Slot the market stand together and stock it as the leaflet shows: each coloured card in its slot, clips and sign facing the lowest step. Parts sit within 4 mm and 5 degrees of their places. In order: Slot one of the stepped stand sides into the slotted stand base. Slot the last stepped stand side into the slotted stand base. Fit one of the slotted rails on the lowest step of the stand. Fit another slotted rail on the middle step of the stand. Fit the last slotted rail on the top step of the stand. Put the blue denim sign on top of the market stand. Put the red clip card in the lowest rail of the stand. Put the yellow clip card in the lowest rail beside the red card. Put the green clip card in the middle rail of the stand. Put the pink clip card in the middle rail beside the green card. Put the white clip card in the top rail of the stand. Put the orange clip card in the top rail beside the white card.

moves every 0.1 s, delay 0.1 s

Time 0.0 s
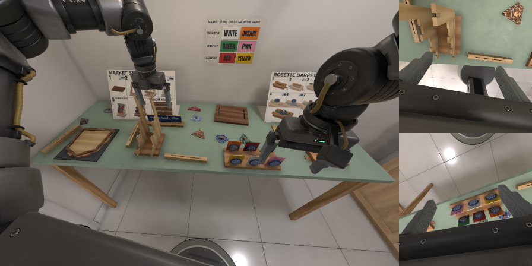C545 R558573294500600500402500521110e617493274 L457576368500600500598500479110e415504323

hold
R500498500 L500498500
R500495500e500495500 L500495500e500495500
R500489500e500489500 L500489500e500489500
R500484499e500483501 L500484499e499483500
R500479499e500479500 L500479499e500479500
R500474500e500476499 L500474500e500476499
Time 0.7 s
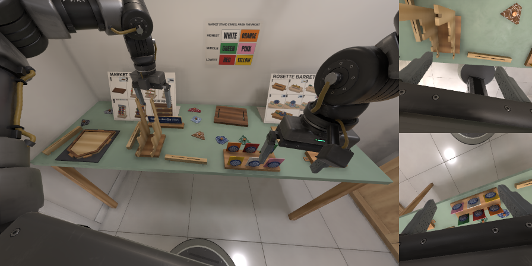C545 R558573294500600500402500521110e617492274 L457576368500600500598500479110e415502323

R500472500e500475498 L500471500e501475499
R500473500e500475498 L500472500e501475499
R500475500e500476499 L500475500e501476499
R500478500e500478500 L500479500e500478500
R500478500e500478500 L500479500e500478500
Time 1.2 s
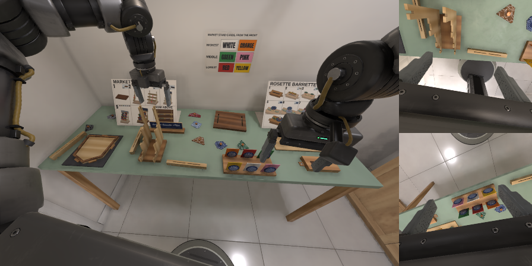C545 R558571294500600500402500521110e617491273 L457574368500600500598500479110e415502323

R500479500e500478501 L500479500e499478500
R500478499e500477501 L500478500e499478500
R500477499e500477500 L500477499e500477500
R500477500e500477500 L500477500e500478500
R500477500e500478500 L500477500e500478500
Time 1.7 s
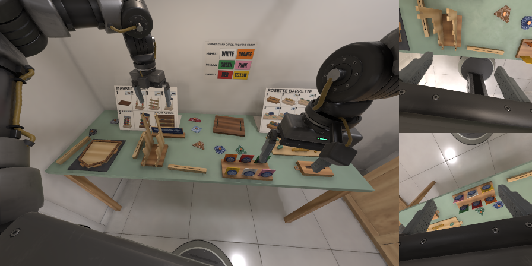C545 R558571294500600500402500521110e617491273 L457575368500600500598500479110e415502323

R500477500e500477500 L500477500e500477500
R500476500e500476500 L500476500e500476500
R500477500e500476500 L500477500e500476500
R500476499e500477500 L500476499e500477500
R500478499e500478500 L500477499e500478500
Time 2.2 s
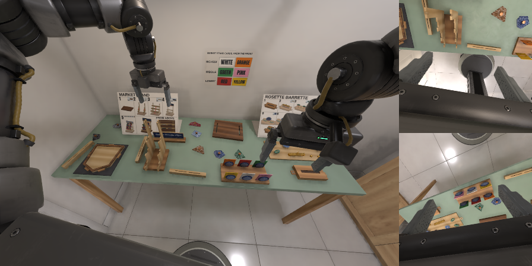C545 R558571294500600500402500521110e617491273 L457575368500600500598500479110e415502323

R500478500e500478500 L500478500e500478500
R500478500e500478500 L500478500e500478500
R500478500e500478501 L500479500e500478500
R500479500e500478501 L500479500e499478501
R500482500e500479503 L500482500e499479501
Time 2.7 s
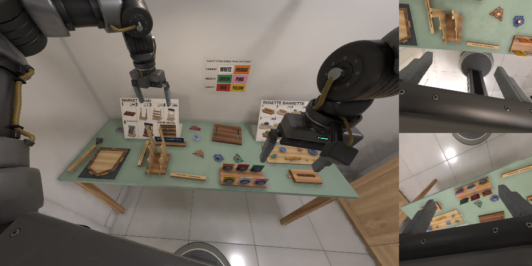C545 R558571294500600500402500521110e617492273 L457575368500600500598500479110e415503323

R500486500e500483503 L500486500e499483501
R500493500e500491502 L500492500e499491501
R500497500
L500499500
hold
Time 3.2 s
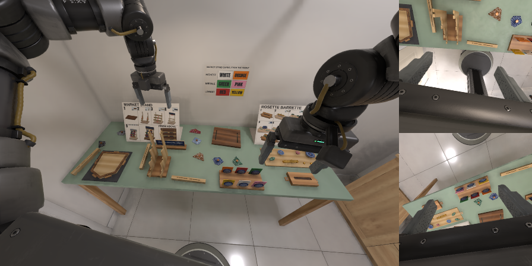C545 R558573294500600500402500521110e617493275 L457577368500600500598500479110e415504324

hold
hold
B503500496
B514500483
L501500501 B529499465
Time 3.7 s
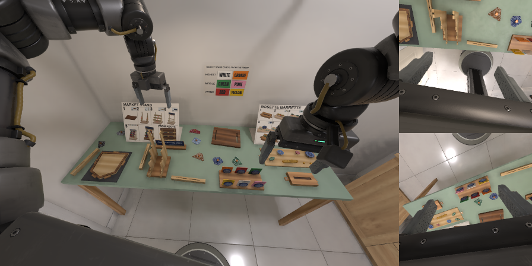C545 R558573295500600501402500521110e618493276 L457576368501600501598500479110e416504325

B538498454
R506503508 L507503508 B536499456
B525499472
L499498497 B510500490
R493496488 B501500506
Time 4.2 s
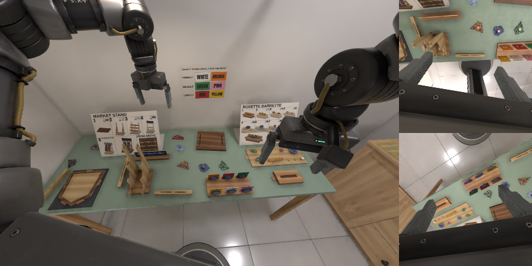C546 R557574293499600499402499521110e614493269 L457578367500600499598500479110e412504318

B499500519
R491496484 B499500529
L495498492 B499500538
R502500505 B499500547
B501500555
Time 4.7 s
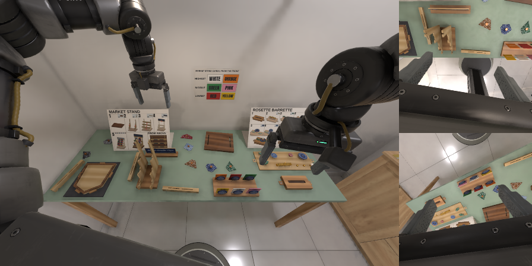C544 R558572294500600502402500521110e620493276 L457575368501600501598499479110e417504328

R504505514 L504507513 B501500563
B501500569
B500500576
B499500580
R496497494 B499500584
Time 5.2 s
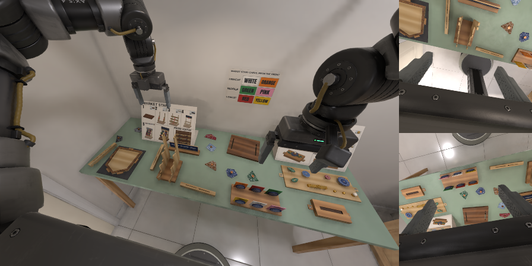C545 R557573294500600500402500521110e617493274 L457577368500600500598500479110e415504323

L502499499 B500500585
B500500585
B500500585
B500500585
B500500581
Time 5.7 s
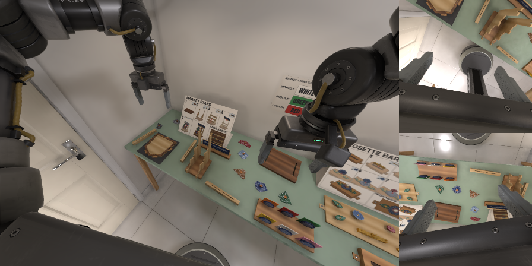C545 R557573294499600500402499521110e617493270 L456577368500600500598500479110e416504325

B500500577
B500500571
B500500566
R504501500 L504500501 B500500558
B500500550
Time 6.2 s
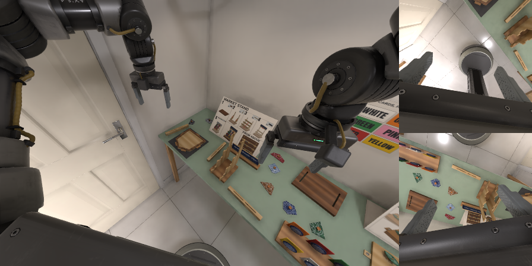C545 R557573294500600500402500521110e616493274 L456576368500600500598500479110e414504323

B500500541
L500499499 B500500531
R501500499 B500500522
B500500511
L504500500
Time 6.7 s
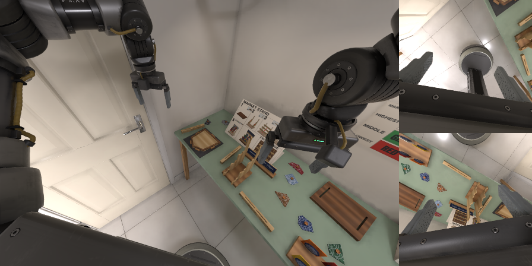C545 R558573294500600500402500521110e618493274 L457576368501600500598499479110e416504324

hold
hold
hold
R499499499
hold
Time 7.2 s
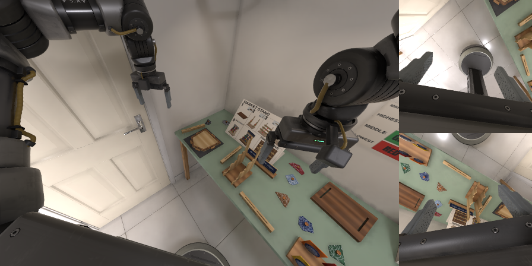C545 R557573294500600500402500521110e617493274 L457576368500600500598500479110e415504324

hold
hold
R500506505500504500460e496499502
R497513511499510500460e492499506
R494522519498519501460e490507515
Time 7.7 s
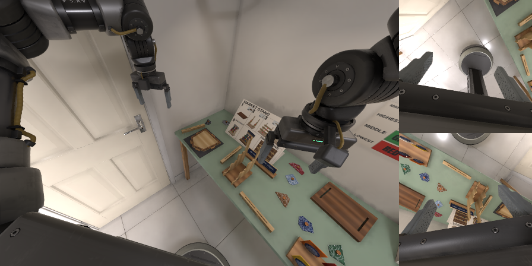C545 R557574296500600500403500525110e616493275 L457576368500600500598500479110e415504324

R492528525497527502460e492517524
R493532527497534502460e494524527
R494531526497537502460e496526525
R494529524497539503469e499526521
R494526522498539504500
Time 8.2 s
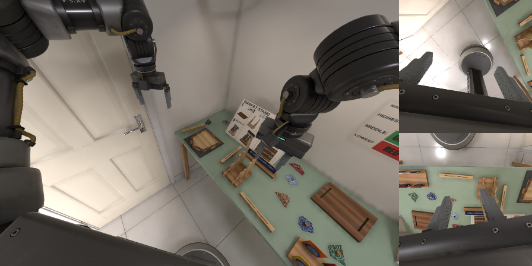C545 R554588307496600495428500569043e612501285 L457577368500600500598500479110e415504323

R494524520499539504500
R494523520499539504500
R494522520499538504500
R494522520500538504500
R495521520501538505500
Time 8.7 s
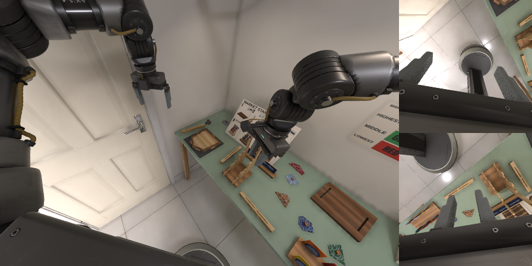C545 R551600318487599498486500599034e614514293 L457577368500600500598500479110e415504324

R495521520501538505500e504520507
R496520519501538504500
R495520519502538504500
R496520519503539504500
R496521520503539504500
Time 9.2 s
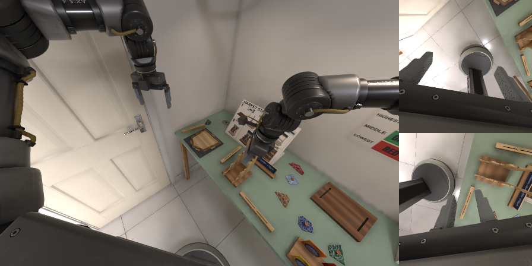C545 R549611327482598510550500587034e615524297 L457577368500600500598500479110e415504324

R497521520504539503500
R498521519504539502500
R499521519504539502500e481513513
R499521519504538502500
R499522520505538501500
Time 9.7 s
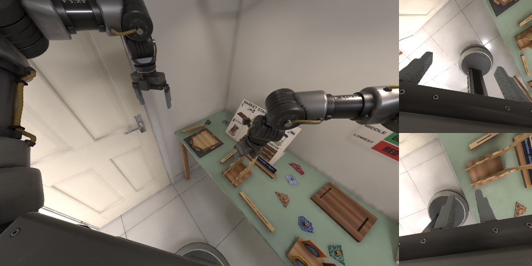C545 R548621337490596526593500537034e610533302 L457577368500600500598500479110e415504324

R499523520505538500500
R500525520505539500500e465515516
R501526519505539499500e458508515
R502527520505539499500e455511514
R502529520505538498500e451515513
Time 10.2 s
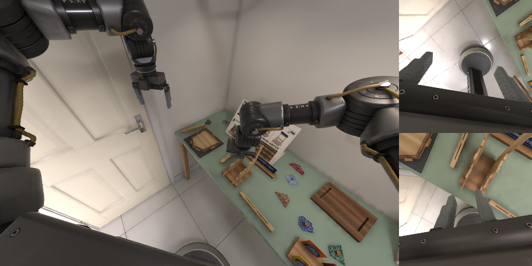C545 R547634347510594534596500472034e594540309 L457577368500600500598500479110e415504323

R504531520504537498500e454519510
R505533519503534497500e455526508
R507532516503528498500
R507528512502521498500
R507521507501513499500
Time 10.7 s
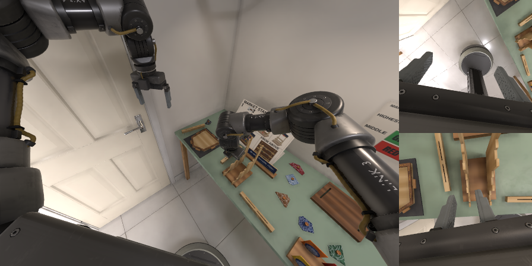C545 R550649356531591527566500425034e573551314 L457576368500600500598500479110e415504323

R505513504501506499500
R503506501
hold
hold
hold
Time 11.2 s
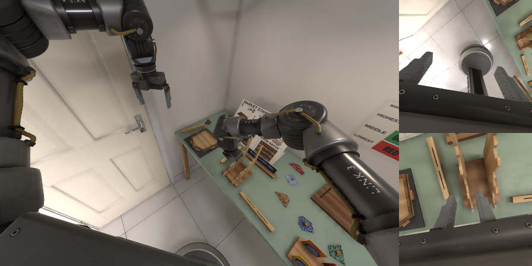C545 R551654358534590525559500420034e569557314 L457576368500600500598500479110e415504324

hold
R503507502
R505514503
R509524505499501500500
R511529508
R513534510
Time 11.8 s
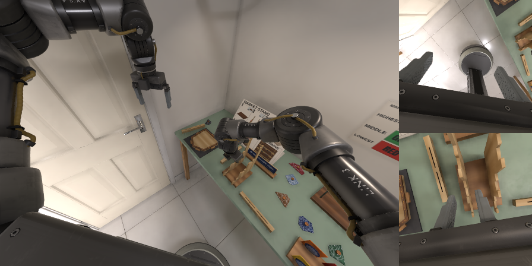C545 R554660359535591524559499419034e569561314 L457576368500600500598500479110e415504324

R513534510e503531494
R512531509
R510527507
R507519505e501519494
R504511502
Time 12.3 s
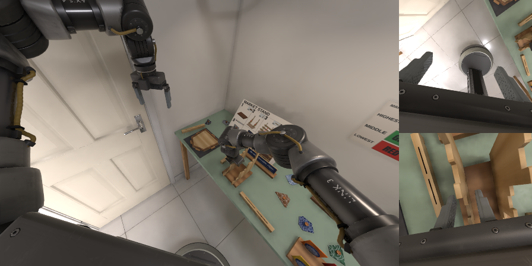C545 R559676364535591524559499419034e568575312 L457576368500600500598500479110e415504323

R503505501
hold
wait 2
R500499500501500500466
hold
hold
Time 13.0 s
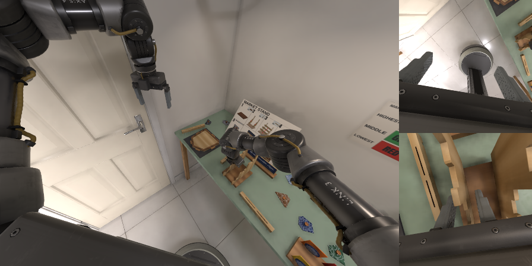C545 R560678364535591525559500419034e569579311 L457577368500600500598500479110e415504324

hold
hold
hold
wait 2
R500493500
R500484500
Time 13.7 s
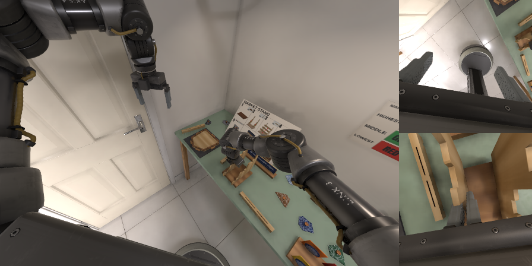C545 R560678364535590525559500419006e569579311 L457577368500600500598500479110e415504324

R500473500
R500466499
R501455500499500500500
R501448500
R500442500e509454504
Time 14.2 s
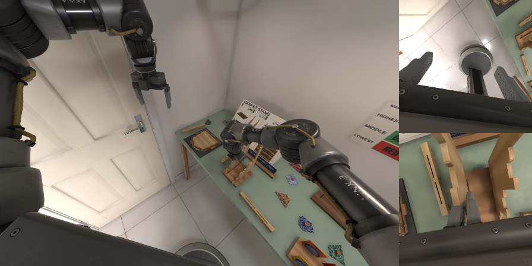C545 R560662364534591525559500419006e575565313 L457577368500600500598500479110e415504324

R500441499500500500500e507448502 Le501500500
R501440499e502444500
R503440499e502442496
R508441499e502443493
R513442499e504443489
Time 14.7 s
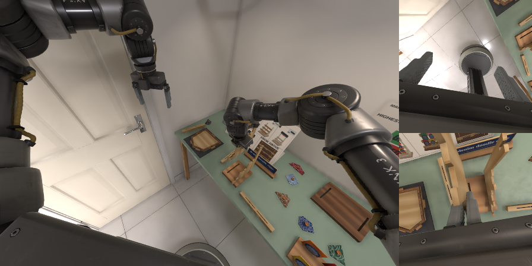C545 R561635364534591525559500419006e577543313 L457576368500600500598500479110e415504323

R522446497499501500500e512450487
R532452495e523459485
R543464491500501500500
R551477488500502500500
R556490485
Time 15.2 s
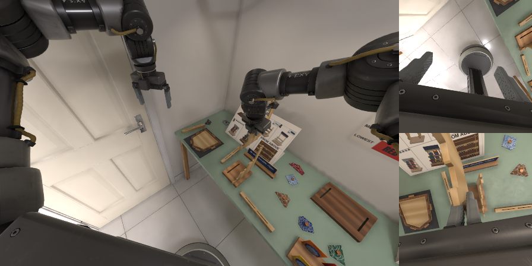C545 R573611363534591525559500419006e587521307 L457577368500600500598500479110e415504324

R557499484
R556507481500501500500
R555511480500502500500
R553514478500502500500
R552516477500502500500
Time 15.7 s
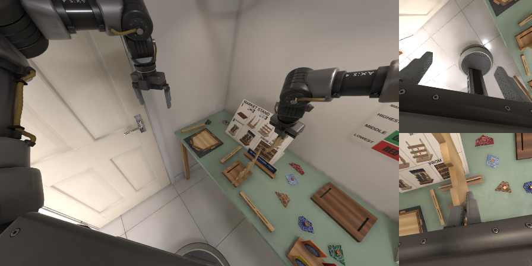C545 R600611354535591524556500417006e610519297 L457577368500600500598500479110e415504323

R551518476
R550519475500502500500
R549520474
R549520474500502499500e540522469
R548521473e539526467
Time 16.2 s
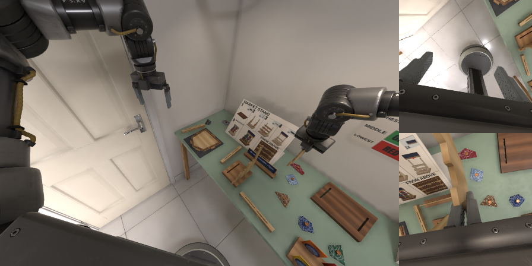C545 R625620343535591522554500416006e631526285 L457576368500600500598500479110e415504323

R548522472500502500500e538528463
R547522472500502500500e533523462
R547522471e531526460
R546522471501501499500e527526461
R546523470501502500500e525526458
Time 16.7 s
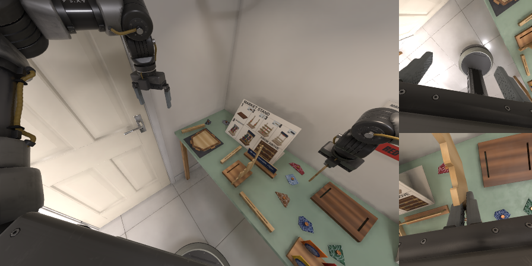C545 R649631329536591521552500414006e648538267 L457576368500600500598500479110e415504323

R545523470e521522459
R544523469500501500500e517520462
R544524469500501499500e514520464
R543524469e512519465
R543524468500501500500
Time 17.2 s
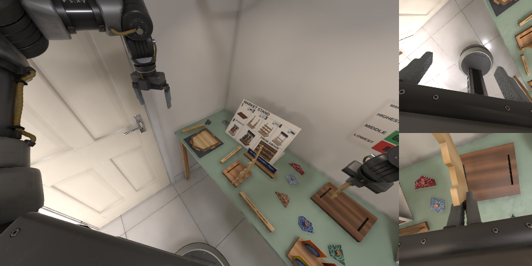C545 R674644313537591521550499413006e659551245 L457576368500600500598500479110e415504324

R542525468501501500500
R542527468
R541527468
R537528470
R533528473
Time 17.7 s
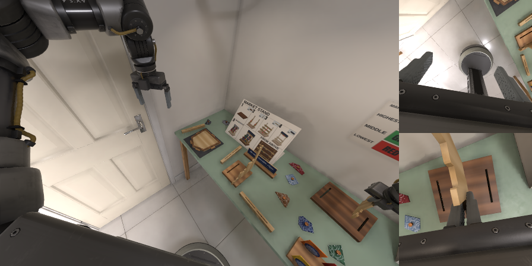C545 R693656299537591520549500413006e662557234 L457576368500600500598500479110e415504324

R526526479
R518523485
R509518492
R502512498
R499506500
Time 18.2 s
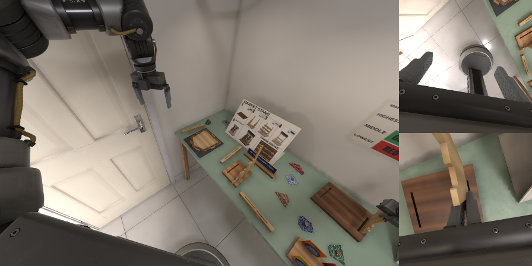C545 R705668289537591521549500413006e661563233 L457576368500600500598500479110e415504324

hold
hold
hold
hold
R500506499
R499513499500501500500
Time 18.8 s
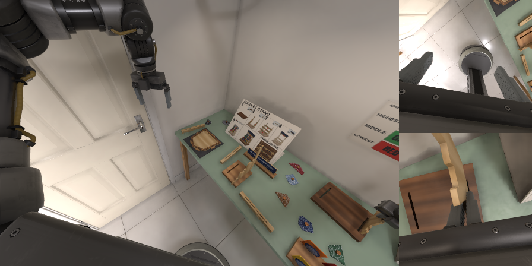C545 R705670289537591521549500413006e661564233 L457576368500600500598500479110e415504324

R499516499
R499513500
R500510499
R500509499
R500508500
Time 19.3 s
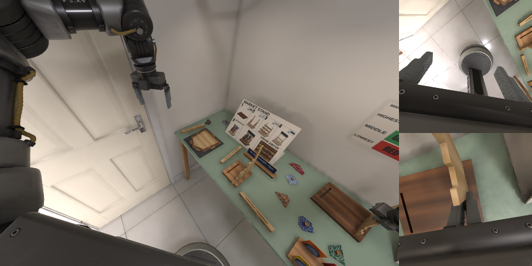C545 R705677289537591520548500412006e660567236 L457576368500600500598500479110e415504323

R499507500
hold
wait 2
R500502500500500500528
hold
hold
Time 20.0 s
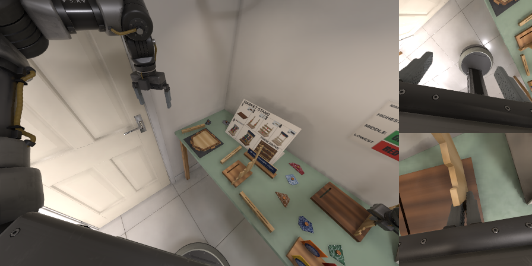C545 R705679289537590520548500412006e660569238 L457576368500600500598500479110e415504324

hold
hold
hold
hold
hold
hold
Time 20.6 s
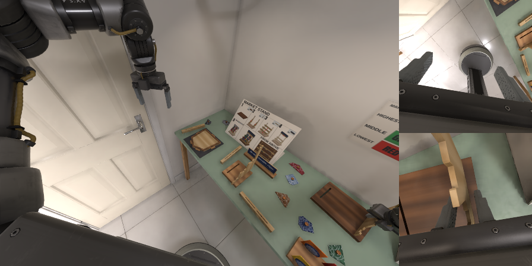C545 R705679289537591520548500412034e660569238 L457576368500600500598500479110e415504323

hold
hold
R497492498
R493483496
R488469493
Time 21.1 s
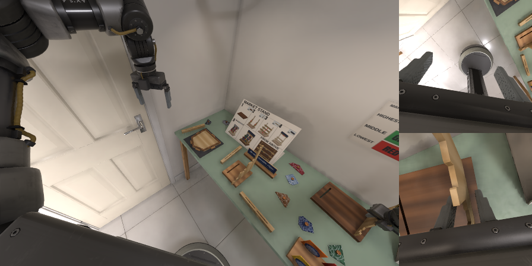C545 R704678288537591520548500412034e661567235 L457576368500600500598500479110e415504323

R483460491
R478457492
R472461496
R462467505499499500500
R452474512
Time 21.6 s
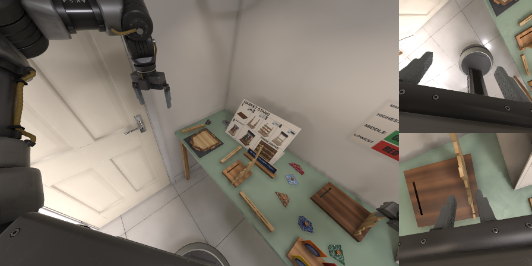C545 R694659286538590521548500412034e663558221 L457576368500600500598500479110e415504324

R447481518
R444485520500499501500
R443488521e498495532
R443489521500498500500
R443491523
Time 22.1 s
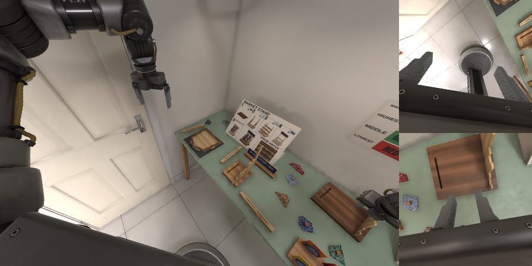C545 R667650294537591521550500413034e662556232 L457576368500600500598500479110e415504324

R443493523499498500500
R444494523
R443494524499498501500e480493561
R443494524e474488566
R443494524500498500500e465480569
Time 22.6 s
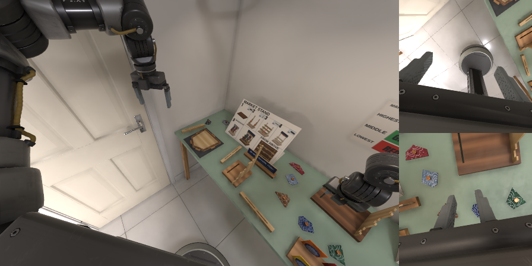C545 R639647305536591522553500415034e654553260 L457576368500600500598500479110e415504323

R443495524e458481569
R444495524500498500500e454481563
R444496523e448484559
R444497523499498500500e447488552
R445497524e442486548
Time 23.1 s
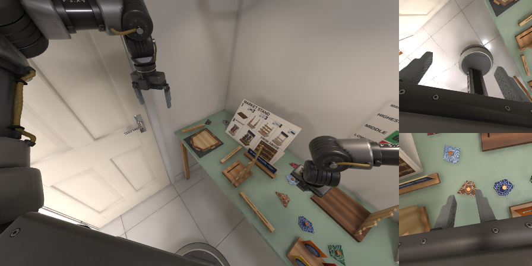C545 R614645315535591523555500416034e636546285 L457576368500600500598500479110e415504323

R444499525500498500500e443491541
R445499525e445494534
R444501525500498501500e443495529
R445502526e442493525
R446503527e444499521
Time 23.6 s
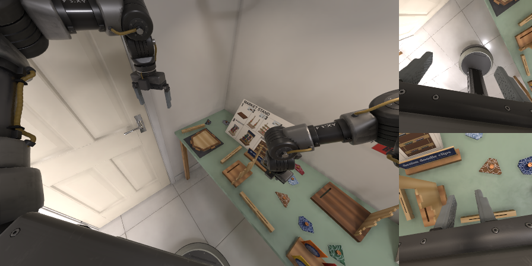C545 R584644329535591524557500418034e601541307 L457576368500600500598500479110e415504323

R450507526500499500500e450507516
R454511526
R466516523
R480519518500499500500
R493518511
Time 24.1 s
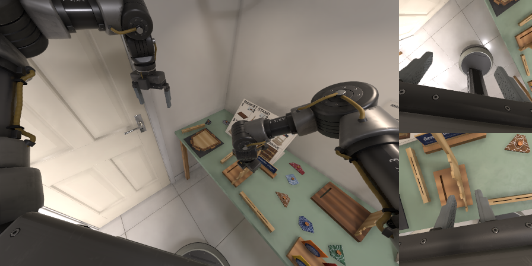C545 R564648340535591524558499419034e583545313 L457576368500600500598500479110e415504323

R501513506
R503507502
hold
hold
hold
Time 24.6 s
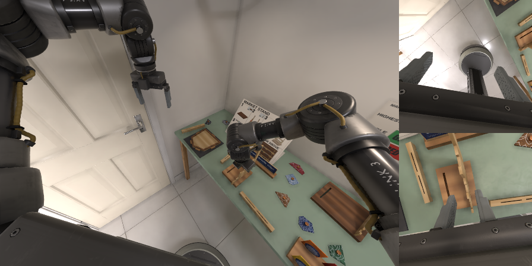C545 R562654344534591524559499419034e580550313 L457576368500600500598500479110e415504323

R502506502
R505514504
R510524506
R512530508501500500500
R513534509e511534496
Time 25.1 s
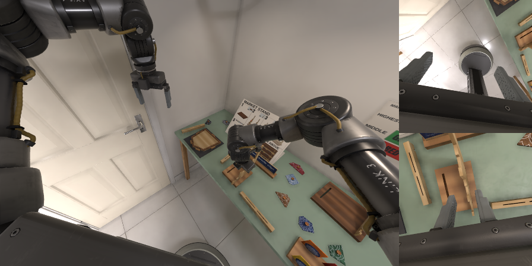C545 R564660346535591524559499419034e581557313 L457576368500600500598500479110e415504323

R512533509e513537494
R512531508e512535493
R510526507
R507518505
R504511503e503512497
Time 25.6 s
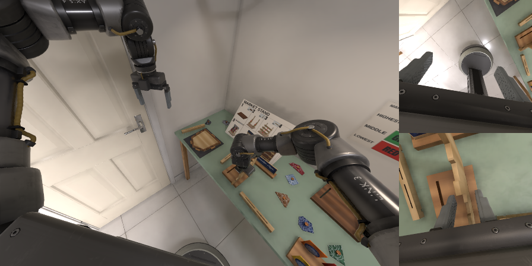C545 R569675349534591524559500419034e585571311 L457577368500600500598500479110e415504324

R501506501
hold
hold
hold
R500499500500500500466
hold
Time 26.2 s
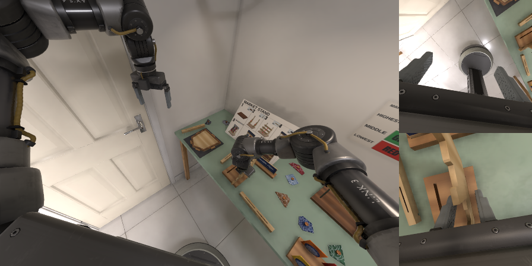C545 R571678350534591525559500419034e585574310 L457576368500600500598500479110e415504323

hold
R500500500
hold
hold
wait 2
R500493500
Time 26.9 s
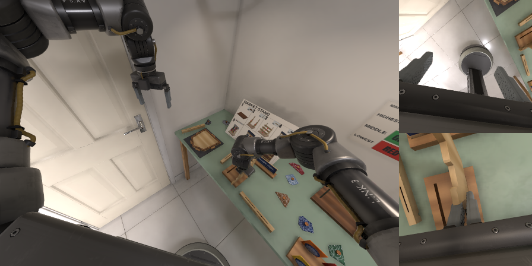C545 R571678350534591525559500419006e585574310 L457576368500600500598500479110e415504324

R501484499
R504476497
R510472492
R522470485
R535469478500501500500
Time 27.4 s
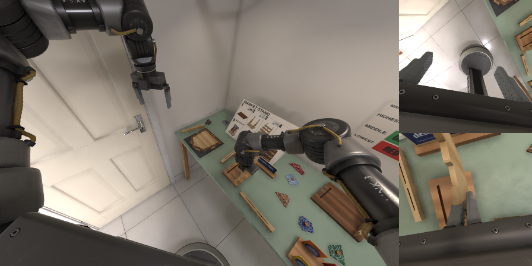C545 R573668348534590525559500419006e590568310 L457577368500600500598500479110e415504323

R545473475499502500500
R549478475499503500500
R553483476500503500500e549480478
R554488478500503500500e549484475
R556492481500503500500e547488471
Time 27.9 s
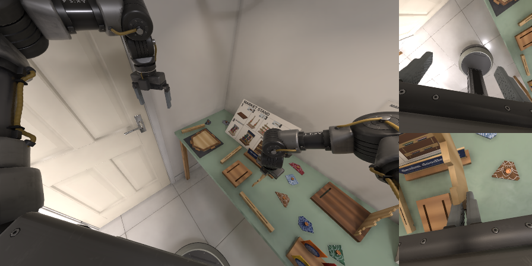C545 R598657336535591524556501417006e617555301 L457577368500600500598500479110e415504324

R557496483500504500500e544492469
R558499487500504500500e542497467
R559502489500503500500e542506461
R559505491500503500500e539510461 Le501501500
R558507492e531507464
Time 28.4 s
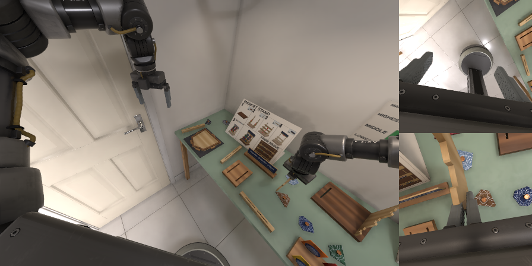C545 R624656330536591522551500414006e634554287 L457576368500600500598500479110e415504323

R558509494500502499500e525506469
R558509495500502499500e524510468
R558510496e520512470
R558511496501501500500
R557511497
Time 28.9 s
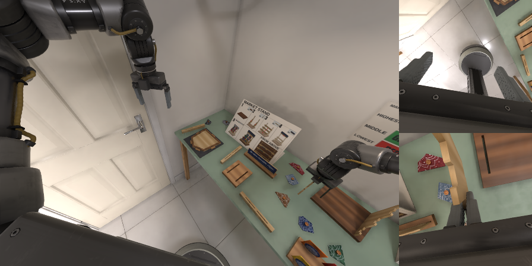C545 R656662327537591520548500412006e649560269 L457577368500600500598500479110e415504324

R557512497
R553512498
R547511498
R536510498
R525511498
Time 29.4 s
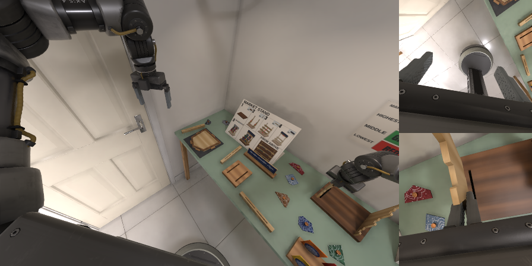C545 R679667326537591520548500412006e651564264 L457577368500600500598500479110e415504324

R513511499e498512500
R505510500
R500506500
hold
hold
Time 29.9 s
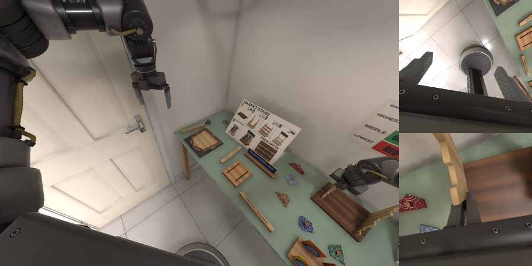C545 R684672326537591521548500412006e650569264 L457577368500600500598500479110e415504324

hold
hold
R499505500
R498509500
R498511500
R500509500
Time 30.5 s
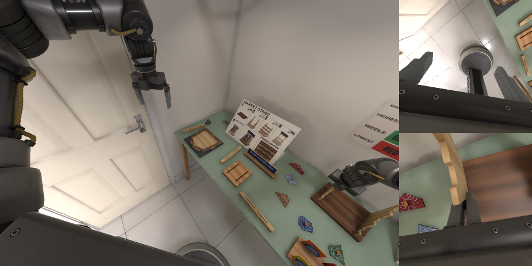C545 R684675326537591521548500412006e649571265 L457577368500600500598500479110e415504324

R500509500
R500508500
R499507500
R499506500
R499504500
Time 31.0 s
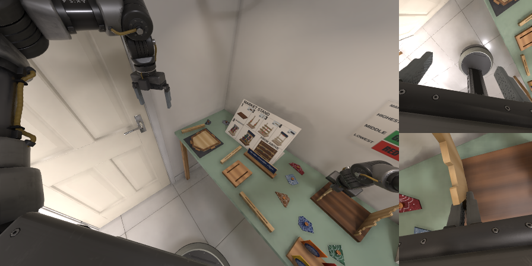C545 R684678326537591521548500412006e648573266 L457577368500600500598500479110e415504324

hold
hold
hold
R500501500500500500528
hold
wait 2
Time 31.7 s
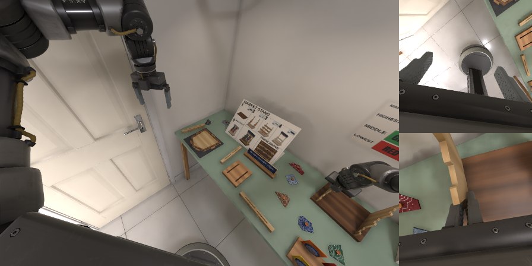C545 R684679326537590521548500412024e648574267 L457577368500600500598500479110e415504324

hold
hold
hold
hold
R497492498
R493483496
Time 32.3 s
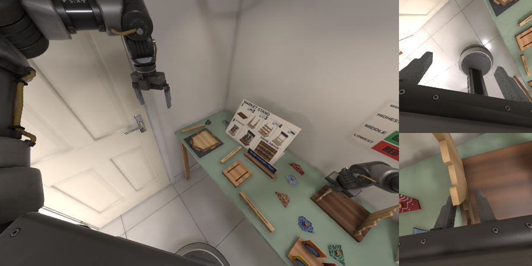C545 R684679326537590521548500412034e648574267 L457577368500600500598500479110e415504324

R488470493
R482461490
R475455490499500501500
R468457490499499502500
R457466492498499503500
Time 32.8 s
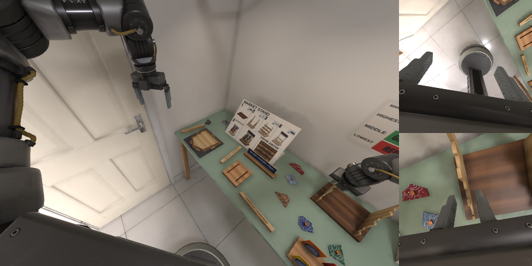C545 R675662322537591521548500412034e654564259 L457576368500600500598500479110e415504324

R448477494497498504500e500483503
R441488497496498505500
R439494498496497505500
R437500499496497506500
R437502499496497506500
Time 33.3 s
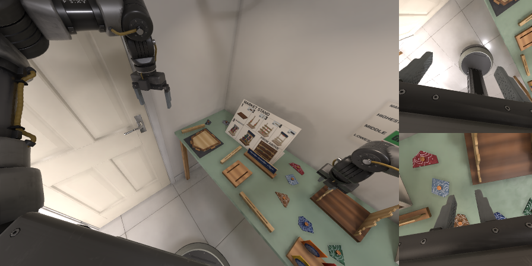C545 R649654319530594518552500414034e654557260 L457577368500600500598500479110e415504324

R438504499496498506500e483502530
R438504500496498506500e481501532
R441504500497498505500e480502531
R444504500497497504500
R454504500498498503500
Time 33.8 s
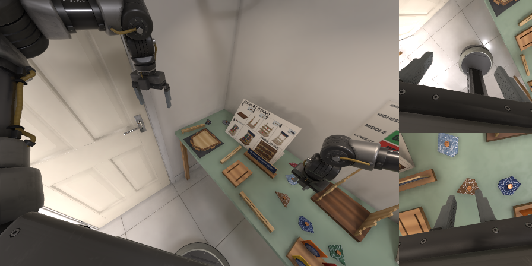C545 R619655319521597514555500416034e646557274 L457576368500600500598500479110e415504323

R463503500498499502500
R475502500
R485502499
R493501499500500501500
hold
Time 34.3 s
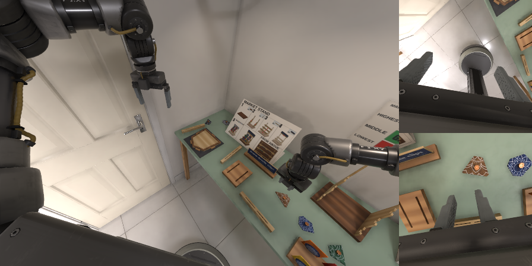C545 R605656319518598512556500417034e638559284 L457576368500600500598500479110e415504323

hold
hold
B503500500
B512500500
B524500501
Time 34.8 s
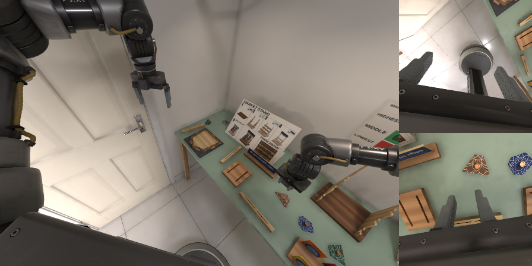C545 R605656320518598513556501417034e638559285 L457576368500600500598500479110e415504325

B537500501
B547500501
B556500501
B561500501
B564500501
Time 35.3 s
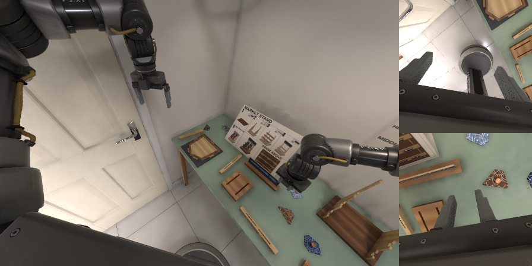C545 R605656319518598512556500417034e637559280 L457576368500600500598500479110e414504320

B562500501
B559500501
B552500501
B543500501
B530500501
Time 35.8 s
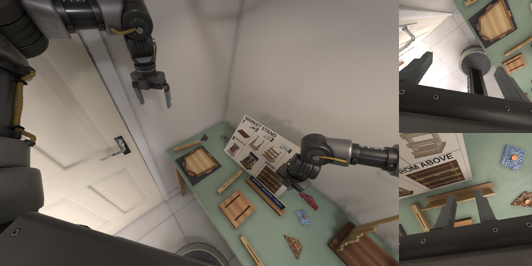C545 R605656319517598512556500417034e637559280 L457576368500600500598500479110e414504320

B518500500
hold
hold
hold
R500500500
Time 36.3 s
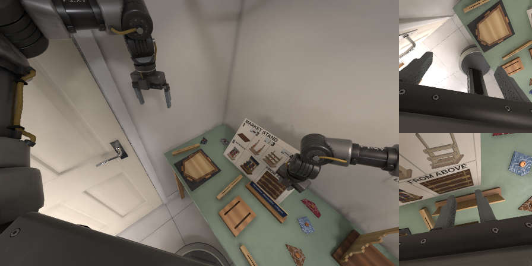C545 R605656319518598512556500417034e638559284 L457576368500600500598500479110e415504324

hold
hold
hold
hold
hold
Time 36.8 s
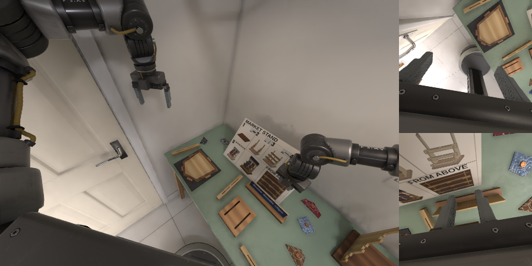C545 R605656319518598512556500417034e638559283 L457576368500600500598500479110e415504323

hold
hold
R492502504
R483504508499499501500
R468506514498499502500
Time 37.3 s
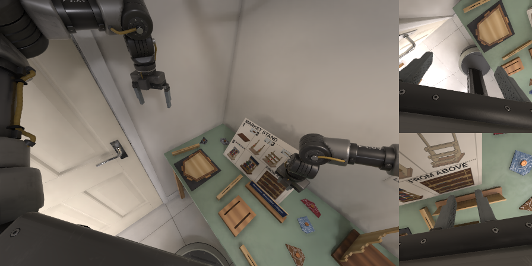C545 R603657320517598512556500417034e637560284 L457576368500600500598500479110e415504323

R457508519498498504500
R448511523497497505500
R446513525496497506500
R444514525495496506500e455512529
R445516524495496506500e455512525
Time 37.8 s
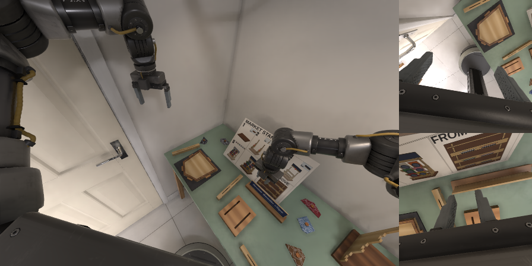C545 R578662331508599506560500420034e617566299 L457576368500600500598500479110e415504323

R449520522496496506500e456514521
R454524520496497506500e458519516
R466527515497498504500
R478527510498499503500
R490522505
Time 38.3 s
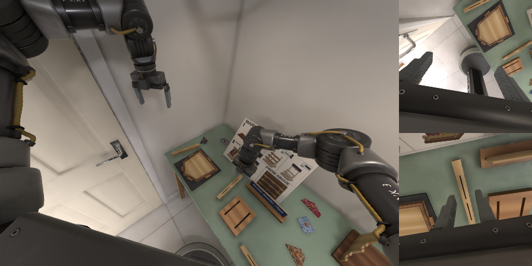C545 R558674340500600499564499423034e598575307 L457576368500600500598500479110e415504323

R497515501
R500507500
hold
hold
hold
R500506499
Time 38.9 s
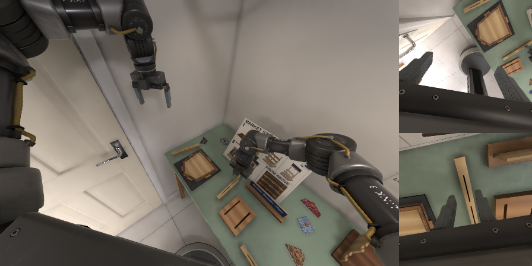C545 R557678340500600500564500423034e596578307 L457576368500600500598500479110e415504323

R501514499
R501523498
R500527499
R500528499
R500525500
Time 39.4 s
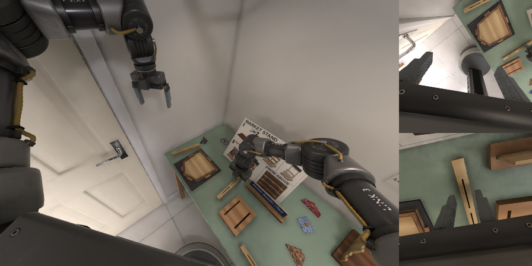C545 R557686340500600499564500423034e594583306 L457576368500600500598500479110e415504324

R500518500
R500511500
R500505500
hold
hold
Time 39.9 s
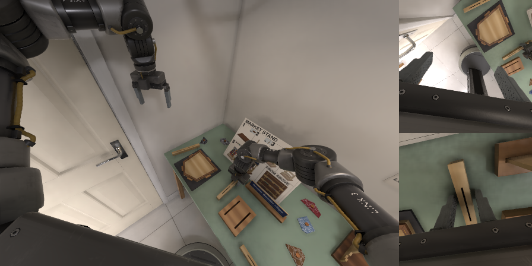C545 R557694340500600500564500423034e590588304 L457576368500600500598500479110e415504323

hold
R500500500500500500466
hold
hold
hold
hold
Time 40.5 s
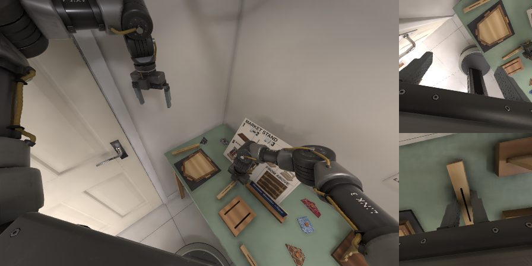C545 R557694340500600500564500423020e590589304 L457576368500600500598500479110e415504323

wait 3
R500492499
R500484499
R501476499500496500500
R501474498500491500500
R503473496500486500500
R504475492500483500500
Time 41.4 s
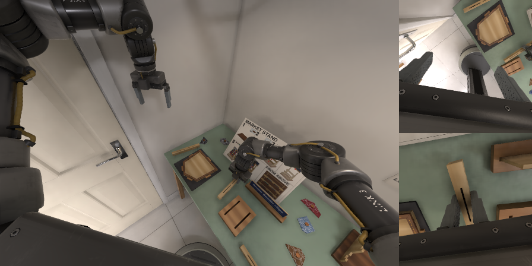C545 R557687340500600500568500427020e594583305 L457576368500600500598500479110e415504323

R506479490500480500500
R508483488499480500500e513480501
R509486488499480500500
R510488487499480500500
R510489487500480500500
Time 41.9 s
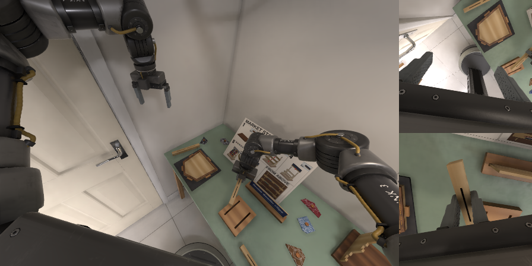C545 R560676334500600500589500455020e603572306 L457576368500600500598500479110e415504323

R512490487500480500500
R513491486500480500500
R515492486500480500500
R514492487500481500500
R515493487499482500500
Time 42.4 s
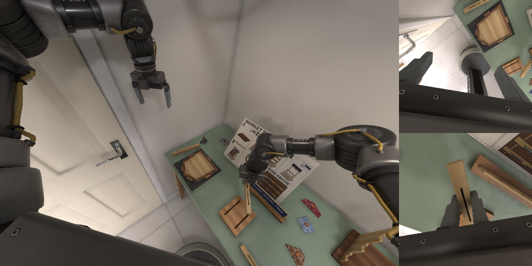C545 R567671328500600501599500489020e611566303 L457576368500600500598500479110e415504323

R516494488499485500500
R515495489499488500500
R513496492500492500500
R509496495500495500500
R505498498
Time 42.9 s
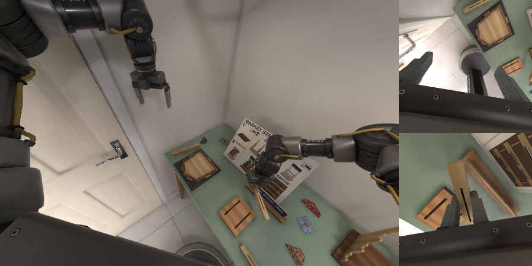C545 R573669323500600500600500509020e617563300 L457576368500600500598500479110e415504323

hold
R500500500
hold
hold
B500500497
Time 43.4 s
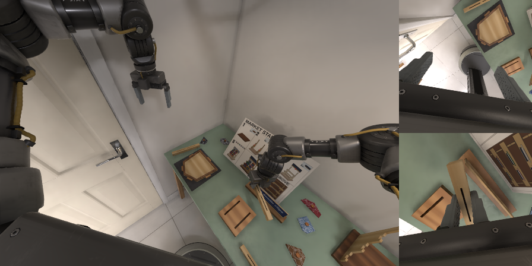C545 R575668323500600500599500511020e618563299 L457576368500600500598500479110e415504323

B500500488
B500500473
R501500499 L502500500 B500500458
B500500446
R503501499 L505499500 B500500437
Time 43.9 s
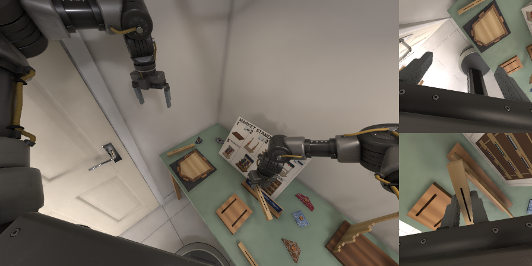C545 R575668322501600500599499511020e619563299 L457576368501600500598499479110e416504323

R503500499 B500500429
B500500423
B500500422
B500500421
B500500424
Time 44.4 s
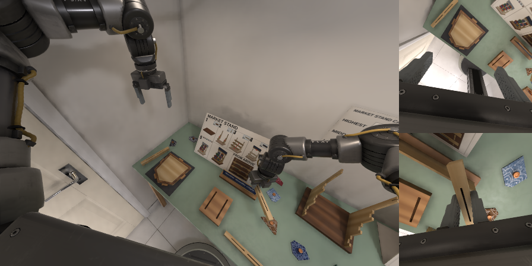C545 R575668322500600500599500511020e618563299 L458576368500600500598500479110e416504323

B500500430
B500500439
B500500450
B500500462
R498499500 L497500499 B500500477
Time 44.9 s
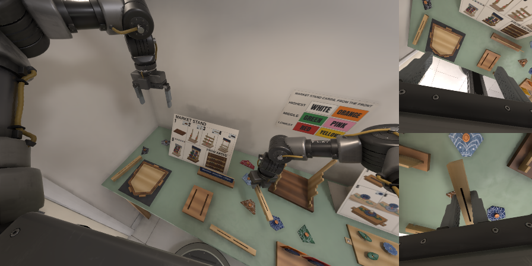C545 R575668322500600500599500511020e618563299 L457576368500600500598500479110e415504324

B500500490
R497500501 L497500500
L497500500
hold
hold
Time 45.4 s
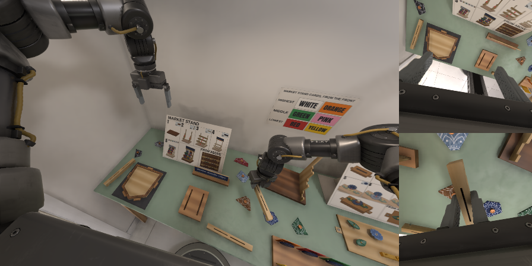C545 R575668323500600500599500511020e618563300 L457576368500600500598500479110e415504323

hold
R508500502500497500500
R516500504500494500500
R524501506500489500500
R528501507500484500500
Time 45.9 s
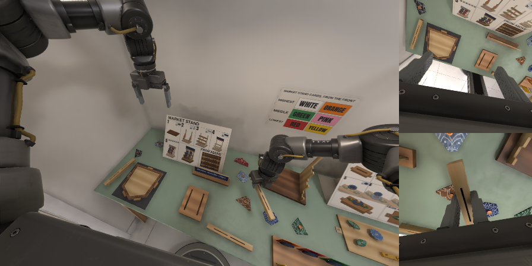C545 R577669323500600500599500515020e619562299 L457576368500600500598500479110e415504323

R530501507500481500500
R530501507500480500500e515500489
R527501507500479500500e514503489
R526502506500479500500e512501490
R524502506500479500500e508500494
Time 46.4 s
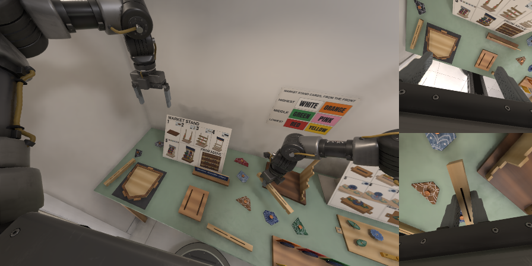C545 R591669327500600500589500545020e626562294 L457576368500600500598500479110e415504323

R525503506500479500500e509503492
R526503506500479500500e509504492
R526504506500479500500
R527508505500479500500
R526510507500481500500
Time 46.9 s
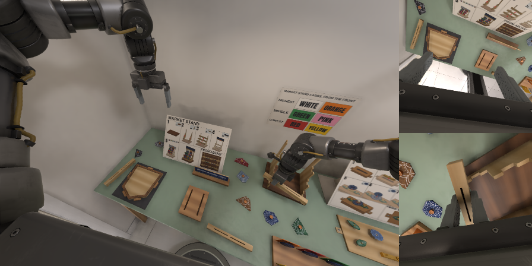C545 R604671330500600500568500574020e630562291 L457576368500600500598500479110e415504323

R522515506500484499500
R516519504500487499500e498517499
R509518502500492500500
R504513500
R500507500
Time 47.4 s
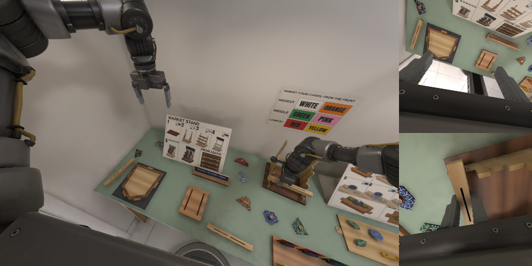C545 R614679332500600499546501589020e630569290 L457576368500600500598500479110e415504323

hold
hold
hold
R500503500
R500507500
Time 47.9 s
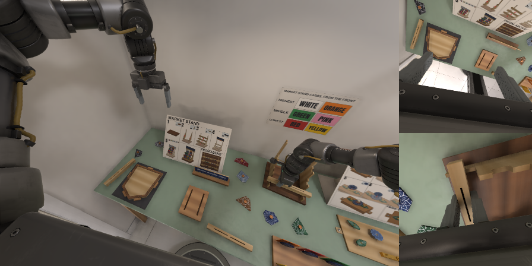C545 R614681332500600500546500589020e629569290 L457576368500600500598500479110e415504323

R499510500500499499500
R499509500
R500509499
R500508500
R500508500
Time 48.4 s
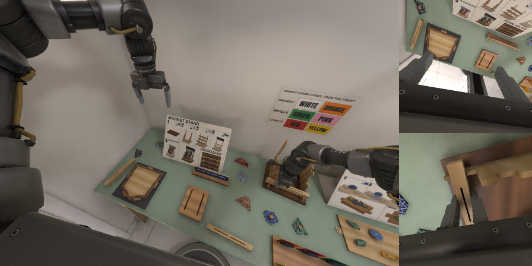C545 R613685332501600500546500589020e628572291 L457576368500600500598500479110e415504323

R500507500
hold
hold
hold
hold
R500501500500500500514
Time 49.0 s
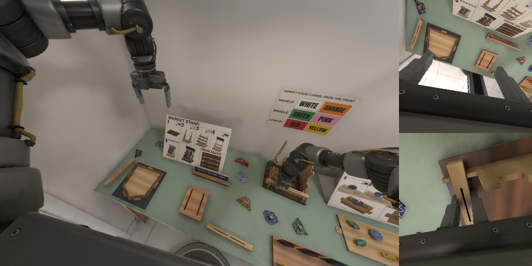C545 R613687333501600500546500589020e627574291 L457576368500600500598500479110e415504323

hold
hold
hold
hold
hold
hold
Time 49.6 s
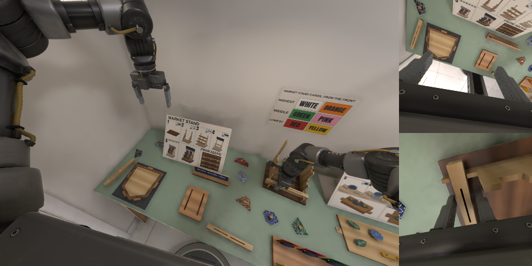C545 R613687333501600500546500589034e627574291 L457576368500600500598500479110e415504323

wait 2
R500492500
R499483499
R496474495
R491472489
R478478479
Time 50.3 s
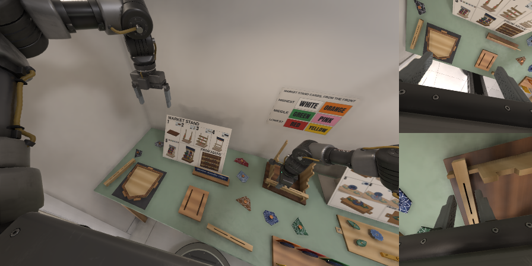C545 R612679331501600500546500589034e630568289 L457576368500600500598500479110e415504323

R465487471
R454495467
R449497469500499501500
R447499471500498501500
R447500471499497500500
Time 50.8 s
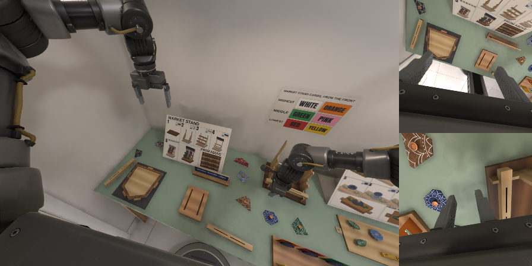C545 R590675316500600501545499590034e630567290 L457576368500600500598500479110e415504323

R447499471499497500500
R446498471500497500500e470508521
R446497472e466508522
R447497471500498500500e461509523
R447497471
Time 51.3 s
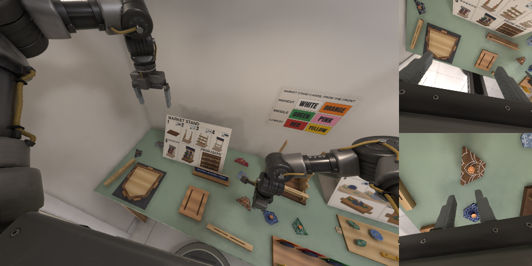C545 R564674302500600501541499591034e615572300 L457576368500600500598500479110e415504323

R447497470
R447496471
R448497470
R450499471
R453501472
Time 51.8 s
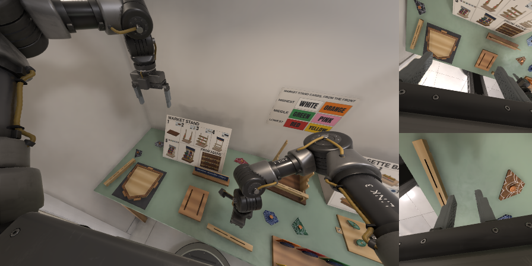C545 R539673287500600500540499592034e589578308 L457576368500600500598500479110e415504323

R461505476
R471510481
R485512489
R495511496
R500507500
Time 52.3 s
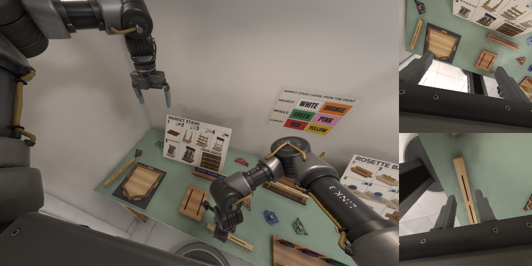C545 R526677279501600500540499592034e574584309 L457576368500600500598500479110e415504323

R501503500
hold
hold
hold
R500506499
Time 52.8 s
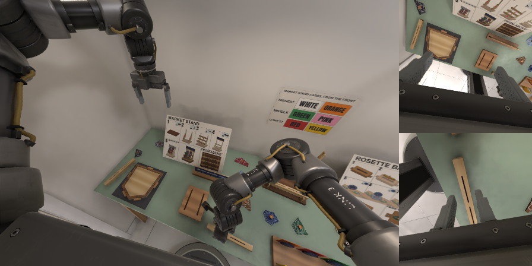C545 R526678279500600500540500592034e574586308 L457576368500600500598500479110e415504323

R500514499
R500523499
R500527500e503517493
R500529499
R500525500500500501500
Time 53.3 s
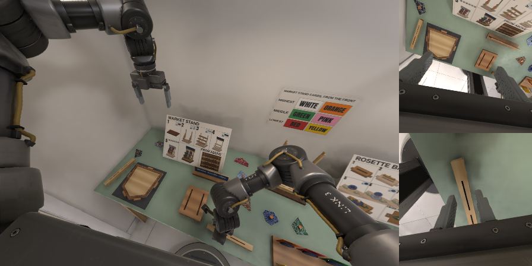C545 R526687279501600500540500592034e574591306 L457576368500600500598500479110e415504323

R500518500
R500511500
R500505500500500500500
hold
hold
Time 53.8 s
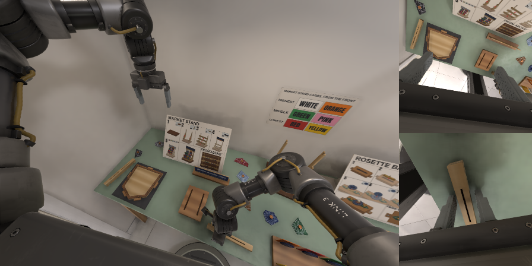C545 R526694279500600500540500592034e575597303 L457576368500600500598500479110e415504323

R500500500500500500466
R500500500
hold
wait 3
R500492499
R501484500
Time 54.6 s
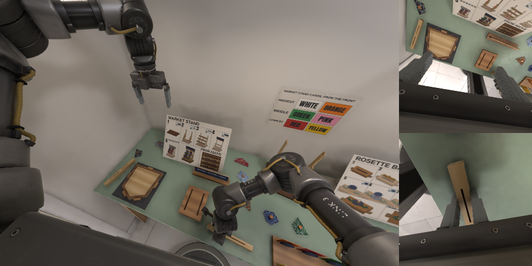C545 R526694279500600500540500592020e575596303 L457576368500600500598500479110e415504323

R504475502
R509470506
R520467514
R531467522500501500500
R540471527
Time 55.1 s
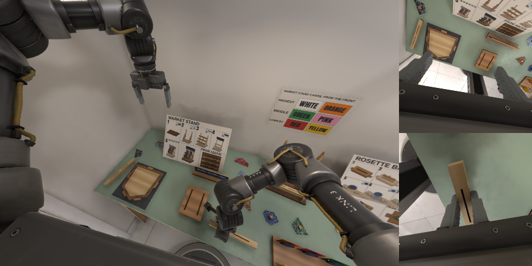C545 R530682282500600500540500592020e579588307 L457576368500600500598500479110e415504323

R544475529
R545480530
R546481532500501500500
R545484531e545473486
R547485532500501499500e541473485
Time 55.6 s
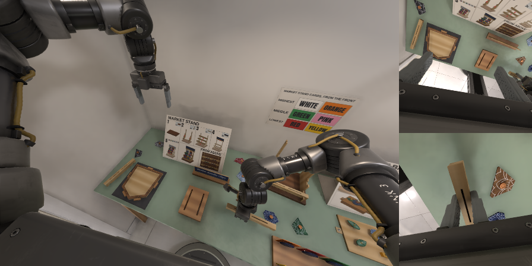C545 R550670296499600500541500591020e603572305 L457576368500600500598500479110e415504323

R547486532500501499500e538477483
R547486533e535479482
R547488532500501500500e530482482
R547489532500501500500e526483483
R548489532500502500500
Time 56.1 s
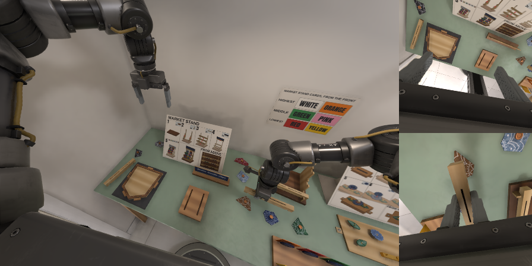C545 R576663314500600500543500590020e625559295 L457576368500600500598500479110e415504323

R547490532
R547491533
R547493533
R547495533500501499500
R548498533
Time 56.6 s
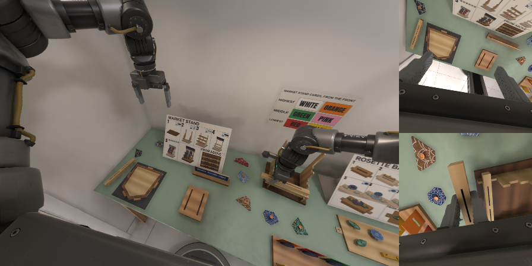C545 R597659328500600499544501590020e631555291 L457576368500600500598500479110e415504323

R546504531
R540510527
R529517520
R517521512
R507519505
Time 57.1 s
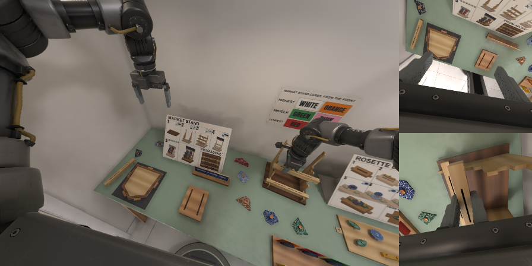C545 R618661343500600499545501589020e628558293 L457576368500600500598500479110e415504323

R501513502501500500500
R500507500
hold
hold
hold
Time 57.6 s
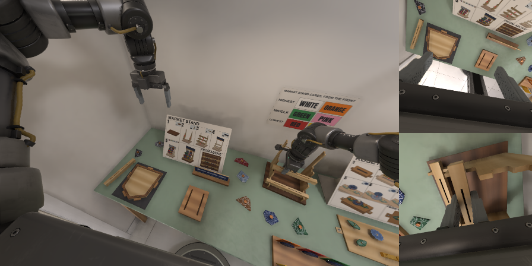C545 R620668344500600500545500589020e626563294 L457576368500600500598500479110e415504323

R500504499
R500508499500501500500
R499510499
R499509500
R500509500
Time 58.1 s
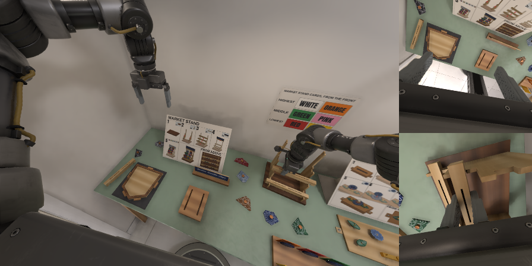C545 R619671344500600500546500589020e625565294 L457576368500600500598500479110e415504323

R500509500
R500508500
R500507500
hold
hold
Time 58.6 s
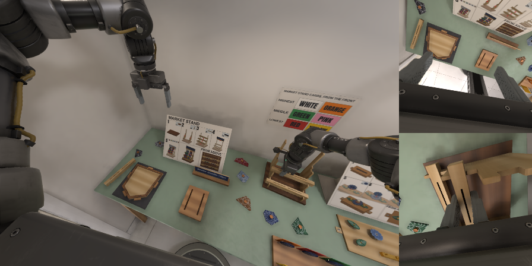C545 R620673345500600501546500589020e625567295 L457576368500600500598500479110e416504324

R501507499
hold
hold
R501501499
R501496499
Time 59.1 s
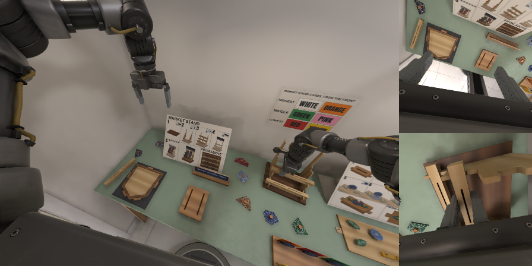C545 R620673345500600500546500589020e625567295 L457576368500600500598500479110e415504324

R500490500
R499484500
R498485500
R499489499
hold
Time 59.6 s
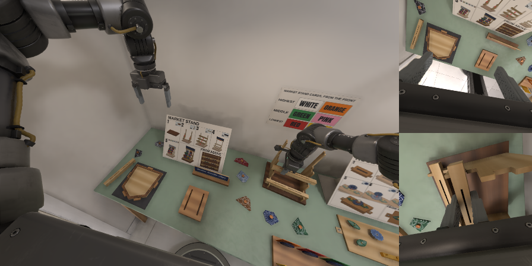C545 R619668344500600500546500589020e626563294 L457575368500600500598500479110e415504324

hold
hold
hold
hold
R500503500
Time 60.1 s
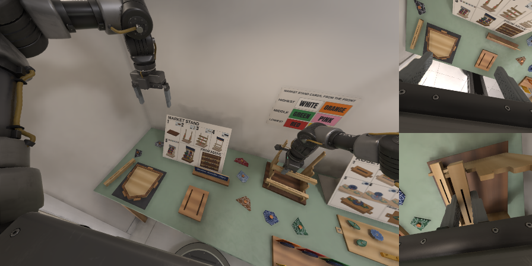C545 R619668344500600500546500589020e626563293 L457576368500600500598500479110e415504323

R501508500
R501511500
R501510500
R500509500
R500509499
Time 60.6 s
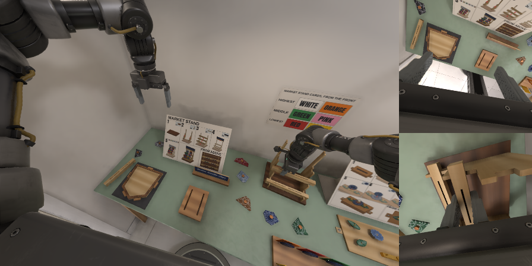C545 R619672344500600500546500589020e625565294 L457576368500600500598500479110e415504323

R500508500
R500507500
hold
hold
hold
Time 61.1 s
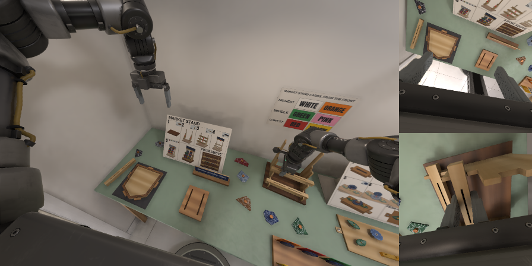C545 R620673345500600500546500589020e625567295 L457576368500600500598500479110e416504324

hold
hold
R501502499
R501496500
R500490500
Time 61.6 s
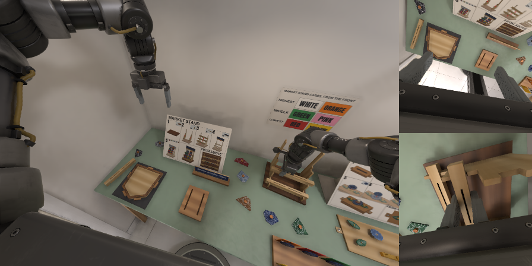C545 R619673344500600500546500589020e625567294 L457576368500600500598500479110e415504323

R499485500
R498486499
R499490499
R499495500
R500498501
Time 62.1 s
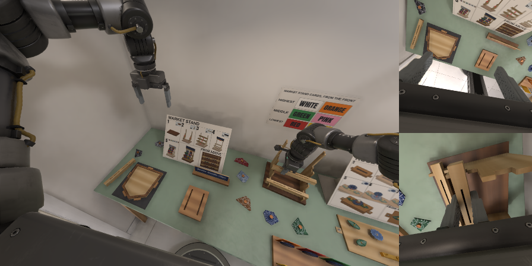C545 R619668344500600500546500589020e626563294 L457575368500600500598500479110e415504324

hold
hold
hold
hold
hold
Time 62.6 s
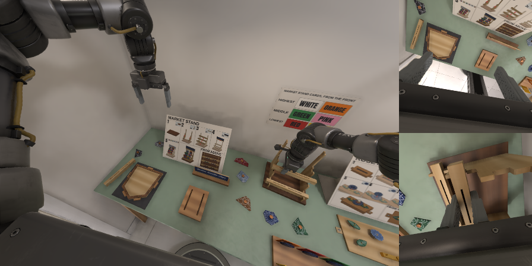C545 R619668344500600500546500589020e626563294 L457576368500600500598500479110e415504323

R500500499
hold
hold
hold
R501503500
R502507500
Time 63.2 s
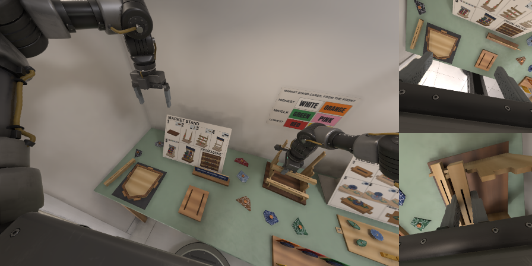C545 R619668344500600500546500589020e626563294 L457576368500600500598500479110e415504323

R502510500
R501510500
R501509499
R500509499
R500508500
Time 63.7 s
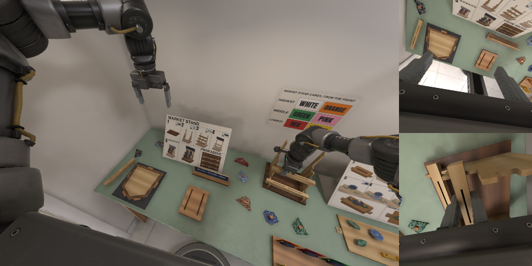C545 R620673344500600500546500589020e625567294 L457576368500600500598500479110e415504323

R499507500
hold
hold
hold
hold
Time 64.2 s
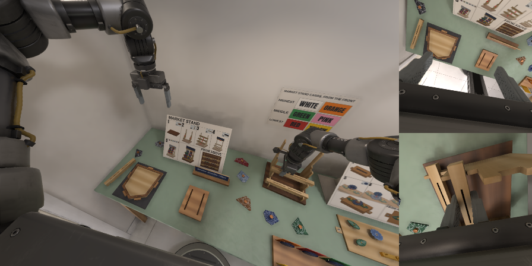C545 R620673345500600500546500589020e625567295 L457576368500600500598500479110e415504324

hold
R501501499
R501496499
R500490500
R499485500
R498485500
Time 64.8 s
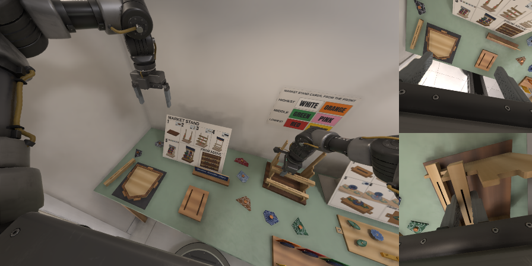C545 R619671344500600500546500589020e625565293 L457576368500600500598500479110e415504323

R499490499
R499495500
hold
hold
hold
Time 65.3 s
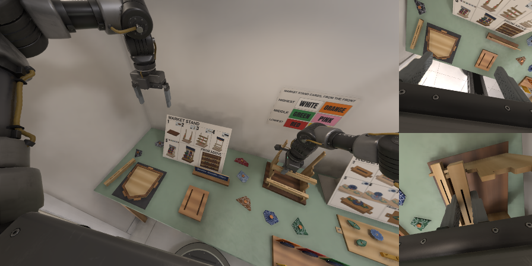C545 R619668344500600500546500589020e626563294 L457576368500600500598500479110e415504323

hold
R500503500
R500508500
R500511500
R500510500
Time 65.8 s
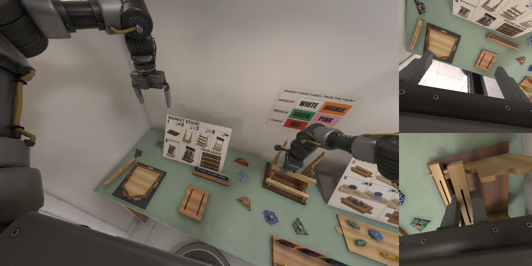C545 R619669344500600500546500589020e626564294 L457576368500600500598500479110e415504324

R500509500
R500509500
R500508500
R500506500
R500504499
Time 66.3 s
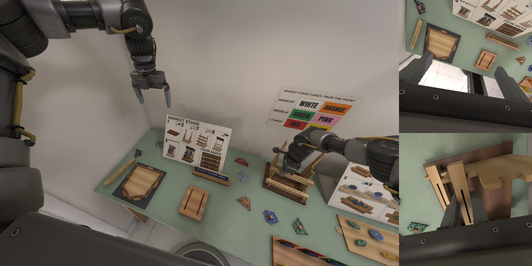C545 R619674344500600500546500589020e624568295 L457576368500600500598500479110e415504323

hold
hold
R500501499499500500515
hold
R500501500
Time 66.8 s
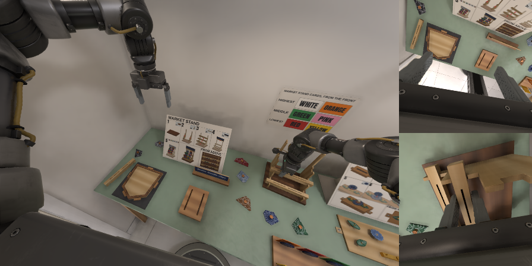C545 R619675344500600499546501589035e623569295 L457576368500600500598500479110e415504323

hold
hold
hold
R500492500 L495506500500503500460e496499498
R500483500 L488514500500507500460e491498496
R501469499 L478524499500514500460e484498494
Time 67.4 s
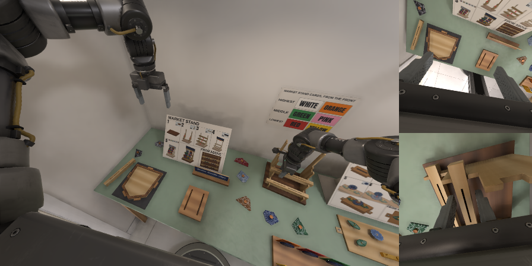C545 R619673344500600499546501589035e623568295 L456577368500600500597500476101e414504323

R500459497 L471532498500522500460e478505495
R500450493 L466538498500530500460
R499447489e518460487 L464541498500535500469
R500446485e517459484 L466539499500537500500
R501446483 L469537499500538500500e474525500
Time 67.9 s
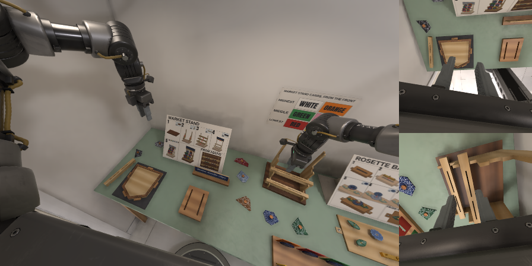C545 R619649341500600500546500589035e633549289 L440596367500600500573500432034e402509321

R501446482 L472534499500539500500e475527501
R501447481 L472532499500539500500e477527500
R501450482 L474530500500539500500e479525499
R501454483 L474530499500539500500e481524498
R500461486 L476530499500539500500e481524497
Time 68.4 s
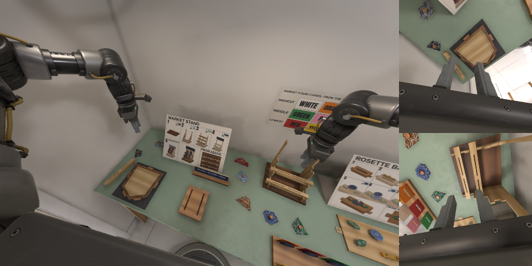C545 R620626333500600500546500589035e639536280 L427611367500600499521499402034e393520322

R500470489 L476530499500539500500e483524497
R501480492 L477529500500539500500e483524496
R501488495 L477528500501539500500e485523496
R500494498 L476529500501539500500e485523495
L476529499500538500500e487521495
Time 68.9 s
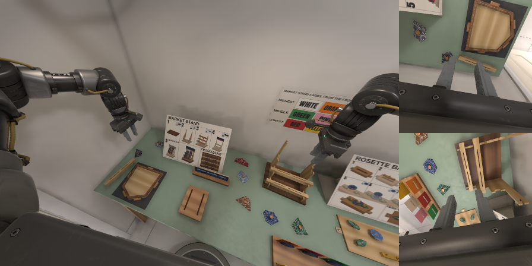C545 R620614328500600500546500589035e641527274 L414627367500600500450500413034e383534320

L476530499500539500500e489522496
L476530499500539500500e490523496
L476531500500539500500e489525495
L476532499500538500500e492523496
L476534499501539499500e492522495
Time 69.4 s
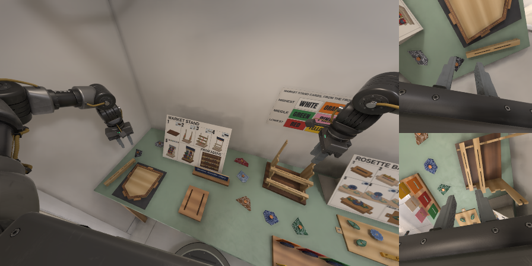C545 R620614328500600500546501589035e641527274 L403641366500600499410500456034e379544318

L474536499501539499500e493522495
L473538499501539500500e495524496
L473542499500539500500e500525499
L475544500500536500500e503526501
L477545500500531500500e505528501
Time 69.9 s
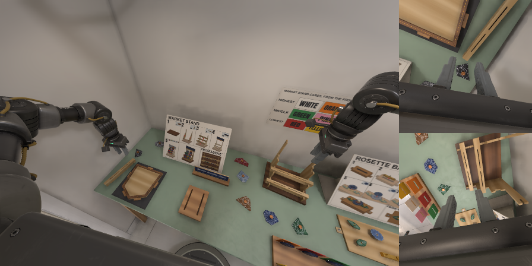C545 R620614328500600500546500589035e641527274 L390660366500600499402500521034e377555317

L483540500501523500500e505527501
L489533499501517500500e506521502
L496522499501509500500
L499514499500504500500
L500506500
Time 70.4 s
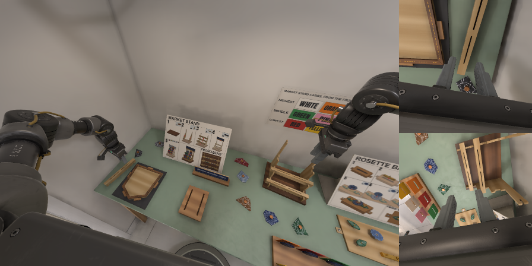C545 R620614328500600500546501589035e641527274 L384677366500600500414500551034e381567319

hold
L500500500501500500500
hold
hold
hold
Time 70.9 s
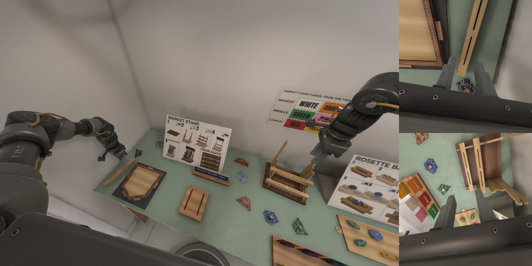C545 R620614328500600499546501589035e641527274 L384678366500600500414500551034e381567318

hold
hold
R501500500 L501500501
hold
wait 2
L499506499500501500500
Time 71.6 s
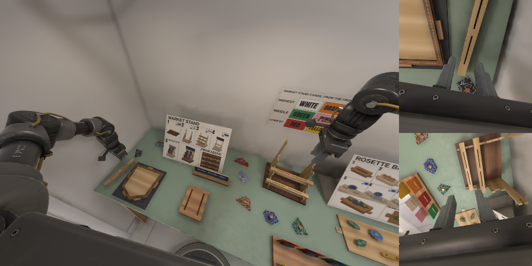C545 R620614328500600499546501589035e641527274 L384678366500600500414500551034e381568319

L498514499
L498523499
L499528500500501500500
L500528500
L500525500
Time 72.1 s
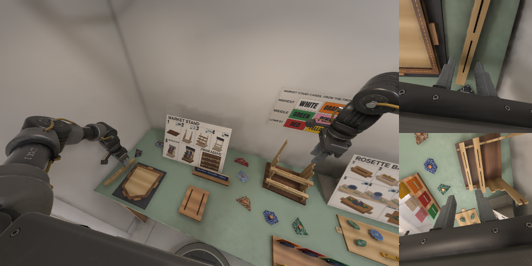C545 R620614328500600500546501589035e641527274 L384688366500600500415500552034e385576320

L500518500
L500512500
hold
L500502499
hold
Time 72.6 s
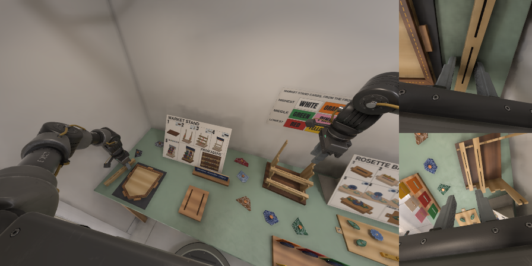C545 R620614328500600500546501589035e641527274 L384694366500600500415500552034e388580321

hold
L500499500500500500466
hold
hold
L500500500
hold
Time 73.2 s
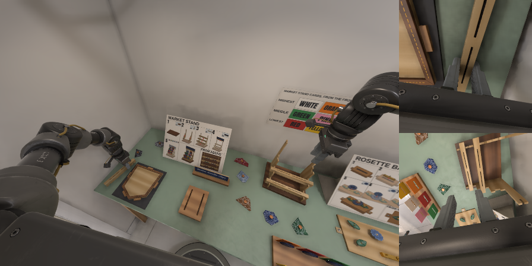C545 R620614328500600499546501589035e641527274 L384694366500600500415500552020e388580321

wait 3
L500493500
L501484500
R500500500 L503473500500496500500
L507466498499490500500
L518461497499480500500
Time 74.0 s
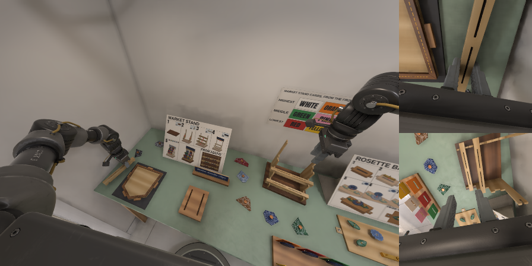C545 R620614328500600499546501589035e641527274 L384687366500600500413500549020e383573319

L529459495500472500500
L537461494500465500500
L539466494499462500500
L539472494499461500500
L539476494499462500500e504490504
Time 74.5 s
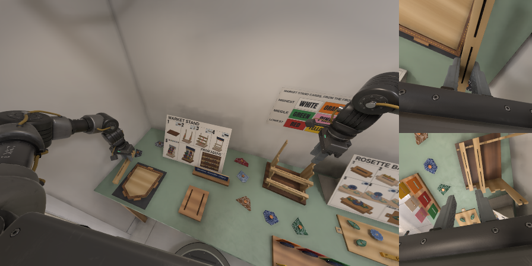C545 R620614329500600499546501589035e641527275 L400668364500600500400500498020e379564317

L538478494500461500500
L538479494500461500500
L538480494499461500500
L539480494499462500500
L541479494499462500500
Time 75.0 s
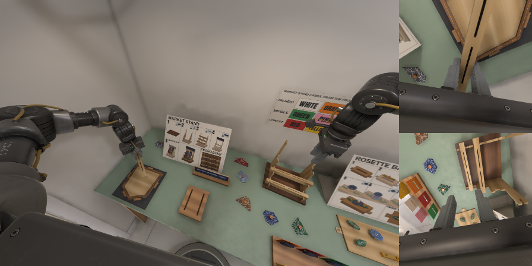C545 R620614329500600499546501589035e641527275 L419658361500600500423500437020e383562321

L543479493500462500500e518491514
L545478493500464500500e524480518
L545478493500467500500e527477519
L539480494500474500500e525479517
L531486494499482500500e522483513
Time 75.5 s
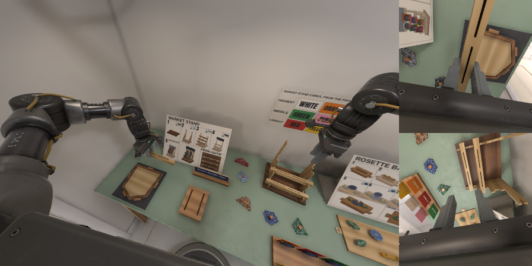C545 R620614328500600499546500589035e641527274 L438648358500600501468501405020e391556327

L521490496499490499500
L513494498500494499500
L505497499
hold
hold
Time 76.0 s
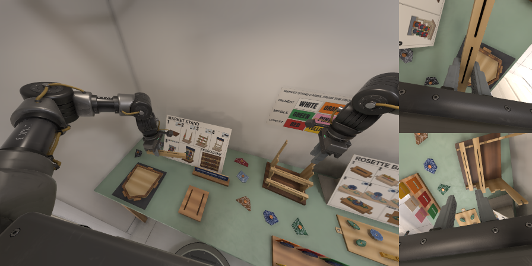C545 R620614328500600499546501589035e641527274 L448644356500600501486501401020e398552331

hold
B500500499
B500500495
B500500486
B500500475
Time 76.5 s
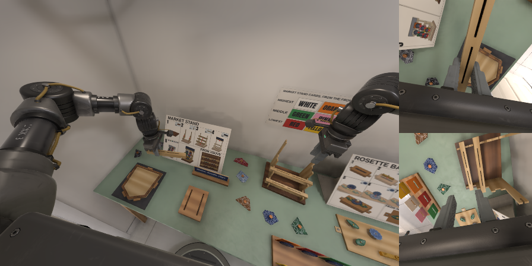C545 R620614328500600499546501589035e641527275 L448644356500600501486501401020e397552331

R502500498 L502499500 B500500464
R503501498 B500500455
B500500446
L502499499 B500500439
R500499499 B500500431
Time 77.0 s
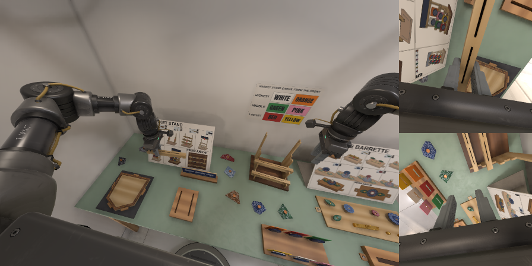C545 R620614328500600499546501589035e641527274 L448644356500600500486500401020e398552331

B500500425
L501500500 B500500420
R501500499 B500500417
L501499500500501500500 B500500416
R500500499 L500499499 B500500414
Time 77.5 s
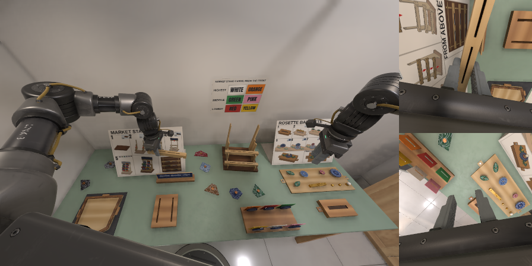C545 R620614328500600499546501589035e639527278 L448644357500600500486500401020e395552328

B500500415
B500500417
B500500421
B500500426
B500500431
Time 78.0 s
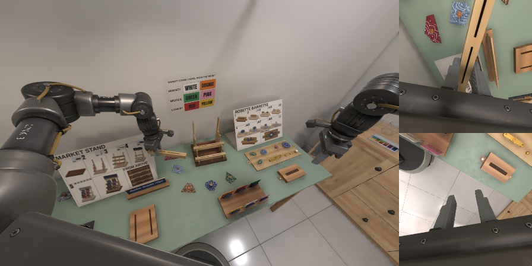C545 R620614328500600500546501589035e640528278 L448644356500600500485500401020e395552329

B500500438
B500500447
L498500500 B500500455
B500500465
R498500501 L498500500500499500500 B500500475
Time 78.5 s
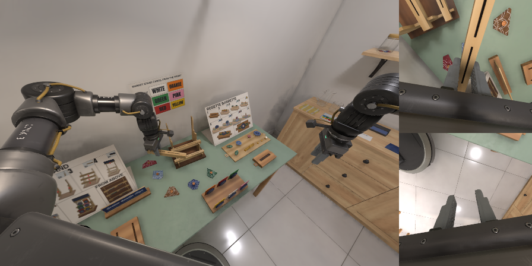C545 R620614328500600500546501589035e641528274 L448644357500600500485500401020e398552331

B500500485
R498499502 L498500499
hold
hold
hold
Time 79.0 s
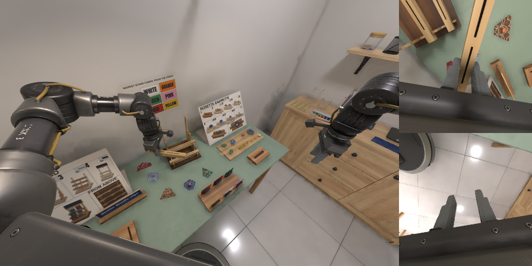C545 R620614329500600499546501589035e641527274 L448644356500600500486500401020e398552331

hold
hold
L502501507500499500500
L503503516500498500500
L506506527500493500500
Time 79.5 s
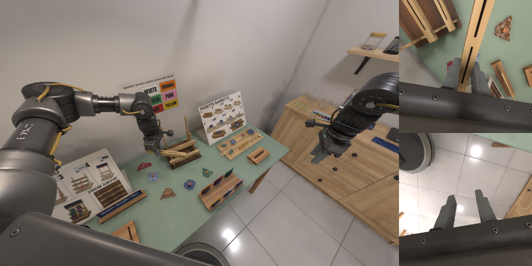C545 R620614329500600500546500589035e641527275 L448644358500600500487500401020e398552332

L510508534500488500500
L513509536500483500500
L513508535501482500500
L511507534501481500500
L509507533501481500500
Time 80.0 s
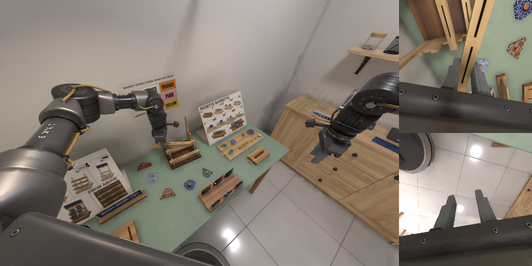C545 R620614328500600499546501589035e641527274 L454648376500600500514500401020e413556337

L508507533501480500500
L507507534501481500500
L506507534500483500500
L503507532500486500500
L501507526500490500500
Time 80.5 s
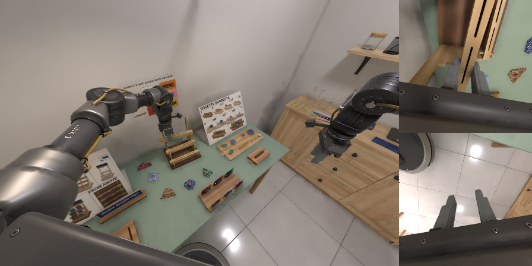C545 R620614328500600500546500589035e641527274 L457652392501600499543499410020e433562341

L499507520501494501500
L499507511
L499508504501499500500
L499505501
L500502500
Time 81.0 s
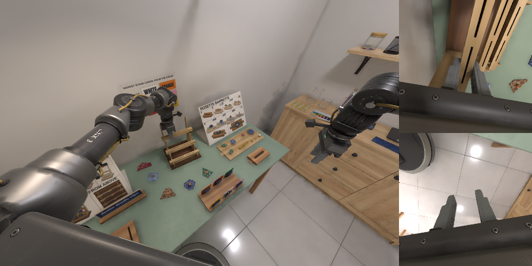C545 R620614329500600500546501589035e641527274 L456656398500600500548500412020e444567341

hold
hold
hold
L499503500
L498507501
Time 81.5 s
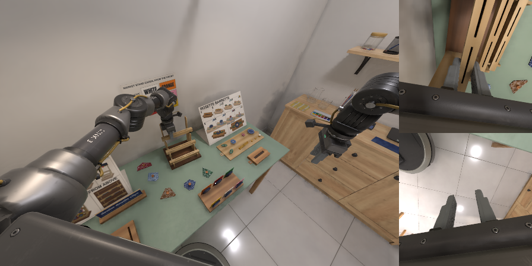C545 R620614329500600499546501589035e641527274 L456656398500600500548500412020e444567341

L498510501
L500510501
L500509500e504506499
L500508500e504505499
L500508500e504506499
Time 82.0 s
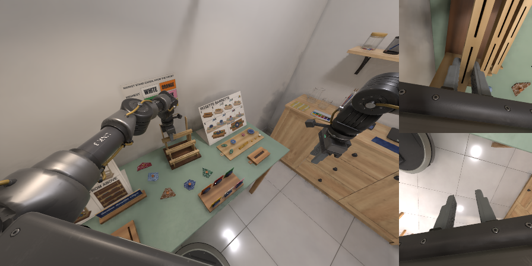C545 R620614328500600499546501589035e641528274 L456660398500600500548500412020e447570340

L500507500
hold
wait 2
L500501500500500500514
hold
hold
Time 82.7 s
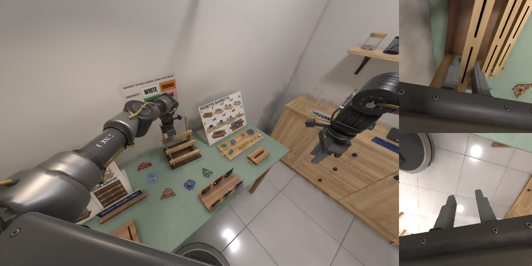C545 R620614329500600500546500589035e641527275 L456662398500600500548500412020e449572340

hold
hold
hold
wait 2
L500492500
L500484499
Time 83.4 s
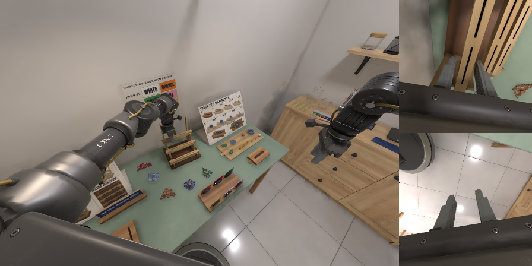C545 R620614329500600500546501589035e641527275 L456662398500600500548500412034e449572339

L500478495500503500500
L501479487499507500500
L502481474499515500500
L504484463500522500500
L501489455500529500500
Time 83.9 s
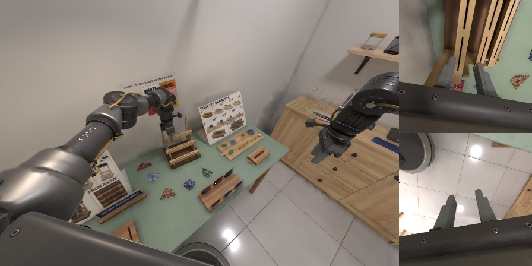C545 R620614329500600499546501589035e641527274 L457654393500600500539500408034e435563341

L499493451500534499500
L494499451499538500500
L491502455499540500500e466491490
L488505459499540500500
L486506462499539500500
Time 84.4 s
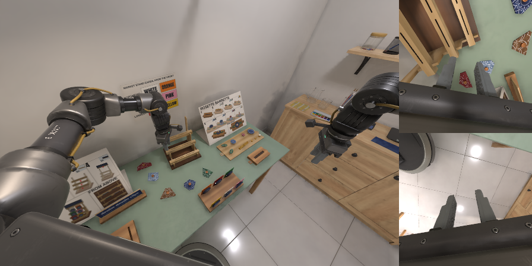C545 R620615329500600499546501589035e641528275 L455651369500600501475501403034e409557336

L484507464499539500500
L481506467499539500500
L480507469499539500500
L479507470499539500500
L478507471499539500500e477497488
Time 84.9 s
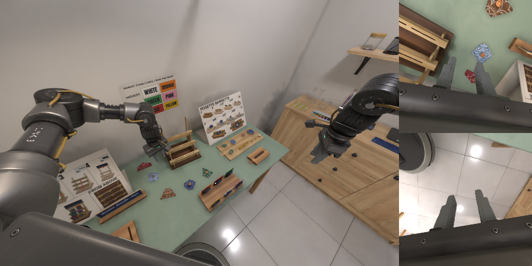C545 R620615329500600499546501589035e641528275 L448654354500600501425500434034e399557332

L477507473500539500500
L476507473500539500500
L474508473499539500500
L472508472499539500500
L471507471499539500500
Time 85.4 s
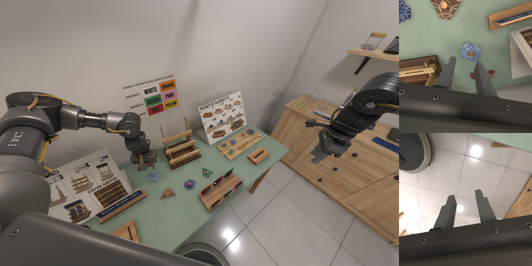C545 R620614329500600500546501589035e641527274 L435658339500600500400500502034e384557323

L470506470500539500500e471501476
L468506468500539500500e470500473
L467507465500538500500e466507466
L466508463500535499500
L471510467500528499500
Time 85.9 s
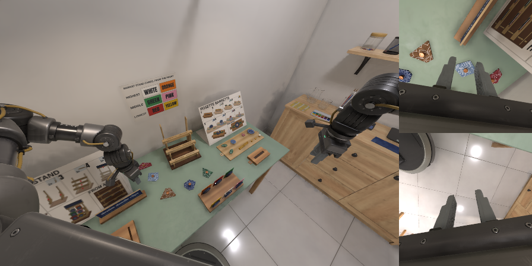C545 R620615329500600499546501589035e641528274 L421661324500600500419500558034e372558311

L478513474500521500500
L488514483500513501500
L496512493
L500508499499502500500
hold
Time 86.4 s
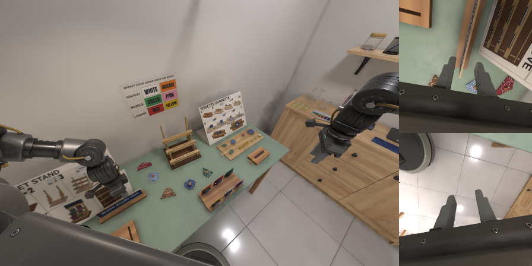C545 R620614329500600500546500589035e641527275 L412667313500600501441499581034e364562301

L499501500500500500500
L499500499
hold
L501501500
L501507500
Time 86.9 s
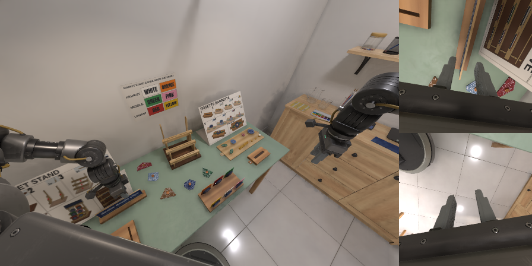C545 R620614329500600500546500589035e641527275 L412668313500600500442500581034e364562301

L501514499
L500522499500499499500
L500525499
L499525500e504516501
L500522500e504517500
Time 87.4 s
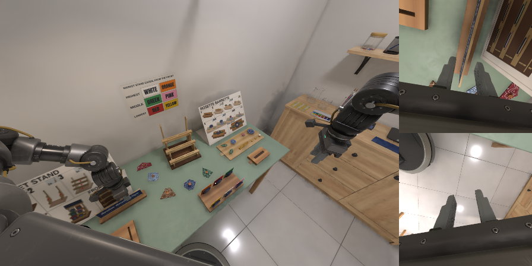C545 R620614329500600499546501589035e641527274 L412675313500600500441500581034e365566302

L500516500e503512500
L501510500
hold
hold
hold
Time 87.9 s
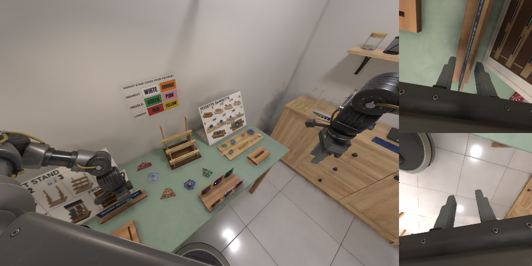C545 R620614329500600499546501589035e641527274 L412683313501600500441500581034e366571303

L500500500500500500466
hold
hold
hold
hold
hold
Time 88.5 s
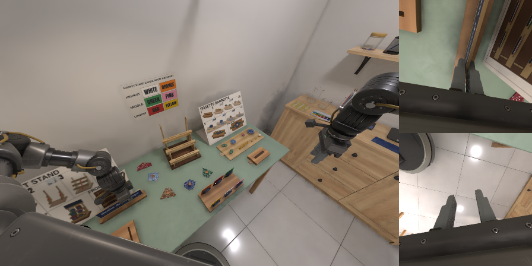C545 R620614329500600499546501589035e641527274 L412683313501600500441500581004e367571303

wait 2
L500492499
L500483500
L500472502
L501464506
L502456514500499501500
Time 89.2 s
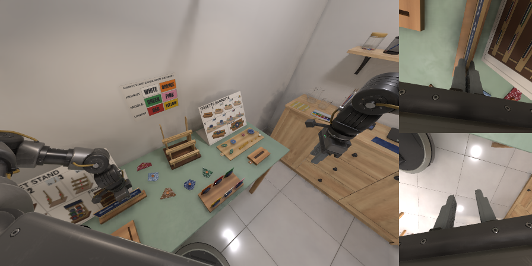C545 R620614329500600499546501589035e641527274 L412675314501600500441500581003e364566300

L502451523500498501500
L503450532
L503451536499498500500e504475509
L503453539499497500500e508475514
L503454540500497501500
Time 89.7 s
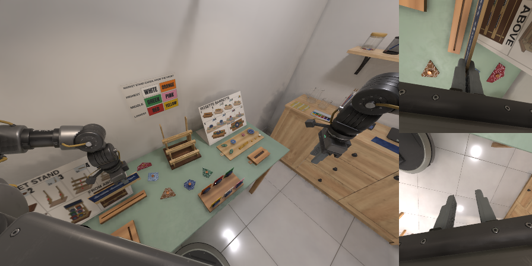C545 R620614329500600499546501589035e641527274 L413651327501600500439501579003e364555303

L504455542500497501500e512475516
L504457542e517469518
L504458543500498500500e521464519
L504458542500497500500e523462518
L504459541e522468516
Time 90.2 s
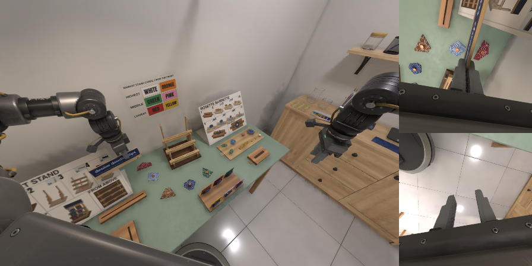C545 R620614329500600499546501589035e641527274 L415632345501600500436500577003e371543309

L504462539500498500500e523471515
L503468533e523473513
L502475526500499501500
L501483517
L501489511
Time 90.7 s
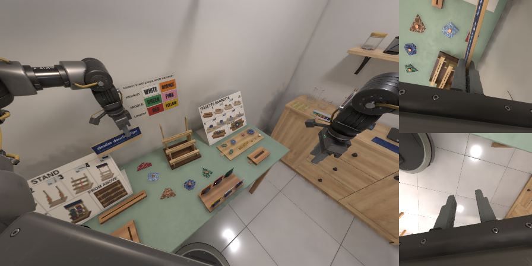C545 R620614328500600499546501589035e641527274 L416614363501600499433501574003e381529316

hold
hold
hold
hold
hold
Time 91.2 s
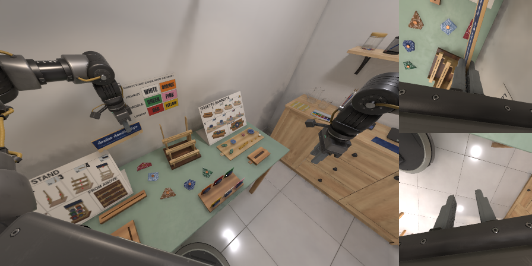C545 R620614329500600500546501589035e641527274 L416612366500600500433500574003e384527318

B502500495
B509500482
R501500500 L501499501 B518499463
R503502501 L504500503 B526499446
B530498437
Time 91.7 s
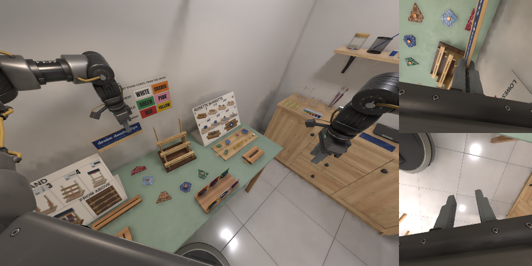C545 R621613329500600500546500589035e643527275 L417612367501600500433501574003e385527319

B531498436
L503499501 B528498443
L499498497 B522499457
B513500475
R496496497
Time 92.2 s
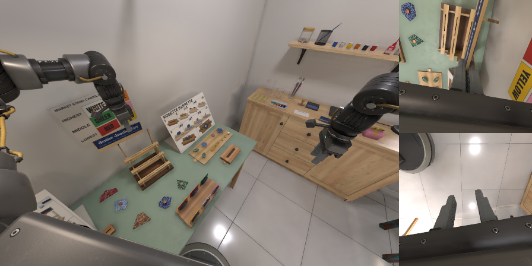C545 R620615328499600499546501589035e640527273 L416612366500600499433500574003e383527317

R496497499 L495499497
hold
L499500499
hold
hold
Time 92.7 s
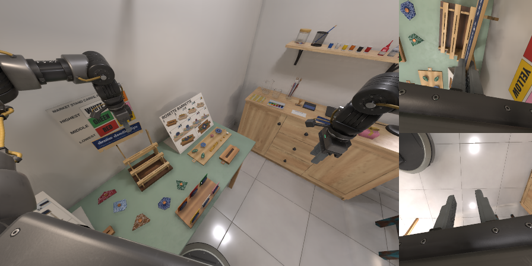C545 R620614329500600500546500589035e641527275 L416612366500600500433501574003e384527318

hold
hold
hold
hold
R500500500
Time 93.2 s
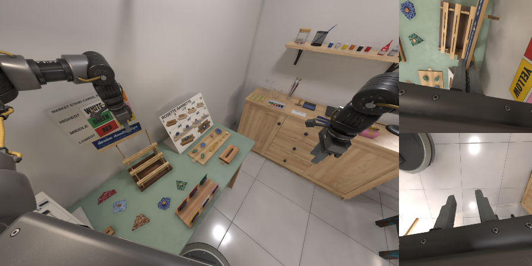C545 R620614329500600500546500589035e641527275 L416612366500600500433501574003e384527318

L501500505
R501500500 L501500512
L501502523500499500500
R500500500 L502504534500497501500
L502509537500497501500
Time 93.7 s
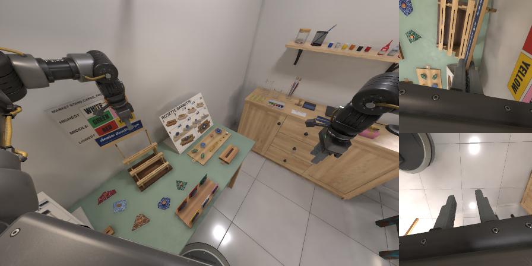C545 R620614329500600500546500589035e641527275 L417613374500600499432501573003e390528323

L502513532501498501500
L501515521501499500500
L500512509
L500508502
hold
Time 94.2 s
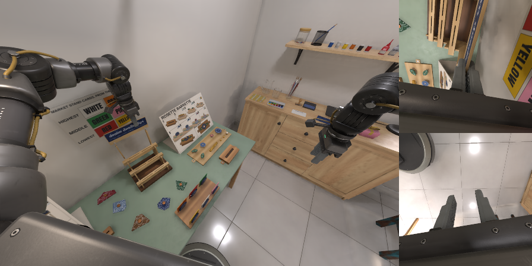C545 R620614328500600499546501589035e641527274 L417618383500600499431500572003e397531328

L500501499
hold
hold
L500505499
L500511498
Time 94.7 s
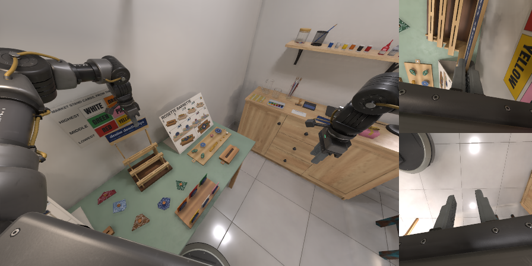C545 R620614329500600499546501589035e641527274 L417619383500600500431500572003e397532328

L500515498
L501514500
L501514500
L500513500
L500512500
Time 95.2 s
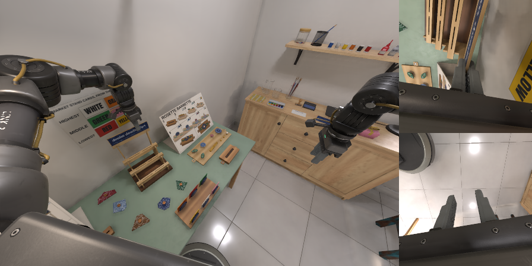C545 R620614329500600499546501589035e641527274 L417626383500600500431500572003e397536329

L500510500
hold
hold
hold
L500501500500500500521
hold
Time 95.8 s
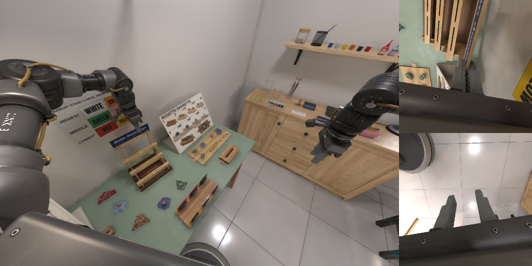C545 R620614329500600500546500589035e641527275 L417629383500600500431500572003e397538330

hold
hold
hold
hold
hold
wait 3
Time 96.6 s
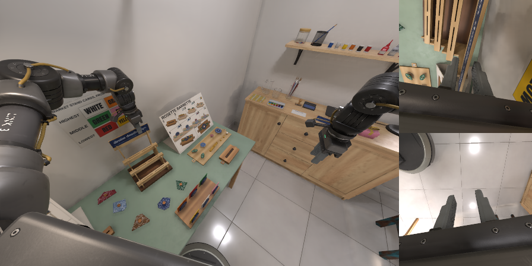C545 R620614329500600499546501589035e641527274 L417629383500600500431500572024e397538329

L499500499
hold
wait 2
L500491500500500500506
L500482500
L502471498
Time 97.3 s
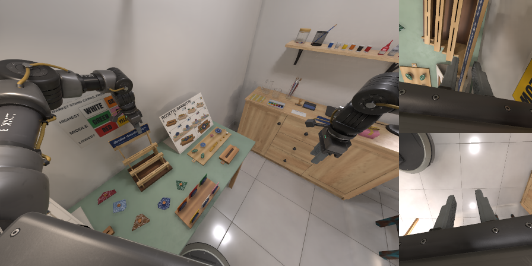C545 R620614329500600499546501589035e641527274 L417627383500600500431500572024e397536329

L506468494500499500500
L518473485
L530485475e497487495
L539499468500499500500e498493497
L543508464499498500500
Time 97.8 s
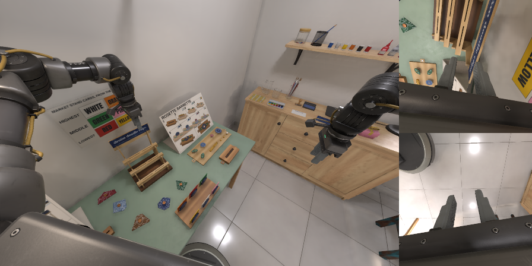C545 R620614329500600499546501589035e641527275 L424616378500600500430500571030e395530327

L545515463499498500500
L546518463500498500500
L545521463500498499500
L544521464500498499500
L543522464499498500500
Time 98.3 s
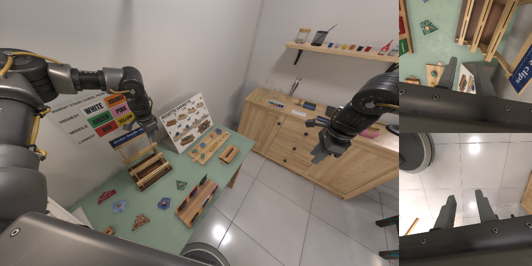C545 R620614329500600499546501589035e641527274 L446623360500600500428499569030e398533329

L544523464499498500500e529510515
L543525465500498500500
L542525466500498499500
L542527465500498499500
L541528466500497500500
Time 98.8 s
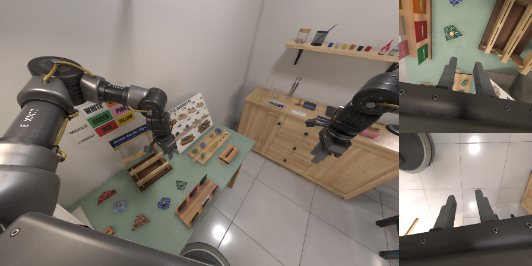C545 R620614329500600499546501589035e641527274 L469636341500600500425500566030e417541338

L540530467
L539531468500498500500
Re500499500 L536534470e545528505
L532536474500499499500
L522534482
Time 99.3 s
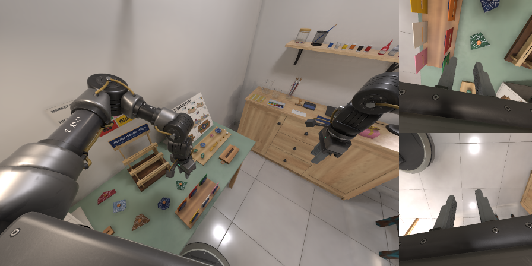C545 R620614329500600499546501589035e641527274 L487650327499600500423499563030e436552341

L514530488500499499500
L506522494
L502515498
L500507500
hold
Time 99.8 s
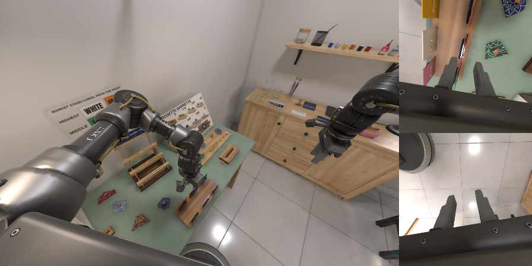C545 R620614329500600499546501589035e641527274 L494663321500600500422500563030e445564341

hold
hold
L499500500
L500504500
L501511501
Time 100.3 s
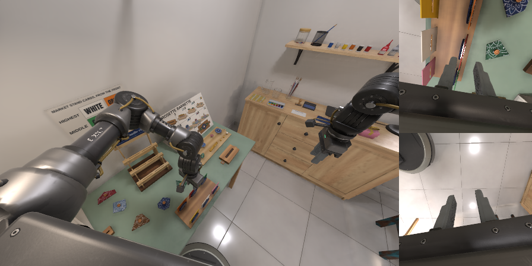C545 R620614329500600499546501589035e641527274 L494664321500600500422500563030e445564341

L502518500
L501524501
L500523500
L499517500
L500509500
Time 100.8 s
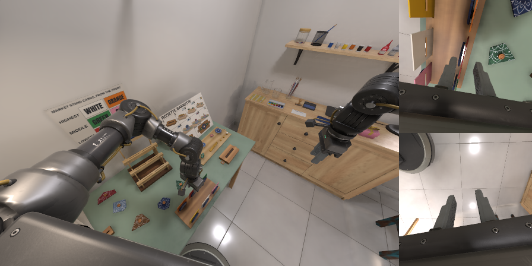C545 R620614329500600499546501589035e641527274 L494674321500600500422500563030e446571340

hold
hold
hold
L500500500500500500470
hold
hold
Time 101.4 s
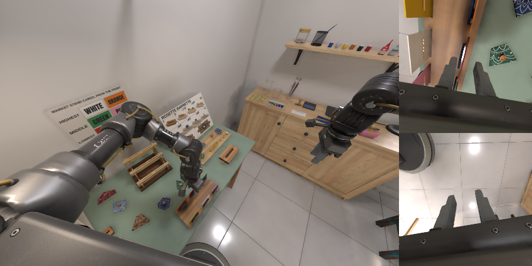C545 R620614329500600499546501589035e641527274 L494675322500600500422500563030e446573339

hold
hold
hold
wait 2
L500492500
L499483500
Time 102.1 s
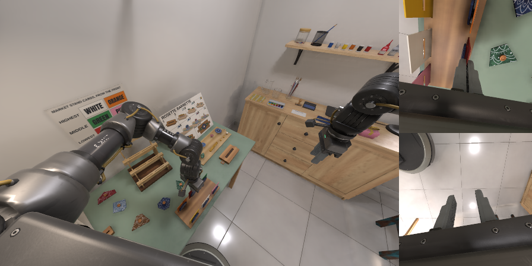C545 R620614329500600499546501589035e641527274 L494675322500600500422500563001e446573339

L494473502e493475505
L486467504500501500500
L472465509
L460468512499502500500
L450474516499503500500
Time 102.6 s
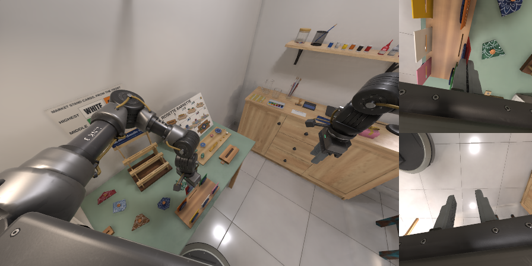C545 R620614329500600499546501589035e640527275 L489662323500600500423500563001e439562341

L448479517500503500500
L446484517500503501500
L445486517500503501500
L445490518500503500500e445485481
L445492518500503500500e447487478
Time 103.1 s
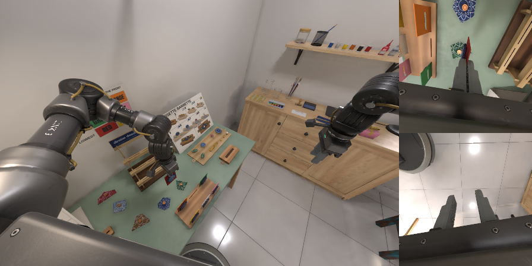C545 R620614329500600499546501589035e641527274 L461651332500600500426500567001e406551335

L445495518499503500500
L445499518499503500500
L448506517500503500500
L454513515
L467520510500501501500
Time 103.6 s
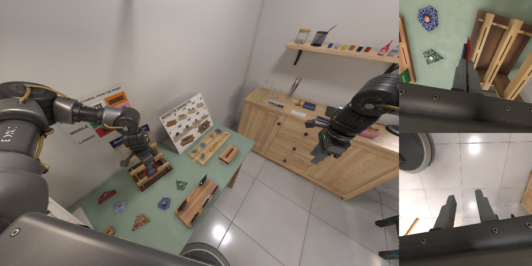C545 R620615329500600499546501589035e641528275 L437651340501600499430501571001e387550325

Re500500499 L481524506500501501500e490520493
L493521503
L498514501
hold
L500502499
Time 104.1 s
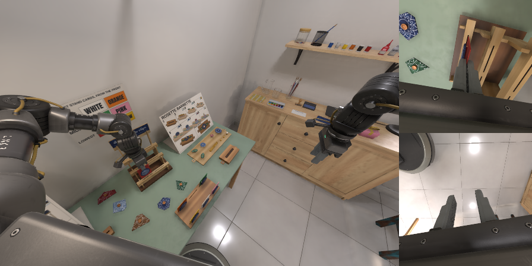C545 R620614329500600499546501589035e641527274 L427660343500600499431500572001e382557321

hold
hold
hold
L501505500
L501509499500500499500
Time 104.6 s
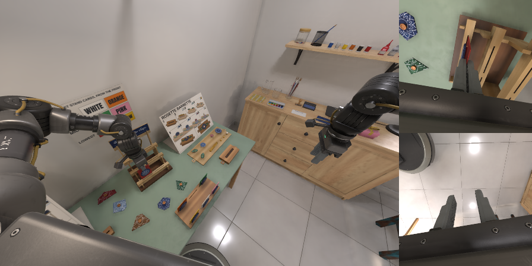C545 R620614329500600499546501589035e641527274 L427661343500600500431500572001e382557321

L500512499
L500510500
L500509500
L500508500
hold
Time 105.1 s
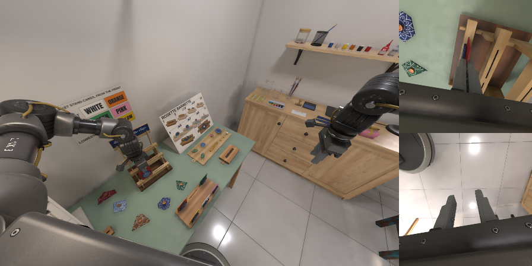C545 R620614329500600499546501589035e641527274 L427666343501600499431501572001e383560321

hold
hold
hold
L500501500500500500521
hold
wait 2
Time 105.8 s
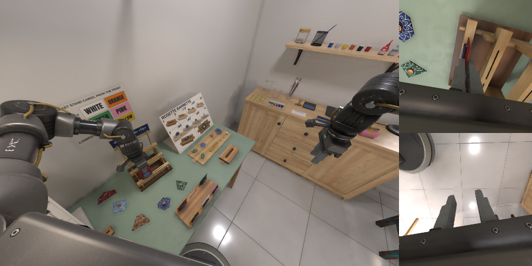C545 R620614329500600500546501589035e641527275 L427667343500600500431500572012e383560321

L500500500
hold
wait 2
L500492500500500500508
L501484499
L506473496500499500500
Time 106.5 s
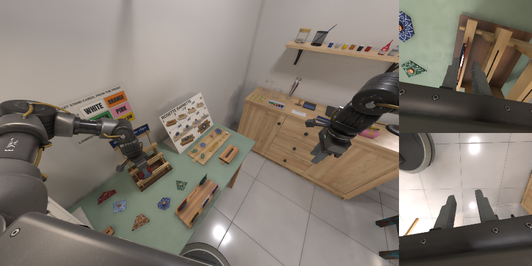C545 R620614329500600499546501589035e641527274 L427664343501600500431501572028e382559321

L513469490
L526471481500499500500
L537480473500499500500e519490515
L544488468500498500500e530494522
L545494467499498500500
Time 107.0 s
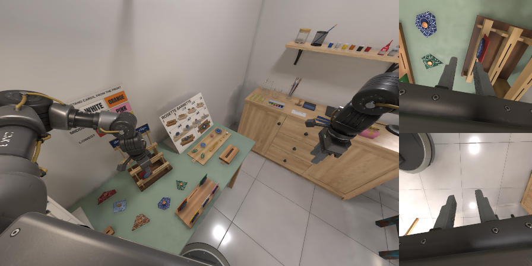C545 R620614329500600500546500589035e641527275 L441652333501600500429500570030e388553326

L546497467499498500500
L546500466499497500500
L546503465500497500500
L545505466500497500500
L546506466500498500500
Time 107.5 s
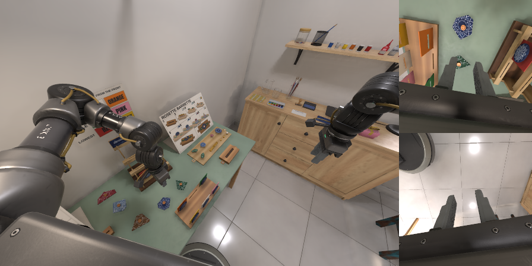C545 R620614329500600499546501589035e641527274 L464652316501600500426500567030e413557337

L545507466500497500500e569511514
L546509466e574513508
L545512467500498500500e573515502
L544516468500498500500
L541520469500498500500
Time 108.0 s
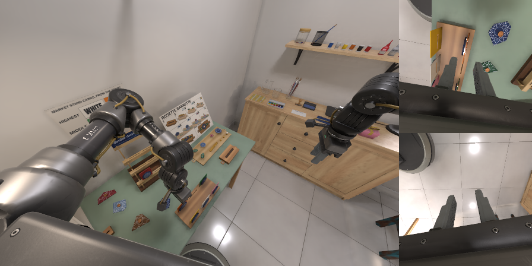C545 R620614329500600499546501589035e641527274 L484657302500600500424500565030e441562341

L533526475500498500500
L524529482
L512529490
L504526496500500499500
L500520500
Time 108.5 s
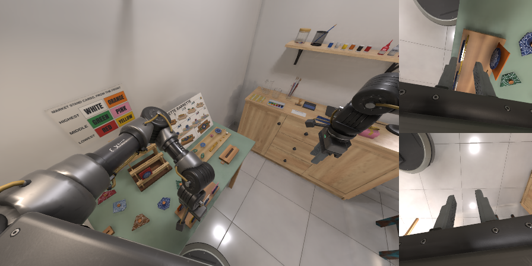C545 R620614329500600500546501589035e640527275 L496670292499600500422500563030e462576336

L499513501
L500506500
hold
hold
hold
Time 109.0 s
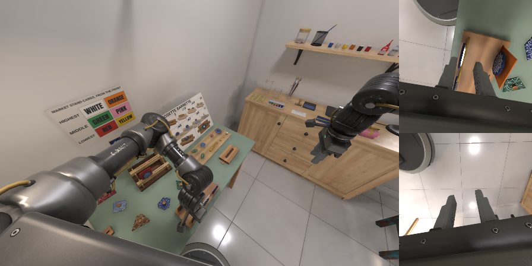C545 R620614329500600500546501589035e641527275 L496675292500600500422500563030e461582335

hold
L499500500500500500470
hold
L500500500
hold
hold
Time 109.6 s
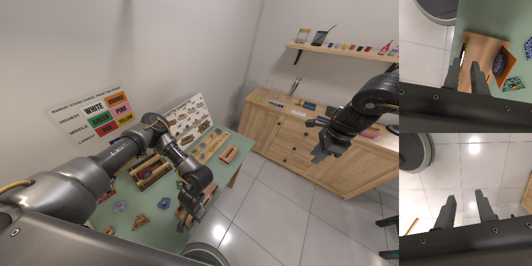C545 R620614329500600499546501589035e641527275 L496675292500600500422500563012e461582335

hold
hold
hold
L500493500
L500484500
L499471501
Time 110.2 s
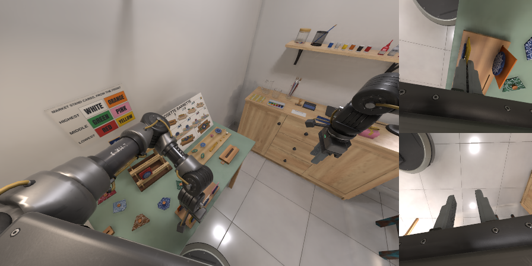C545 R620614329500600499546501589035e641527274 L496673293500600500422500563001e461579336

L496463502e508458508
L488455507500501500500e501443510
L480453513500502500500e485441511
L473456522499503500500
L468464529499503501500
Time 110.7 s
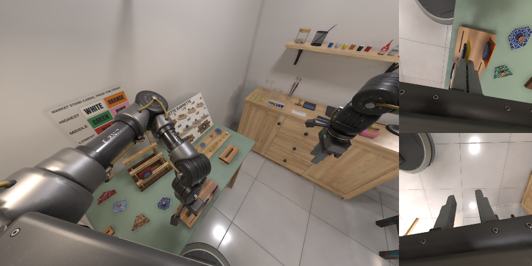C545 R620614329500600499546501589035e640527275 L492656295501600501423500564001e460560339

L464475537499503501500
L463484542500504500500
L464494545500504500500
L465500546500504500500
L466506547500503500500
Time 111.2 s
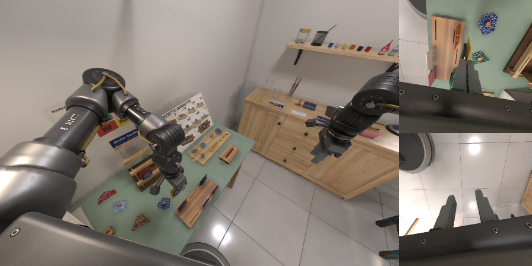C545 R620614329500600500546501589035e641527274 L474644315501600500427501569001e423547340

L466510547500503500500
L467513545
L467515546500502500500
L467516545
L467516544
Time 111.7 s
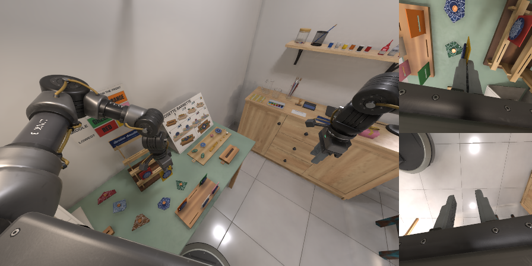C545 R620614329500600500546501589035e641527274 L459649336501600499430501571001e406550335

L468514540
L470513534
L476513525
L481513517
L490512508
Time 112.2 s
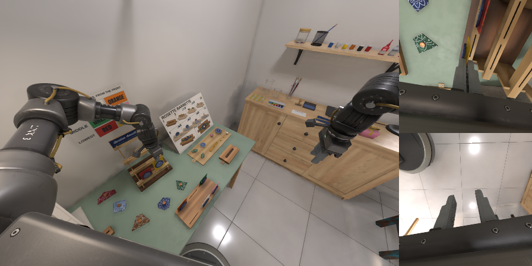C545 R620614329500600500546501589035e641527274 L444656354501600499430501572001e398554331

L496510503
L500506500
hold
L501500499501500500500
hold
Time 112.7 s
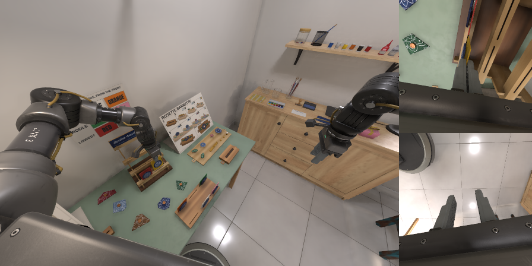C545 R620614329500600499546501589035e641527274 L441660357501600499430501572001e397556331

hold
L500500500
L500503500
L500507500
L500511500
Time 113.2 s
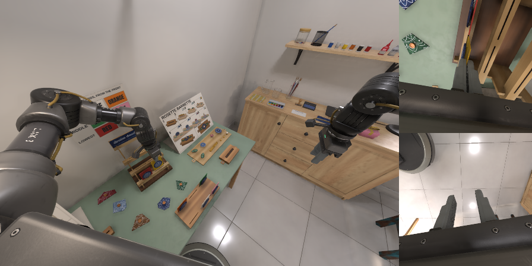C545 R620614329500600499546501589035e641527274 L441661357501600500430500572001e397556331

L500511500
L500509500500500501500
L500508500
L500506500
L500503500
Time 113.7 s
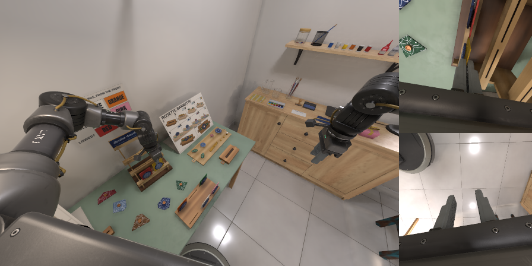C545 R620614329500600500546501589035e641527275 L441666357500600500431500572001e399560332

hold
hold
hold
L500502500500500500521
hold
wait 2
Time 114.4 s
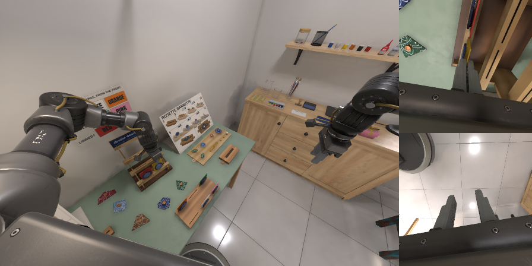C545 R620614329500600500546500589035e641527275 L441666357500600500431500572007e399560332

L500500501
hold
hold
hold
hold
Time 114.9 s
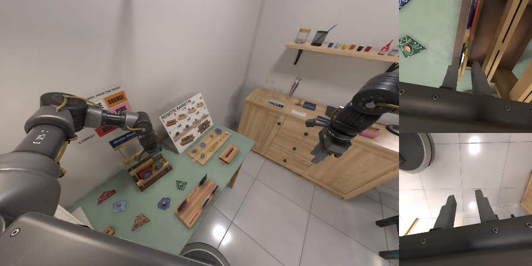C545 R620614329500600500546501589035e641527275 L441666357500600500431500572022e399560332

hold
L500492500500500500508
L501482500
L509472498500499500500
L519469493e507480504
L535473489500498500500e519483509
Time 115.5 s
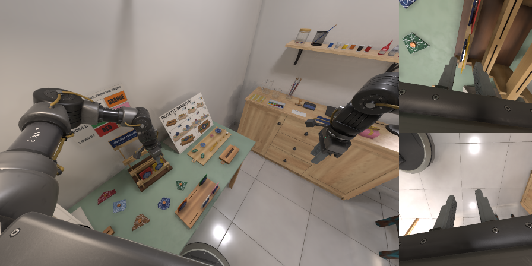C545 R620614329500600499546501589035e641527274 L443659356500600500430500571030e399557331

L548482486500498500500e530490514
L556492484499497500500e541498516
L557498485499497500500
L557503484500497500500
L557506483500497500500
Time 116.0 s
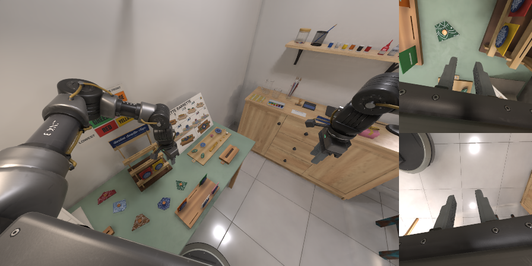C545 R620614329500600499546501589035e641527274 L467653349500600500427500568030e414553337

L556509483500497500500
L556511484500497500500
L555515484500497500500
L553519485500497499500e554516499
L544526487500497499500e546519496
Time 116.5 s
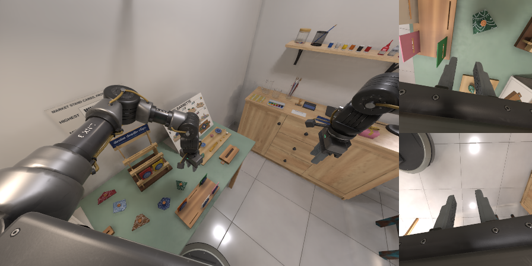C545 R620614329500600500546501589035e641527274 L498659341500600500423500564030e445561341

L533530490e536524494
L518531494
L507529497
L500521500
L500514500
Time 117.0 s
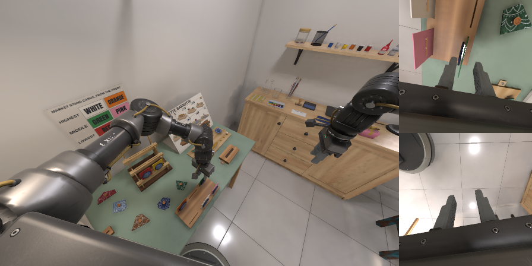C545 R620614329500600500546501589035e641527274 L507673338500600499422500563030e455570339

hold
L500502500
hold
hold
hold
L500500500500500500470
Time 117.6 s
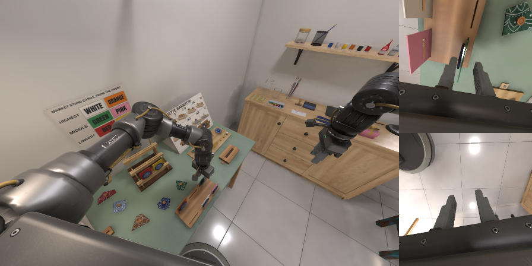C545 R620614329500600500546501589035e641527275 L507675338500600500422500563030e456573338

hold
hold
hold
hold
hold
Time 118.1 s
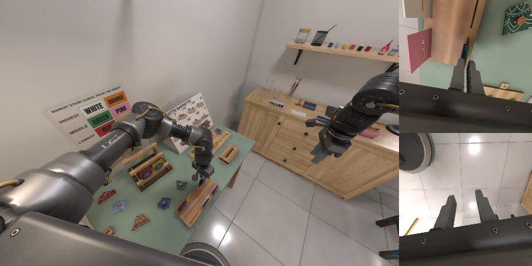C545 R620614329500600499546501589035e641527274 L507675338500600500422500563001e456573338

hold
hold
L500493500
L499484500
L494473501
L486467502
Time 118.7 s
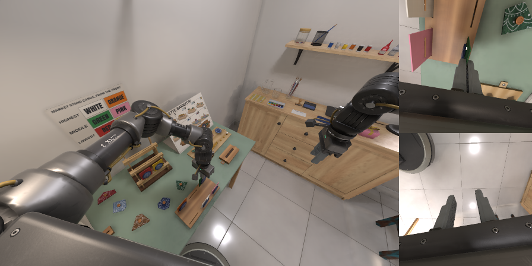C545 R620614329500600499546501589035e641527274 L507671338500600500422500563001e454569339

L473464504500501500500
L461465506
L452469508500502501500
L448473508500502501500
L447477508500502500500e447476497
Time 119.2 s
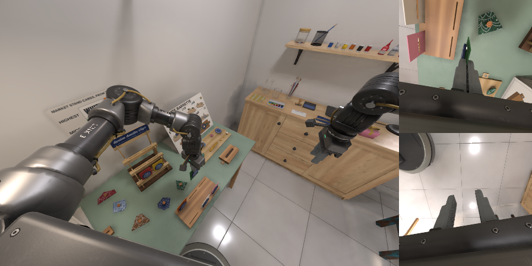C545 R620614329500600499546501589035e641527274 L493656340500600500423500564001e439558341

L446479508499502500500
L445481509499503500500
L445483509
L445485509500503500500
L444486509
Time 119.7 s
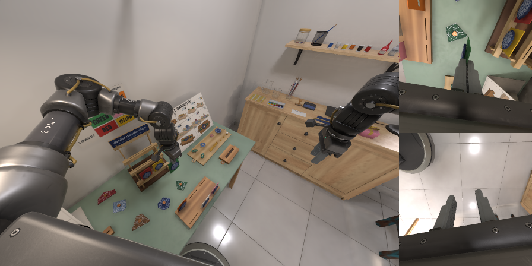C545 R620614329500600499546501589035e641527274 L464645345501600500426501567001e407548335

L444487508500503501500
L444488509e456491476
L444491509500502500500e458492474
L444494509500502500500
L447500509
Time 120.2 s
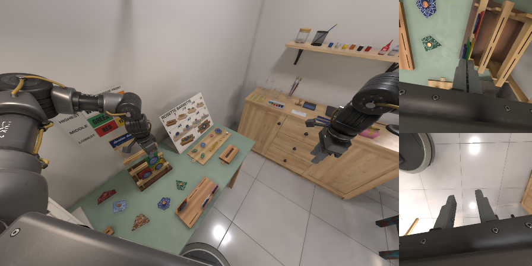C545 R620614329500600499546501589035e641527274 L439639349501600500428500570001e389544326

L452508507500501501500
L465517506500501501500
L479522503
L492520501
L498513500500500500500
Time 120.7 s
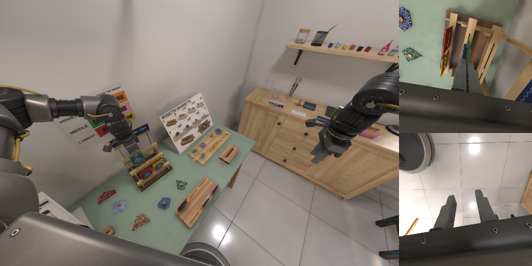C545 R620614329500600500546500589035e641527274 L418646352500600500430500572001e378549317

L501506501
hold
hold
hold
hold
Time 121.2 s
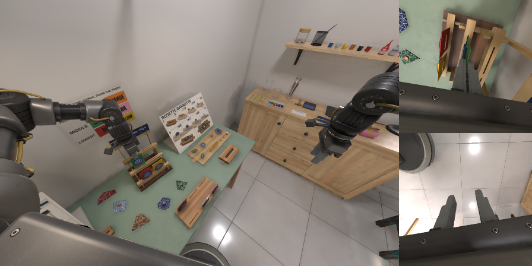C545 R620614329500600500546501589035e641527274 L418648352500600500430500572001e378549317

L500504499
L500509499
L500512499
L501511500
L501509500
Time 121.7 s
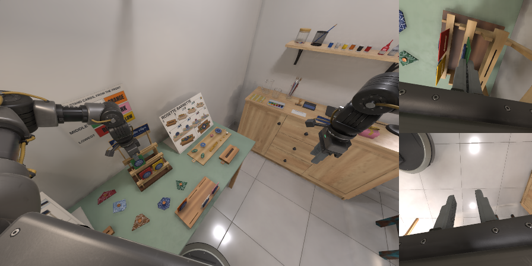C545 R620614329500600499546501589035e641527274 L418652352500600500430500572001e378552318

L500507500
L500504500
hold
hold
hold
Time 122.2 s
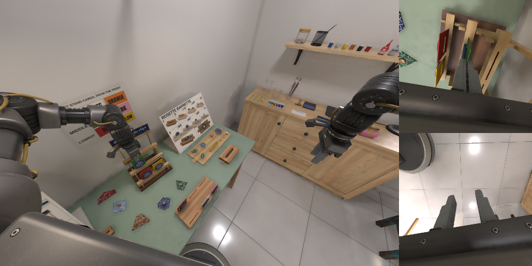C545 R620614329500600500546500589035e641527275 L418654352500600500430500572001e378553318

L500501500500501500521
hold
hold
hold
hold
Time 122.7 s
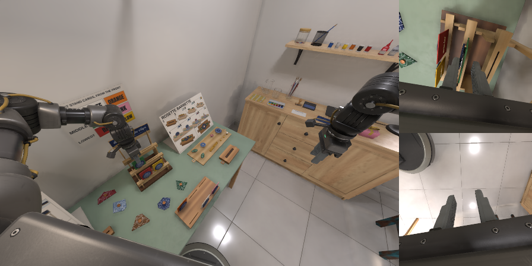C545 R620614329500600499546501589035e641527274 L418654352500600500431500572022e379553318

hold
L500491500500500500508e499493499
L502482500e497488498
L511473498500499500500e500484500
L523472493e507486505
L539478489500499500500e519487514
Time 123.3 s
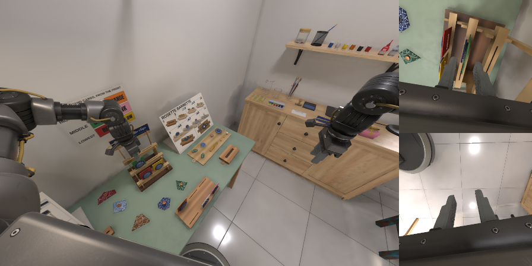C545 R620614329500600499546501589035e641527274 L421647351500600500430500572030e378549318

L552487487500499500500
L559496486499499500500
L560501485499498500500
L559504485
L559506484500498500500
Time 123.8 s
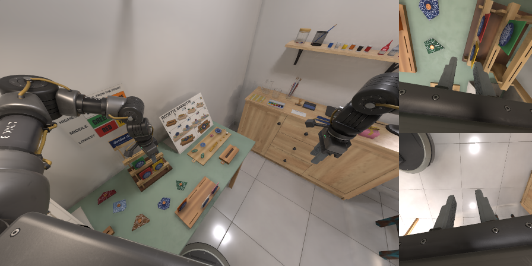C545 R620614329500600499546501589035e641527274 L446643345500600500428500570030e392546328

L559508484500498500500e554507523
L559509484500497499500e556508519
L559511484e557510516
L559512484500498500500e559510514
L558513485500498500500
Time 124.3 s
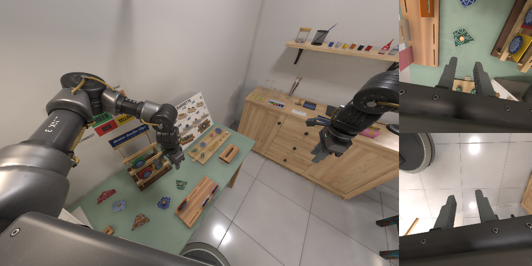C545 R620614329500600500546501589035e641527274 L476647337500600500426500567030e419550339

L558515485500497500500
L558515485
L557517485501498500500
L556520485
L554523486500498499500
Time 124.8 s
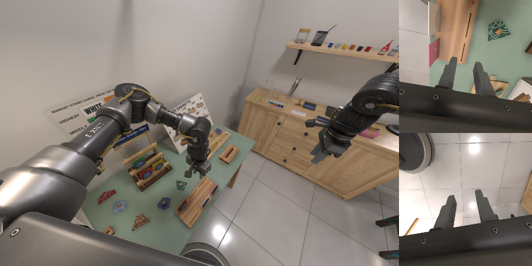C545 R620614329500600499546501589035e641527274 L504655330499600500423499564030e449558341

L546528488
L536532491
L522532494
L510529497
L501522500
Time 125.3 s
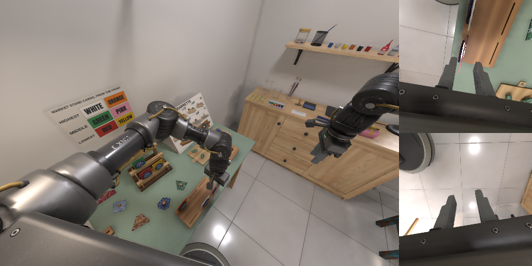C545 R620615329500600500546501589035e640527275 L523669326500600499422500563030e470570335

L499516501
L499508501501499500500
Le502497500
hold
hold
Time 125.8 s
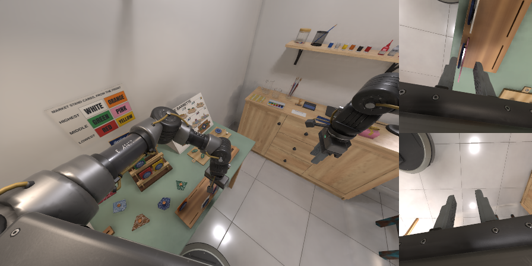C545 R620614329500600499546501589035e641527274 L523675326500600500422500562030e472574334

hold
L499500500500500500470
hold
hold
hold
hold
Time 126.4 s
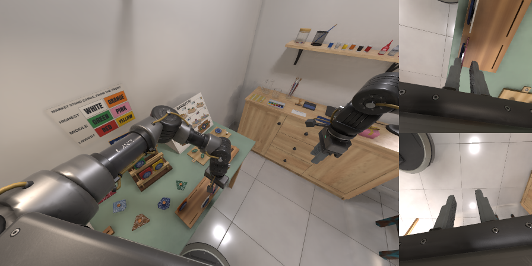C545 R620614329500600500546501589035e641527274 L523675326500600500422500562002e472573334

hold
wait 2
L500492500
L499482500
L493471503500501500500
L483464507
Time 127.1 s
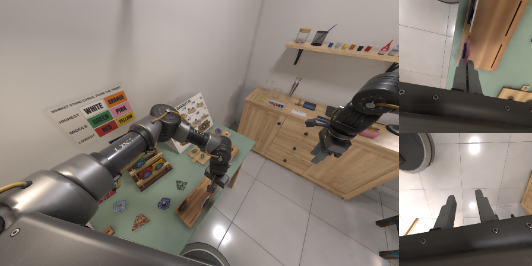C545 R620614329500600499546501589035e641527274 L523670326500600500422500562001e470569335

L469463514500501500500
L459466518499501500500
L451471522499502500500
L448475523499502500500
L447478523500502500500
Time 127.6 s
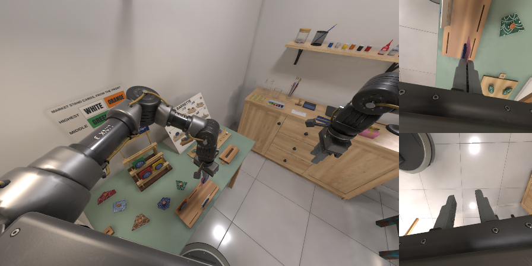C545 R620614329500600499546501589035e641527274 L505654334500600500424500565001e449556341

L448480523500502500500
L446482524500503500500
L445483524e447480494
L445485524500503500500
L445486525
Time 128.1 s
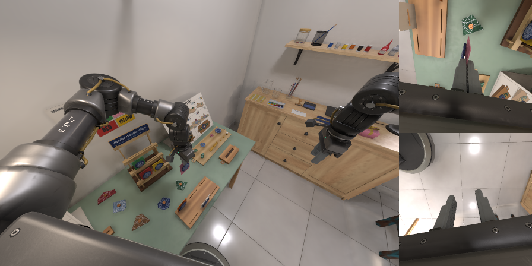C545 R620614329500600499546501589035e641527274 L481645344501600500426500567001e426549340

L445487524499503501500
L445488525
L445491524500502500500
L444494525500502500500
L446500524500502500500
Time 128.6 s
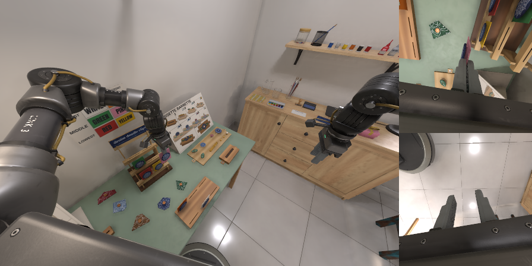C545 R620614329500600499546501589035e641527274 L454639356501600500429501570001e404544333

L450507522e477501488
L463516517500501500500
L477521510
L490520504
L497515502
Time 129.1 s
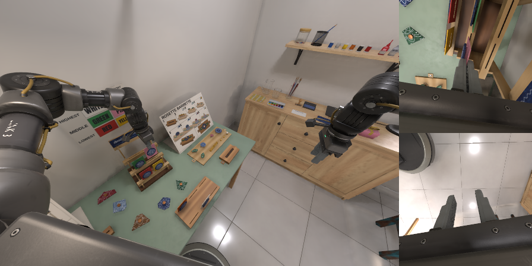C545 R620614329500600500546500589035e641527274 L433644365501600499431502572001e394546328

hold
L500502499
L500500499
hold
hold
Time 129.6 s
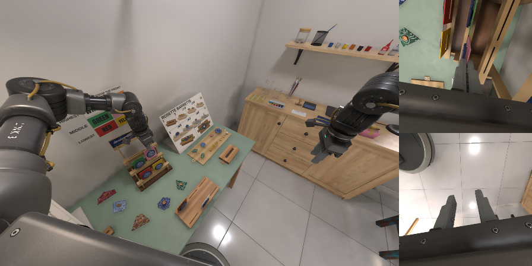C545 R620614329500600500546501589035e641527274 L432648366501600499431501572001e394548329

L501505500501500500500
L501510500
L500512500
L500510500
L500509500
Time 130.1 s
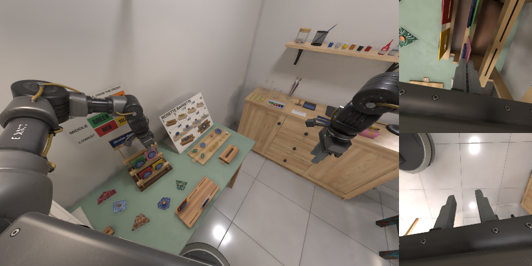C545 R620614329500600499546501589035e641527274 L432651366501600500431500572001e394550329

L500508500
L500505500
hold
hold
L500502500500500500500
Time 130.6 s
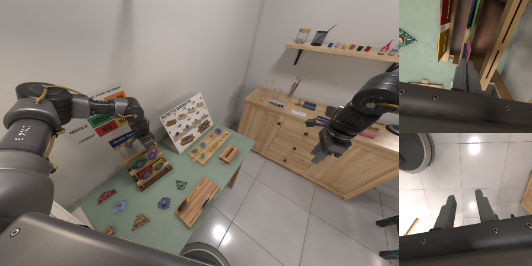C545 R620614329500600500546500589035e641527275 L432653366500600500431500572001e394552330

hold
L500502500500500500521
hold
hold
hold
hold
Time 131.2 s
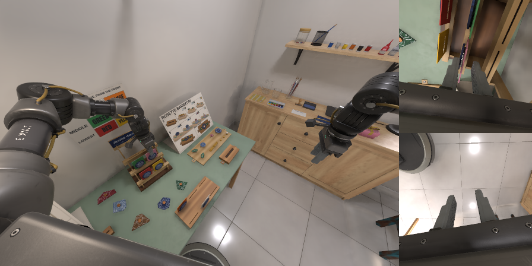C545 R620614329500600499546501589035e641527274 L432654366500600500431500572022e395552329

hold
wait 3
L500492500500500500508
L501484499
L506475495
L514472489
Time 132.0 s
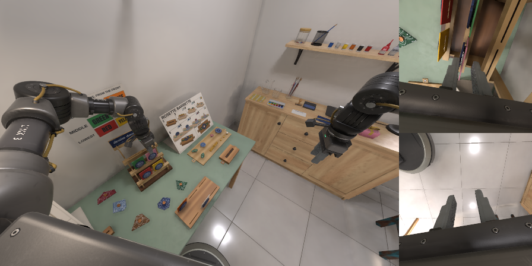C545 R620614329500600499546501589035e641527274 L432651366500600500431500572023e394550329

L527476480500499500500
L537485472
L544494468500498500500e520495510
L546500466499498500500
L546504467499498500500
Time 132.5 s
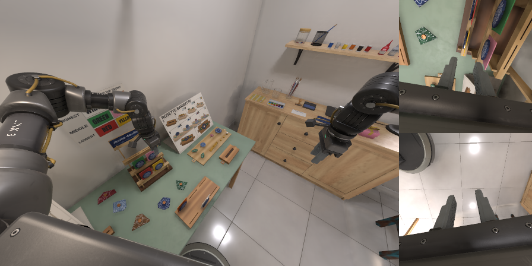C545 R620614329500600499546501589035e641527275 L446642356500600501429500571030e398545331

L546507466499498500500
L545509467500498500500
L545510466500498500500
L545511466500497500500e545508513
L545512466500497500500
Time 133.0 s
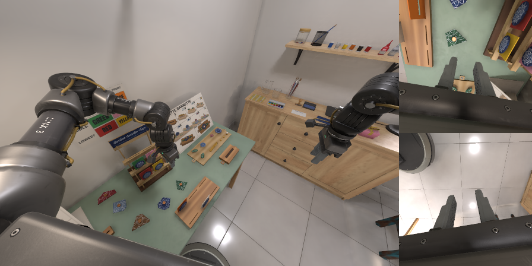C545 R620614329500600499546501589035e641527274 L469646339500600500427500568030e415549338

L545513467500498500500
L545515467500498500500
L544517468
L543519468500498499500
L541522469500498500500
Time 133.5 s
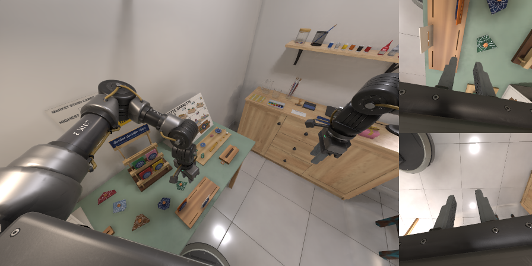C545 R620615329500600499546501589035e641527275 L493654321500600500424499565030e446559341

L539526471500498500500
L532530476e541526490
L523531483500499499500
L512529490
L504526496
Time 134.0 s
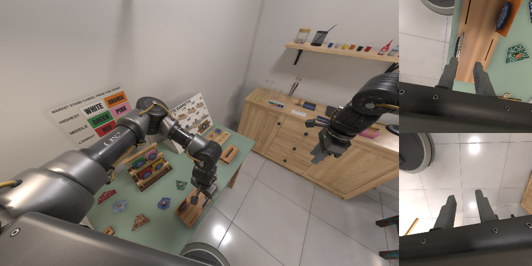C545 R620615329500600500546501589035e640527275 L508666310499600500422499563030e462569338

L500520499
L500513500
L500506500
hold
hold
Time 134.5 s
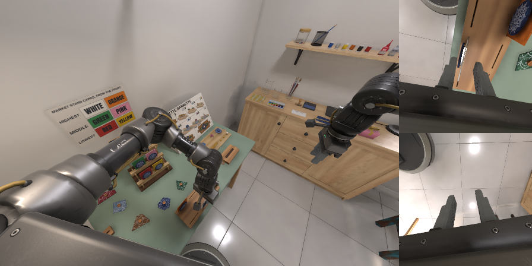C545 R620614329500600499546501589035e641527274 L510675309500600500422500563030e464576336

hold
hold
L500500500500500500470
hold
hold
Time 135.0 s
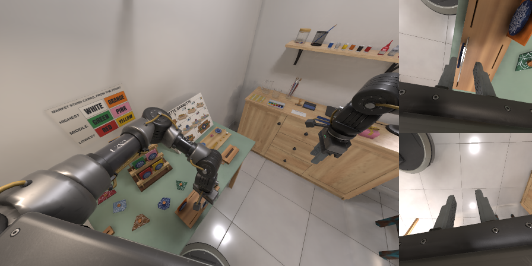C545 R620614329500600499546501589035e641527274 L510675309500600500422500563027e464576336

hold
hold
hold
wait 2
L500492500
L499485501
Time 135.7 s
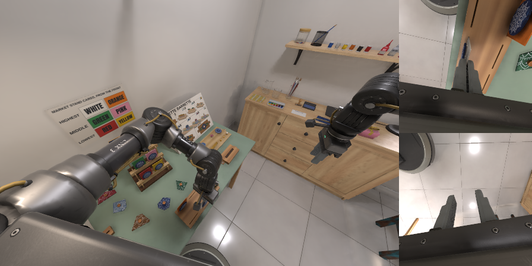C545 R620614329500600499546501589035e641527274 L510675309500600500422500563001e464576336

L494480508
L488480517
L478477528
L470475536
L463473538
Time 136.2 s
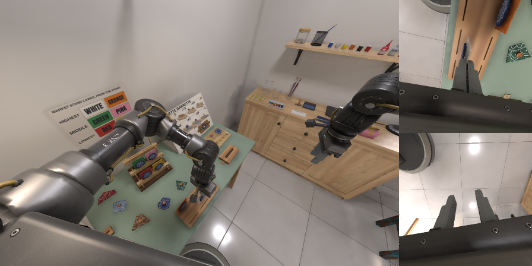C545 R620614329500600500546501589035e640527275 L505666315500600500422500563001e457569339

L460472536e453470506
L458470533e451468503
L457470529
L454470527500501500500
L453470525500502500500
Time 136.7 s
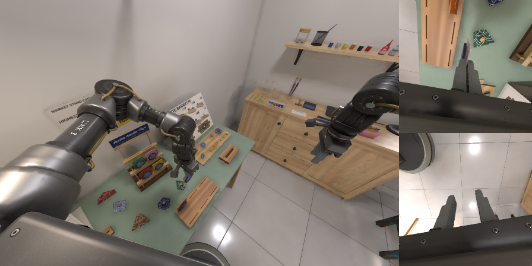C545 R620614329500600499546501589035e641527274 L486651332500600500422500563001e433554341

L451470523500503501500
L451470521500504501500
L450471519499504500500e453477482
L449472517499504500500e453479479
L447474517500504500500e453482476
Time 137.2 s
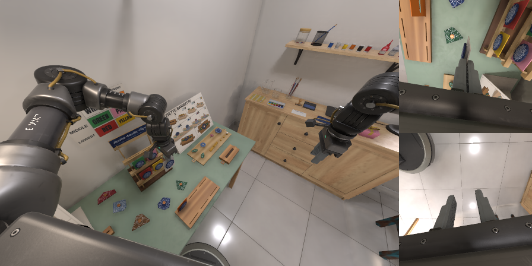C545 R620614329500600499546501589035e641527274 L462637343500600500426500567001e408542335

L446476516500504500500e458487475
L445478517500504500500e460489474
L444482516e463493474
L444488517e467496475
L444494518
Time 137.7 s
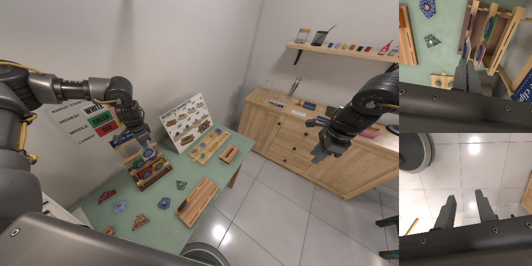C545 R620614329500600499546501589035e641527275 L432625352501600500430501572001e383535319

L448504520
L454514521
L466524516
L481527511
L492523505
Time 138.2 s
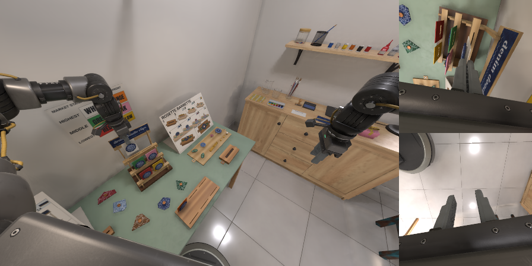C545 R620614329500600500546500589035e641527274 L410630361501600499430501572001e377540315

L498515502
L500507500
hold
hold
hold
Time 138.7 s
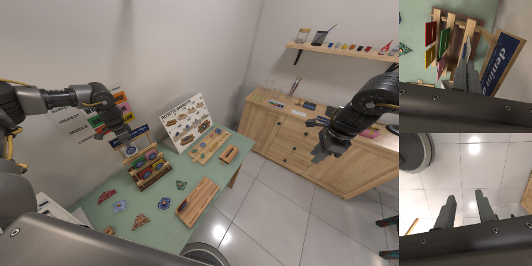C545 R620614329500600500546501589035e641527275 L409636362501600500430500572001e377542316

L501504500500501500500
L502509500
L501511499
L500511499
L500509500
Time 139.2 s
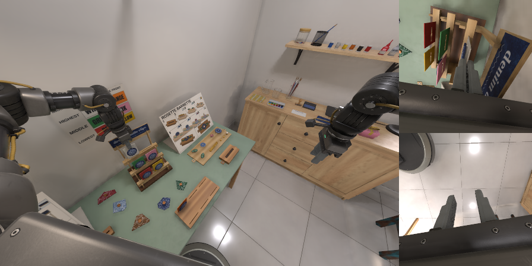C545 R620614329500600499546501589035e641527274 L409639362500600500431500572001e377544316

L500508500
hold
hold
hold
hold
L500502500500500500521
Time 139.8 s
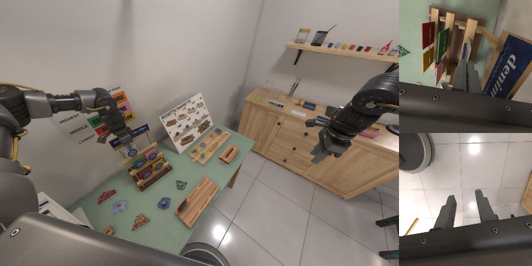C545 R620614329500600500546500589035e641527275 L409641362500600500431500572001e377545317

hold
hold
hold
hold
hold
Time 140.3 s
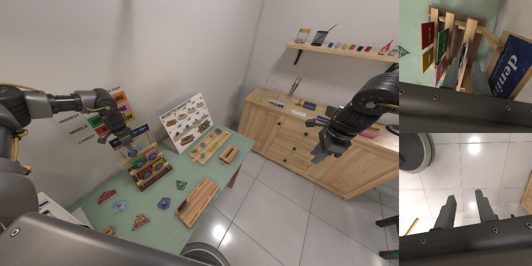C545 R620614329500600499546501589035e641527274 L409642362500600500431500572022e378545317

hold
L500491500500500500508
L501482499
L508474493
L517474485500499500500
L530483475e501488499
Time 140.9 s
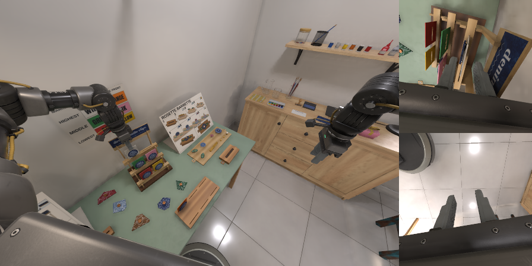C545 R620614329500600499546501589035e641527274 L410636361501600500431500572030e377543316

L540495468500498500500
L546506463
L548511462499498500500
L548515462499498500500
L547517463499497500500e531506524
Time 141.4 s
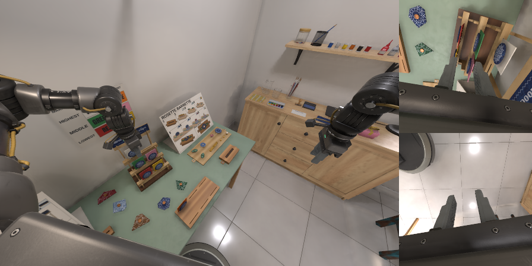C545 R620614329500600499546501589035e641527275 L432634344500600500429500570030e383541321

L546519463500497500500
L545520463
L545522463500498499500
L544523465499497499500
L544525465499497500500e558523524
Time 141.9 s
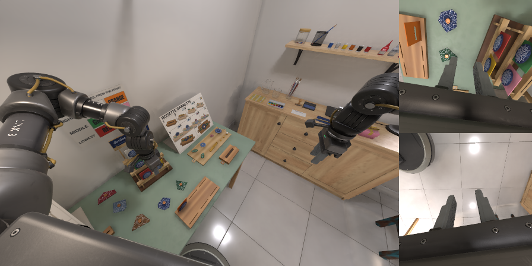C545 R620615329500600499546501589035e641527275 L452643328500600501426499567030e399547331

L544526465500498500500e562524522
L543529466500498500500e563529516
L540532468500498499500e560534508
L533535473500498500500
L526537478
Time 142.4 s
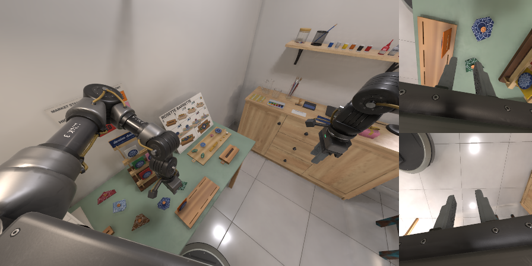C545 R620614329500600500546501589035e641527274 L473657311500600500423500564030e428560340

L515535487
L506531494
L501523499
L500515500
L500506500
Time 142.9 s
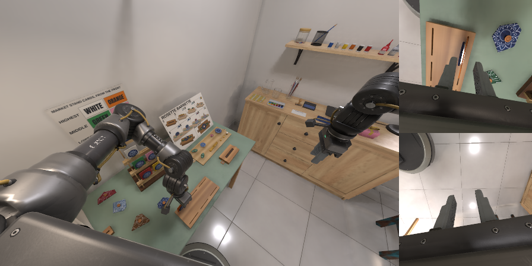C545 R620614329500600499546501589035e641527274 L481674305499600500423500563030e439576339

L500502500
hold
hold
hold
L499500500500500499470
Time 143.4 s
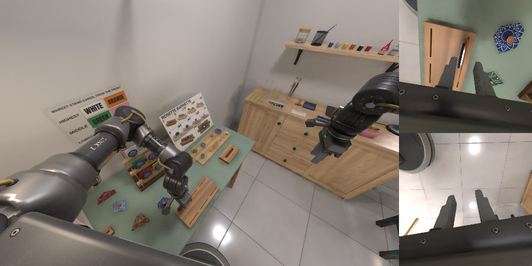C545 R620614329500600499546501589035e641527274 L481675305499600500423500563030e439577339

hold
hold
hold
hold
hold
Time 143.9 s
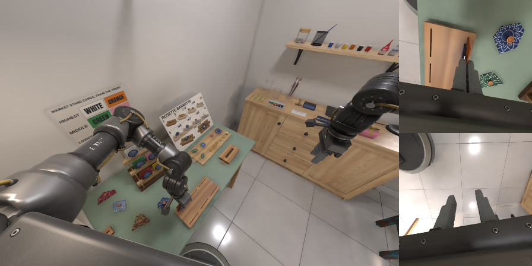C545 R620614329500600499546501589035e641527274 L481675305500600500423500563001e438577338

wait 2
L500492500
L499483501
L495472507
L487466514
L478463525500501501500
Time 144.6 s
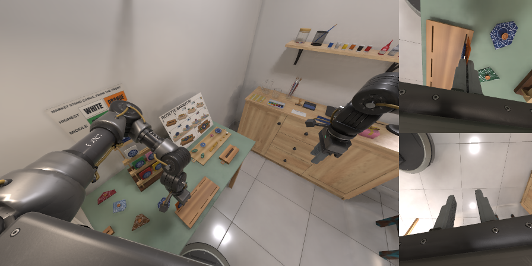C545 R620614329500600499546501589035e641527274 L479667307500600500423500563001e437572340

L471464533
L468465538500502500500e450458495
L466467539500502500500
L467467540500503500500
L467467540500503500500
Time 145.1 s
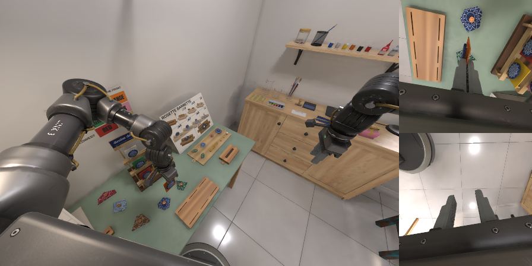C545 R620614329500600499546501589035e641527274 L465650323500600500424500565001e416553338

L467468541500503500500
L467469541500502500500
L466470542500502500500
L466470543500503500500
L465472543
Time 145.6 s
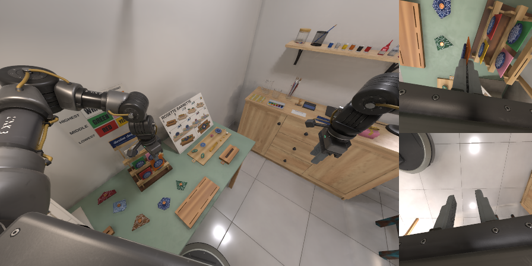C545 R620614329500600499546501589035e641527275 L448634344501600500427501569001e396541329

L466475543500502501500e489483490
L464480544500502501500
L464485546
L466498543500501500500
L470511538
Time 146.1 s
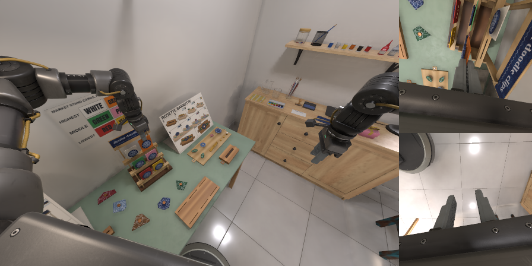C545 R620614329500600500546500589035e641527275 L429624368501600499430501571001e391535325

L479523526
L488528515501501501500
L496525505
L499517501
hold
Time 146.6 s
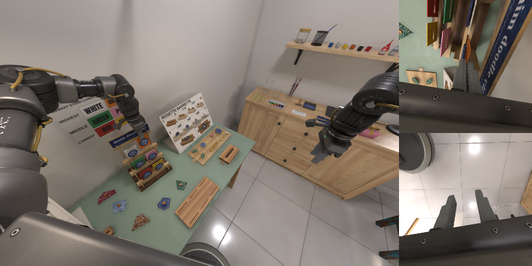C545 R620614329500600499546501589035e641527274 L423634375500600499431501572001e393540327

hold
hold
hold
L501506500
L501510500500499500500
L501513499
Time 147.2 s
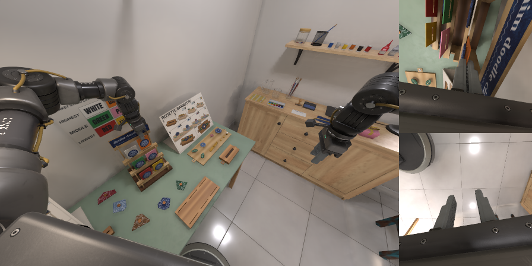C545 R620614329500600499546501589035e641527274 L423637375500600500431500572001e393543328

L500510500
L500509500
L500508500
hold
hold
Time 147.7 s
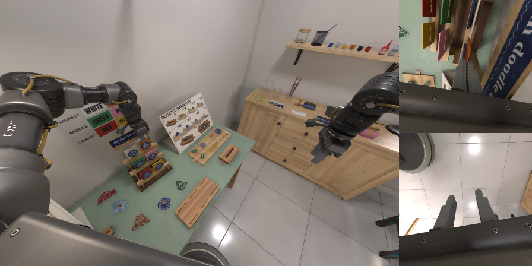C545 R620614329500600500546501589035e641527275 L423641375500600500430500572001e394545329

hold
hold
L499502500500500500521
hold
hold
hold
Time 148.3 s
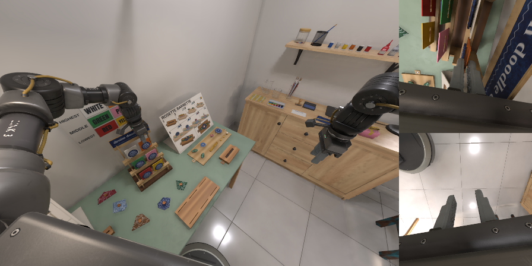C545 R620614329500600500546501589035e641527275 L423641375500600500430500572015e394545329

hold
hold
hold
hold
L500493500
L501485499
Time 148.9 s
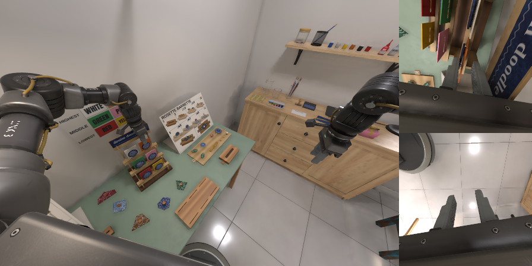C545 R620614329500600500546501589035e641527274 L423642375500600500430500572022e394545328

L506478494
L512477487
L522480477e497485496
L530485469e498488497
L533490465e501491499
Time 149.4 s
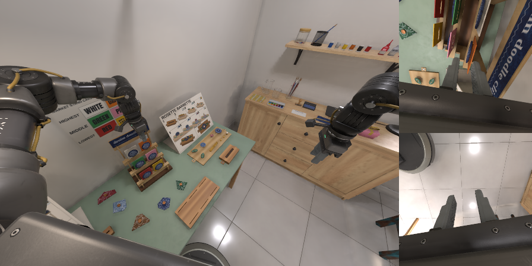C545 R620614329500600499546501589035e641527275 L429632369500600501430500572022e392538327

L531494467
L526496473
L521497478
L514499485
L509499490
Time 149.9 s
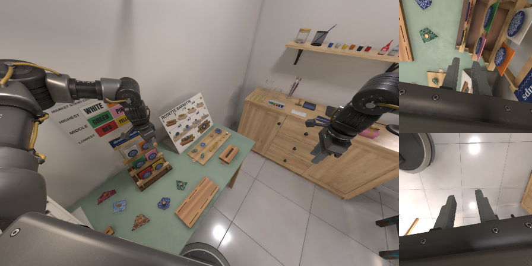C545 R620614329500600499546501589035e641527275 L441629356500600501430500572022e393537327

L504500495
hold
L500500500
hold
hold
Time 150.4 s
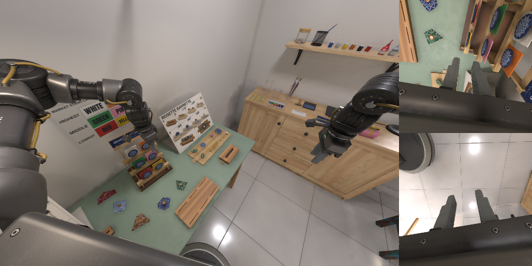C545 R620614329500600499546501589035e641527274 L444629354500600500430500572022e394537328

hold
hold
hold
hold
hold
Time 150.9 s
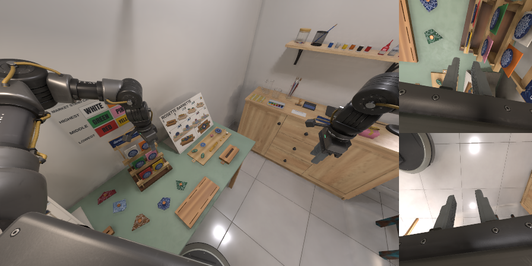C545 R620614329500600499546501589035e641527274 L444629354500600500430500572022e394537328

done
